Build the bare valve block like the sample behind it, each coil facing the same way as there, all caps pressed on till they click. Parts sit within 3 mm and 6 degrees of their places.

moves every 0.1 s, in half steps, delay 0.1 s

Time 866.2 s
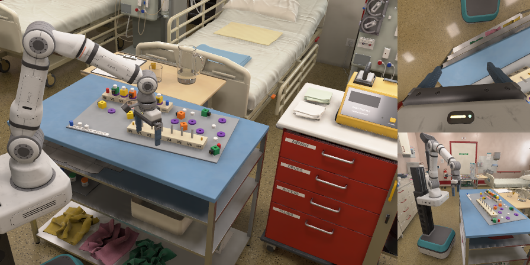C533 R470733598501600500435501576110e386634585

hold
B500500498
B500500492
B500500482
B500500468
R500500498 B500500456
B500500444
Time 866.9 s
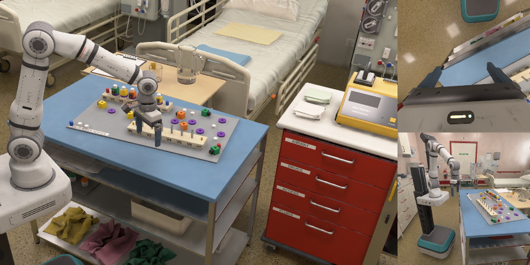C533 R470733594501600500438501578110e387634584

R500500498 B500499433
R500500498 B500499422
B500498411
B501498402
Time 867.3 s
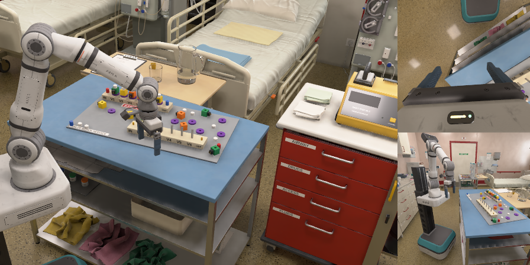C533 R472733581501600500446501584110e388634580

R500500498 B501498393
R498500498500502500500 B501497388
B500496383
B499495377
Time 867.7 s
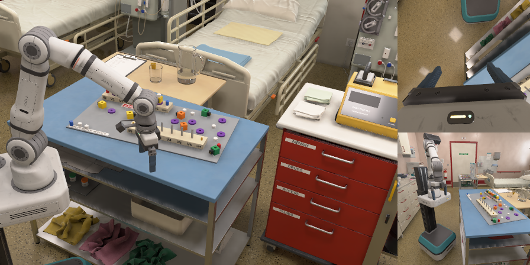C533 R472733558501600500464501593110e389634573

R498498500 B501493375
B501493376
B499494375
B502490380
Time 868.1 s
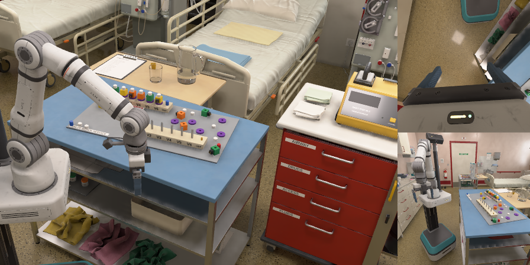C533 R464734528500600500489500599110e387634565

B502487390
B499491397
B499489401
R500498500 B500484415
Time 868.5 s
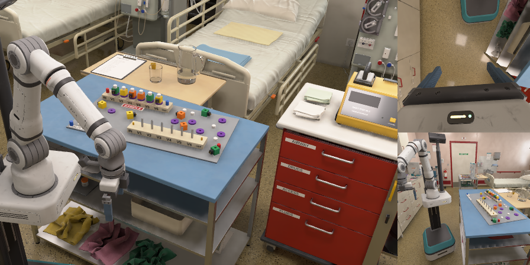C533 R449733501500600499516500599110e385634556

R507508489 B497487423
B496487425
B498483436
R505506491 B497483444
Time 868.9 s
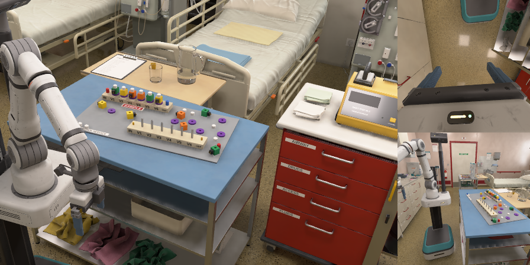C533 R435732486500600499533501594110e382634550

R502502500500498500500 B495484452
B496482463
R500500498 B497481472
R502502496 B499481481
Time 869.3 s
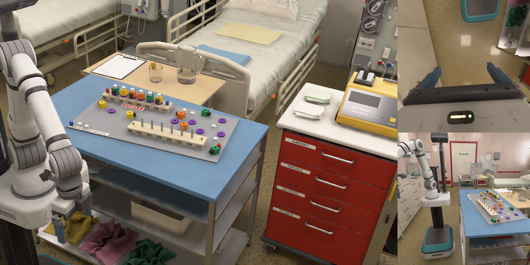C533 R427733477500600499542501591110e380634547

R501498504 B505481488
B515481494
B527481504
R506502499 B536484515
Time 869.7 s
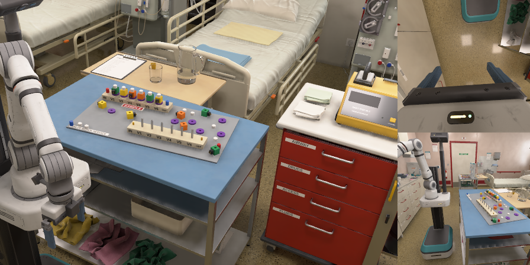C533 R423733471500600499547501588110e381634544

B543485518
B547485518
B549486518
B549486518
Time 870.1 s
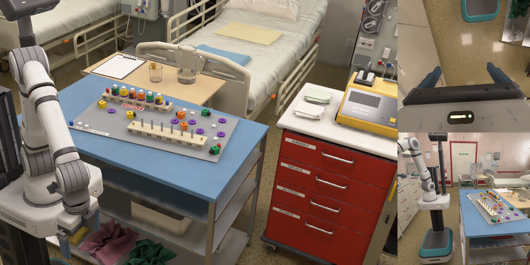C533 R439733462500600499548501588110e399634534

R500500502 B546487518
B541487518
B533488518
B523488518
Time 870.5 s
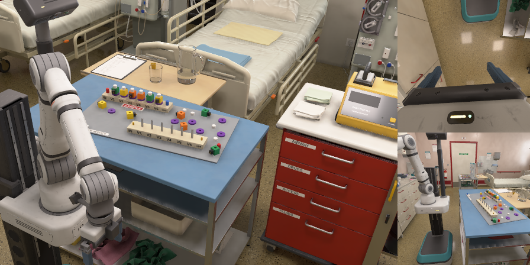C533 R453733454500600499548501588110e411634527

B512488519
B505488523
B503488530
B505489542
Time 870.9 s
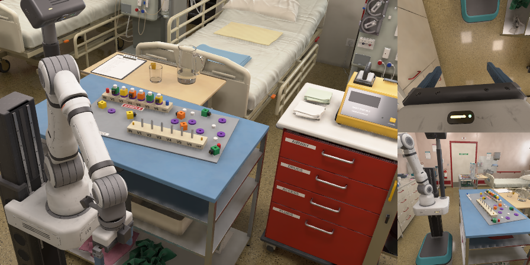C533 R460733452500600499546501589110e417634525

B507489557
R502500500 B509489576
B511490592
R502500502 B512491605
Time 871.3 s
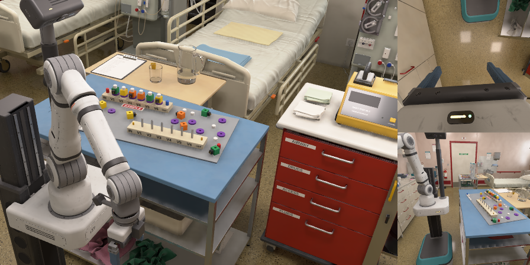C533 R470733457500600499539501592110e421634526

B513492616
R502500502500498500500 B513493623
B514495625
B513496623
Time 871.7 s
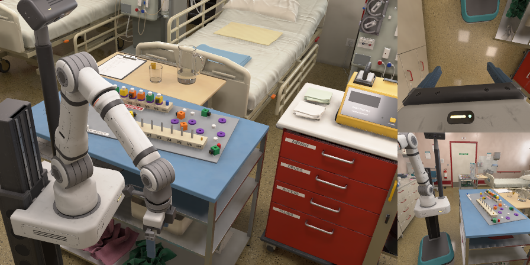C533 R493733473501600499519501598110e432634531

B511495617
B510498602
B508500584
R502502502 B503499566
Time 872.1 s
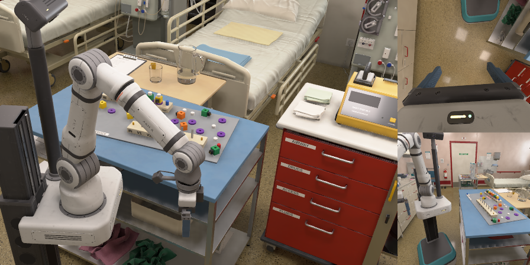C533 R512733494500600499498501600110e439634537

R491498491 B502501539
R498500498500502500500 B501504520
B501503514
B501504512
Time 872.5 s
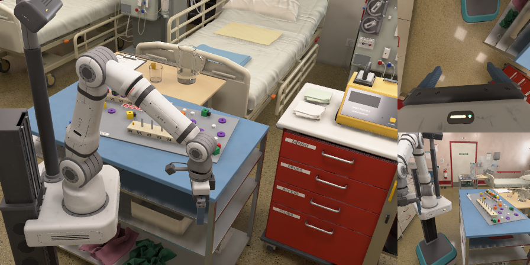C533 R516733502500600499490501600110e440634538

R498500498 B502504512
R502500500 B501504512
B502504513
B502504515
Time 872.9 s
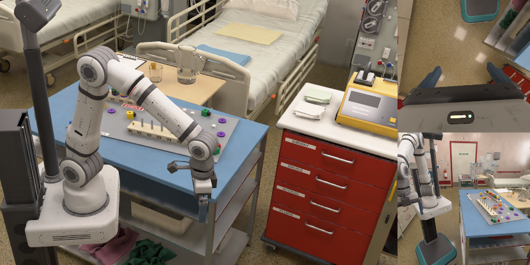C533 R517733504501600499489501599110e441634539

B502504516
B502504518
B502505520
B502505521
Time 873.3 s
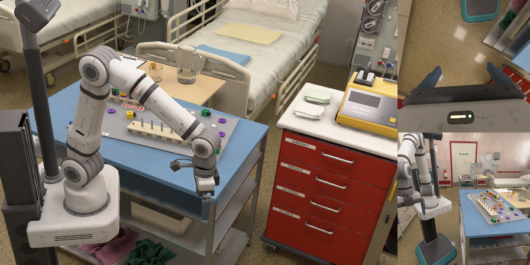C533 R520733507501600499486501599110e443634540

B502505522
B503505524
B504505525
B504505527
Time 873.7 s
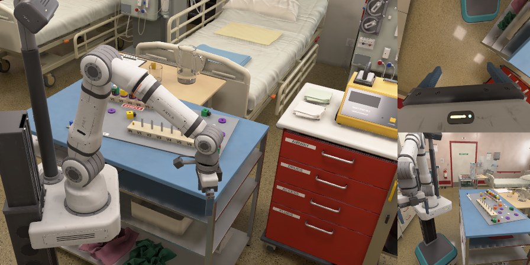C533 R522733512501600499482501598110e444634542

B504506527
R500500502 B504506526
B504506526
B504506526
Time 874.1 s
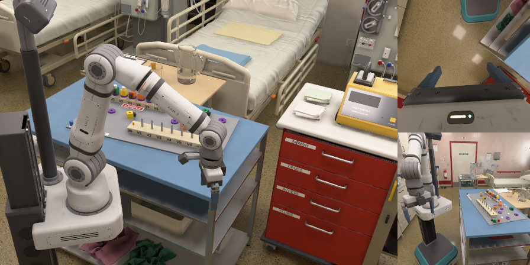C533 R525733518501600499477501597110e445634544

B504507526
B504507526
B504507526
B504507525
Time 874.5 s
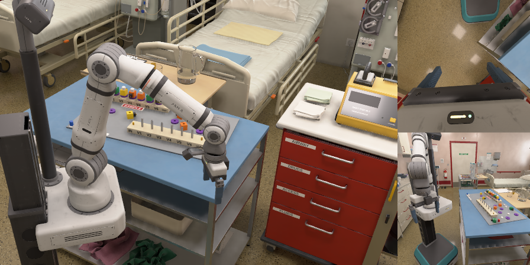C533 R528733525501600499471501596110e447634547

B503508524
B503508523
B503508521
B503508520
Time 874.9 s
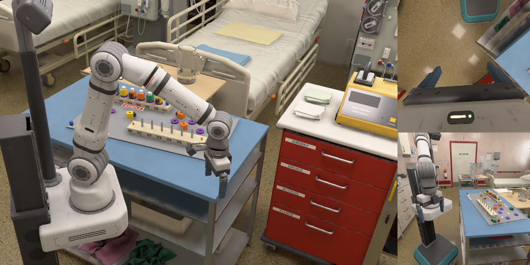C533 R530733531501600499467501594110e448634548

B502508518
R500500498 B502509517
B502509515
B501509513
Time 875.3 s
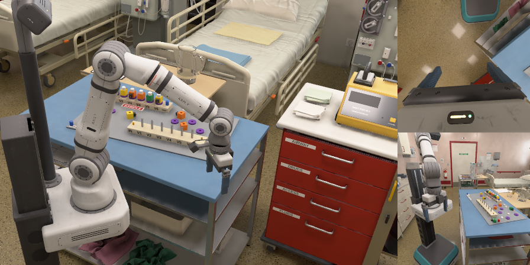C533 R532733536501600499463501593110e449634551

B501509511
B500509510
B500510508
B500510507
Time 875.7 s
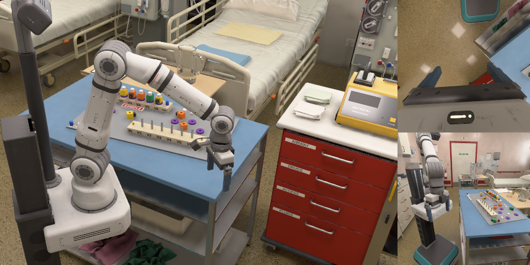C533 R533733539501600499461501592110e450634551

hold
hold
hold
B500500500
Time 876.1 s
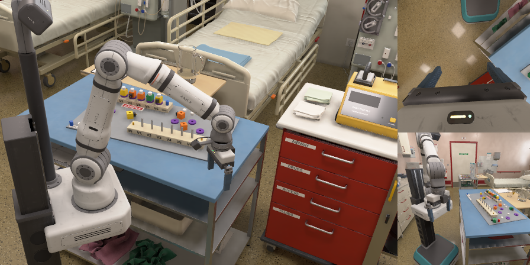C533 R533733540501600499460501592110e450634551

hold
hold
hold
hold
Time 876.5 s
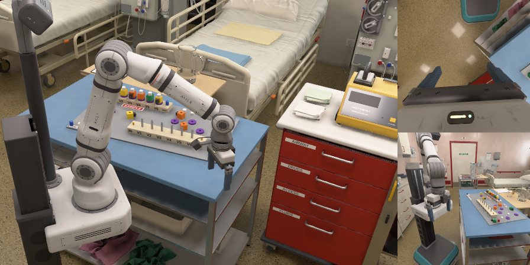C533 R533733540501600499460501592110e450634551

hold
hold
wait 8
B500500501
B500500508
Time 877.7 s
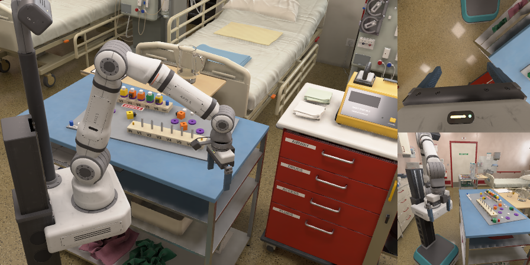C533 R533733540501600499460501592110e450634551

B500500521
B500500537
R500500502 B500500554
B500500571
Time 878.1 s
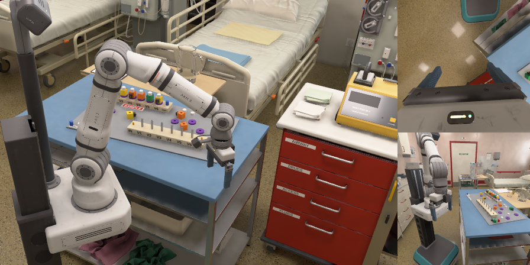C533 R534733546501600500455501589110e450634553

R499500504 B500501585
B500501595
B500502604
B500503610
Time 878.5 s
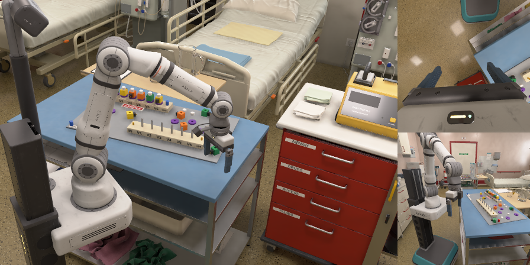C533 R532733568501600500440501580110e449634560

R500500500500498500500 B501504613
R500500502 B500504613
B499504611
B498506604
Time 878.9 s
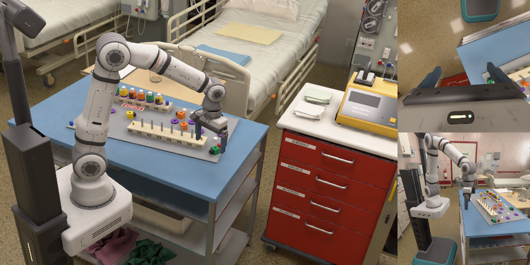C533 R527733592501600500425501566110e447634566

B499508592
B498508578
B497508563
B498511545
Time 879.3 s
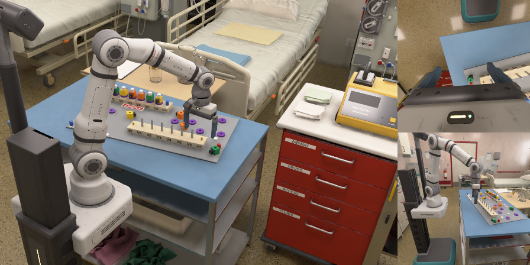C533 R518733613501600500414501551110e444634573

R500500502500502500500 B498511528
B504511516
R503500494 B515512509
R502502502 B528511501
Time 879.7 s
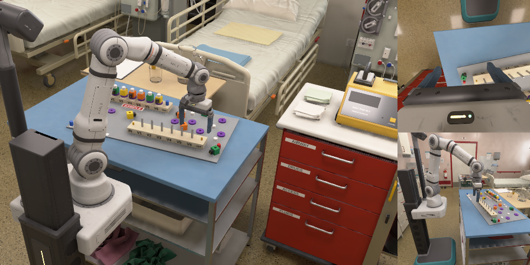C533 R513733623501600501410501544110e442634578

B533509487
B531507482
R498498498 B522507481
hold
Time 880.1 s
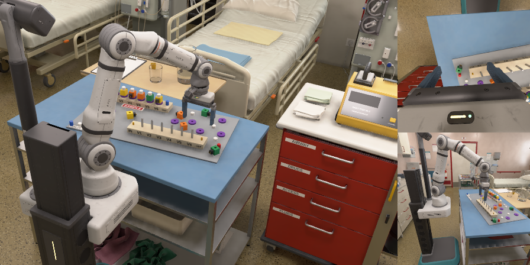C533 R518733635501600500410501543110e447634589

hold
hold
hold
hold
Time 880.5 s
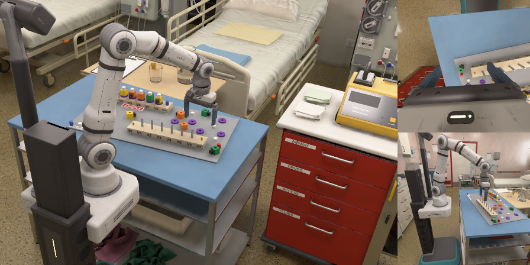C533 R519733633501600500411501546110e447634589

hold
hold
hold
hold
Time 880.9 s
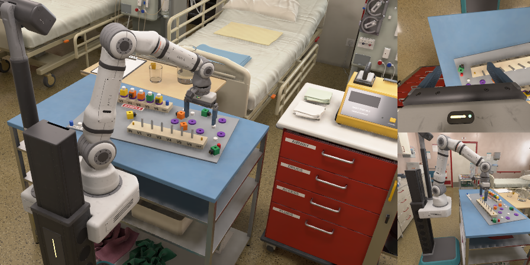C533 R519733633501600500411501546110e447634589

R505504509500500500460 B500500500
R509510521500500500460
R520522545500500500460
R532532565500500500460
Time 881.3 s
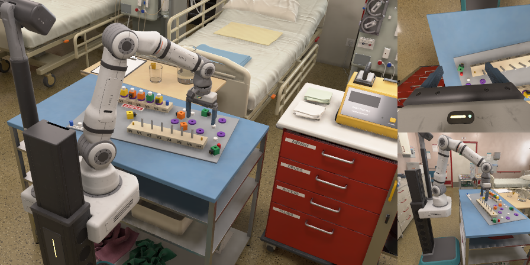C533 R520734636501600500411501546097e449635590

R538540580500500500464
R541544588
R543544592
R545544592
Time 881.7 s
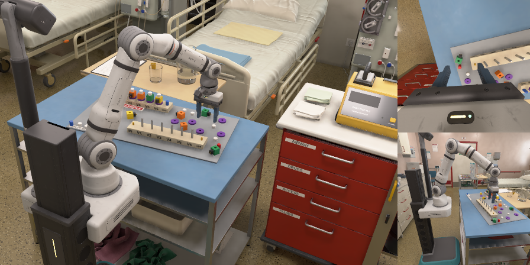C533 R529743654501600500411501546057e463643604

R545546592
R543546592
R543544592
R545544592502498500500
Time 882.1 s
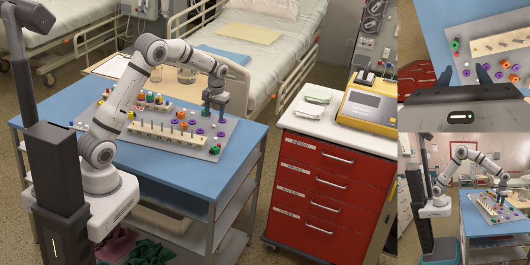C533 R537752670501600500411501546056e471651615

R543544588
R540546584500500500500
R531542571500500500500
R525536556
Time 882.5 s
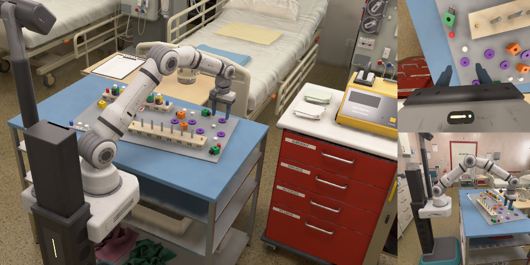C533 R545761688500600499411500545056e481666628

R516528532
R508520515
R503510506
hold
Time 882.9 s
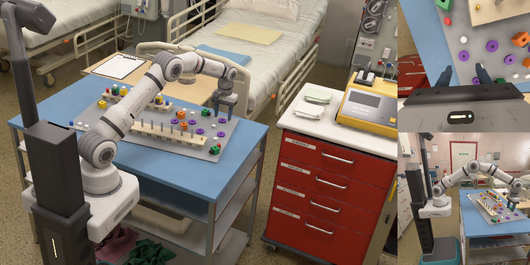C533 R548766694500600500411500545056e485676634

hold
hold
R498512498
R498530498
R498560498
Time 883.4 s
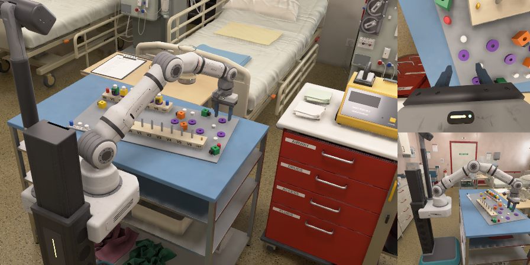C533 R548767694500600500411500545056e485676634

R500580498
R501586496
R501576496
R498552498
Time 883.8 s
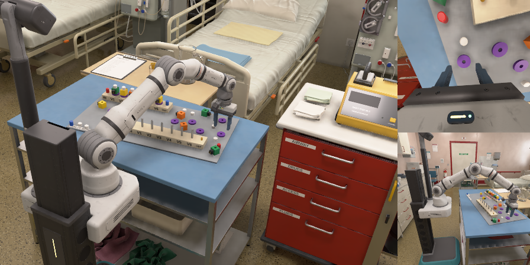C533 R548781694500600500411500545056e488681636

R498532500
R500514500
hold
hold
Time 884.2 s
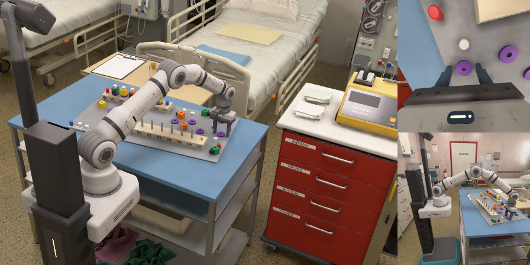C533 R548789694500600500411500545056e489685638

R500498500500500500460
R500498500500500500460
R500500500500500500460
R500500500500500500460
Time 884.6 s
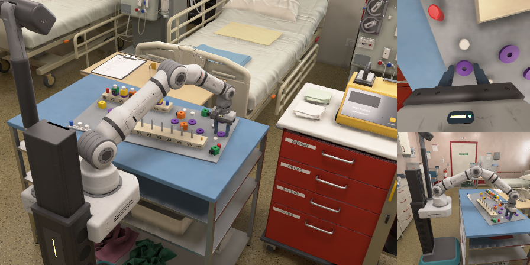C533 R548789694500600500411500545039e489685638

R498500500500500500461
hold
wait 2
R500488498500498500500
R496474498500494500500
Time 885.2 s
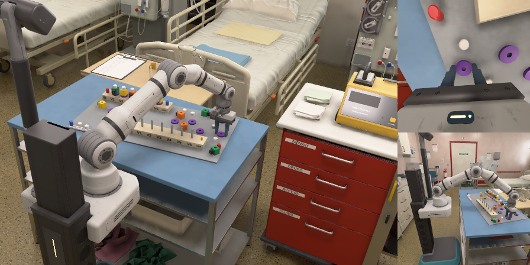C533 R548789694500600500411500545038e489685638

R487456492500476500500
R474448485500454500500
R464448479500436500500
R457456476500426500500
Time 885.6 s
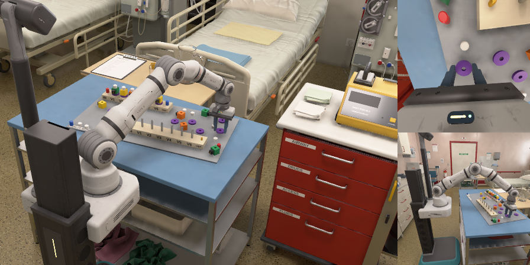C533 R545780692500600500403500525038e485676634

R453464474500422502500
R451468474500422502500
R449472471500422502500
R449476471500420500500
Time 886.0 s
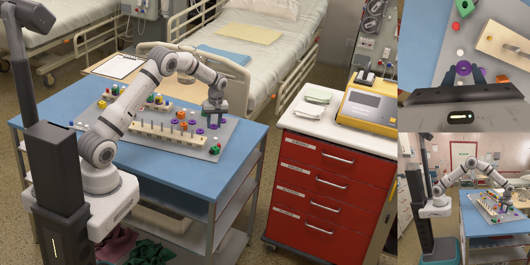C533 R537774687500600500402500478038e480668631

R449476471502420500500
R447476471502420500500
R447478471500424500500
R447480471500428500500
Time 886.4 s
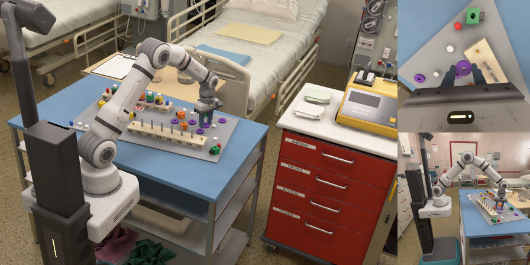C533 R525769681500600500433501426038e471656625

R451484472500440502500
R453488472500456502500
R464496479500474500500
R477502489
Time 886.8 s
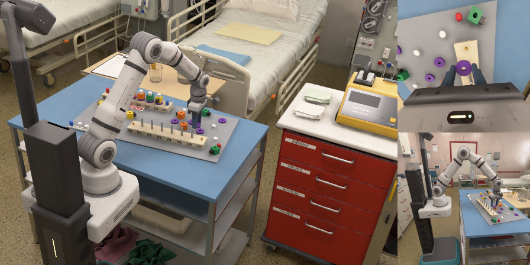C533 R515766675500600500465500406038e465650620

R491504495
hold
R500500500
hold
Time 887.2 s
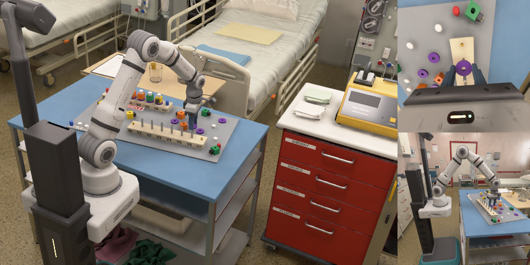C533 R513767674500600500467500405038e464650620

hold
R500508502
R500520502
R498534502
R498544500
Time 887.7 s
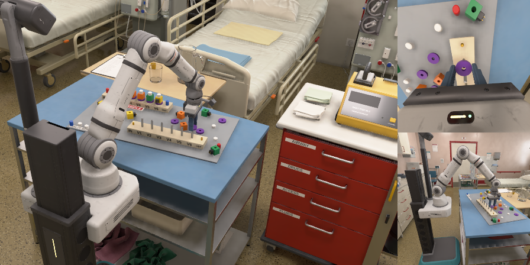C533 R513769675500600500467500405038e465651621

R500550500
R500550500
R500540500
R500526498
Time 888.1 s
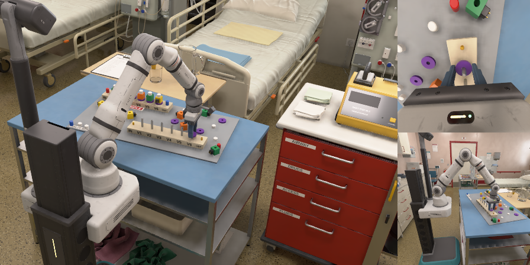C533 R513779675500600500467500405038e468655625

R500512498
R500506498500500500511
hold
hold
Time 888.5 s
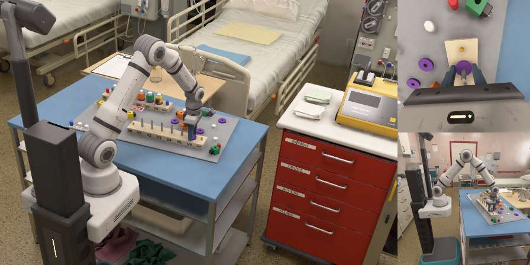C533 R513781675500600500467500405038e469656626

hold
hold
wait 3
R500486500
R500470500
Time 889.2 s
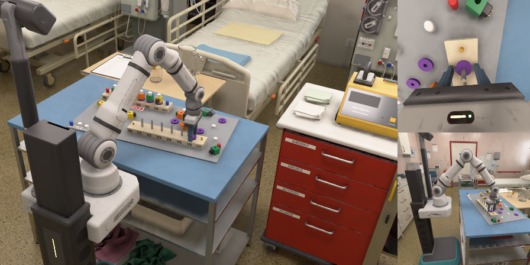C533 R513782675500600500467500405049e470657626

R500446502
R503432506
R517438524498498500500
R535456545498496498507
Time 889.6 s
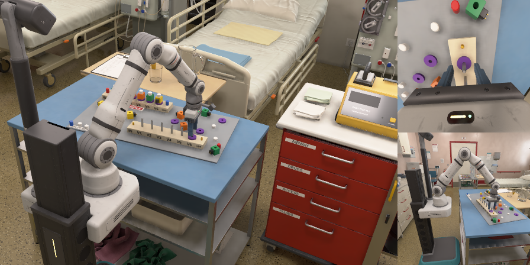C533 R513773675500600500467500405049e466653623

R553486571499490496500
R565506587499484492500
R571520594497480490500
R571524594497480490500
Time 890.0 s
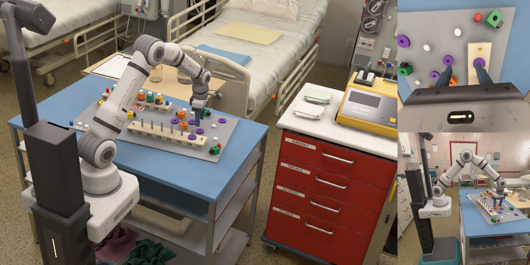C533 R523768687503600499473500404056e470659629

R571526594498480488500
R571526594500478488500
R569526594500478488500
R567524589502480488500
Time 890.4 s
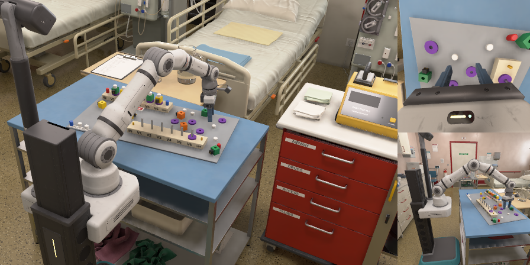C533 R537772706511599498487499401056e477676641

R558522578501486490500
R548518565501490494500
R535512545
R520508529
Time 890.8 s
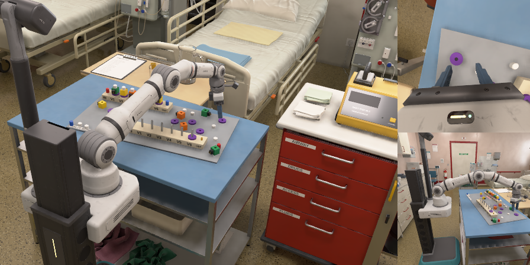C533 R548777722517599499498499400056e483698651

R510502513
hold
hold
hold
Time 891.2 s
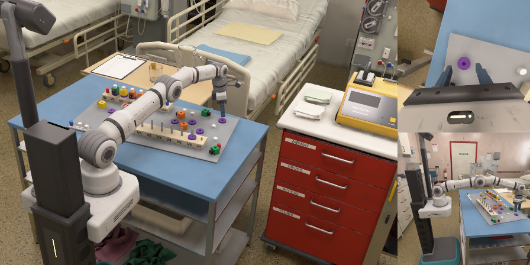C533 R551778726517599499498499400056e484709653

hold
hold
R500510500
R500522498
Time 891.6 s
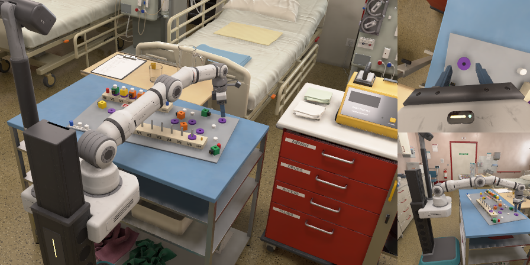C533 R551778726517599499498500400056e484708653

R498540498
R500548500
R498542500
R500528500
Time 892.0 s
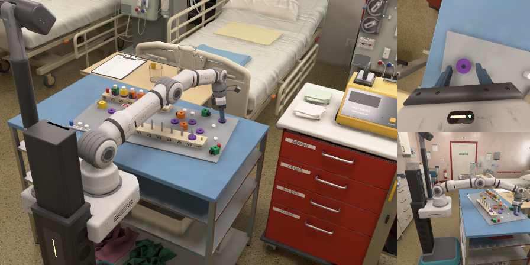C533 R551786725517599499498500400056e485711654

R500510500
R500504498
R500500500
R500500500500500500460
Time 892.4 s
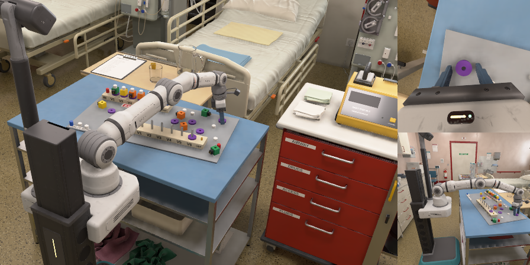C533 R551788725517599499498500400056e485713654

R500498500500500500460
R500500500500500500460
R498500498500500500460
R498498500500500500490
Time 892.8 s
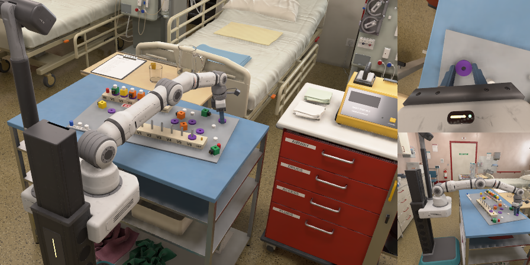C533 R551788726517599499498500400039e485713654

R500498500500500500490
R500500500500500500490
R500500498
hold
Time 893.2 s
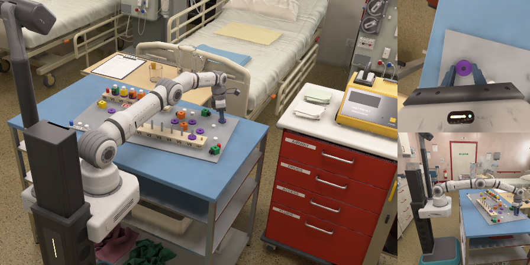C533 R551788725517599499498500400038e485713654

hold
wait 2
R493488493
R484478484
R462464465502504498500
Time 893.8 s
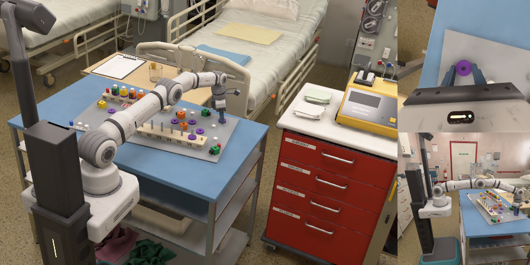C533 R551788725517599499498499400038e485711654

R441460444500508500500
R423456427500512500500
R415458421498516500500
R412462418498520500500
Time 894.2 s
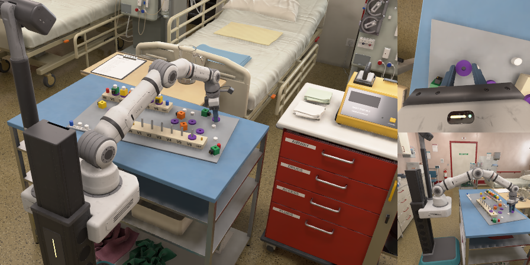C533 R539780714518598499493501400039e476680645

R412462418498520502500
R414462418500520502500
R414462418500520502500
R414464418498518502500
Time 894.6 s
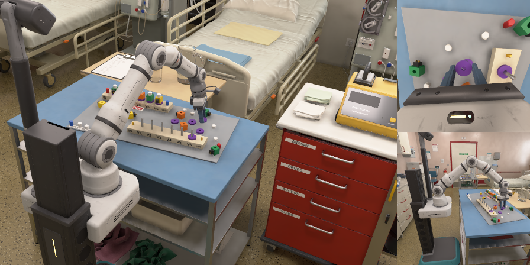C533 R524773700518598497481501402039e468665637

R415466421498518502500
R426472430498514502500
R439482444
R458496462498504500500
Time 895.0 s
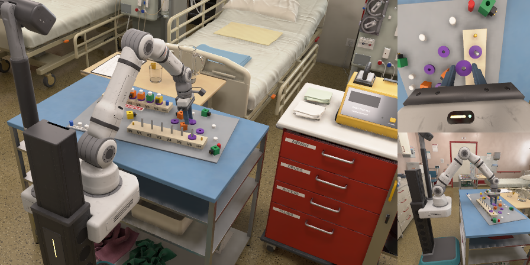C533 R507766684517598495469501405038e457651626

R477506479
R491506491
hold
hold
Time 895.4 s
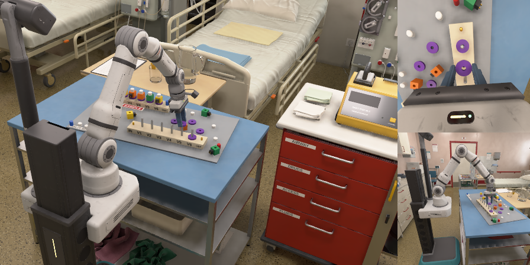C533 R501766679517598494468500405038e454647623

R502508500
R502520500
R502534500
R502542500
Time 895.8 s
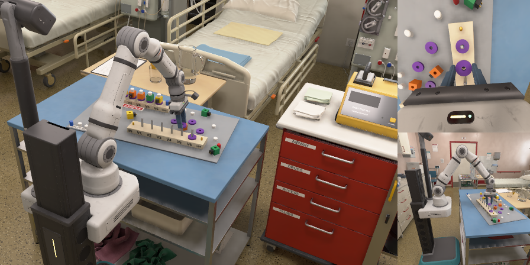C533 R501770679517598494468500405038e455649625

R500550500
R500550500
R500540500
R500524500
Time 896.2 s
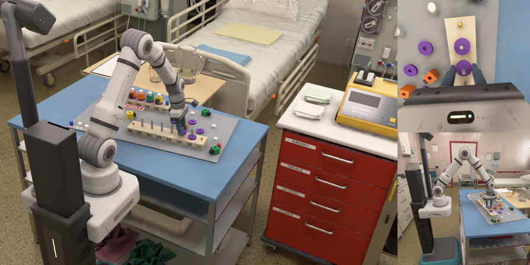C533 R501778679517598494468500405038e458652628

R500512498
R500506498500500500511
hold
hold
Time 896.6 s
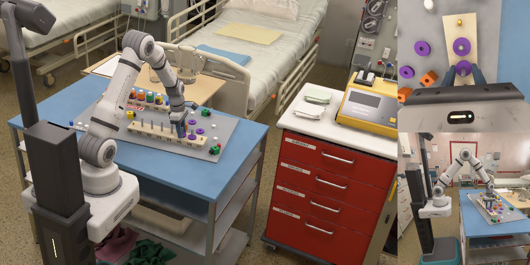C533 R501781679517598494468500405043e459654630

hold
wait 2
R500486500
R500468500
R500444500
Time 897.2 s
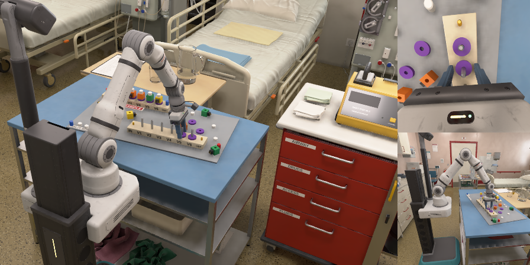C533 R501780679517598494468500405049e458652629

R500430500
R505436507
R516456514500500502507
R538488535501500506500
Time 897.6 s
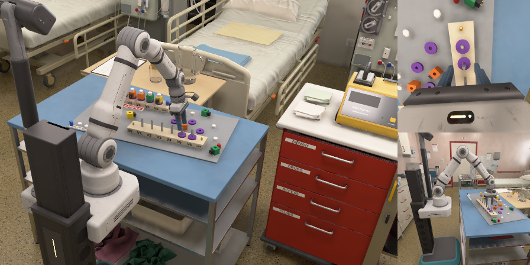C533 R502768679517598495468500405049e455648624

R557512556504500513500
R570532569506500517500
R572540570506500519500
R563542561506500517500
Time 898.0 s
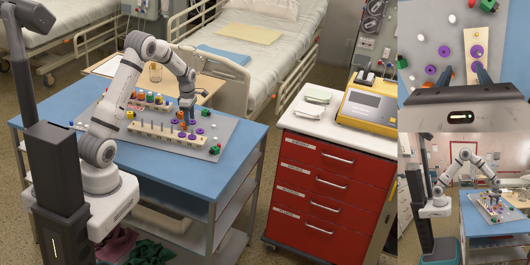C533 R512769689510599496468500405056e463655630

R550538549506500513500
R530530532
R516522516502500502500
hold
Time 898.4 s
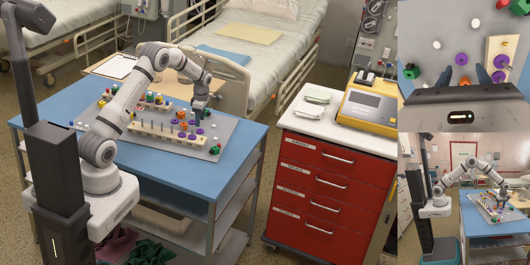C533 R522777699500600500468500405056e474669638

hold
R500498500
hold
R500500500
R500506500
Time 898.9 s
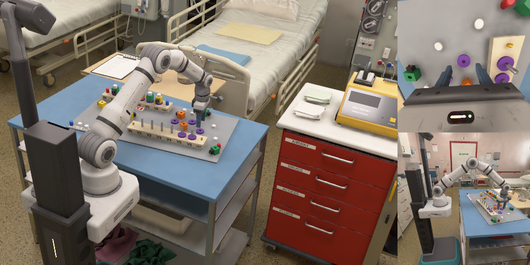C533 R523778700500600500468500405056e474670638

R500518500
R500532500
R500548500
R500548500
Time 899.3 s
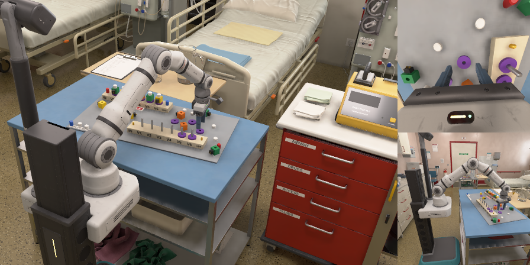C533 R523782700500600500468500405056e475673640

R500538500
R500520500
hold
hold
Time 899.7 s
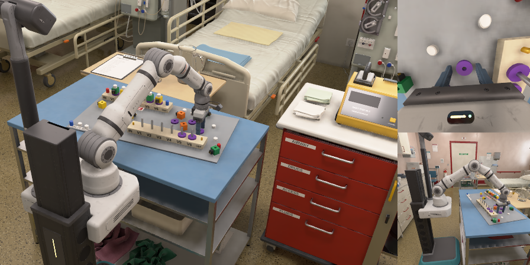C533 R523789700500600500468500405056e476675641

R498500498500500500460
R498500498500500500460
R500500500500500500460
hold
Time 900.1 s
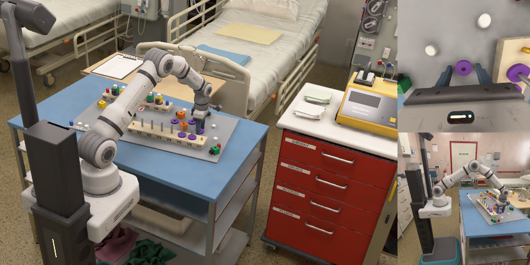C533 R523789700500600500468500405047e476675641

R500498500500500500460
R500498500500500500462
hold
R500500500
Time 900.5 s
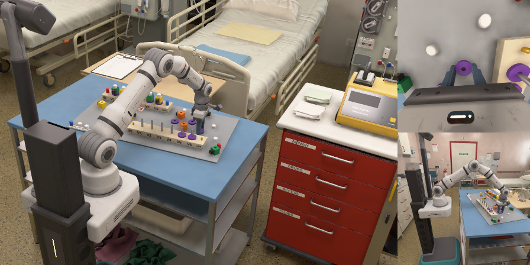C533 R523789700500600500468500405037e476675641

hold
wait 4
R498486498
R494468497
R481438490
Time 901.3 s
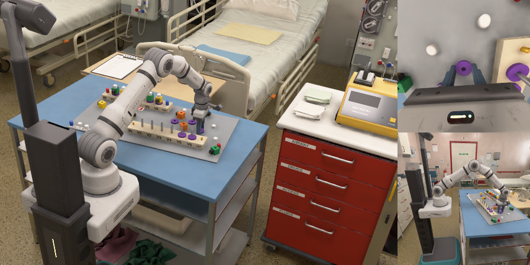C533 R523788700500600500468500405037e476675641

R462420481
R436420467
R415434457
R401450451
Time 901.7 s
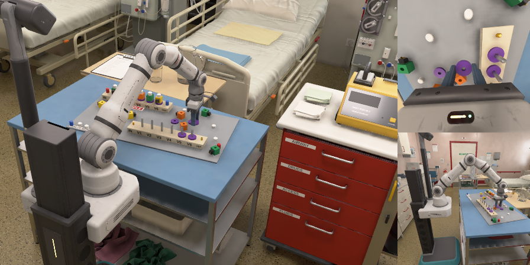C533 R514773695500600500468500405037e469663635

R399460451
R409472456
R426482462
R451496475
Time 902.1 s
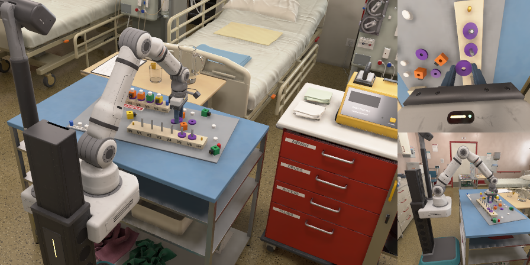C533 R495766686500600500468500405037e457650626

R472506484
R487506494
hold
hold
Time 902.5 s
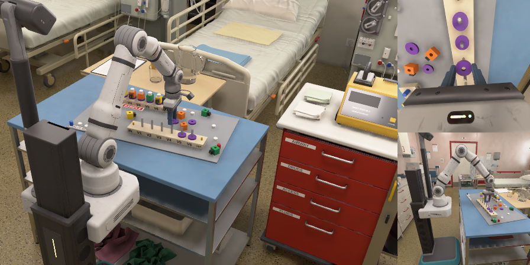C533 R489767683500600500468500405037e453647623

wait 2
R502510498
R502522498
R502536498
R502542500
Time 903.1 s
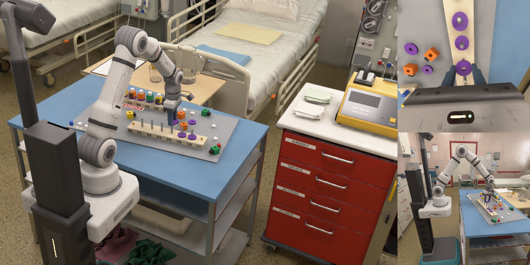C533 R489769683500600500468500405037e454649625

R500550500
R502552500
R502542498
R502526498
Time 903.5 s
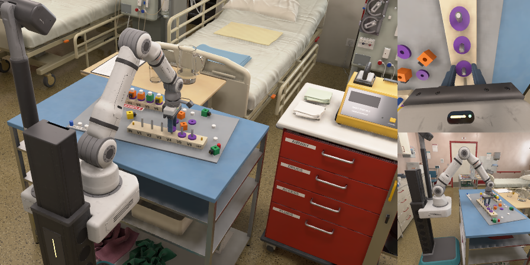C533 R489779683500600500468500405036e457653629

R502514498
R502508500500500500513
hold
hold
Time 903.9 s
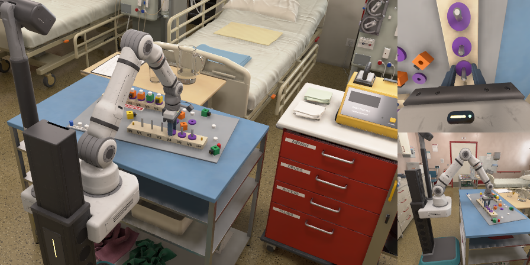C533 R489781683500600500468500405039e458653630

hold
hold
hold
R500488500
R500472500
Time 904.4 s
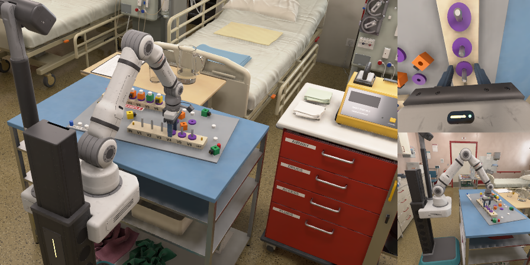C533 R490782683500600500468500405049e458654630

R502448502
R505430509
R517428526
R528442546500500500507
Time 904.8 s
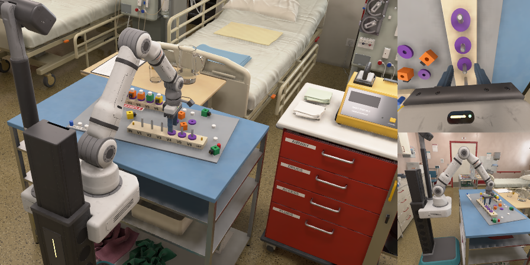C533 R490773684500600500468500405049e455650626

R542472568
R550500581
R555522588
R555532588
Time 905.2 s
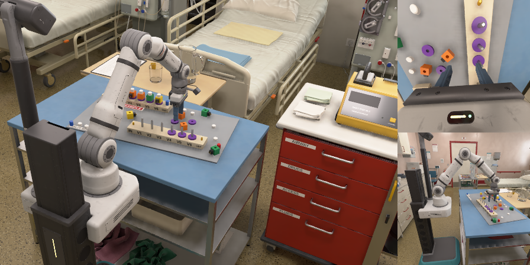C533 R498766696500600500468500405056e458654631

R554534584
R550536579
R542534566
R532532550
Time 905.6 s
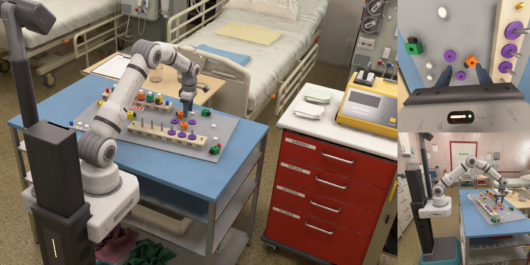C533 R508772712499600499468499405056e466669643

R518524531
R510516515
R503508506
hold
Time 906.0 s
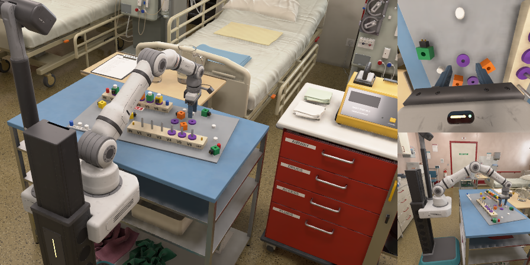C533 R513778720500600500468500405056e469679649

hold
hold
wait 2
R500512498
R500524498
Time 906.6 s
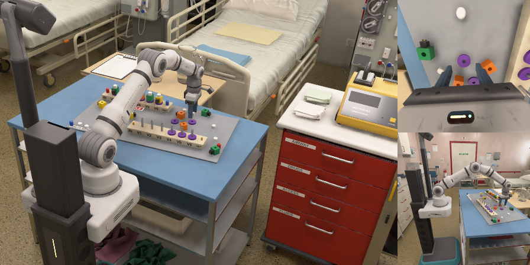C533 R513778720500600500468500405056e469679649

R500542498
R500548500
R498544498
R500528500
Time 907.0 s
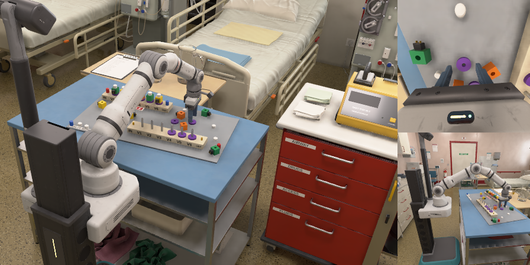C533 R513786720500600500468500405056e471683651

R500512500
hold
hold
R500500498500500500460
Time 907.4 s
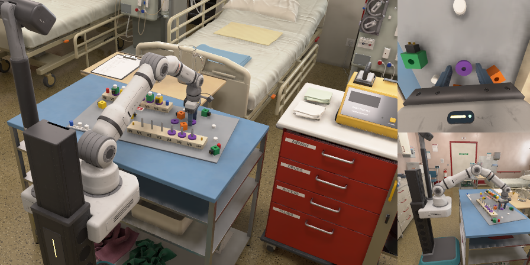C533 R513789720500600500468500405056e471684651

R500498498500500500460
R500498500500500500460
R500498500500500500460
R500500500500500500490
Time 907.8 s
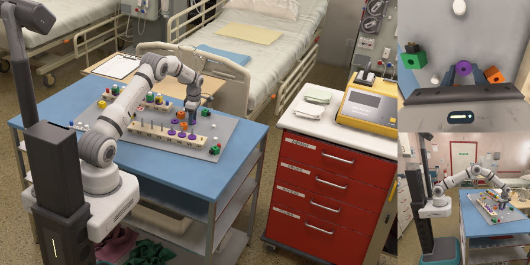C533 R513789720500600500468500405039e471684651

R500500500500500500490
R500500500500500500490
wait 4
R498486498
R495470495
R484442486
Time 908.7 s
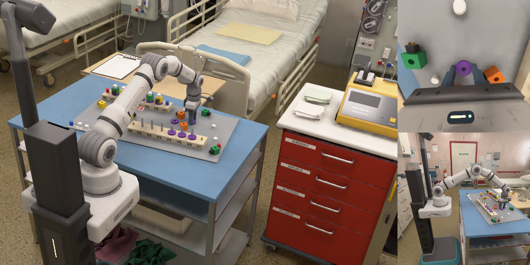C533 R513788720500600500468500405038e471684651

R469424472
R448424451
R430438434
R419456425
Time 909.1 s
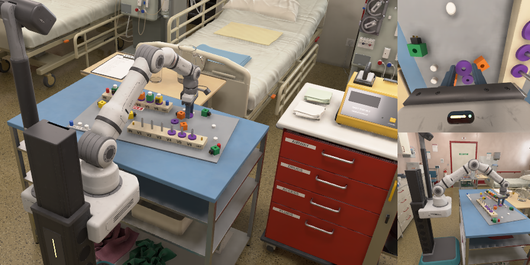C533 R507776715500600500468500405038e466671645

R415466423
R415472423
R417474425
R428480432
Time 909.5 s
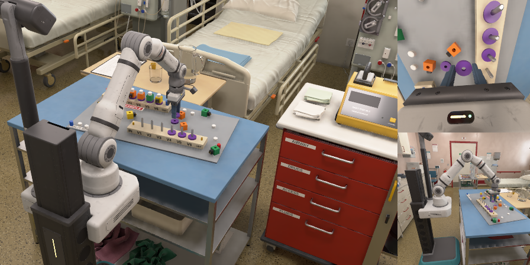C533 R491768700500600500468500405039e455655633

R441490444
R462500463
R477508479
hold
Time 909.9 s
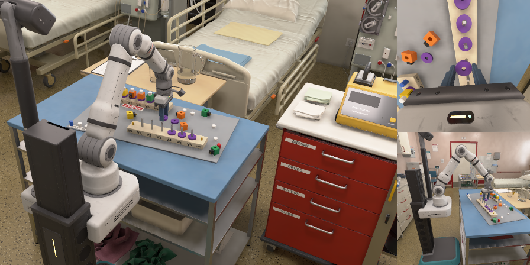C533 R478766688500600500468500405038e448646624

hold
hold
hold
R500510498
R500520498
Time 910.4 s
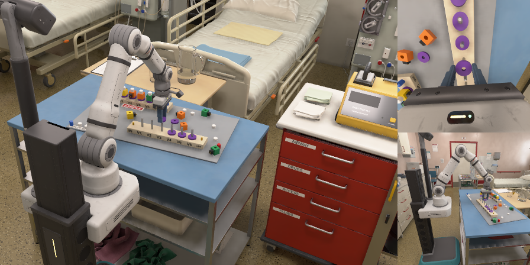C533 R478767688500600500468500405038e448646625

R500534498
R500542500
R500550500
R500550500
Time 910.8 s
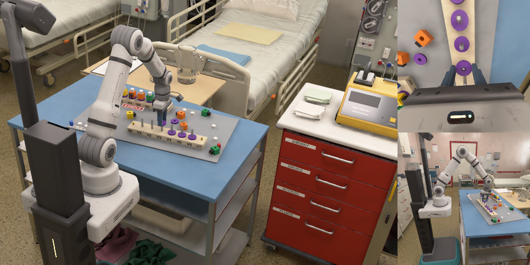C533 R478773687499600500468499405038e449649628

R500540500500500498500
R500526498
R500512500
R500506498500500500511
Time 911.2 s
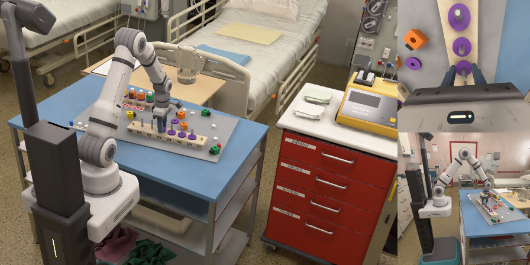C533 R478781687500600500468500405038e451652632

R500502500
hold
hold
hold
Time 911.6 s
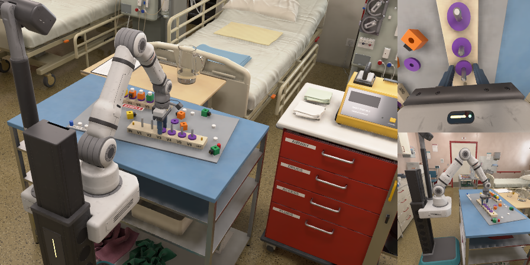C533 R478782687500600500468500405049e451653632

hold
R500486500
R500470500
R501444504
R504428513500498500500
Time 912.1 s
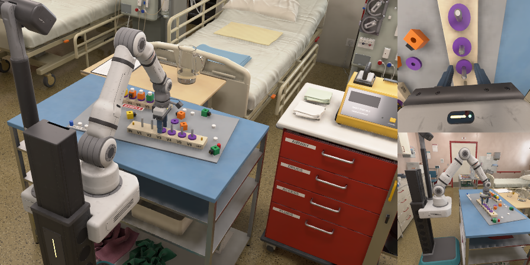C533 R478779687500600500468500405049e451651631

R514430534500488500500
R523450557500478500507
R532486581500464502500
R539516592500454502500
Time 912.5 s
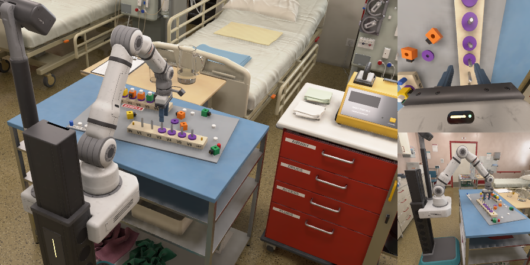C533 R480766693501600500475500403049e449649628

R540536596500450500500
R537540591502452500500
R530540577502462500500
R525536558502474500500
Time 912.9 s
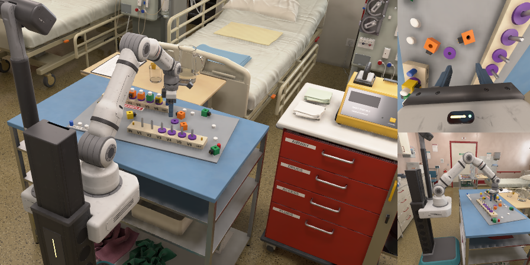C533 R488772714500600499511499401056e456665644

R515530536502486498500
R508522519
hold
R502502502500500500500
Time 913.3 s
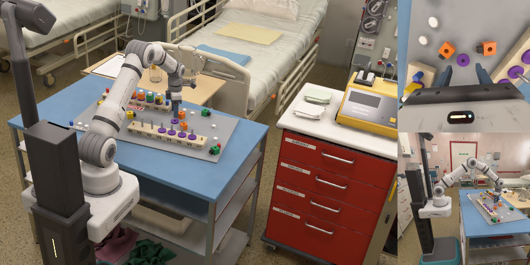C533 R491778720500600500519500402056e458671649

R500500500
hold
hold
R500510500
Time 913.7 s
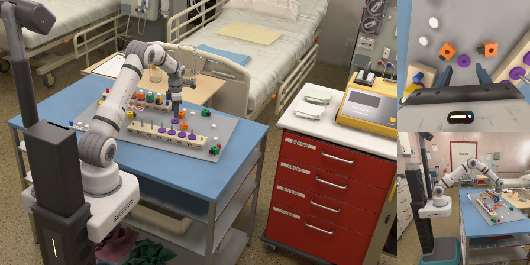C533 R491778721500600500520500402056e458671649

R500524500
R500542498
R498550498
R498544498
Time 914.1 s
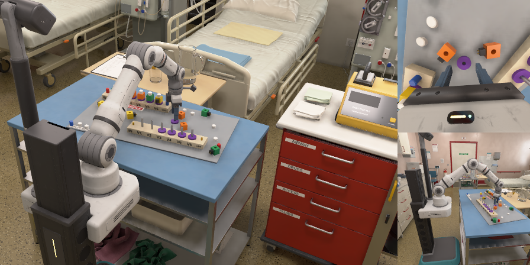C533 R491784720500600500519500402056e459674651

R500528500
R500512500
hold
hold
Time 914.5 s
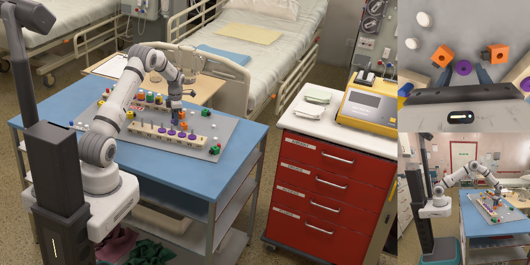C533 R491789720500600500519500402056e459676652

R500498500500500500460
R500498500500500500460
R500498500500500500460
R500500500500500500460
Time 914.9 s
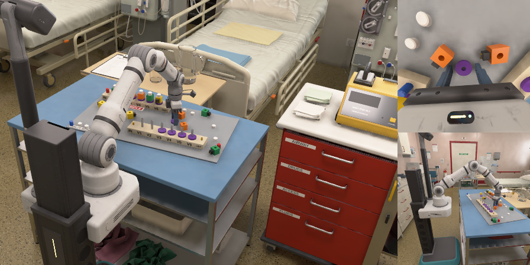C533 R491789720500600500519500402045e459676652

R500500500500500500460
hold
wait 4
R498486498
R495470493500504500500
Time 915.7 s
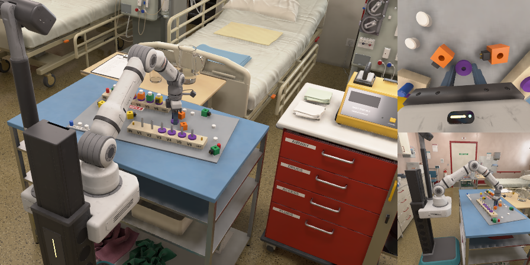C533 R491789720500600500519500402038e459676652

R481444477500516500500
R465430459500528500500
R445428440500538500500
R433438427500544500500
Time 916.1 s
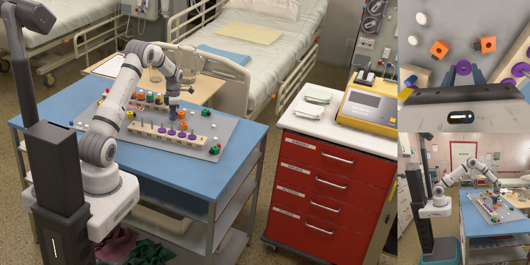C533 R488780716500600500510500400038e456668647

R428448418498546500500
R430454416498544500500
R435466425498536502500
R447476439500526502500
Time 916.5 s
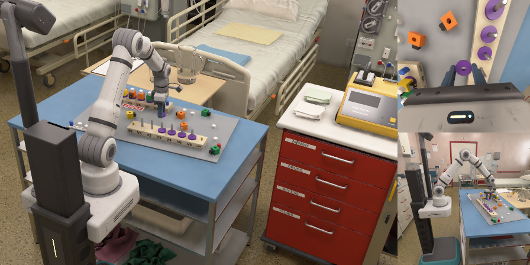C533 R472768699501600500476501403038e445649630

R463492459
R479502477498504500500
R491506491
hold
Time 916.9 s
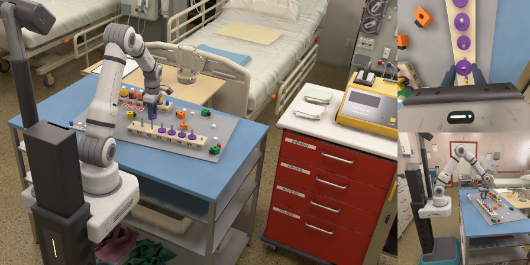C533 R466766692500600500468500405038e443646626

hold
hold
hold
R500508500
R500520498
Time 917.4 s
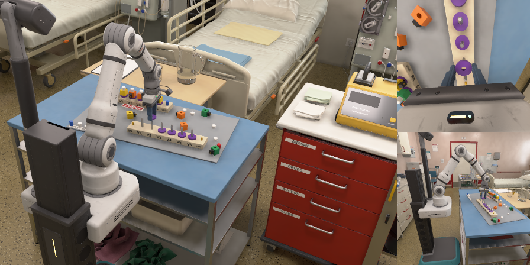C533 R466767692500600500468500405038e442646626

R498534498
R500544500
R500550500
R500550500
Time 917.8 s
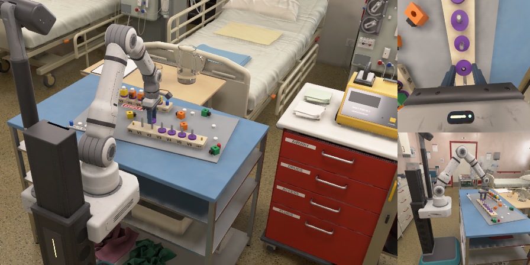C533 R465773692500600499468499405038e444649630

R500538500
R500526500
R500512500
R500506498500502500511
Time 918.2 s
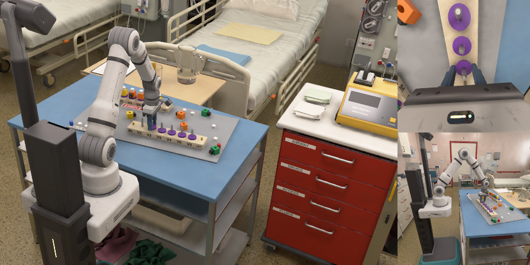C533 R465781692500600500468500405038e445652634

hold
hold
hold
hold
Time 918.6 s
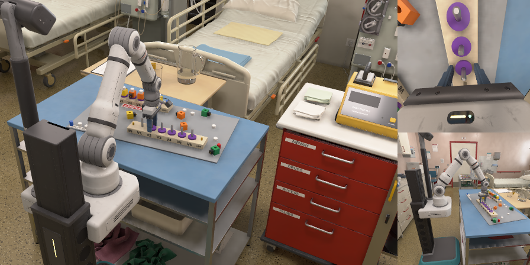C533 R466782692500600500467500405049e445652635

hold
R500488500
R498472502
R491448509
R479432520
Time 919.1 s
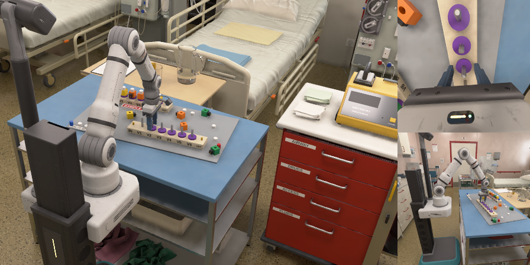C533 R465777692500600500467500405049e444650632

R459438537
R441456553500500500507
R425484565
R420504570
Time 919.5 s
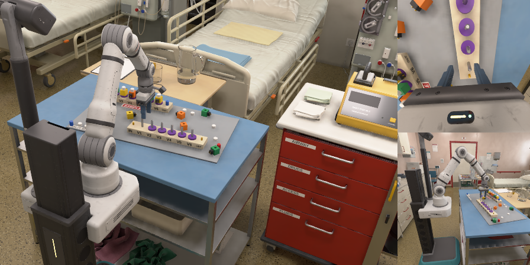C533 R456767700500600500467500405049e440648631

R418518570
R418522572
R418522572
R418520572
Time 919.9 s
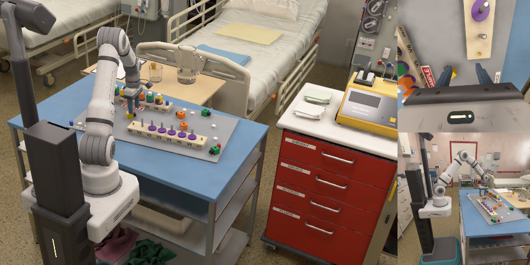C533 R440770714500600499467499405056e433654640

R418520572
R418520572
R420520570
R425518567
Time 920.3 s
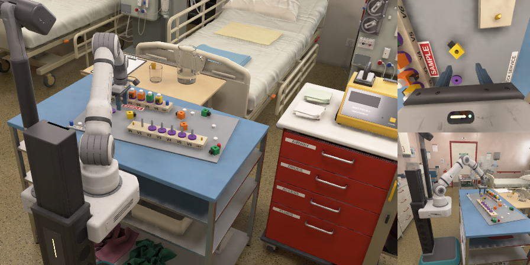C533 R424775729500600499467499405056e425664650

R436516556
R448512546
R466508532
R479506520
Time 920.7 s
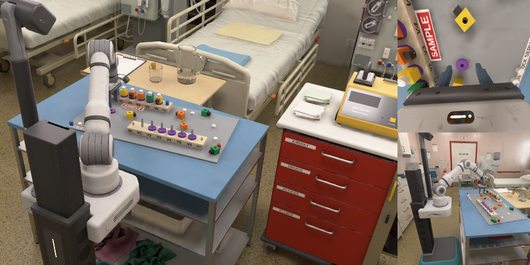C533 R411778740500600499467499406056e417676659

R491502509
hold
hold
hold
R500500500
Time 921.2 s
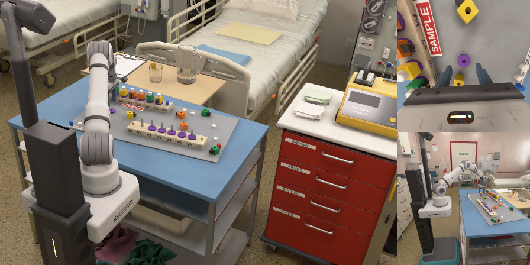C533 R410778741500600500467500406056e417677659

R500506500
R500516500
R500532498
R500546498
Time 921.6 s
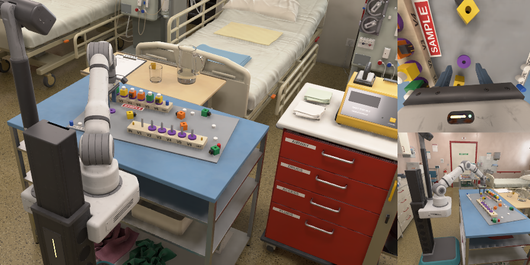C533 R410780741500600500467500406056e417677660

R500548498
R500536500
R500520500
hold
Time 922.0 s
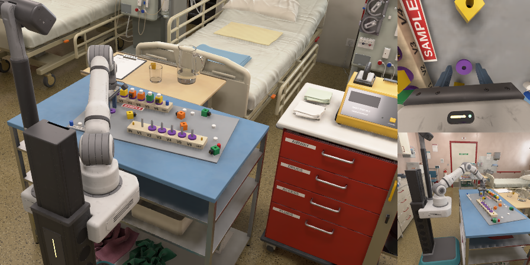C533 R410788741500600500467500405056e416681662

hold
hold
R500498500500498500460
R500500500500498500460
R500500500500500500460
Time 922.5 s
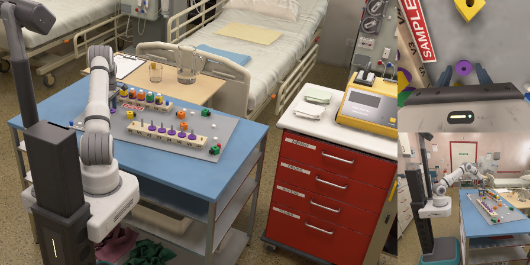C533 R410789741500600500468500405052e416682662

R500500498500500500460
R500498500500500500460
R500498500500500500490
R500500500500500500490
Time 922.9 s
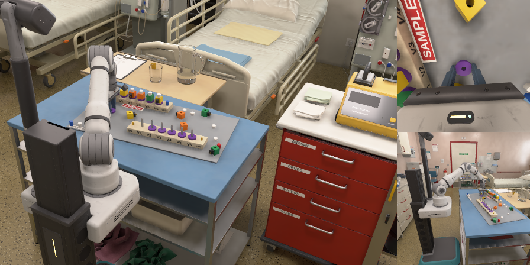C533 R410789741500600500468500405036e416682662

R500500498500500500490
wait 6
R502486498
R507470495
R521448479
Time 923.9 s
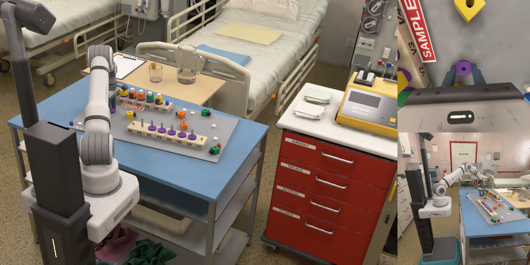C533 R410788741500600500468500405036e417681662

R540438459
R561440437
R574452425
R579464417
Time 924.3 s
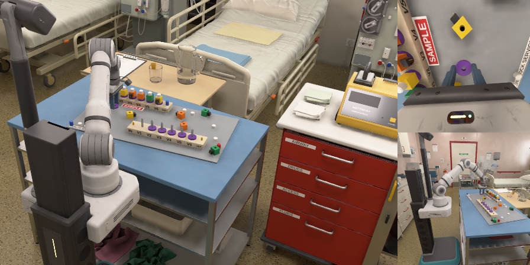C533 R417778734500600500468500405036e421670655

R581468416
R581470416
R581470416
R579472417
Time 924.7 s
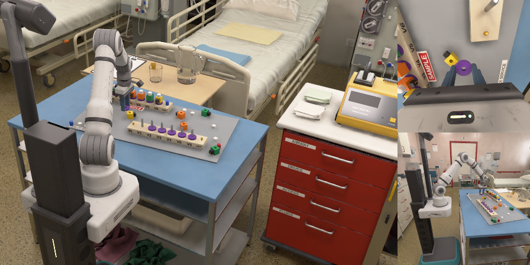C533 R435770715500600500468500405036e430654640

R577474419
R568482430
R556490443
R537500460
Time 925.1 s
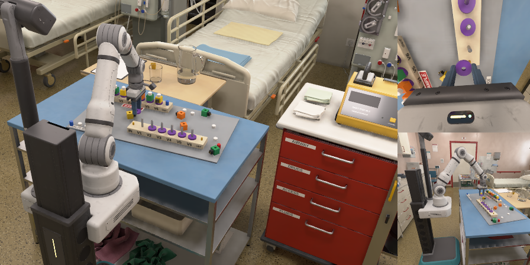C533 R448766702500600500468500405036e435648631

R523506477
hold
hold
hold
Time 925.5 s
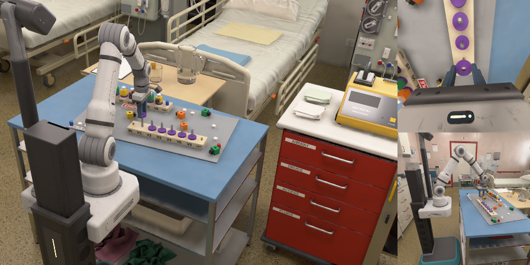C533 R454767696500600500468500405036e437647628

R500510500
R500520498
R500534498
R500542500
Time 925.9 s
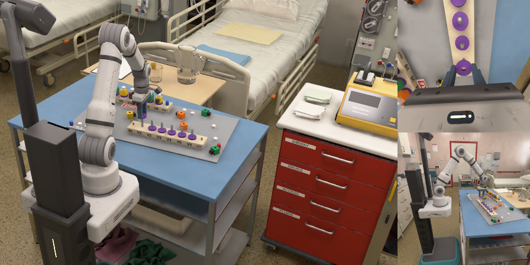C533 R454768696500600499468500405036e438647629

R500550500
R500552500
R500540500
R500526500
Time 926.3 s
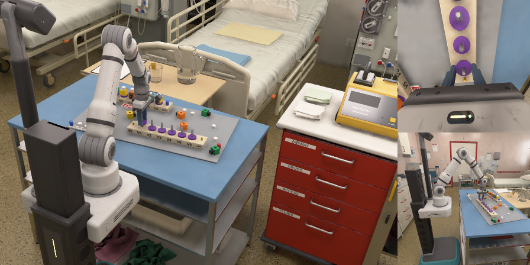C533 R454779696500600499468499405036e439652636

R500512500
R500506500500500500513
hold
hold
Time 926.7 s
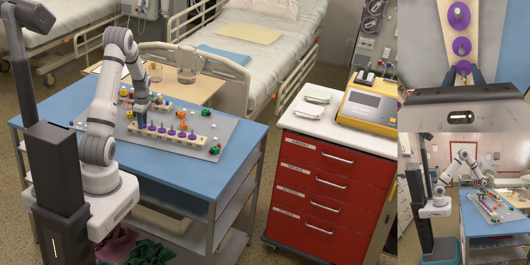C533 R454782696500600500468500405036e439653637

hold
hold
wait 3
R500486498
R500470498
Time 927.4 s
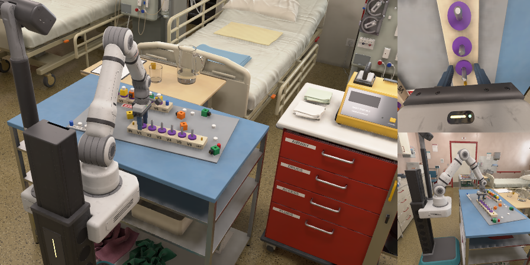C533 R454782696500600499468500405049e439653637

R500446500
R505432505
R526436515
R552454531502502500497
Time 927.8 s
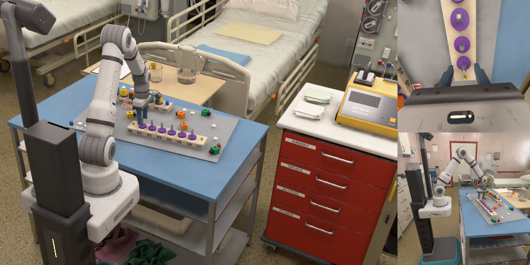C533 R454771696500600500468500405049e438648630

R579482546502504500500
R594500556502504498500
R601514559502506498500
R601518559504508499500
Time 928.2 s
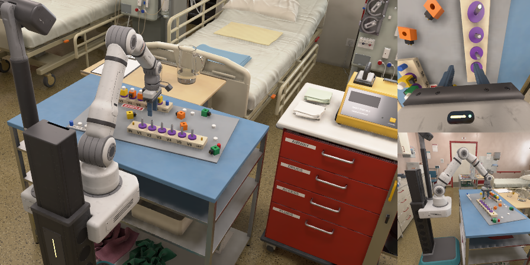C533 R470767705500600501466501406046e447654636

R601520559506508499500
R601518559506508497500
R603518560504506497500
R601518559504506497500
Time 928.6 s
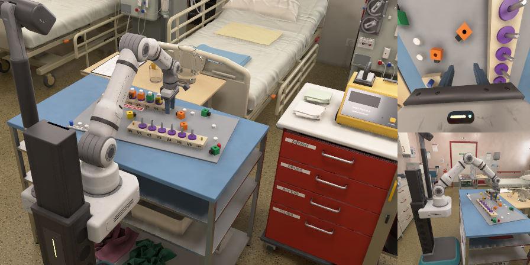C533 R488770716501600503461504408046e455662642

R603520562504508497500
R601518561504508497500
R599518559504506499500
R596518557504506499500
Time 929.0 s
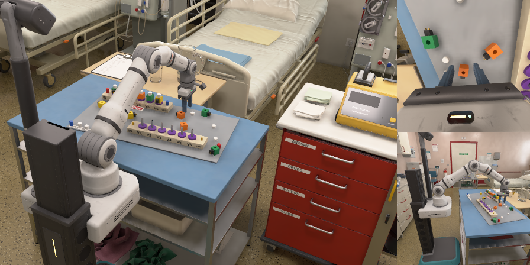C533 R509774728503600505457506410046e466678650

R584516549504504499500
R569512541
R547506530502502498500
R530504518
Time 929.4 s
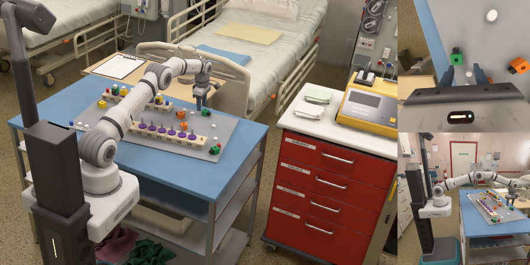C533 R526777737503600507454508411046e475699656

R513502508
hold
hold
hold
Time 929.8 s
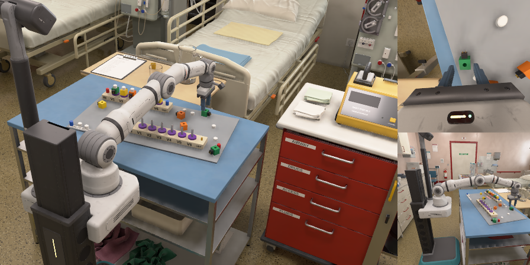C533 R530778740504600508454509412046e477707658

R500498500
R500504500
R500512500
R500526498
R500534498
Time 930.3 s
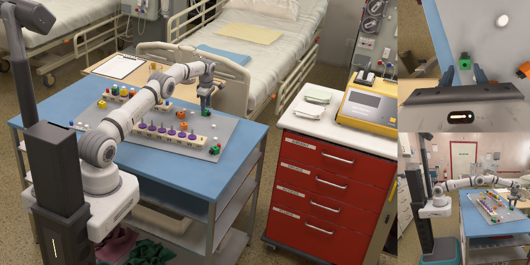C533 R530779740504600508454509412046e477708658

R500536498
R500526500
R500514500
hold
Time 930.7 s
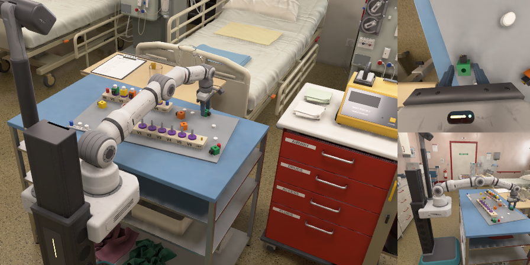C533 R530786740504600507454508412046e478710658

hold
R500500500500500500460
R500500500500500500460
R500500500500500500460
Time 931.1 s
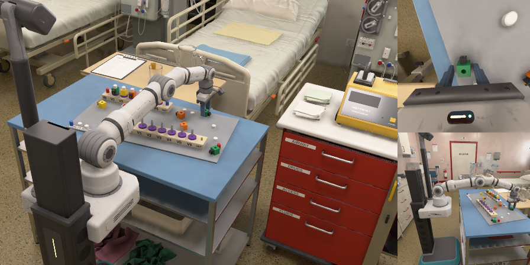C533 R530786740504600508454509412042e478711658

R498498500500500500463
R500500500
R500500500
hold
hold
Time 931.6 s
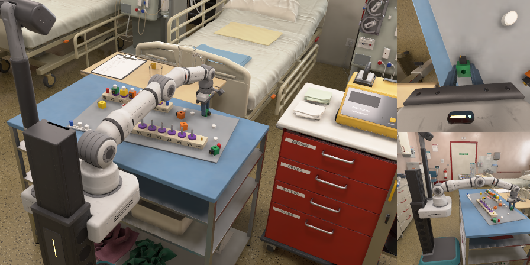C533 R530786740504600507454508412029e478711659

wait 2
R498486498
R493472495500502500500
R474450485500510500500
R449440471498522500500
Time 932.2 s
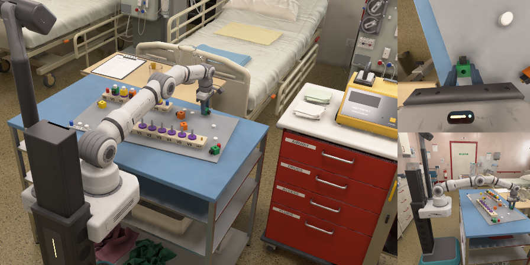C533 R529783739504600508453509412029e477708658

R423444454498538502500
R406460444498552502500
R399474439496560503500
R397480438496564503500
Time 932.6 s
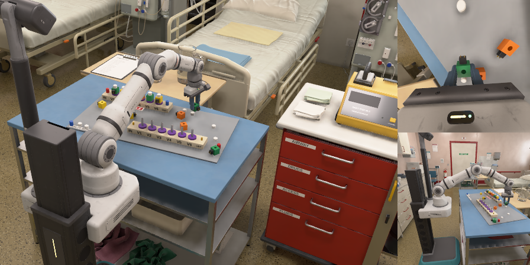C533 R513774730505600506430508429029e469684653

R397484438496566503500
R397484438496566503500
R397482438497564506500
R397482440497564506500
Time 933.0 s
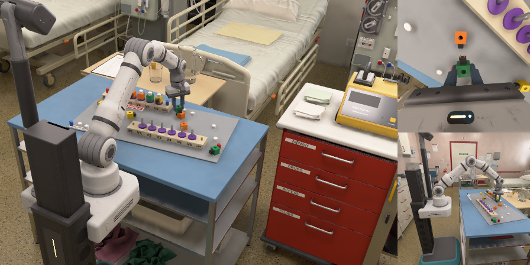C533 R490770717504600501404504472029e455663643

R397482440498566504500
R397484440498564504500
R399484441499560504500
R404482443499552504500
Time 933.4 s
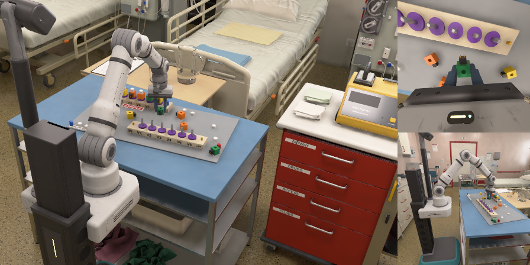C533 R472767706502600500401502510029e447655637

R418484451499536504500
R432488461500522502500
R453492474500510502500
R470494484
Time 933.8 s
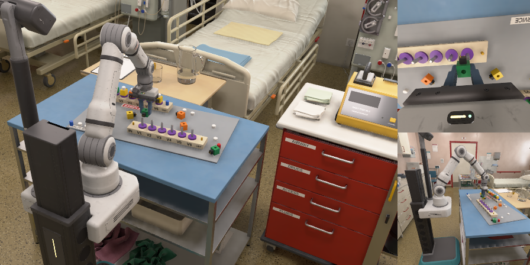C533 R456765697500600500405500533029e439647629

R487498492
hold
hold
hold
R500506500
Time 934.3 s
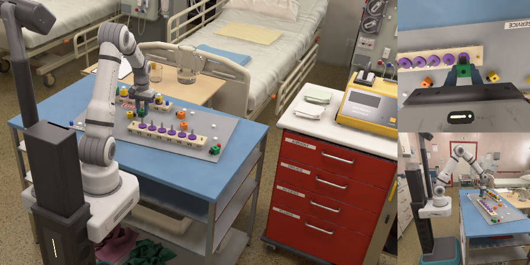C533 R454764696500600500406500533029e437646627

R498516498
R498528498
R500536500
R500542500
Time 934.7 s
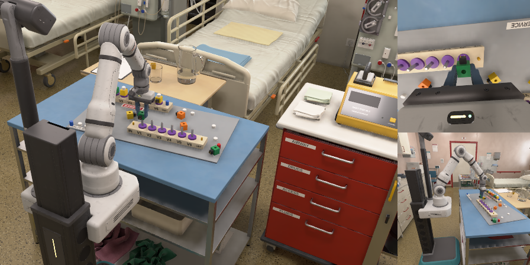C533 R454768696500600500406500533029e437647628

R500544500
R500532500
R500520500
R500510500
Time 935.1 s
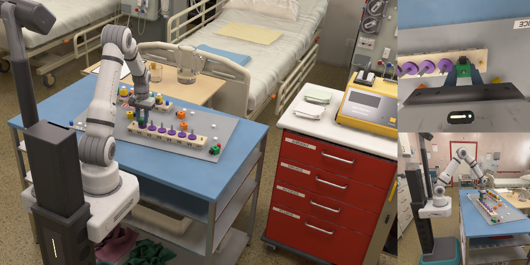C533 R454776696500600500406500533029e438650633

R500506498500500500510
hold
hold
hold
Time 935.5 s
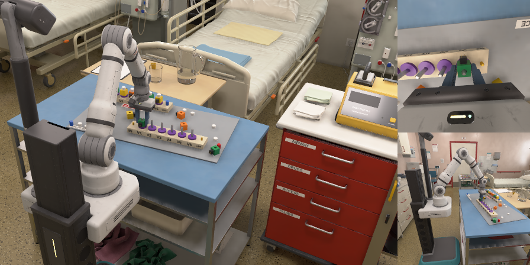C533 R454777696500600500406500533039e439651634

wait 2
R500486500
R500470502
R495452507
R490446517500504500507
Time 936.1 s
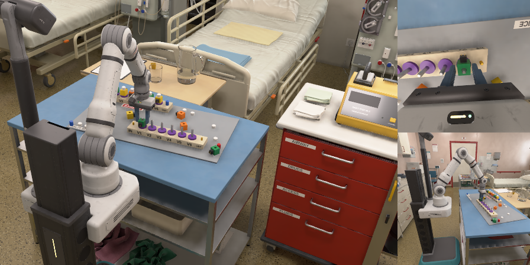C533 R454775696500600500406500533039e438649632

R477462541500522500500
R464486564500542500500
R454510579500564500500
R451522582500576500500
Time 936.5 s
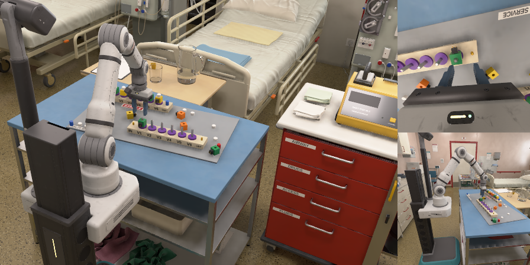C533 R448767705500600500413500550046e435651635

R451528582500582498500
R454532579500580500500
R459532569500568500500
R467530556500552500500
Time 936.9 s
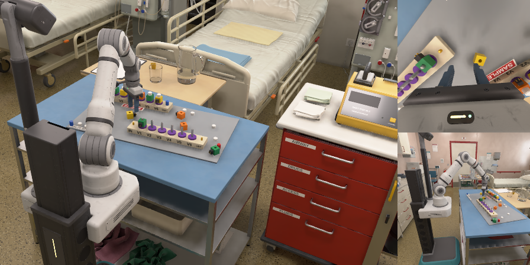C533 R440772719500600500447500585046e432659645

R479526538502530500500
R487520521502512500500
R495510507
R498504502500500500500
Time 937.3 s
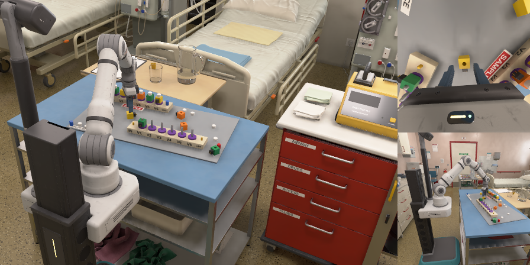C533 R435778728500600500469500595046e430666652

hold
hold
hold
hold
R500508498
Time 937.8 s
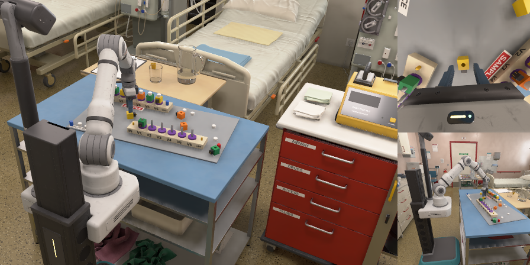C533 R435778728500600500470500595046e429666652

R500518498
R500532498
R500536498
R500532498
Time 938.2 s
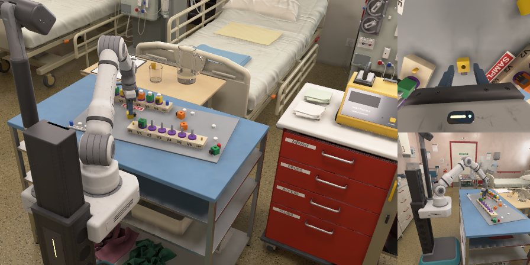C533 R435783728500600500469500595046e430669654

R500522500
R500510500
hold
hold
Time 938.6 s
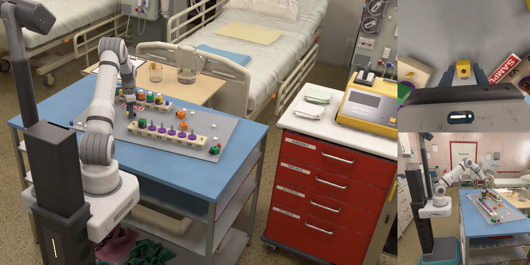C533 R435786728500600500469500595046e430670655

R500498500500500500460
R500500500500500500460
R500500500500500500460
R500500498500500500466
hold
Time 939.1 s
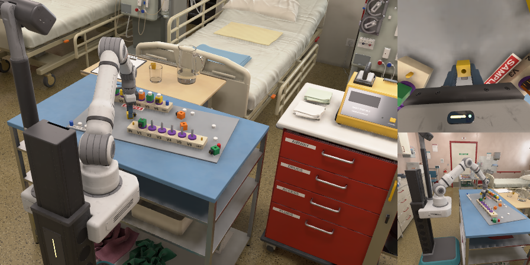C533 R435786728500600500469500595030e430670655

hold
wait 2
R502486498
R505472495500496500500
R517448480500482500500
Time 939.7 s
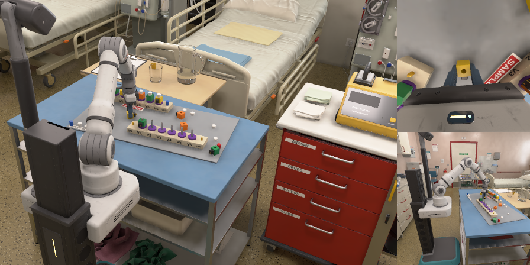C533 R435785728500600500469500595029e430670655

R531436462500468500500
R550434442500450500500
R562444427500438500500
R569454420500432500500
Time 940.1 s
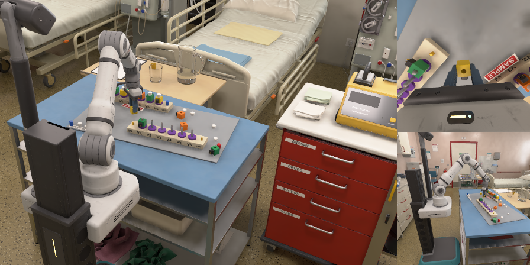C533 R444772717500600500441500581029e434658643

R571460416500432500500
R571464416500434500500
R569468420500438500500
R559476431498452500500
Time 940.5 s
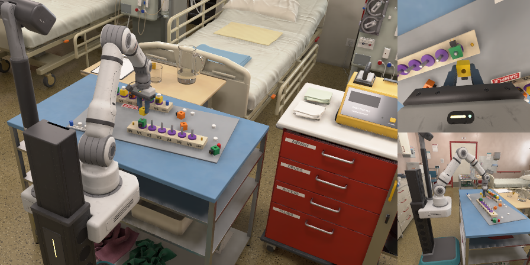C533 R456766703500600501414499551029e438650633

R548486444498468500500
R533498462498484500500
R519504478
R507504491
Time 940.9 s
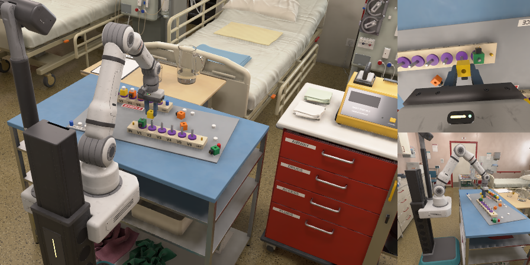C533 R465764692500600500406500533029e442645625

hold
R500500498
hold
R500500500
R500504500
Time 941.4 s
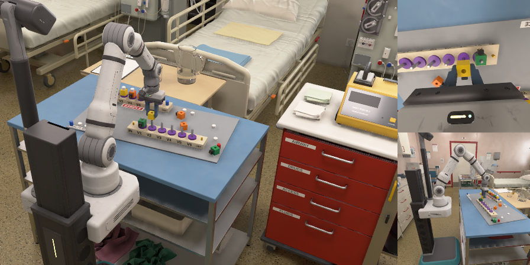C533 R466764692500600500406500533029e442645625

R500512500
R500522500
R500532500
R500540500
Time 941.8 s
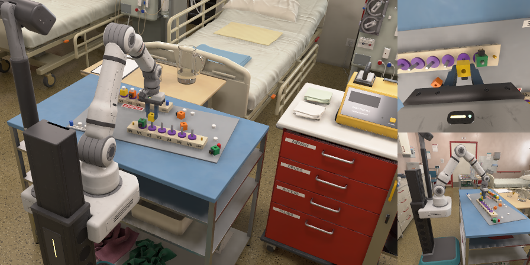C533 R466768692500600500406500533029e443647627

R500544500
R500538500
R500526498
R500514498
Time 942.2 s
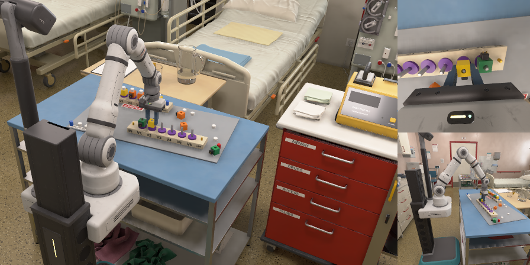C533 R466775692500600500406500533029e444649631

R500506500
R500504500500500500510
hold
hold
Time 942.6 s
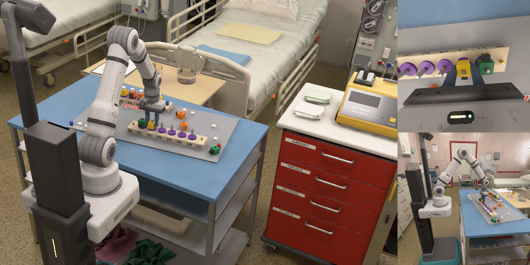C533 R466777692500600500406500533037e444650632

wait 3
R500484500
R502470500
R505452507
R514446516500504500507
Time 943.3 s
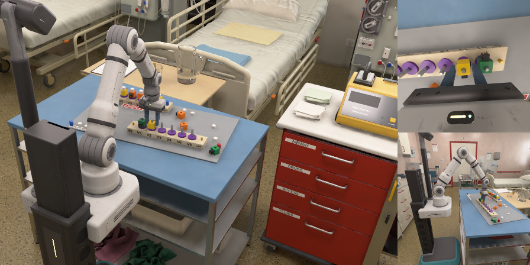C533 R466774692500600500406500533039e444649630

R530458536500524500500
R544482552500548500500
R547504558500568500500
R543514556500580500500
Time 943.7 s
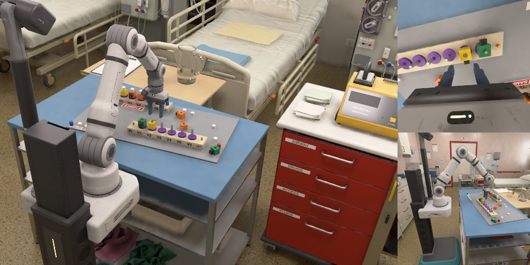C533 R471766698500600500412500547046e445649630

R542516550500586498500
R542518550500588498500
R542518550500588500500
R540518552500586500500
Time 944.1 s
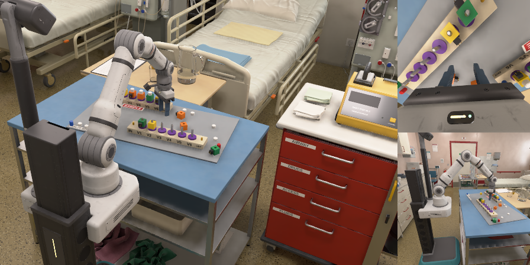C533 R481770710500600500459500591046e452659640

R542518550500586498500
R542520550500586498500
R540518550500586500500
R540518550500584500500
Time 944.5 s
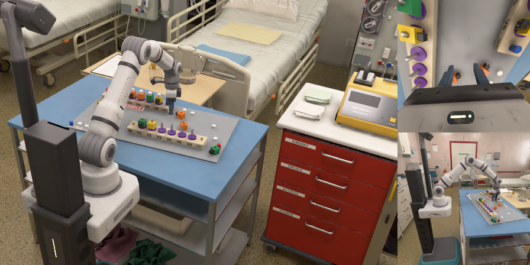C533 R488773718500600500510500600046e456666646

R540518550500570498500
R538518547500554498500
R530514536500532500500
R521508525502516500500
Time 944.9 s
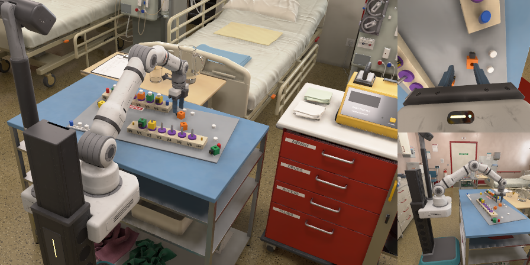C533 R497777729500600500558500581046e461680654

R511502511
hold
hold
R500510500
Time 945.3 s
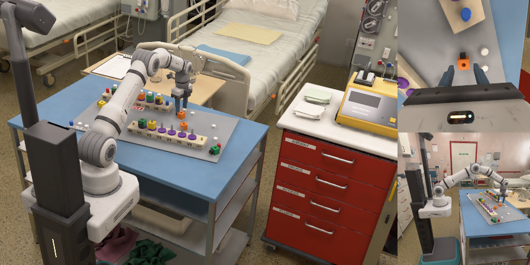C533 R499778731500600500562500579046e462682655

R500520500
R500532500
R500538498
R500534498
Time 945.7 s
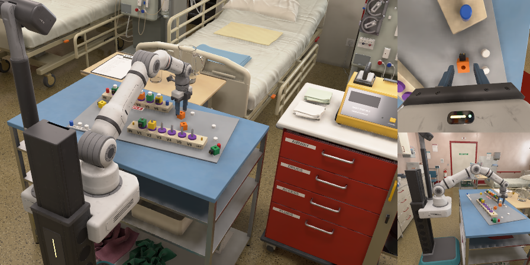C533 R499782732500600500561500579046e462683655

R500524498
hold
hold
hold
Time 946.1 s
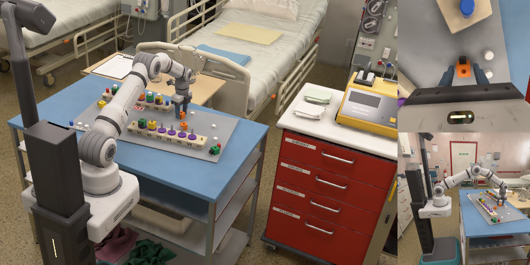C533 R499787731500600500561500579046e463686656

R500500500500500500460
R500500500500500500460
R500500500500500500460
R500498500500500500462
hold
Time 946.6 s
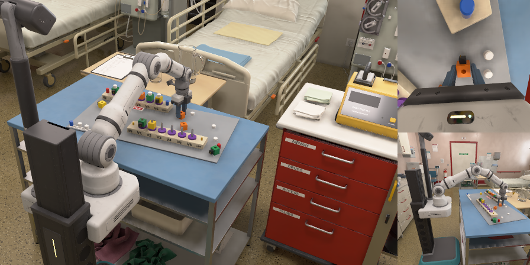C533 R499787731500600500561500579030e463686656

hold
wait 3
R498486498500498500500
R497470494500492500500
R489450478500472500500
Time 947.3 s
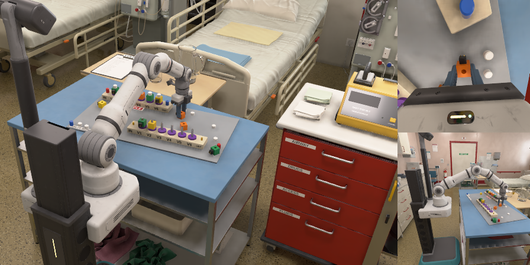C533 R499786731500600500561500579029e463685656

R483442463500448500500
R476444451500430500500
R473456444500420500500
R469468440500414500500
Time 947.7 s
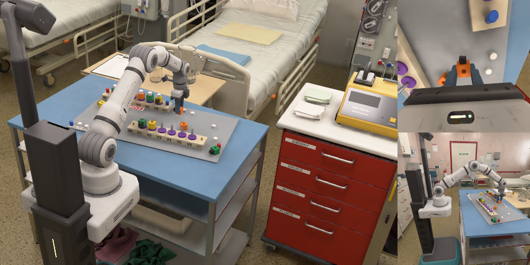C533 R496776725500600501534499594029e460674650

R470472438500412502500
R470474436500414502500
R470476436500414500500
R470476436500414500500
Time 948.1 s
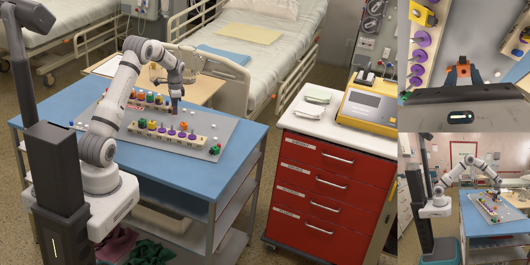C533 R489770711500600501469499595029e455659639

R468476437498414500500
R470478438498414500500
R470480438500418500500
R470482436500432502500
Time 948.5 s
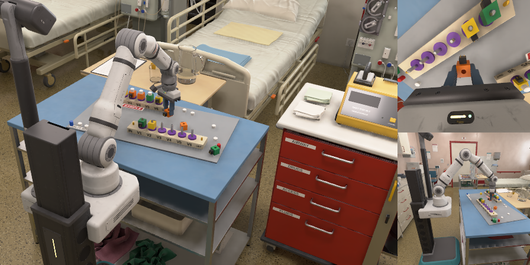C533 R483765699500600500421500561029e450650630

R471486440500450502500
R478496455500470500500
R485504472500486500500
hold
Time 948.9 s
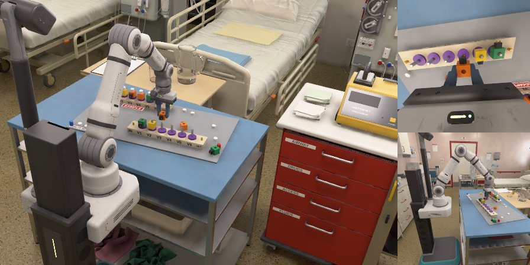C533 R478763689500600501406500535029e447646624

hold
hold
hold
R500508498
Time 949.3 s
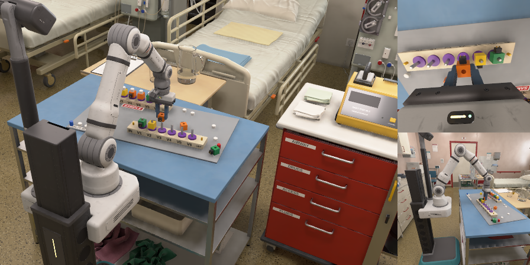C533 R477764688500600500406500533029e447645623

R500518498
R500530498
R502536500
R500542500
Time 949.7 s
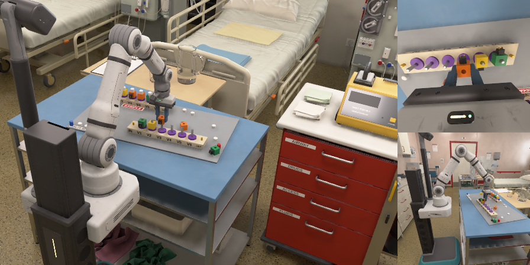C533 R477768687500600500406500533029e448647625

R500544500
R500534500
R500522498
R500510498
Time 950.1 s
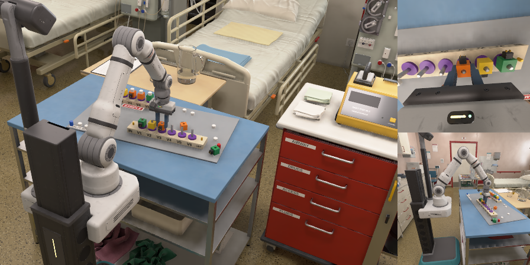C533 R477777687500600500406500533029e450650630

R500506498500502500510
hold
hold
hold
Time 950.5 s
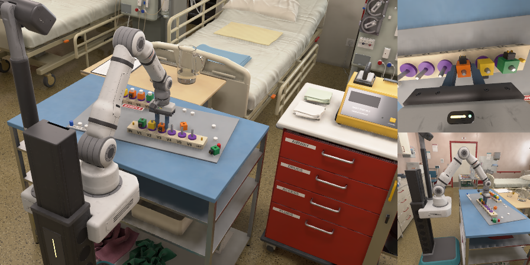C533 R477777687500600500406500534038e450651630

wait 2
R500486500
R500472500
R500452500
R502444502500498500507
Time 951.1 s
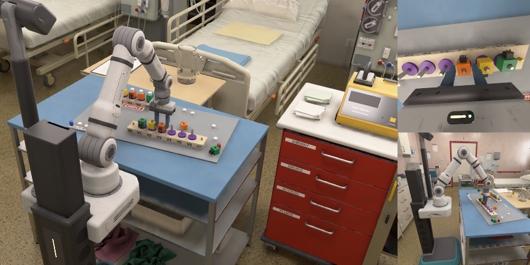C533 R478775687500600500406500534039e450650629

R513452510
R530474520500492500500
R552502537500472500500
R570522551500450500500
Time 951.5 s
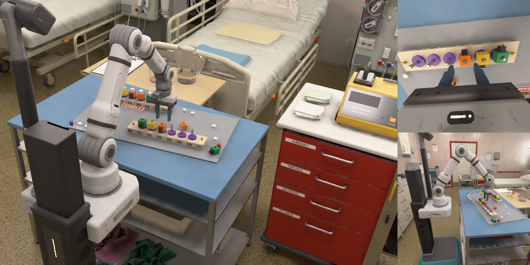C533 R480766689500600500405500532046e449647625

R579534559500438500500
R579538557500436500500
R566538549500446500500
R552534537502458500500
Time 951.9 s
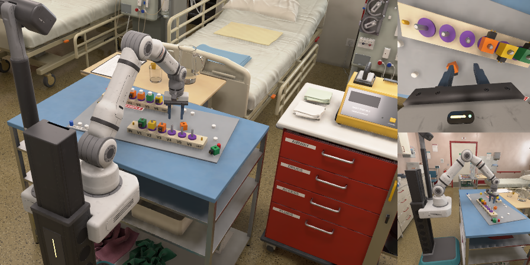C533 R495772700500600499400499494046e458657635

R531528524502476498500
R519520512
hold
R502502500500500500500
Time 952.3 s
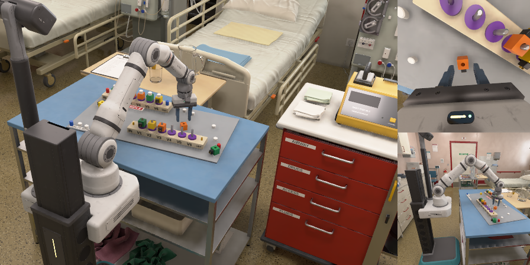C533 R503778705500600500403500474046e464665641

hold
hold
hold
R500508500
R500520500
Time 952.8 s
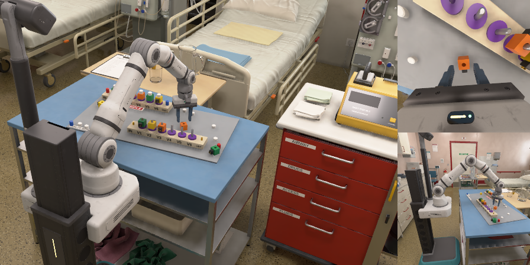C533 R503778705500600500403500474046e464665641

R500534500
R498540500
R498532500
R498522498
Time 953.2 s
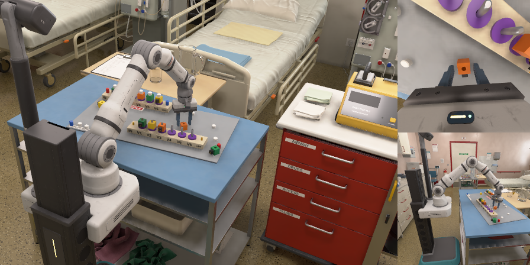C533 R503785705500600500403500474046e465668643

hold
hold
hold
R500500500500500500460
R500500500500500500460
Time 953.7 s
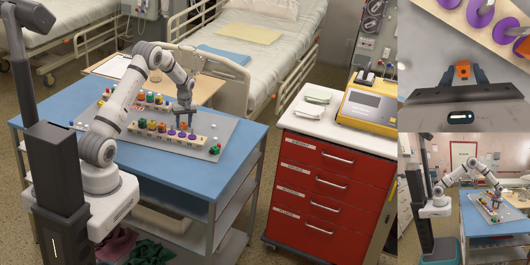C533 R503787705500600500403500474046e465669644

R500500500500500500460
R500498500500500500465
hold
hold
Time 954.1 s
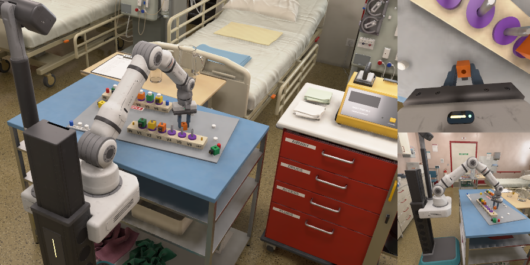C533 R503787705500600500403500474029e465669644

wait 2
R500488500
R498474498
R495450491500510500500
R488432480500522500500
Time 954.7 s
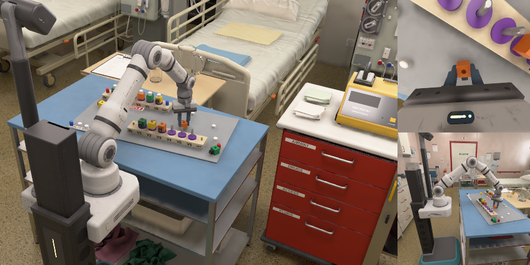C533 R502782705500600500403500476029e464667642

R479422463500540500500
R467424445500554500500
R458438432500560500500
R457452428498556500500
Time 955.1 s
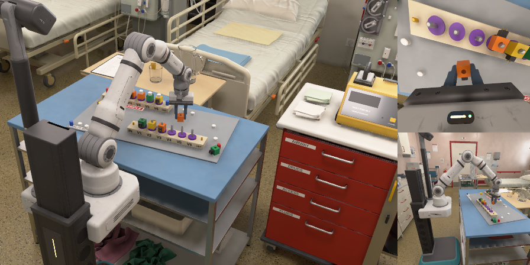C533 R496768695500600501400500509029e458654631

R460470434498544500500
R468480448498530500500
R478494465500516502500
R488502480
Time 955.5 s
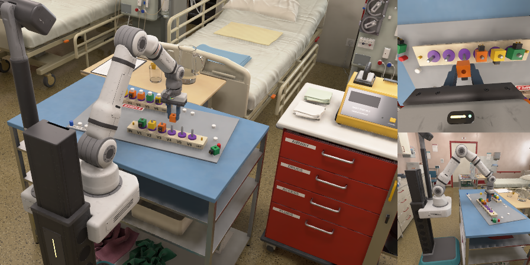C533 R490763684500600500405500532029e452646622

R497506494500502500500
R498502498
hold
hold
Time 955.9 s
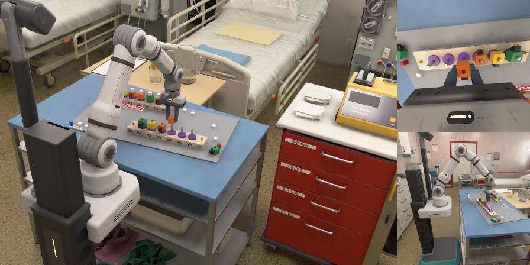C533 R489764683500600500406500533029e452646622

hold
R502508500
R502518498
R502530498
R500536500
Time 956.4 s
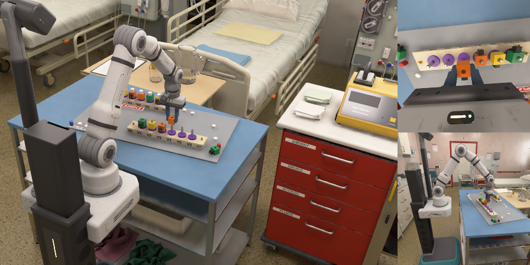C533 R489766683500600500406500533029e453647623

R500542500
R500546500
R500536498
R500522498
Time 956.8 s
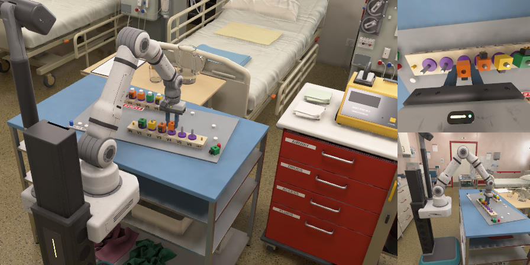C533 R489774683500600500406500533029e455650626

R500510498
R502506500500500500510
hold
hold
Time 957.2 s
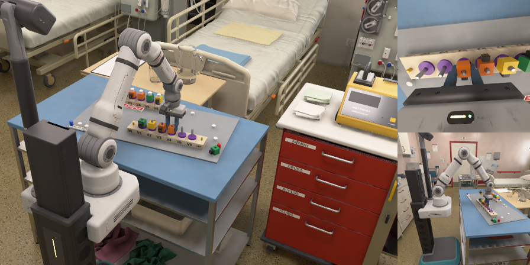C533 R489777683500600500406500533029e456651628

hold
hold
hold
R498486500
R498470500
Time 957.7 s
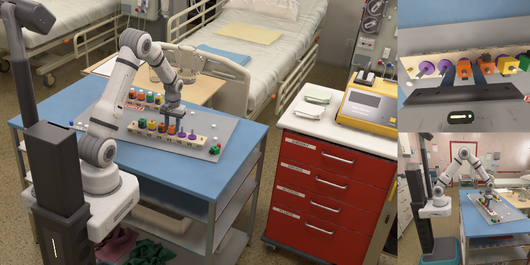C533 R490777683500600500406500533039e456651628

R500448500
R504440497500500500507
R524448489500502500500
R545468476500506500500
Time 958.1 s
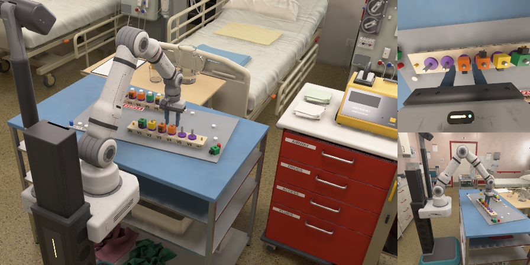C533 R490769683500600500406500533039e454648624

R573488463500516500500
R591500451500528500500
R600506446500536500500
R602508447500540500500
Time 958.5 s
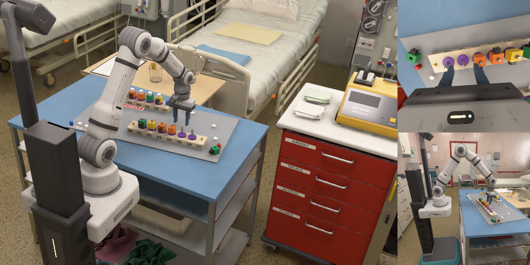C533 R505765675500600500411500546046e461648618

R602508447498540500500
R600510446498540500500
R597518448500540500500
R593528452500538498500
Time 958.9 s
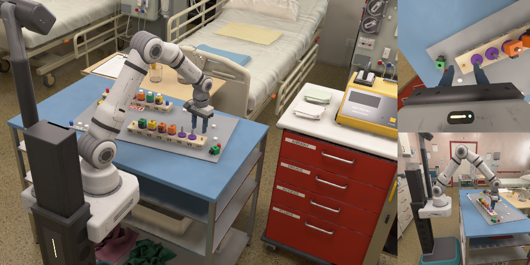C533 R525767664499600500427500568046e472652615

R574540461500528498500
R550548472498518498500
R526542487500510500500
R511530495
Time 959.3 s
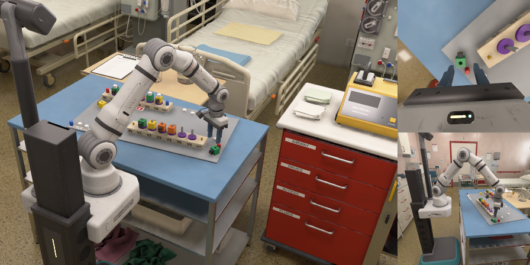C533 R538774657500600500440500580046e479656615

R502516498
hold
R500500500
hold
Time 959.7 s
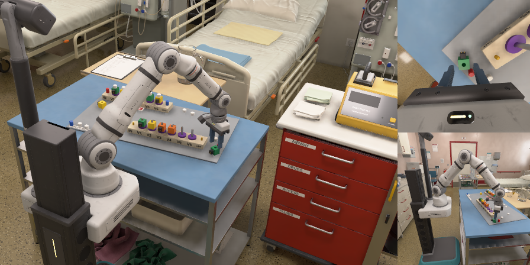C533 R539778656500600500441499581046e482659616

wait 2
R500508500
R500518500
R498532500
R498538500
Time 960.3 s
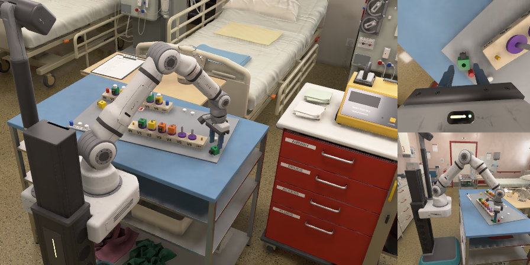C533 R539780656500600500441499581046e482659616

R500534500
R500522500
R500510500
hold
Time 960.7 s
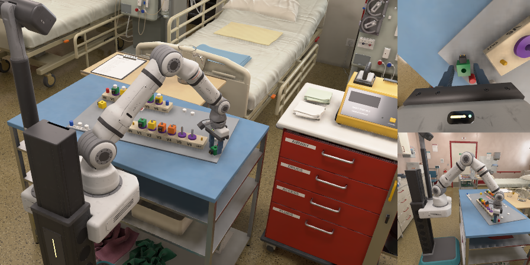C533 R539786657499600500441499581046e485663618

hold
R500500500500500500460
R500500500500500500460
R500498500500500500460
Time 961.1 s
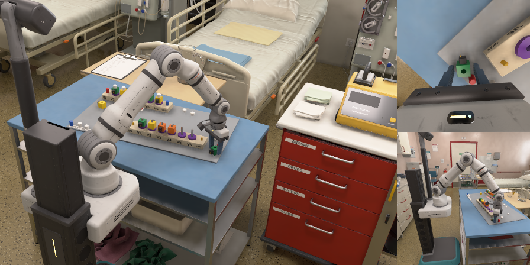C533 R539787657500600500441499581042e485663618

R500498500500500500463
hold
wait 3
R500486500
R498470500500502500500
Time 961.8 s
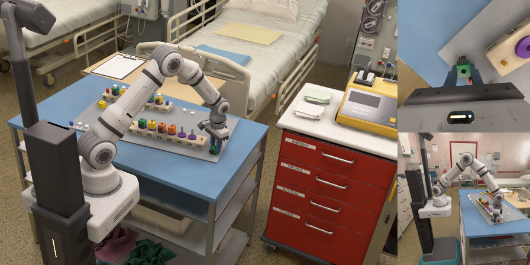C533 R539787657500600500441499581029e485663618

R491446505500508500500
R483432510498518500500
R476434515498540500500
R470448516500562500500
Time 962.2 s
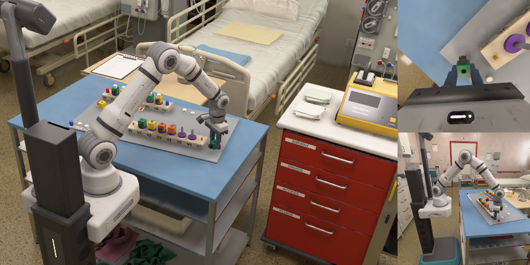C533 R537776658500600500448500586029e479656616

R468462516500578500500
R467470518500582500500
R467478520500584500500
R463482521500584500500
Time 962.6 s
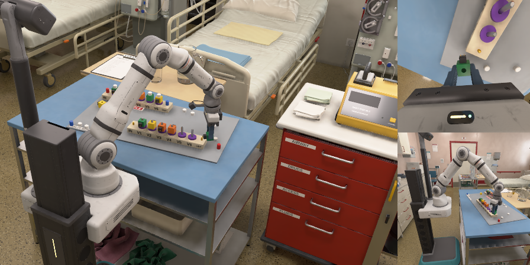C533 R531769661500600500491500600029e474653615

R461486521498584500500
R461488523500584500500
R461490523500584500500
R461490523500584502500
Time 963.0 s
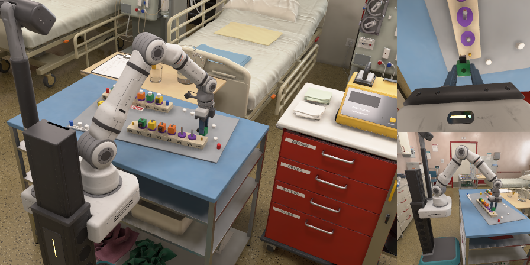C533 R523766666500600500554500584029e468650616

R461490523500584502500
R461492523500584500500
R461492521500584500500
R461492521498584500500
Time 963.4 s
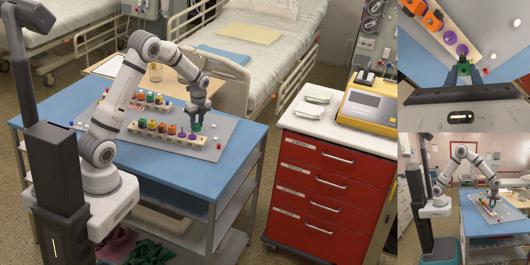C533 R515764671500600500591500541029e464648617

R461492523498582500500
R459494523500578500500
R456496525500568500500
R459498523500554500500
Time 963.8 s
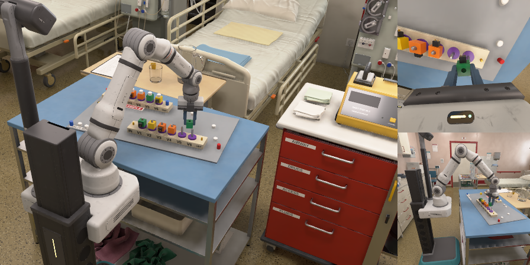C533 R508763675500600500600500493029e461648618

R467504520500532500500
R478508513500516500500
R489506505
hold
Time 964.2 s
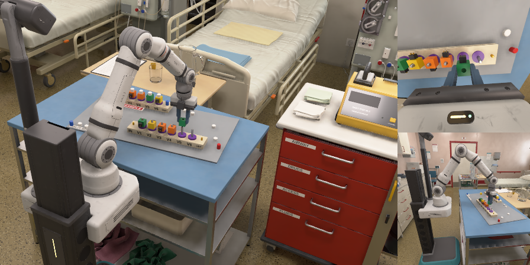C533 R501764679500600500595500468029e458647620

R500500500
hold
hold
R500506498
R500516498
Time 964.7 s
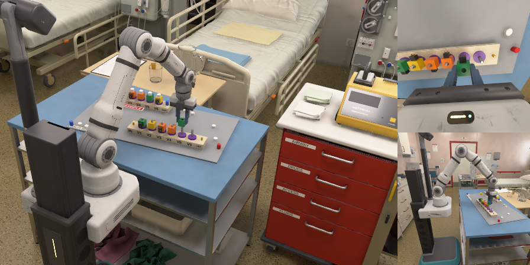C533 R501764679500600500594500467029e458648621

R502528498
R502536500
R500542498
R500542498
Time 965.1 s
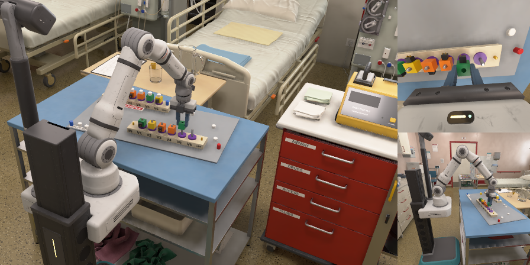C533 R501769679500600500594500467029e460649623

R500532498
R500526500
R500518500
R500514500496500501510
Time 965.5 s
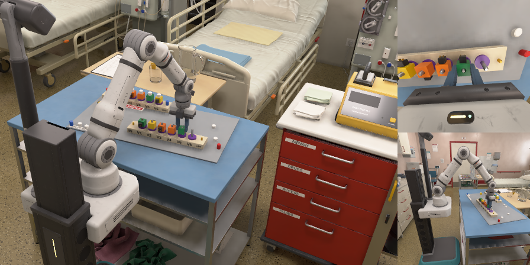C533 R501775679500600502594500467029e461652625

hold
hold
hold
R500498498498500500500
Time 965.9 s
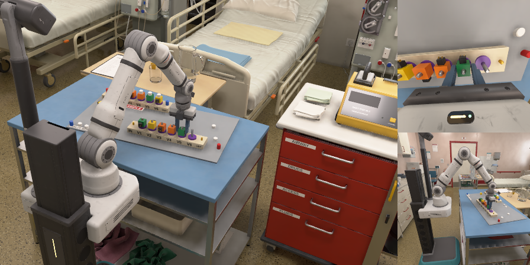C533 R501777679500600501594500467039e462652626

R500498498
hold
hold
R500486500
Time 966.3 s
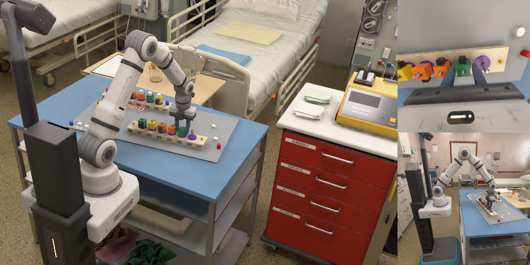C533 R501777679500600500594500467039e462652626

R498468500
R491448505
R480440514500500500507
R453454532500496500500
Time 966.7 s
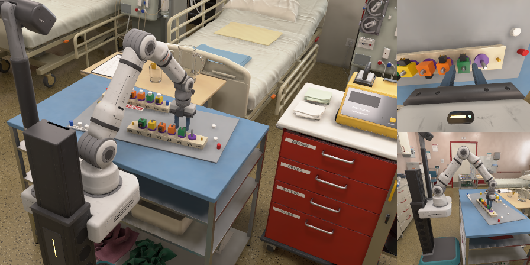C533 R501771679500600500594500467039e460650624

R427474551500490500500
R407494565500480500500
R402506568500472500500
R403512566500466500500
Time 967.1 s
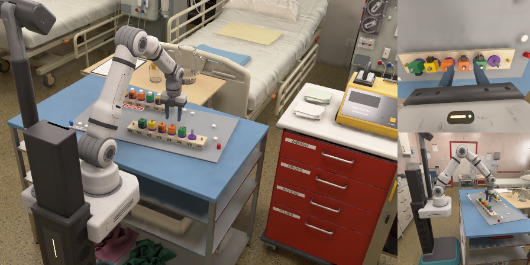C533 R488765688500600500596500473046e452648625

R405514564500462502500
R405514564500460502500
R407514565502458502500
R405514564502458500500
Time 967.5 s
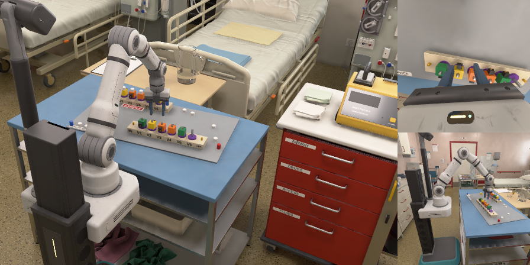C533 R469768702500600500600500498046e445651633

R405512564502460500500
R405512564500460500500
R407514565500460502500
R407514565500460502500
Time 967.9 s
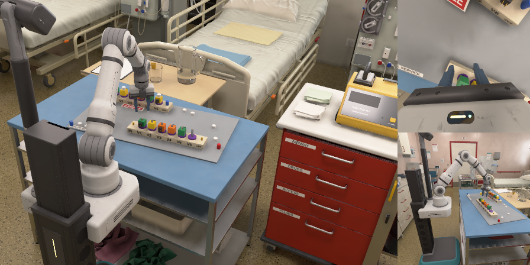C533 R450770715501600500596499527046e436656641

R407514565500460502500
R405512564502460500500
R405514564502460500500
R405514564502460500500
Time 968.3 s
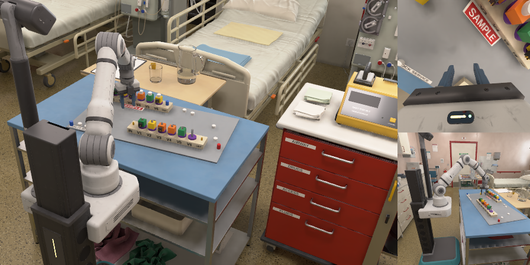C533 R431773728500600500585500552046e427664650

R405514566500460502500
R405514566500466502500
R407514565500472500500
R418512556502482500500
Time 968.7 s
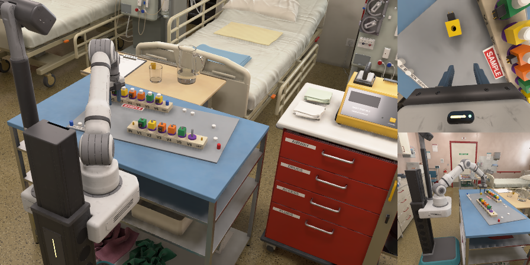C533 R412776741500600499568500573046e418675658

R434508546502490500500
R453506532502496502500
R471504520
R487502510
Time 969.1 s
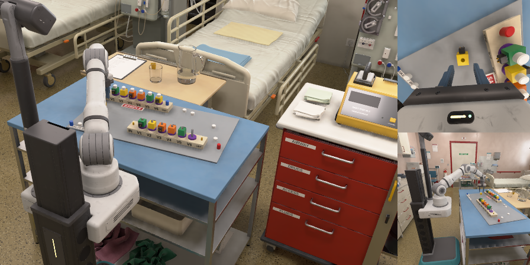C533 R397778751500600500561500579046e410688665

R496498503500500500500
hold
hold
hold
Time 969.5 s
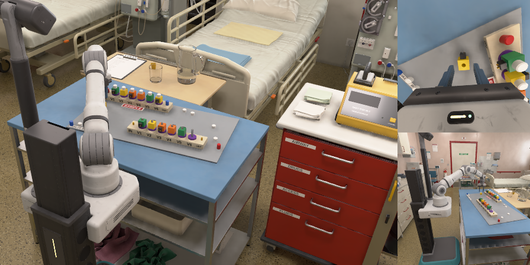C533 R396778752500600500561500579046e410689665

R502508498
R502518498
R502532498
R502540498
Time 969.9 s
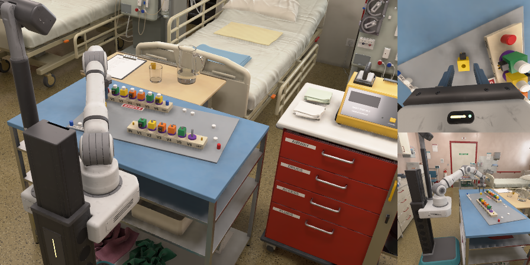C533 R396780752500600500561500579046e410689665

R502536498
R500522500
R500508500
hold
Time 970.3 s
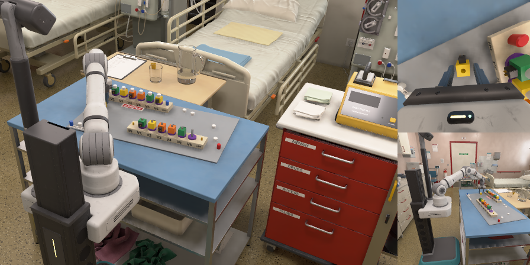C533 R396786752500600500561500579046e410692667

hold
R500500500500500500460
R500500500500500500460
R500500500500500500460
R500500498500500500466
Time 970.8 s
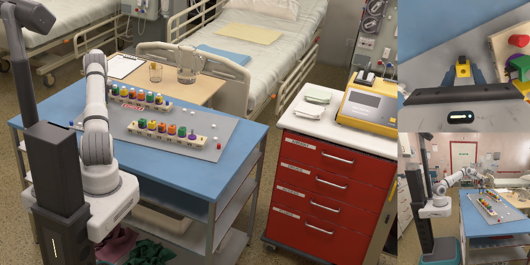C533 R396787752500600500561500579030e410693667

hold
hold
hold
hold
R502486498
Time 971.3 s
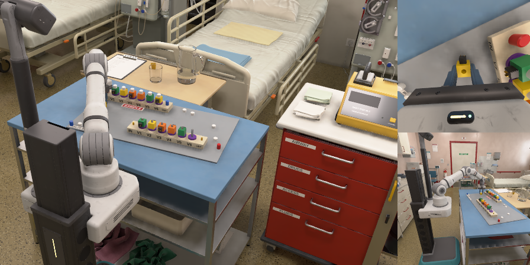C533 R396787752500600500561500579029e410692667

R509470495
R529448482500494500500
R553440464500486500500
R579448448500476500500
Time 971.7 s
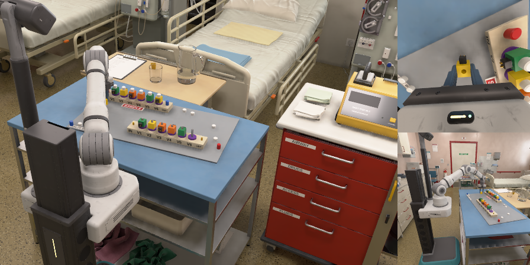C533 R400780749500600500559500581029e411688665

R593466437500466500500
R599480434500456500500
R601484432500448500500
R601484432500444500500
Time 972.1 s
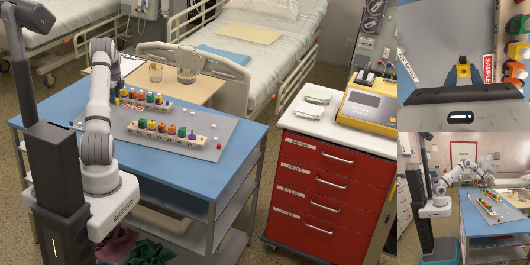C533 R418774737500600501537500593029e420672656

R601484432500444500500
R601484434500444500500
R601486432498442500500
R601486434498442500500
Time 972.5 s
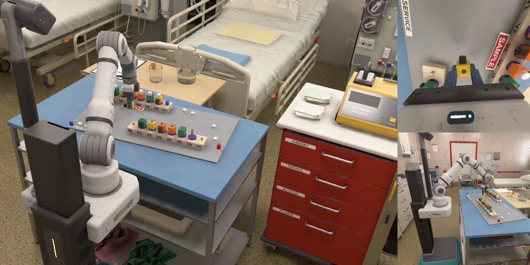C533 R441771722499600501493499600029e433660645

R601486432500442500500
R601484434500444500500
R601484432500444500500
R601486434500442500500
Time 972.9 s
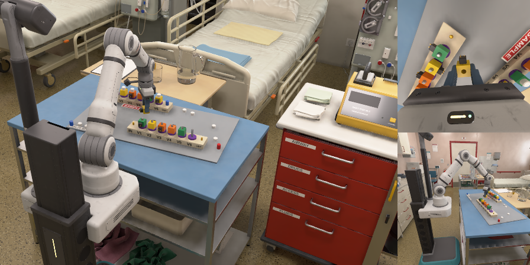C533 R459768710499600500460499592029e440655639

R601486434500442500500
R601486434500442498500
R601484434500444498500
R601486434500444500500
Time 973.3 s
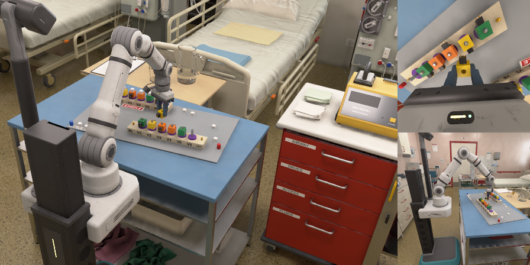C533 R479766697500600501428499569029e448650631

R601486432500448500500
R599488434500454500500
R597488436500464498500
R586492445498476498500
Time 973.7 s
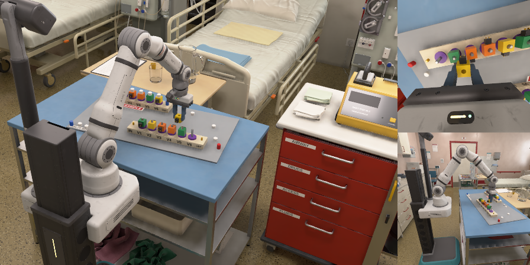C533 R502763682499600500408499539029e458648622

R570498455498488500500
R544506471500494500500
R524512483
R509508493
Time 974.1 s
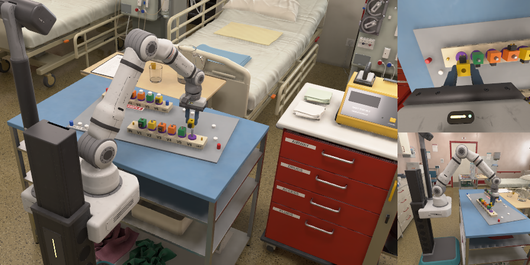C533 R512763675499600500406499533029e463649619

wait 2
R500500500
hold
R500504500
R500510500
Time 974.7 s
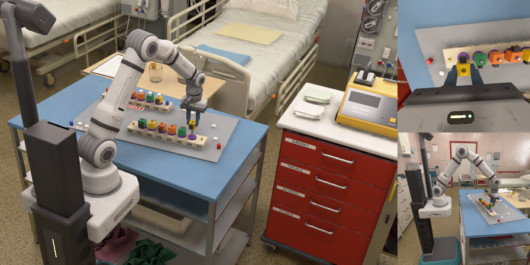C533 R513764675500600500406500533029e464649619

R500522498
R502532498
R500540498
R500542500
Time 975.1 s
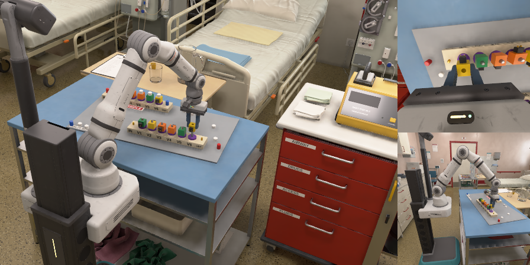C533 R513768675500600500406500533029e465651621

R500538500
R500528500
R500516500
R500508500
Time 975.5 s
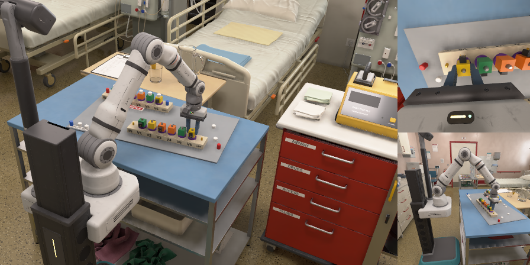C533 R513776675500600500406500533029e468654624

R500504500500500500510
hold
hold
R500500498
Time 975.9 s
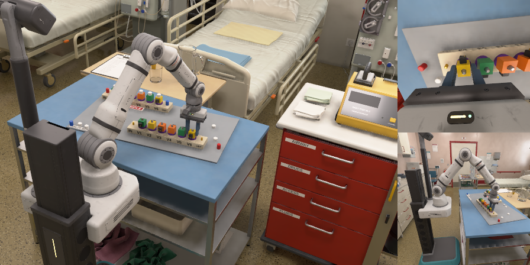C533 R513777675500600500406500533039e468655624

hold
hold
hold
R500488500
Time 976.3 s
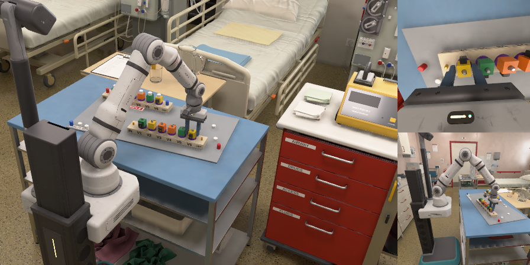C533 R513777675500600500406500533039e468655624

R500474500
R500454500
R502444500500500500497
R514452504
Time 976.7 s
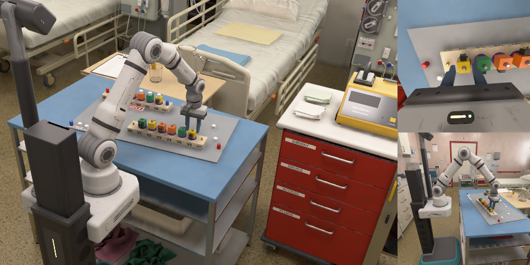C533 R513771675500600500406500533039e466653622

R529472508
R555500515
R576522522
R590536524
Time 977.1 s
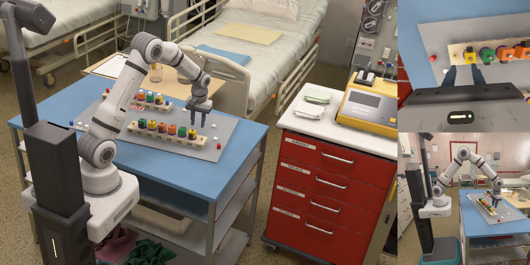C533 R523767677499600500406500533036e470655623

R590540524
R576538520500498498500
R558536516
R535528509
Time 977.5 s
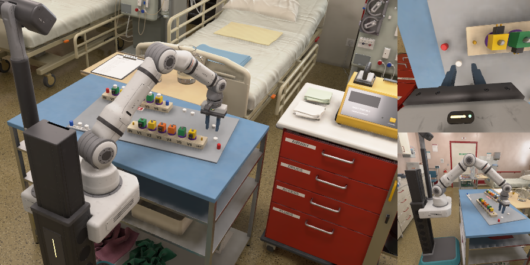C533 R537774681500600500405500532036e479664627

R518520504
R506510503
hold
hold
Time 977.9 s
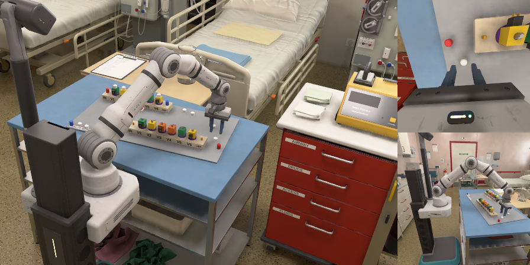C533 R541778682500600500405500532036e483669629

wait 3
R500510500
R500522498
R498538498
R500546498
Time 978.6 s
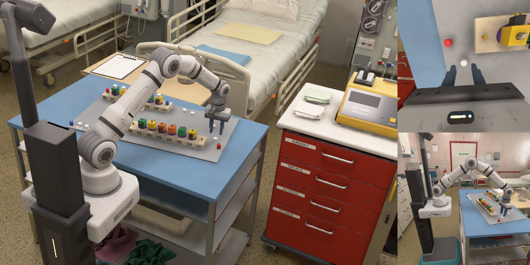C533 R541780682500600500405500532036e483670630

R498542500
R500528500
hold
hold
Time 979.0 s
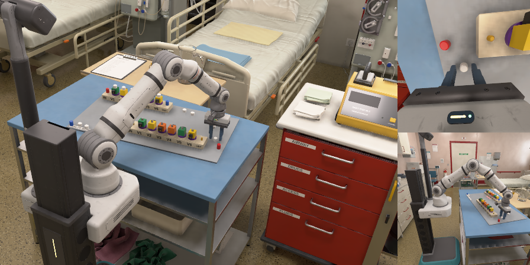C533 R541788682500600500405500532036e485674632

R500500500
R500500500500500500464
hold
hold
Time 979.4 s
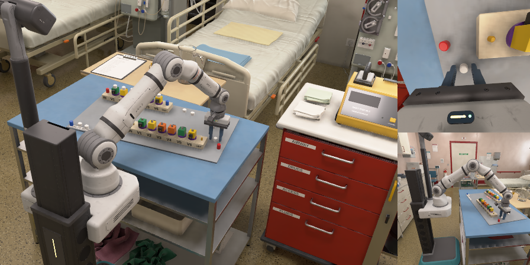C533 R541788682500600500405500532031e486674632

hold
hold
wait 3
R498488500
R494474499
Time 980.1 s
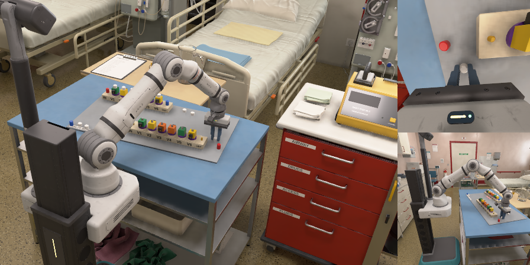C533 R541788682500600500405500532019e485674632

R482452496
R467438490
R447428485
R428432481
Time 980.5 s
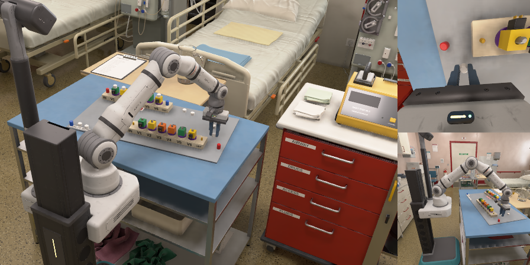C533 R537780681500600500405500532019e482668629

R418442479
R416452479
R428464481
R440476484
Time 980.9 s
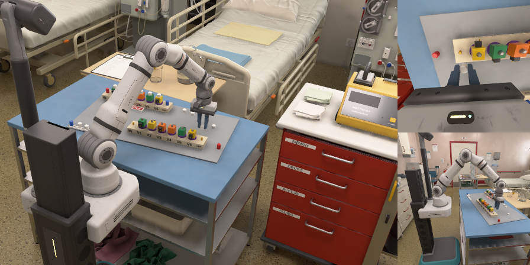C533 R520767677501600500405501532019e467653622

R461492489
R477502493
hold
hold
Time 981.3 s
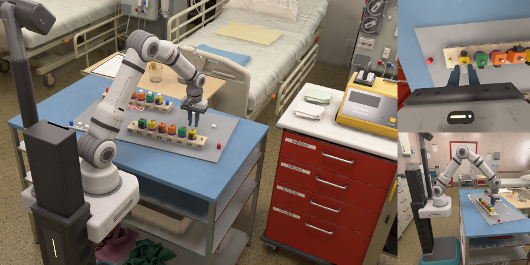C533 R513766675500600500405500532019e464650620

hold
R500500500
hold
R500506500
R500516500
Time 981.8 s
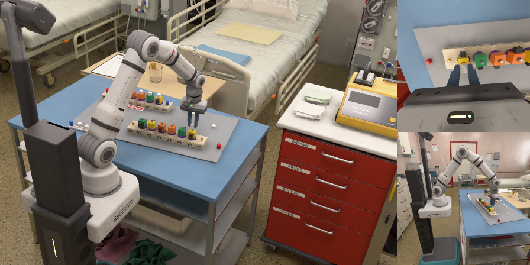C533 R513766675500600500405500532019e464650620

R500522500
R500524500
R500518500
R500510500
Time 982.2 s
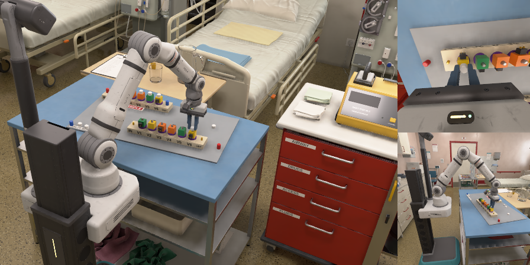C533 R513770675500600500405500532019e465651622

R500504500500500500510
hold
hold
hold
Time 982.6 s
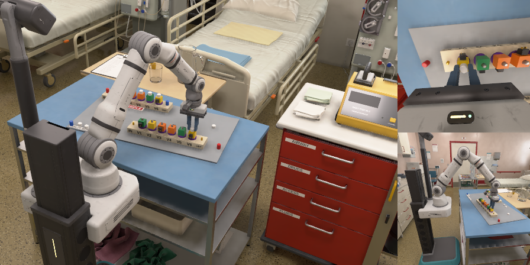C533 R513771675500600500405500532029e466652622

hold
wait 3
R500486500
R504474502
R512464516
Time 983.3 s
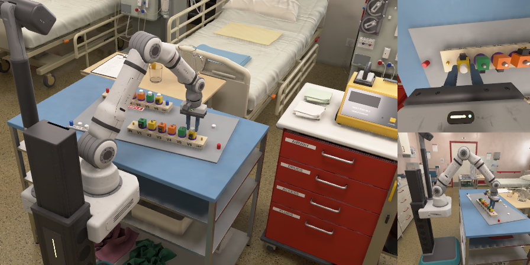C533 R513771675500600500405500532029e466652622

R526468534500500500507
R543486558
R557508576
R564526585
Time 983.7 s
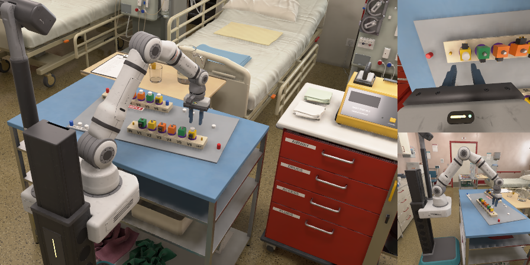C533 R518765681500600500405500532036e467654624

R565532587
R564534585
R560534580
R550534567
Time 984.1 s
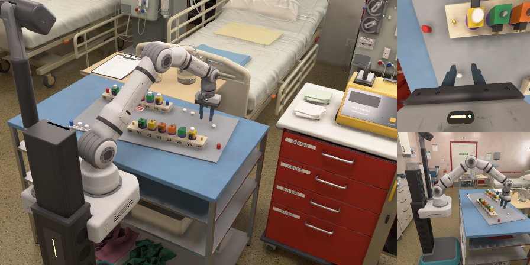C533 R531770698500600499405500532036e476669636

R537532553
R524526533
R514520518
R505510507
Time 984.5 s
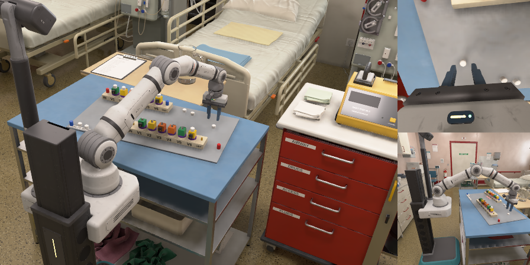C533 R539777709500600499405500532036e482685644

hold
hold
hold
R500510500
R500522498
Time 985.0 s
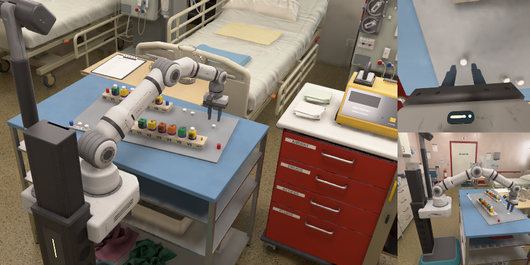C533 R539778710500600500405500532036e483686644

R500538498
R502546498
R502540498
R500526500
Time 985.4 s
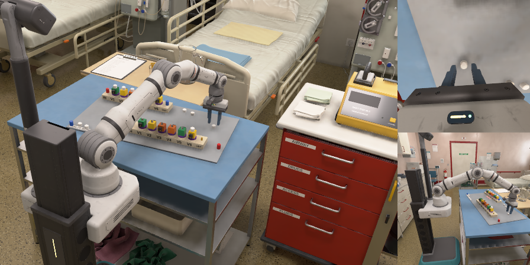C533 R540785710500600500405500532036e484689645

R498512500
hold
hold
R500498498500500500464
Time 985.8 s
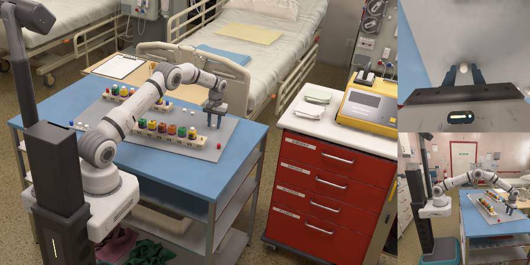C533 R540788710500600500405500532036e484691646

hold
hold
R500500500
hold
hold
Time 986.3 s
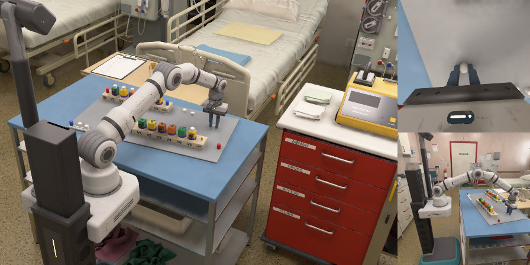C533 R540788710500600500405500532020e484691646

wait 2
R498486500
R495470495
R478448483
R458436466
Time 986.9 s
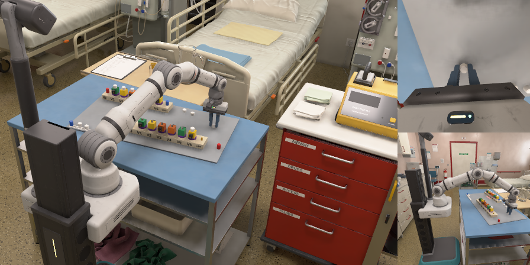C533 R539786710500600500405500532019e484689645

R436434449
R422444435
R414456428
R412462428
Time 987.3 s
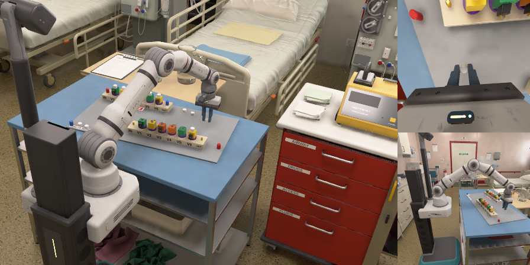C533 R526773699501600500405500532019e473666635

R412466428
R414468432
R425474440
R440484450
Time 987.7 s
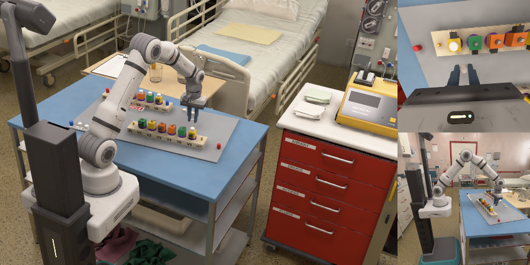C533 R511767687501600500405500532019e464654627

R460498467
R476506481
R489506493
hold
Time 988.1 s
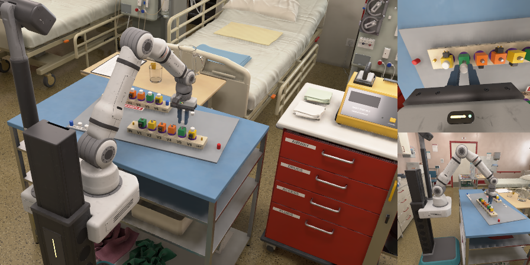C533 R501766679500600500405500532019e459648621

hold
hold
R502510500
R502520500
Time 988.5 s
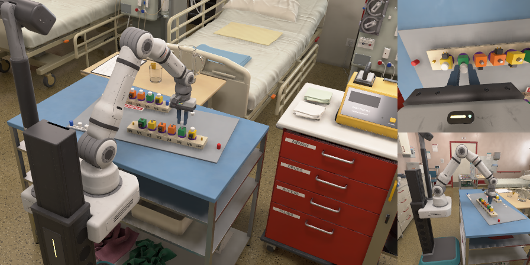C533 R501766679500600500405500532019e458648621

R502526498
R502522500
R500514500
R502508500500500500510
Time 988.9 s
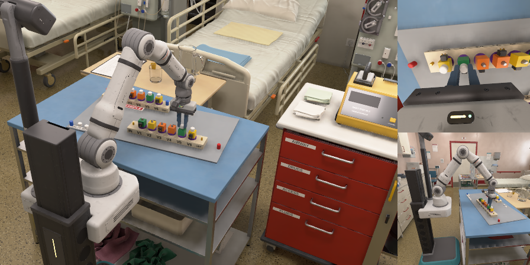C533 R501770679500600500405500532019e460650623

hold
hold
hold
hold
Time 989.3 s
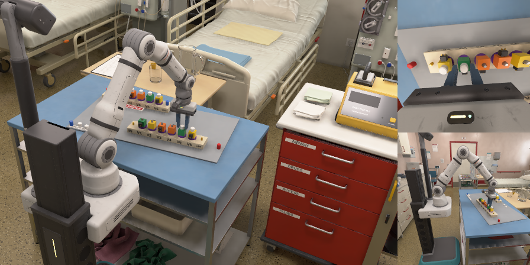C533 R501771679500600500405500532029e460650624

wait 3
R500488502
R501474508
R506464533
R510468560500500500507
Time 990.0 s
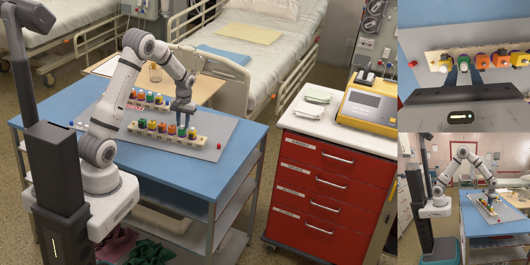C533 R502769680500600500405500532029e460650623

R517488587
R521510602
R522524610
R522530612
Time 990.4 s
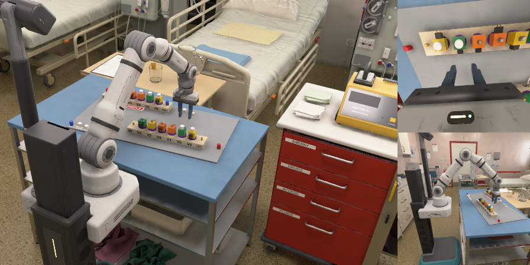C533 R504766695500600499405500532036e462656631

R520532611
R522532612
R522530610
R521530604
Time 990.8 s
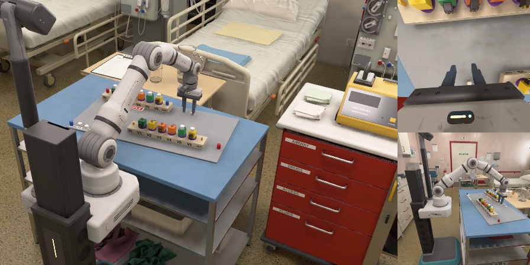C533 R509772720499600499405500532036e467678649

R517526589
R515520574
R509512552
R508508531
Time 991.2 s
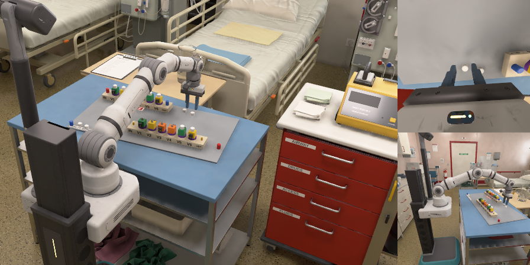C533 R513777737499600499405500532036e470697659

R504502515
hold
hold
hold
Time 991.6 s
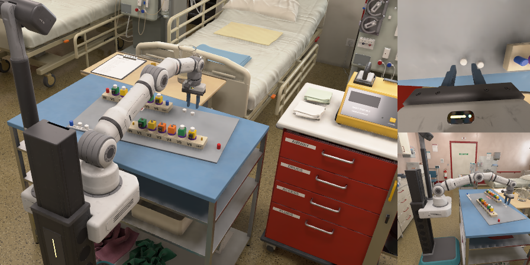C533 R513778740500600499405500532036e470701660

hold
R500510498
R500522498
R500540498
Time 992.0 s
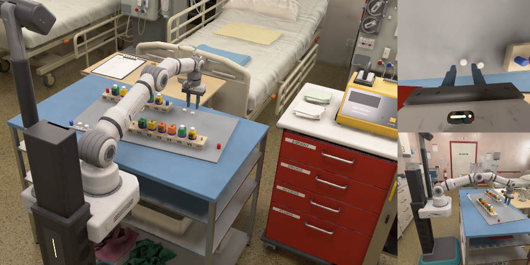C533 R513780739500600500405500532036e470701660

R500546498
R500542498
R500526500
hold
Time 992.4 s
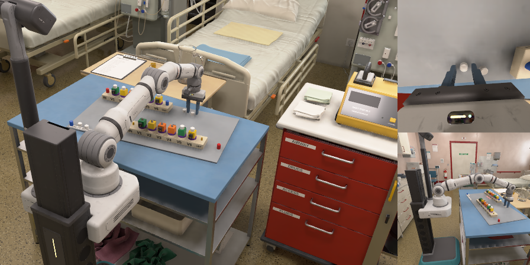C533 R513788739500600500405500532036e471705661

hold
hold
R500500498500500500464
hold
hold
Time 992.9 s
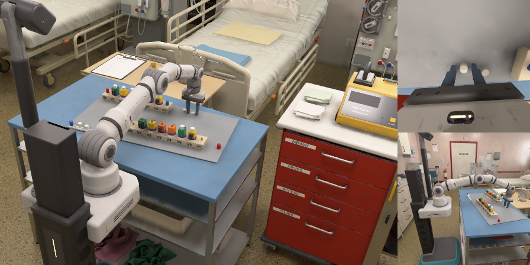C533 R513788739500600499405500532033e471705661

hold
hold
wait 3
R498486498
R497472494
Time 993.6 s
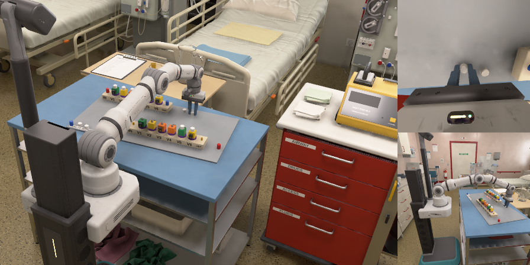C533 R513788739500600500405500532019e471705661

R489450474
R478440451
R468442423
R460454404500500500500
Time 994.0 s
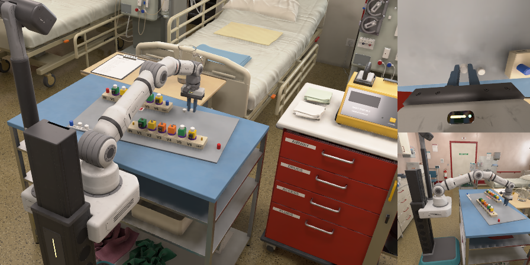C533 R511780735500600500405500532019e469693657

R457468396
R455472393
R453476393
R453476393
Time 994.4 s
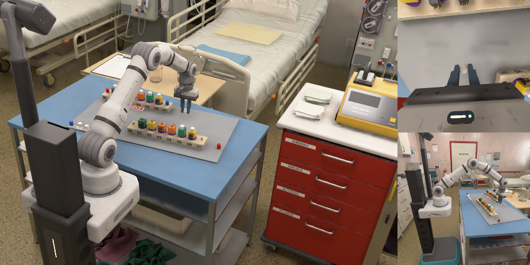C533 R503773715500600501405500532019e463669644

R455478395
R457478400
R463482415
R471484430
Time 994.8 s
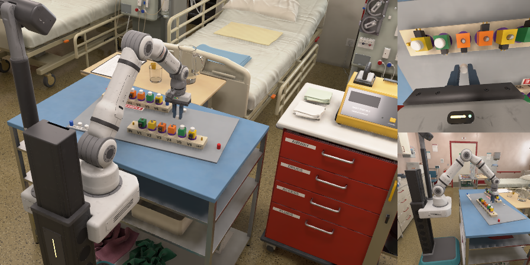C533 R494768695500600500405500532019e457653631

R480490453
R488492470
R494496487
hold
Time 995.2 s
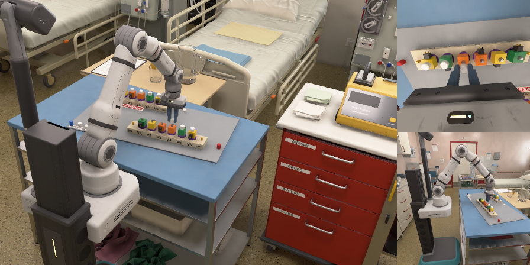C533 R489766684500600500405500532019e453647623

hold
hold
R500510500
R502520498
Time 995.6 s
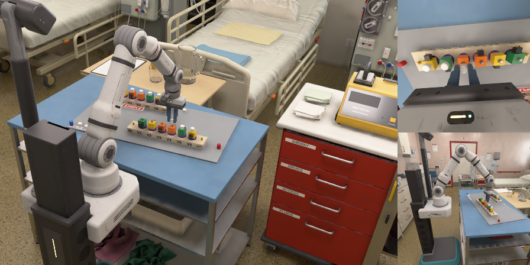C533 R489766683500600500405500532019e453647623

R502526498
R500522500
R500514500
R502510500500500498510
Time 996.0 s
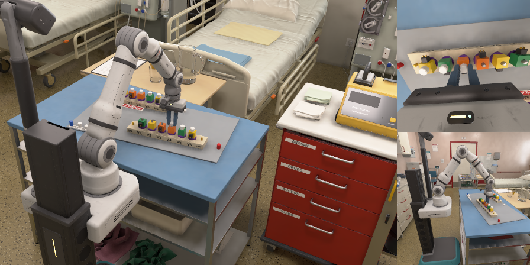C533 R489771683500600500405500532019e454649625

hold
hold
hold
hold
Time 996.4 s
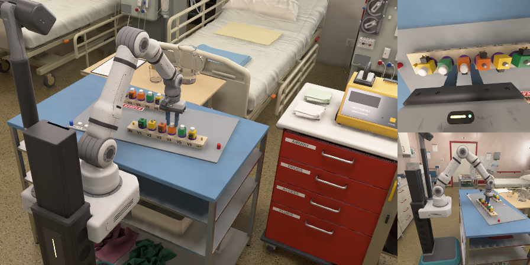C533 R490771683500600500405500532029e454649625

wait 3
R500486502
R501472510
R508464535
R514468564500500500507
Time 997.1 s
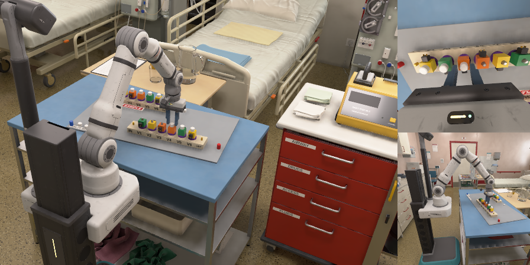C533 R490769684500600500405500532029e454648624

R520488593
R522510608
R522526614
R523530616
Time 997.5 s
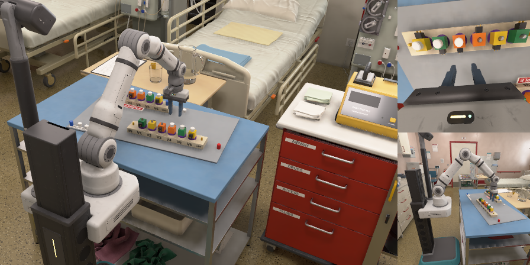C533 R493766700500600500405500532036e456655633

R524530614
R524530614
R524532614
R522530610502500500500
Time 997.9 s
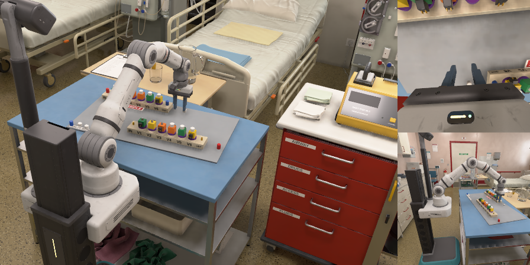C533 R498771723500600499405500532036e460672648

R520526597
R518520579
R513514554
R508508533
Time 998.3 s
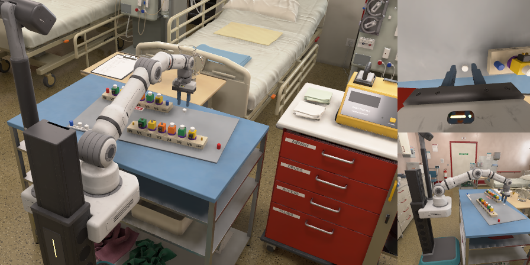C533 R502777742500600499405500532036e464695661

R502502516
hold
hold
hold
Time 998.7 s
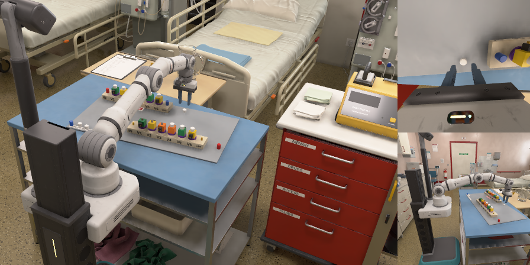C533 R503778747500600500405500532036e464704664

R502510498
R502522498
R502540498
R500546498
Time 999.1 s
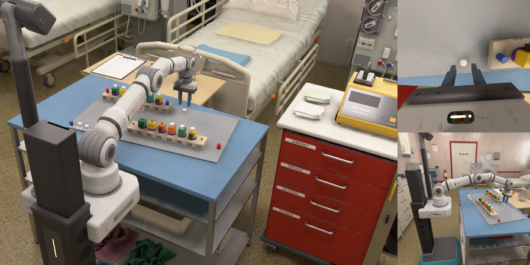C533 R503780747500600500405500532036e465704664

R500542498
R502526500
R500512500
hold
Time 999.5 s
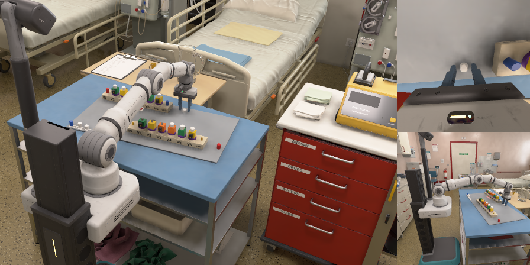C533 R503788747500600500405500532036e465708665

hold
R500498498500500500464
hold
hold
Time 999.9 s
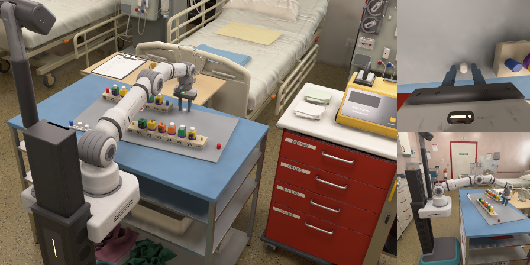C533 R503788746500600500405500532036e465708664

R500500500
hold
hold
hold
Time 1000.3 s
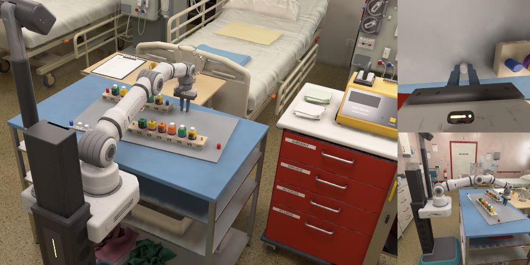C533 R503788746500600500405500532019e465708664

hold
R498486498
R497470492
R488448470
R477438445
R464442419
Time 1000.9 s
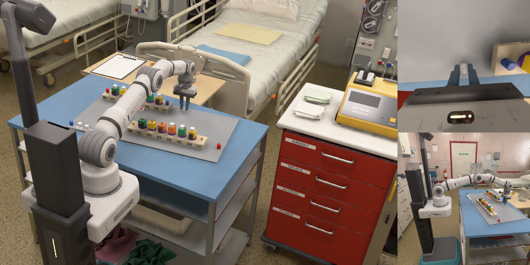C533 R502783744500600500405500532019e464701663

R456456402
R454470391
R452474389
R452476387
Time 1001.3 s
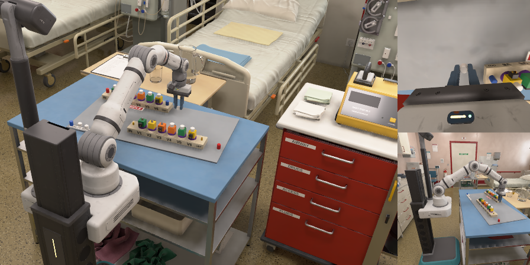C533 R494774727500600501405500532019e459674651

R452476389
R454478391
R455478395
R461482408
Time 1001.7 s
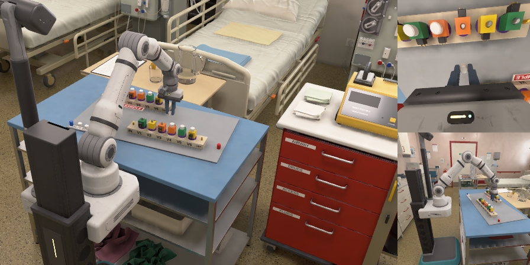C533 R485769705500600501405500532019e453656636

R468484423
R478490449
R486494468
R494498485
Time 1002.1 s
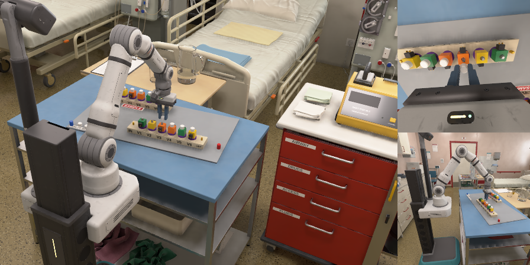C533 R478766689500600500405500532019e448647625

hold
hold
hold
R502510500
R502520500
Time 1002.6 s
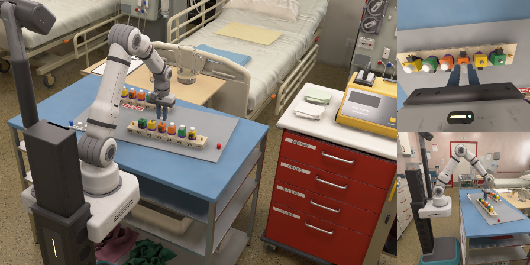C533 R477766687500600500405500532019e448646624

R502524500
R500520500
R500512500
R502508500500500500510
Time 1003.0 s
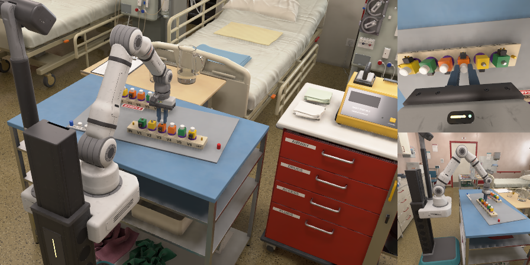C533 R477770687500600500405500532019e449648626

hold
R502500500
R500500500
hold
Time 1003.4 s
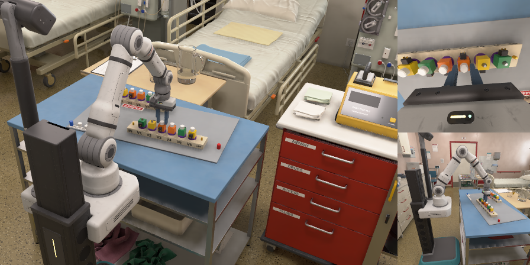C533 R478771688499600500405500532029e449648627

hold
hold
R500486500
R496474499
R479462503
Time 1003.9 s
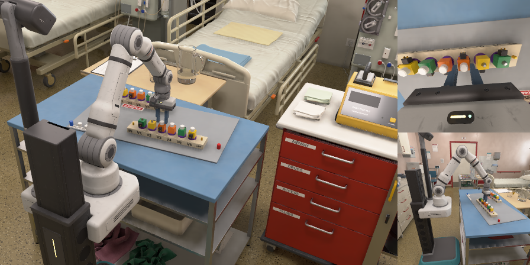C533 R478769688500600500405500532029e449648626

R455462506
R424476510
R401494513
R391512514
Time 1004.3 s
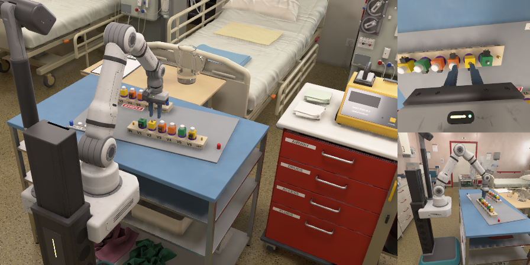C533 R467764689500600500405500532029e444645623

R389518516500500500500
R389520514
R389520516
R389520514
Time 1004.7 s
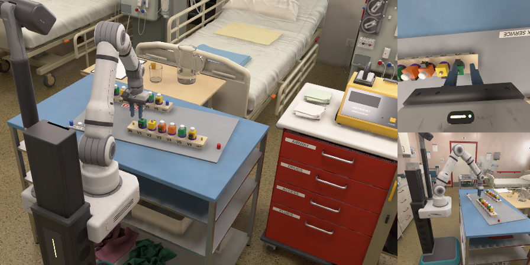C533 R442768693500600500405500532029e432645626

R389520516
R389520516500500500500
R389522516
R389520514
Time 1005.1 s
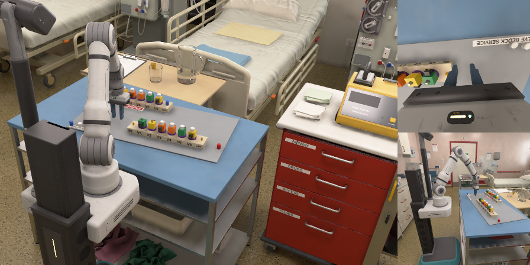C533 R420772696501600500405501532029e422647630

R391520514
R393518516
R397520515
R410516513
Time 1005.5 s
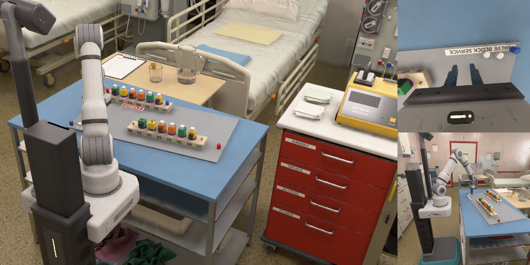C533 R398776699500600500405500532029e412651635

R428514509
R451510506
R469506504
R486502502
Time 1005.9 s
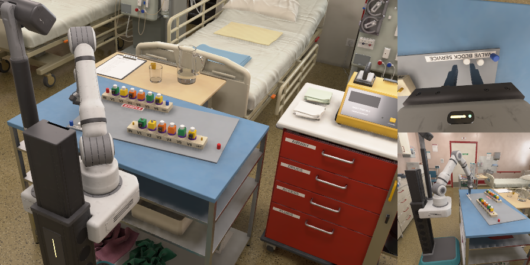C533 R387778701500600500405500532029e406654637

hold
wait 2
R500510500
R500522500
R500538500
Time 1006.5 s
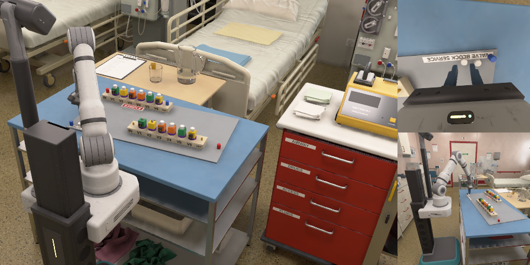C533 R386779701500600500405500532029e405655637

R500546500
R500540500
R500526500
R500512500
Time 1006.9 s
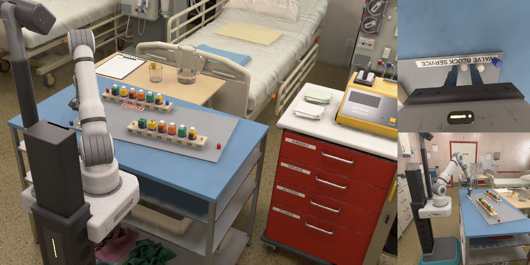C533 R386787701500600500405500532029e404659642

hold
R500500500
R500498500500500500471
hold
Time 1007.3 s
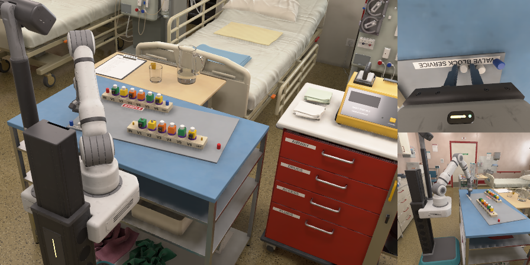C533 R386788701500600500405500532029e404659642

hold
hold
hold
hold
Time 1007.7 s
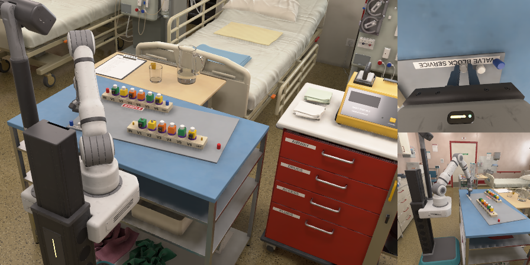C533 R386788701500600500405500532019e404659642

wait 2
R502488500
R506474499
R527454497
R549444494
R578444492
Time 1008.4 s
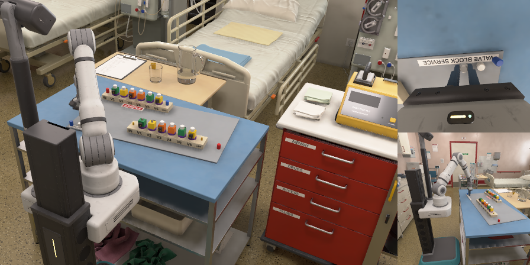C533 R389782701500600500405500532019e408655638

R594456488
R606470488
R608476488
R611478486
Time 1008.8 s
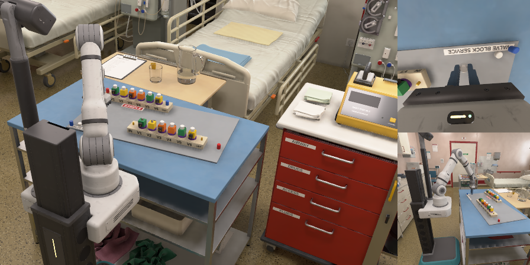C533 R405774699499600500405499532019e416650634

R610478488
R608480488
R608478488
R608478488
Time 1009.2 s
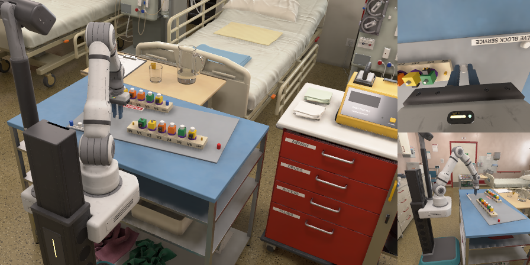C533 R428770696500600500405500532019e426647630

R610478488
R606480490
R602484489
R588490491
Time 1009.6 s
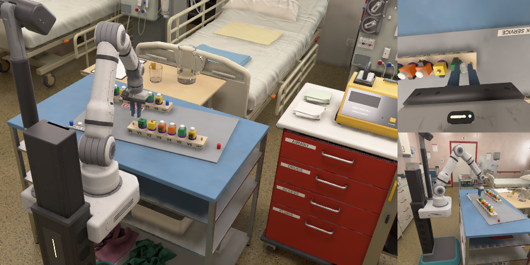C533 R452766693500600500405500532019e437645626

R572496491500500500500
R545504496
R525508497
R510506499
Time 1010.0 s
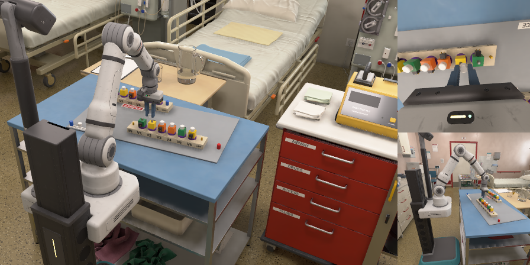C533 R464765692499600500405500532019e442645625

hold
R500500500
hold
hold
R500510500
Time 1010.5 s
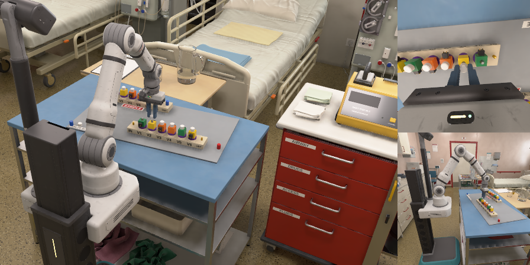C533 R466766692500600500405500532019e442646626

R500518498
R500524498
R500520500
R500514500
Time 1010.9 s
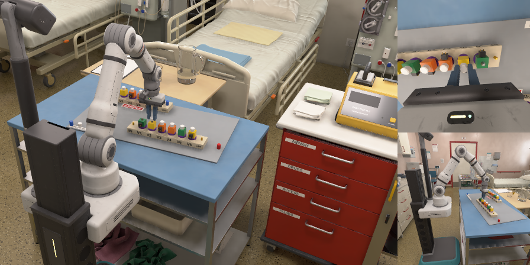C533 R466769692500600500405500532019e443647627

R500508500500500500511
hold
hold
hold
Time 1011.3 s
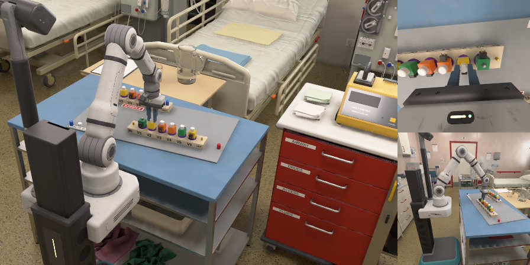C533 R466771692500600500405500532027e443648629

hold
hold
R496486499
R490472501500502500506
R463460505500504500500
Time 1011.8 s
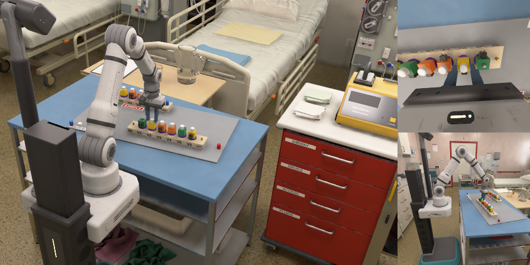C533 R465770692500600500405500532030e443647628

R434464510500506500500
R405482516500510500500
R391502516500514500500
R385516517500518500500
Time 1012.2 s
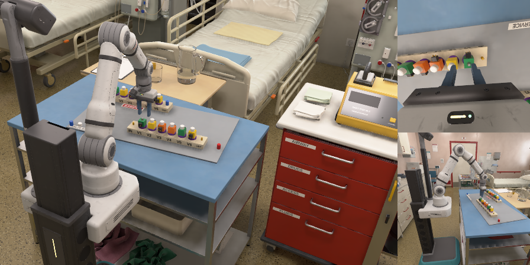C533 R454764694500600500407500536036e437645625

R383520517500518500500
R383522517500518500500
R383524517500520500500
R385524517500520502500
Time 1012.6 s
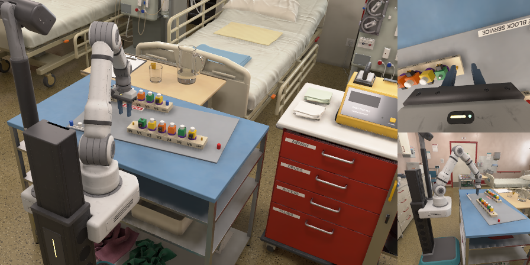C533 R428768698501600500413501549036e424647630

R385522517500520502500
R385522519500518502500
R383522517500518500500
R385522517500516500500
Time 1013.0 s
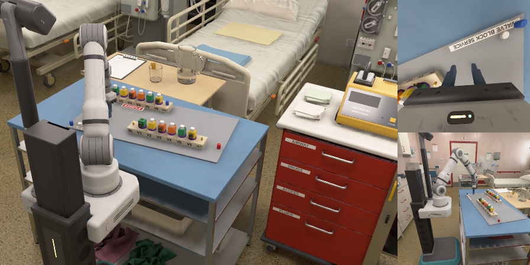C533 R404773701500600500420500560036e413651635

R389522518500516500500
R403518516502512502500
R420514512
R447510507
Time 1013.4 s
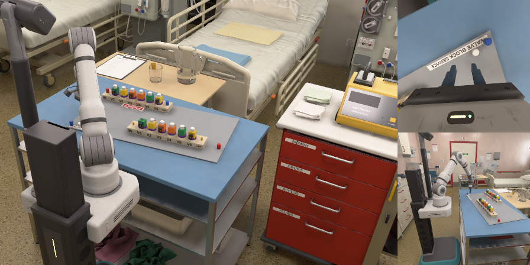C533 R383777705500600500426500568036e403656639

R467506506500500500500
R485504504
hold
R500500498
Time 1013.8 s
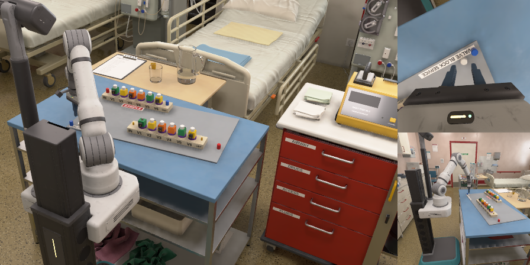C533 R377778706500600500427500568036e401658640

hold
hold
R500510500
R500522500
R500538500
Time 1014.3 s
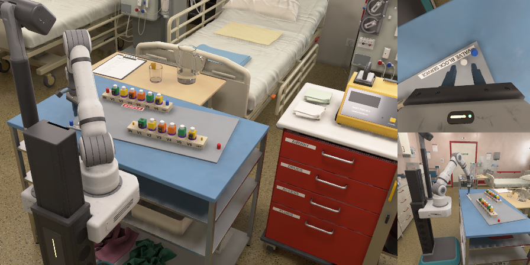C533 R377779706500600500426500568036e400659641

R500546500
R500540498
R500526498
R500512500
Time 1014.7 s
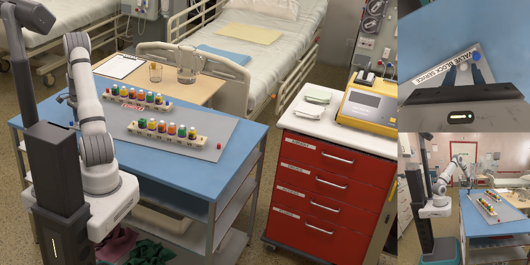C533 R377787706500600500426500568036e399663644

R500504500
hold
R500498500500500500465
hold
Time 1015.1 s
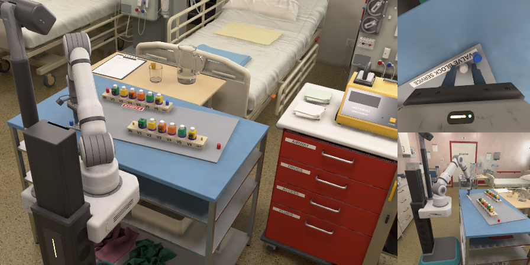C533 R377788706500600500426500568036e399663644

hold
hold
hold
hold
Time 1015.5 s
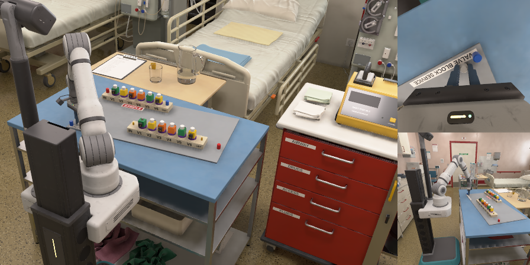C533 R377788706500600500426500568019e399663644

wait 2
R502486498
R510470499
R533450496500496500500
R562442492500492500500
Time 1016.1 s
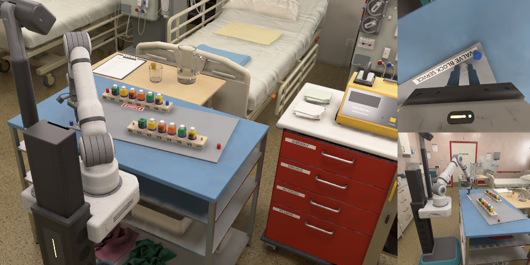C533 R379783705500600500426500567019e401660642

R588448489500486500500
R607462486500482500500
R617474485498480500500
R619478485498478500500
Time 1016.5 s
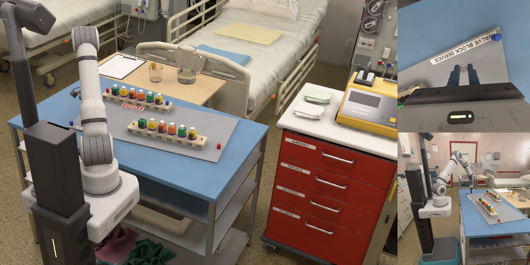C533 R399775703499600500419499558019e413652636

R619480485500478500500
R617480485500478500500
R617480485500478498500
R617480487500478498500
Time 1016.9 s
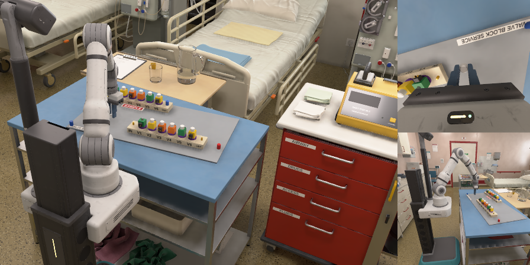C533 R420771700499600500412499547019e421649633

R617482485500480498500
R613482486500482500500
R598484488500488500500
R580486492500492500500
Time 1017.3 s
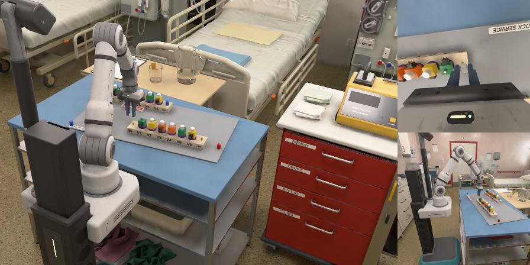C533 R445767697499600500406499534019e434646629

R555490493
R535494494
R516498498
R506498501500500498500
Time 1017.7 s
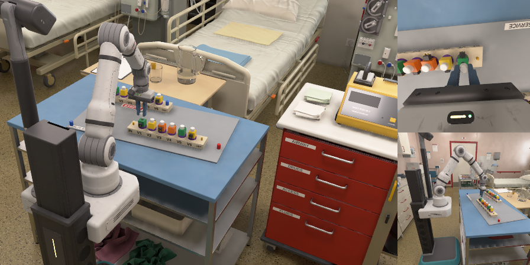C533 R454766696499600500405499532019e437646628

R500500500
hold
hold
R498510500
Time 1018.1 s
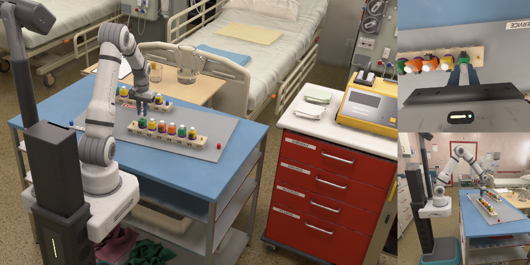C533 R454766696500600500405500532019e437646628

R498518498
R498524498
R500520500
R500514500
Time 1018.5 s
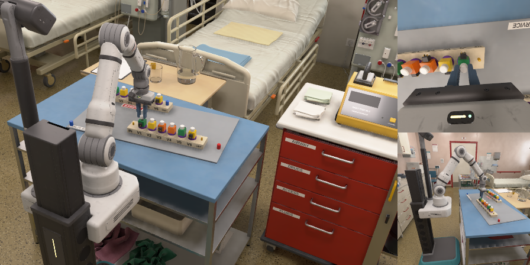C533 R454770696500600500405500532019e438647630

R500508500500500500510
hold
hold
hold
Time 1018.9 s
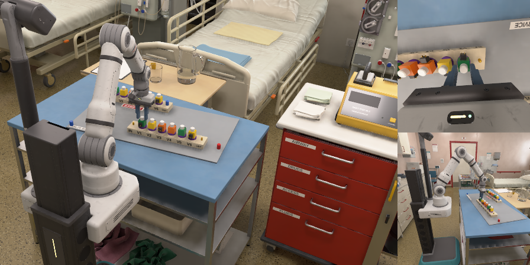C533 R454771696500600500405500532029e438648630

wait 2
R496486499
R490472501500500500505
R465462504
R437464506
R410480511
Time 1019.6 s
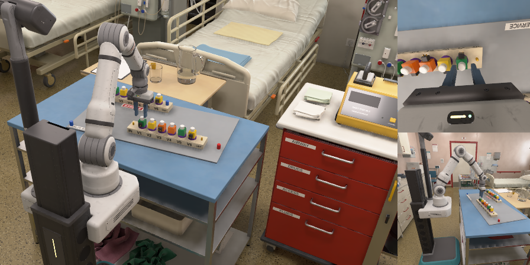C533 R451766696500600500405500532034e436646628

R394500512
R385518513
R383522513
R386524511
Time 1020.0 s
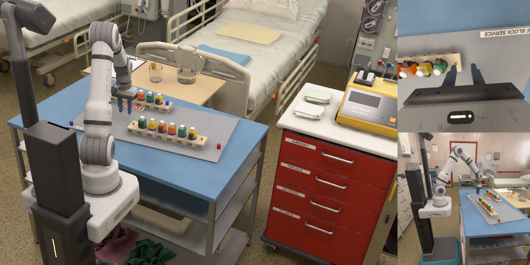C533 R431765699500600500405500532034e427646628

R386522511
R386524511
R385522513
R385522513
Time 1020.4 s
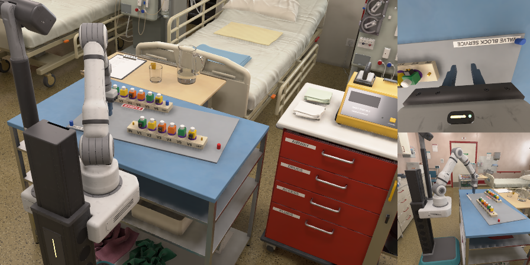C533 R408770701500600500405500532034e417649633

R385522513
R388524512
R392522512
R406518512
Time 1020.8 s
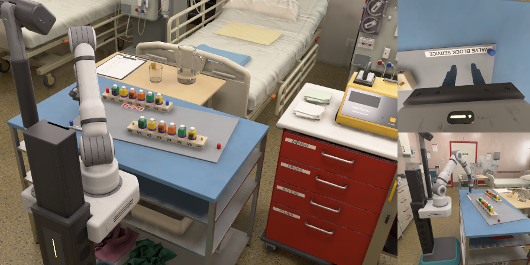C533 R385775704500600500405500532034e405654637

R422514508
R447510505
R467506504
R486502502
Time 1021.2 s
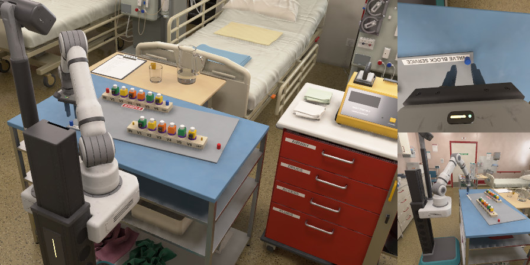C533 R369778706500600500405500532034e397660640

hold
hold
hold
hold
R500510500
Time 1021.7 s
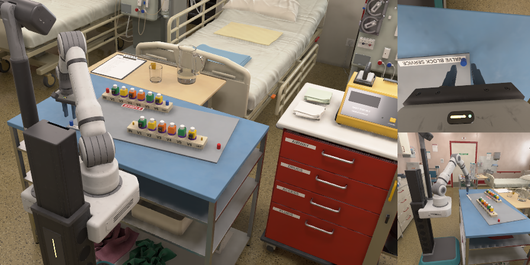C533 R367778706500600500405500532034e396660640

R500522500
R500538500
R502544500
R502538498
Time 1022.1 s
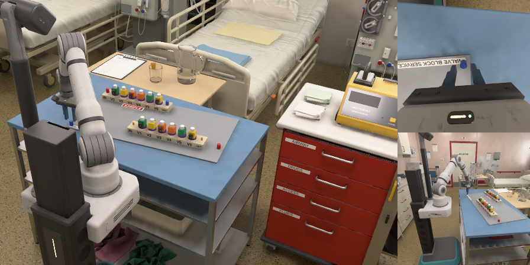C533 R367783706500600500405500532034e395662642

R500524500
R500510500
hold
hold
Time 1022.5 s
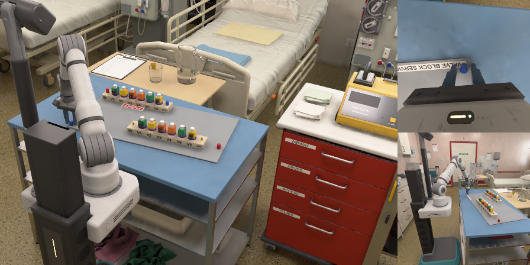C533 R367788706500600500405500532034e394665644

R500500500500500500466
hold
hold
hold
hold
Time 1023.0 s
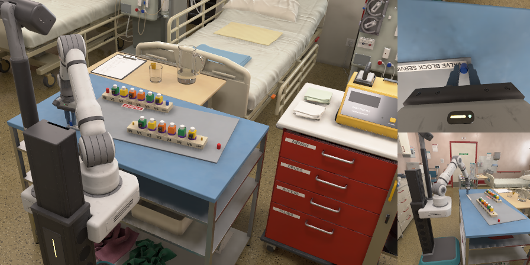C533 R367788706500600500405500532018e394665644

hold
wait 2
R500486500
R504470499
R523444495
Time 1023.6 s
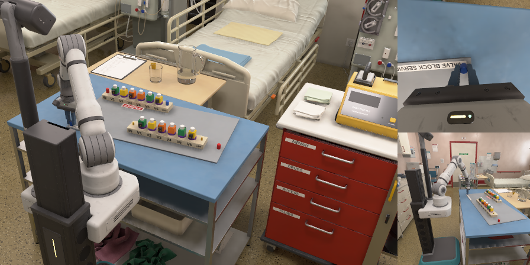C533 R367786706500600500405500532017e395663643

R546430490
R575436483
R596454478
R610474476
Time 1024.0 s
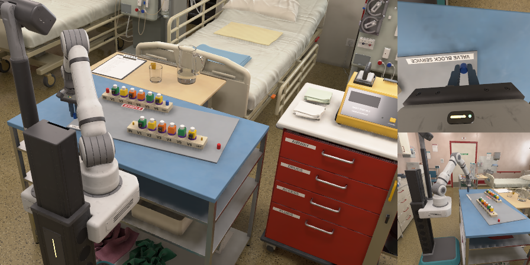C533 R375775704499600500405499532017e400656638

R614484474
R616490473
R614488474
R614488474
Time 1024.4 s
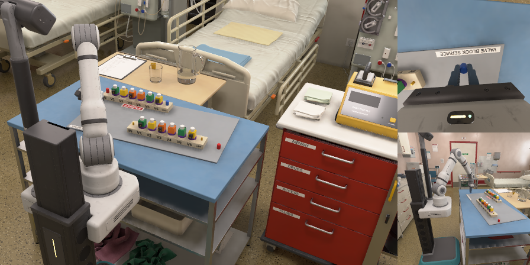C533 R400771698499600500405499532017e415648631

R614490474
R616490475
R616488477
R614488474
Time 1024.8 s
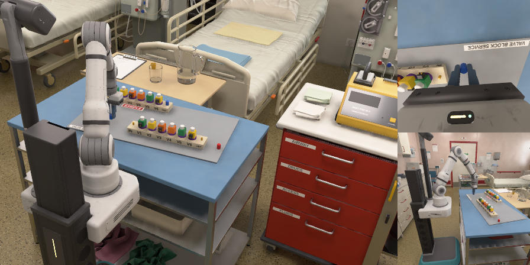C533 R421769694499600500405499532017e423645627

R614490474
R614490474
R616490475
R616490475
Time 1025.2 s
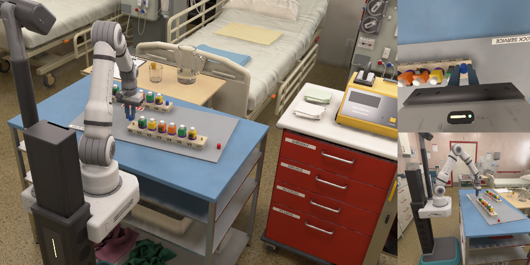C533 R444767689500600500405500532017e433643623

R614488476
R614488476
R614488476
R616490475500500500500
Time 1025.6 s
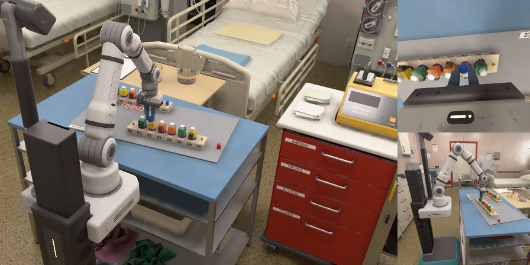C533 R467765684500600500405500532017e442643620

R616490477
R616490477
R614490476
R614490474
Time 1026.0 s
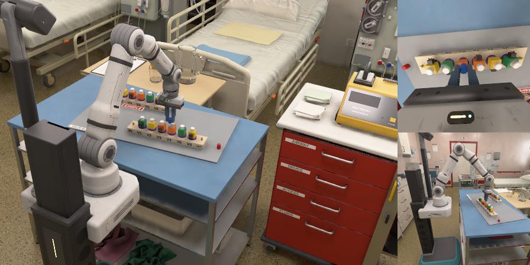C533 R493763678499600500405499532017e455645618

R614494474
R610508476
R602526479
R575546483
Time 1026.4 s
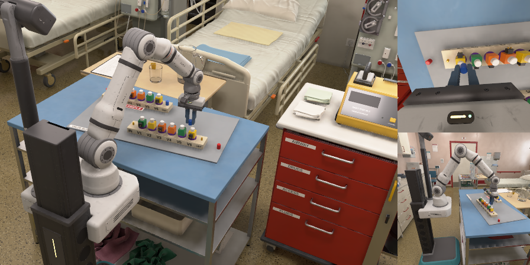C533 R513762673499600500405499532017e463648618

R546556490
R519548496
R506532499
R500514500
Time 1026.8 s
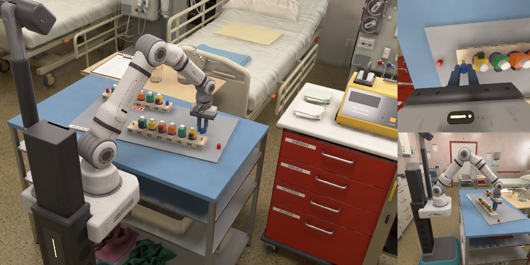C533 R524772671500600500405500532017e472655621

hold
hold
hold
R500506500
R500514500
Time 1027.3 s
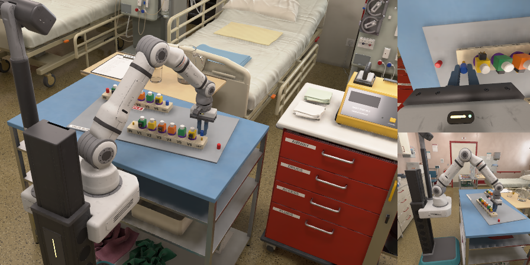C533 R524774671500600500405500532017e472655622

R500524500
R502526500
R500522500
R500516500
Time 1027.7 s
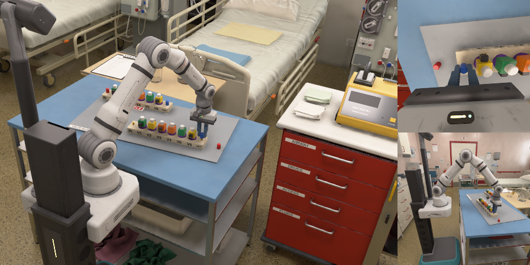C533 R524778671500600500405500532017e474657623

R500508500
R500504500500500500510
hold
hold
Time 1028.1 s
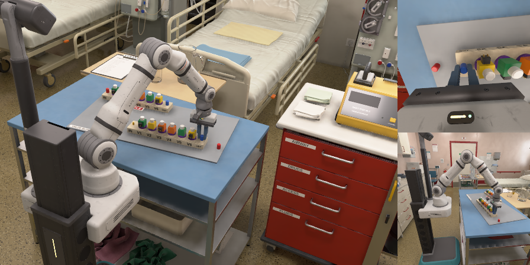C533 R524780671500600500405500532017e475658624

hold
hold
hold
R500490500
R500478500
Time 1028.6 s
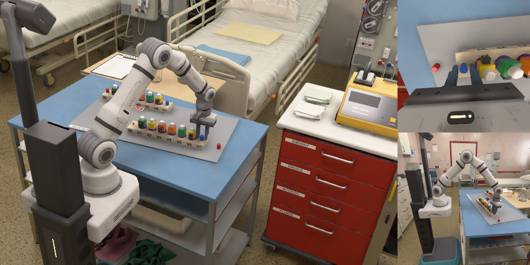C533 R524779671500600500405500532027e475658624

R500462500
R504456499
R523468493
R546486488
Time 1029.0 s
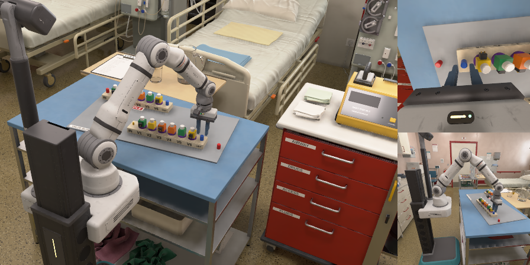C533 R525773671500600500405500532027e473656622

R567506482
R575516481500500500507
R569524483
R554524487
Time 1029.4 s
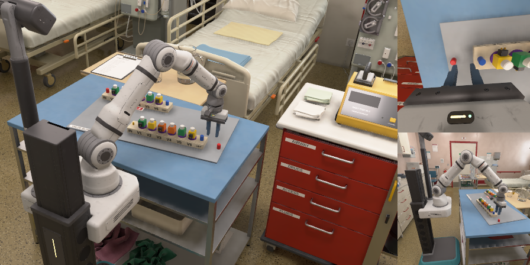C533 R538774668500600500405500532034e479659621

R531522492
R517516494
R504510497
hold
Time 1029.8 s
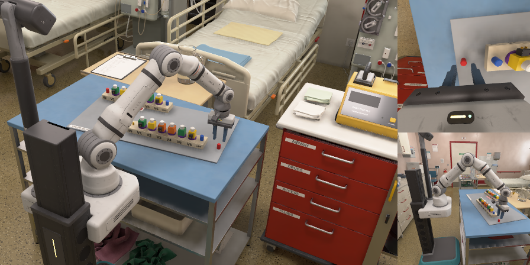C533 R544778666500600500405500532034e484664621

hold
hold
hold
R500508500
R500520500
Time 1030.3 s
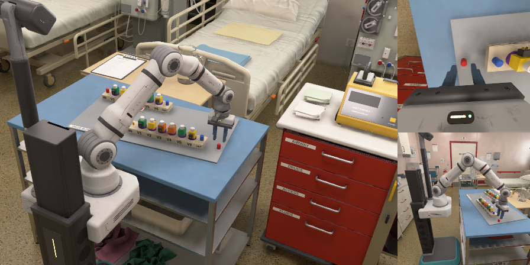C533 R544778666500600500405500532034e484664621

R500536500
R500542500
R500538500
R500524500
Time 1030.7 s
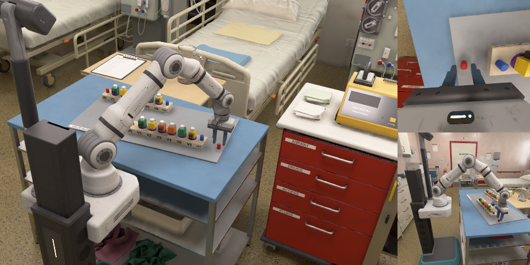C533 R544784666500600500405500532034e486667623

R500510500
hold
R500500500
R500500500500500500466
hold
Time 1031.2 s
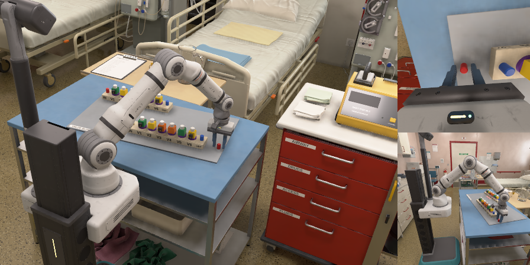C533 R544787666500600500405500532034e487669623

hold
hold
hold
hold
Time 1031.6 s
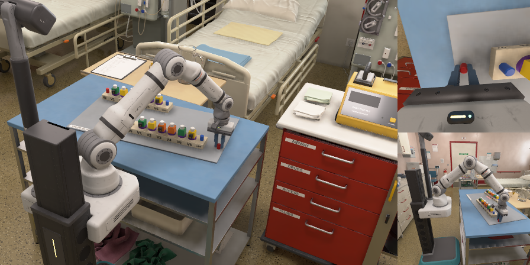C533 R544787666500600500405500532017e487669623

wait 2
R500486500
R500466500
R496434499
R490412503
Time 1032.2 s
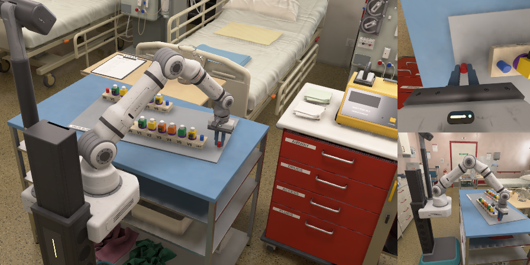C533 R544783666500600500405500532017e486667623

R468402510
R445408519
R416434527
R397462533
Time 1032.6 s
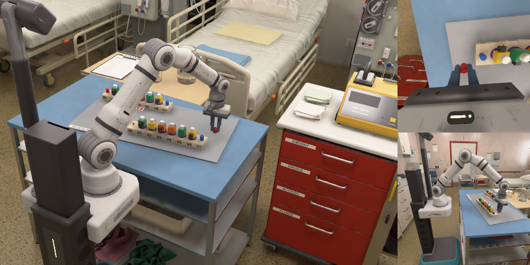C533 R536765669500600500405500532017e478657619

R386484536
R386492538
R384496537
R384496537
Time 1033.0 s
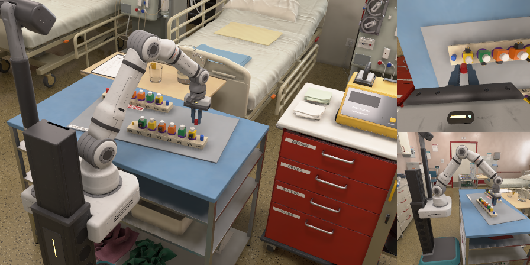C533 R511762677500600500405501532017e462649620

R384496537
R386496536
R386498536
R386496538
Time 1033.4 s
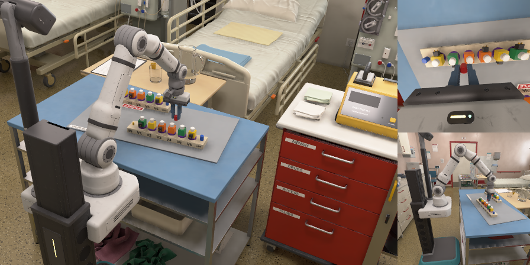C533 R491761684500600500405500532017e454646621

R384496537
R384496537
R386496538
R386500538
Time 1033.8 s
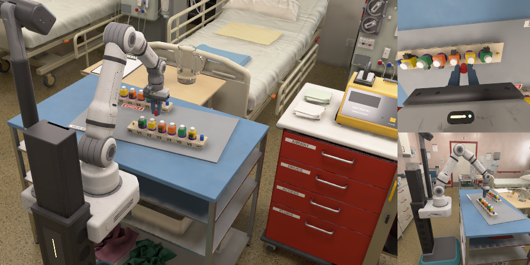C533 R465760692500600500405500532017e441644623

R390514536
R399532533
R426550525
R454558514
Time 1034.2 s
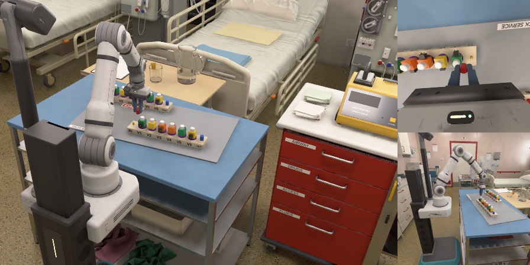C533 R445766699500600500405500532017e434647629

R481550506
R494534501500500500500
hold
R500504500
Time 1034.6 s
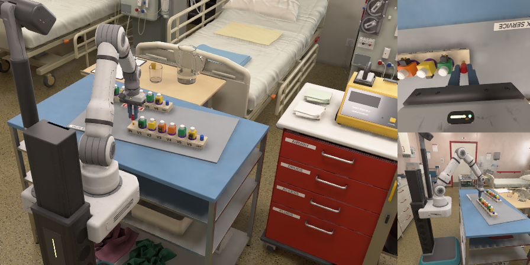C533 R442773700500600500405500532017e433650634

hold
hold
R500506500
R502514500
R502522498
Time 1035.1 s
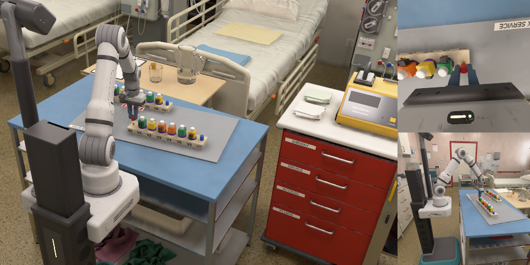C533 R442774700500600500405500532017e433650634

R500526498
R500522498
R500516500
R500508500
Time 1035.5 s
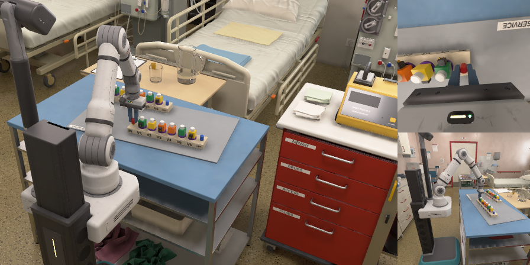C533 R443779700500600500405500532017e433652637

R500504500500500500510
hold
hold
hold
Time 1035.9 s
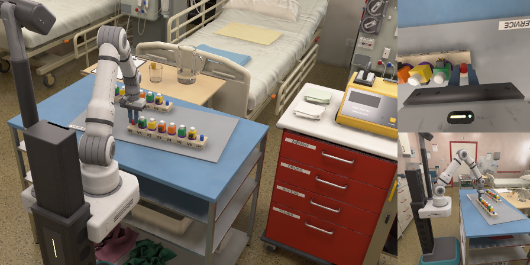C533 R443780700500600500405500532020e434653637

hold
hold
R500492498
R500484498
R500474500
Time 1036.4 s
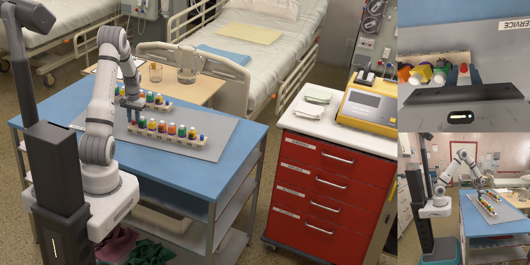C533 R443778700500600500405500532027e433652637

R500470500
R500472502
R498482500
R498492500
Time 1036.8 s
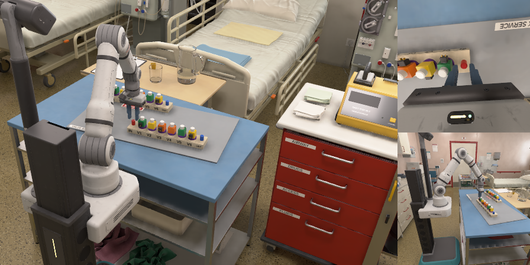C533 R443773700500600500405500532027e433650634

hold
hold
R500498500500500500473
hold
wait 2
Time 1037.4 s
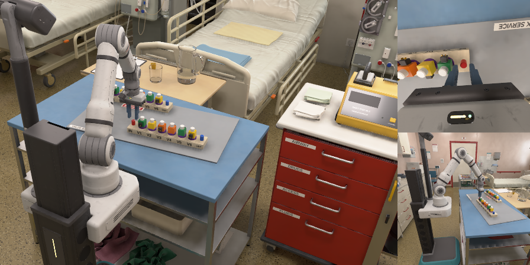C533 R442773700500600500405500532022e433650634

hold
hold
R500508500
R500522500
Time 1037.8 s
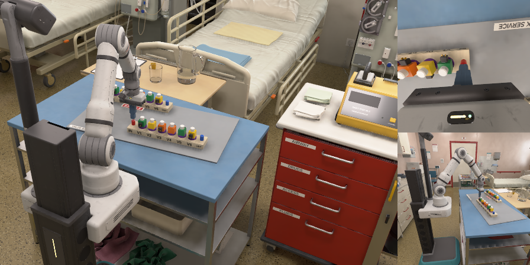C533 R442773700500600500405500532000e433650634

R500534500
R500538498
R500534498
R500536498
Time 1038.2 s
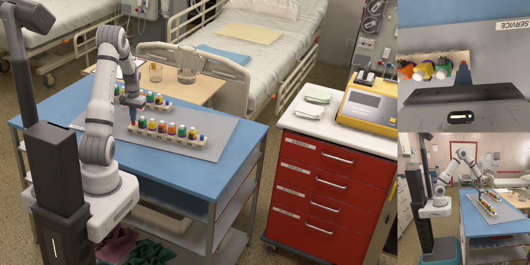C533 R442776700500600501405500532000e433651636

hold
hold
R500522498
R500506498
R502478498
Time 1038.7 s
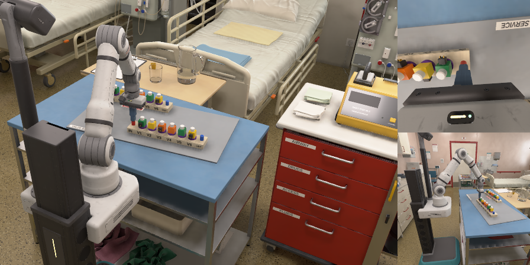C533 R442776700500600501405500532000e433651636

R504448497
R521440491
R540458485
R555484483
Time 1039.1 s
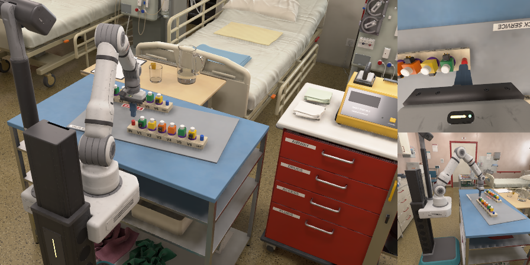C533 R444768699500600500405500532000e433648631

R550498484
R534516488
R515528494
R502534498
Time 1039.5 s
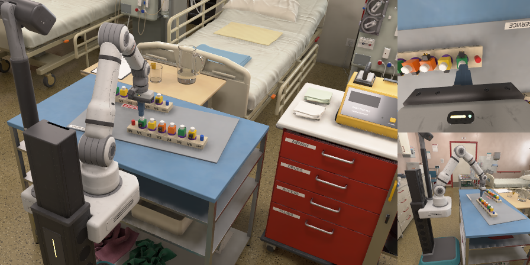C533 R454768696500600500405500532000e438647629

R500532500
hold
hold
R500522500
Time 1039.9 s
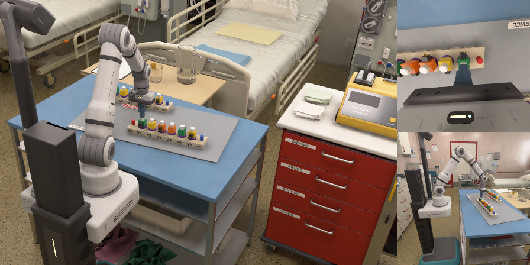C533 R454769696500600501405500532000e438647630

R500510498
R504496499
R513486496
R534482488
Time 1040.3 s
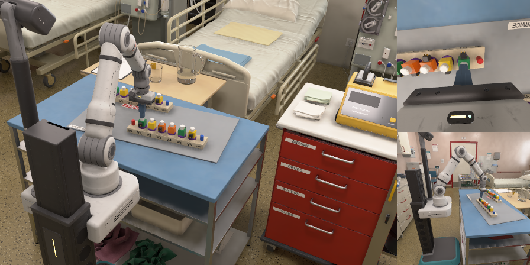C533 R454768696500600500405500532000e438647629

R551488480
R555498481
R544506486
R525518491
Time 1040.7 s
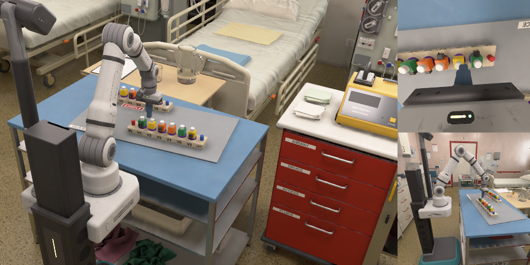C533 R464767692500600500405500532000e442646626

R511530495
R502532500
R500532500
hold
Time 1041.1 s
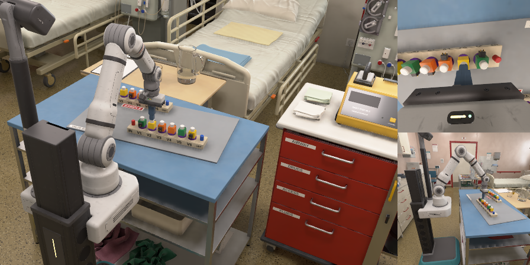C533 R465769692500600501405500532000e443647628

hold
R500522500
R502510500
R504496499
R513486496
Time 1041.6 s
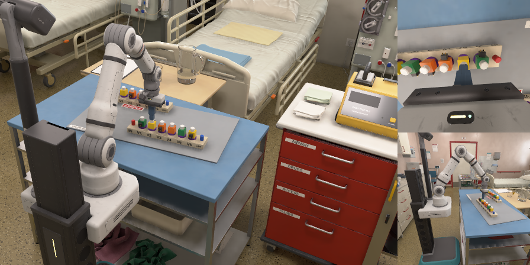C533 R466769692500600500405500532000e443647627

R534484488
R551488482
R555498483
R544506486
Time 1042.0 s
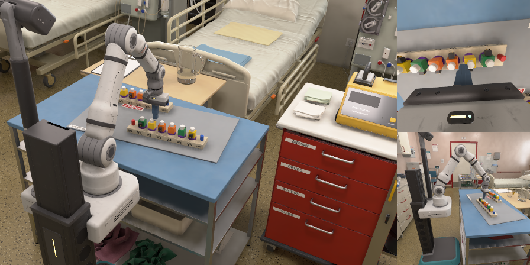C533 R471766689500600500405500532000e445646625

R525520491
R509530495
R502532498
R500532498
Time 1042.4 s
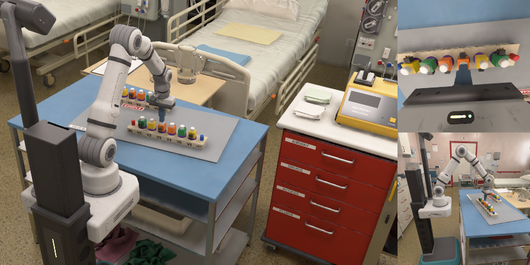C533 R477769688500600500405500532000e448647626

R500534498
hold
hold
R500522498
R502510498
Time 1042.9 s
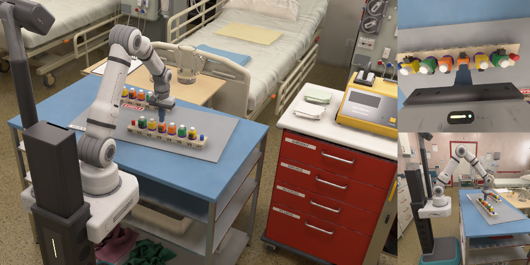C533 R477769688500600501405500532000e448647626

R504498497
R513486494
R534484488
R551488482
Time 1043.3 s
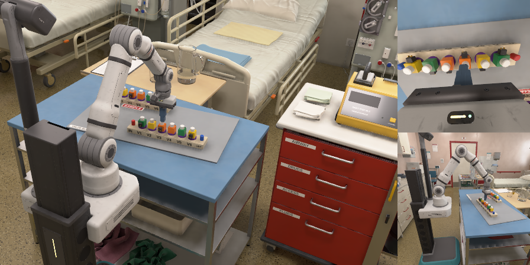C533 R480767686500600500405500532000e449647624

R555500481
R544506484
R525518491
R508528497
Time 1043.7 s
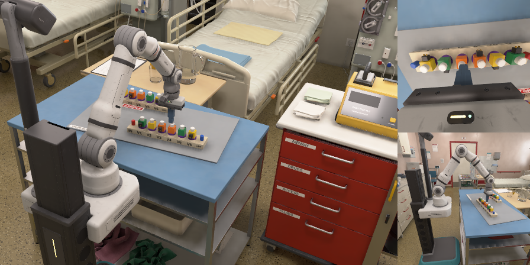C533 R489768683500600500405500532000e453648624

R502532500
R500532500
R500534500
hold
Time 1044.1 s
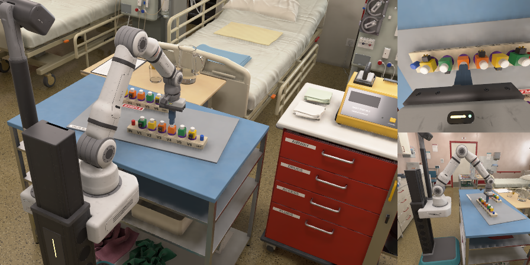C533 R489769683500600501405500532000e454648624

hold
R500522500
R502510500
R506498499
R513486496
R534484488
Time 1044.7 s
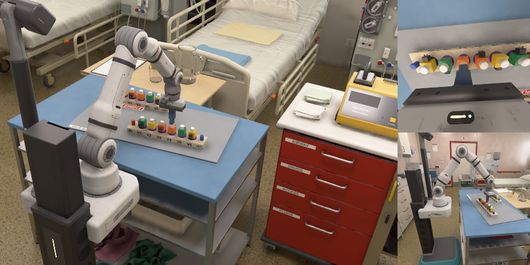C533 R490768683500600500405500532000e454648623

R549488482
R555500481
R546506486
R525518491
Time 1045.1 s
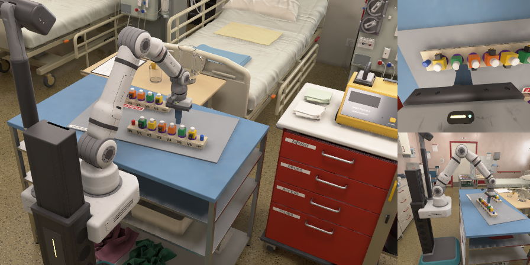C533 R498767680500600500405500532000e457648622

R509528495
R500532498
R500532500500500500500
hold
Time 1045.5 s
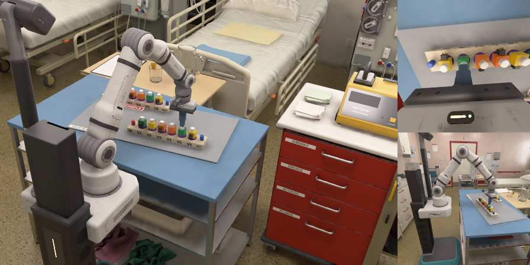C533 R501769679500600500405500532000e460649623

hold
R500522500
R500510498
R504498497
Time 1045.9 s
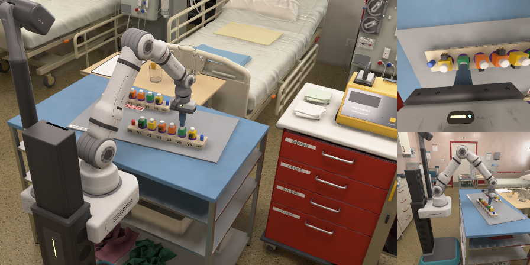C533 R501769679500600500405500532000e460649623

R513486494
R534484488
R551488482
R555500481
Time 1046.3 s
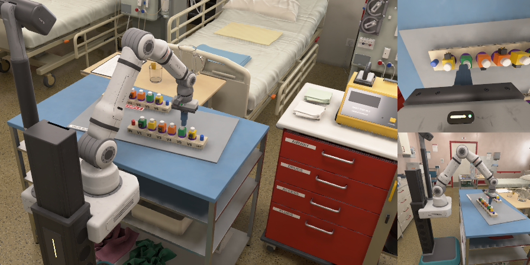C533 R505766677500600500405500532000e461649621

R544506486
R523518491
R508530497
R502532500
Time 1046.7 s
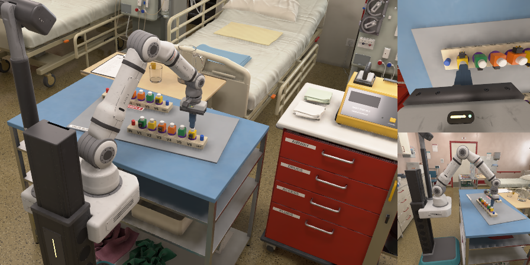C533 R513768675500600500405500532000e465651621

R500532500
R502534500
hold
hold
R502520500
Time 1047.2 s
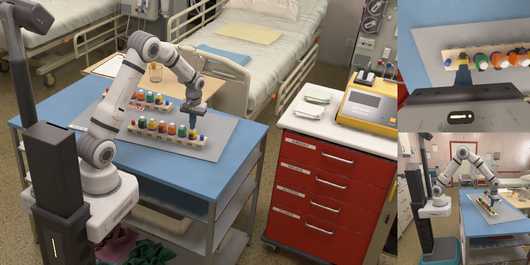C533 R513769675500600501405500532000e465651621

R502508500
R510496497
R521486493
R544486486
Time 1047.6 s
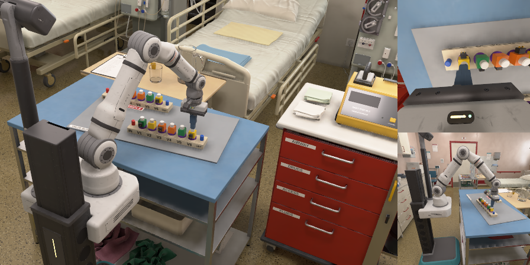C533 R514768675500600500405500532000e465651621

R557498479
R551526482
R530548490
R508554497
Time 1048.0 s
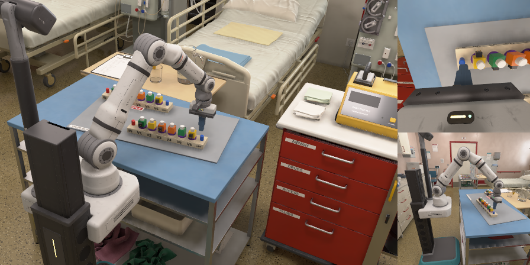C533 R524770671500600500405500532000e470653620

R500548500
R500538500
R500534500
R500534500
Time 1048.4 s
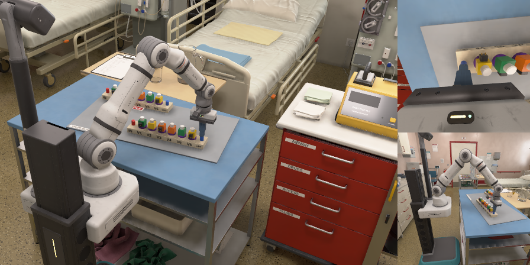C533 R524776671501600500405501532000e474657623

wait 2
R500524500
R500508500
R500478500
R497444496500500500540
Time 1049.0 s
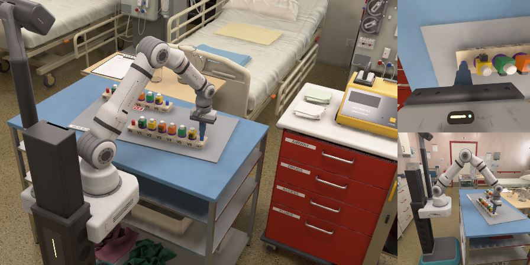C533 R524776671500600500405500532000e473657623

R486410486502500500540
R473400474500500500540
R462410465500500500540
R455422458500500500540
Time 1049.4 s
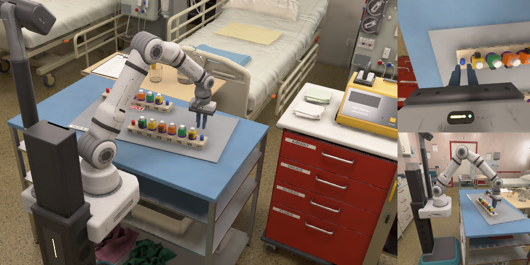C533 R522762668500600500405500532019e467649616

R457438458500500500540
R466452465500500500533
R477470477
R486480486
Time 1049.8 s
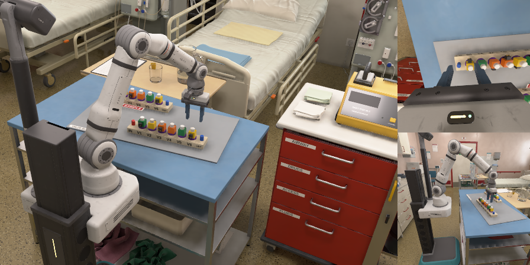C533 R513748661501600501405500532055e456641606

R493490493
R498498498
hold
hold
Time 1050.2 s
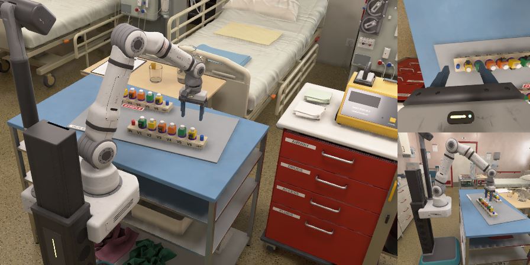C533 R511746659500600500405500532070e454639603

hold
hold
hold
hold
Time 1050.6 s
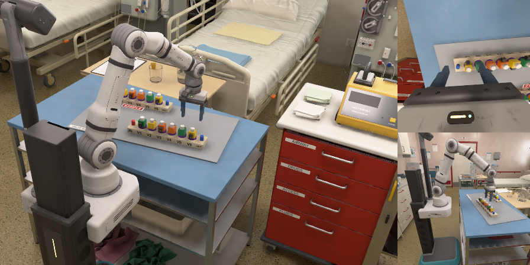C533 R512746659500600500405500532070e454639603

hold
hold
hold
hold
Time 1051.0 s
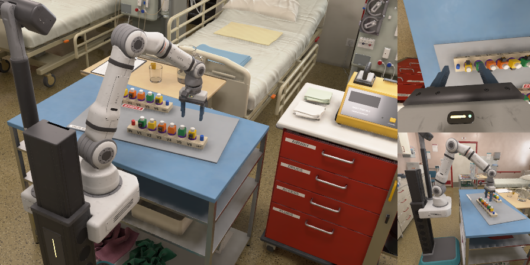C533 R512746659500600500405500532070e454639603

done
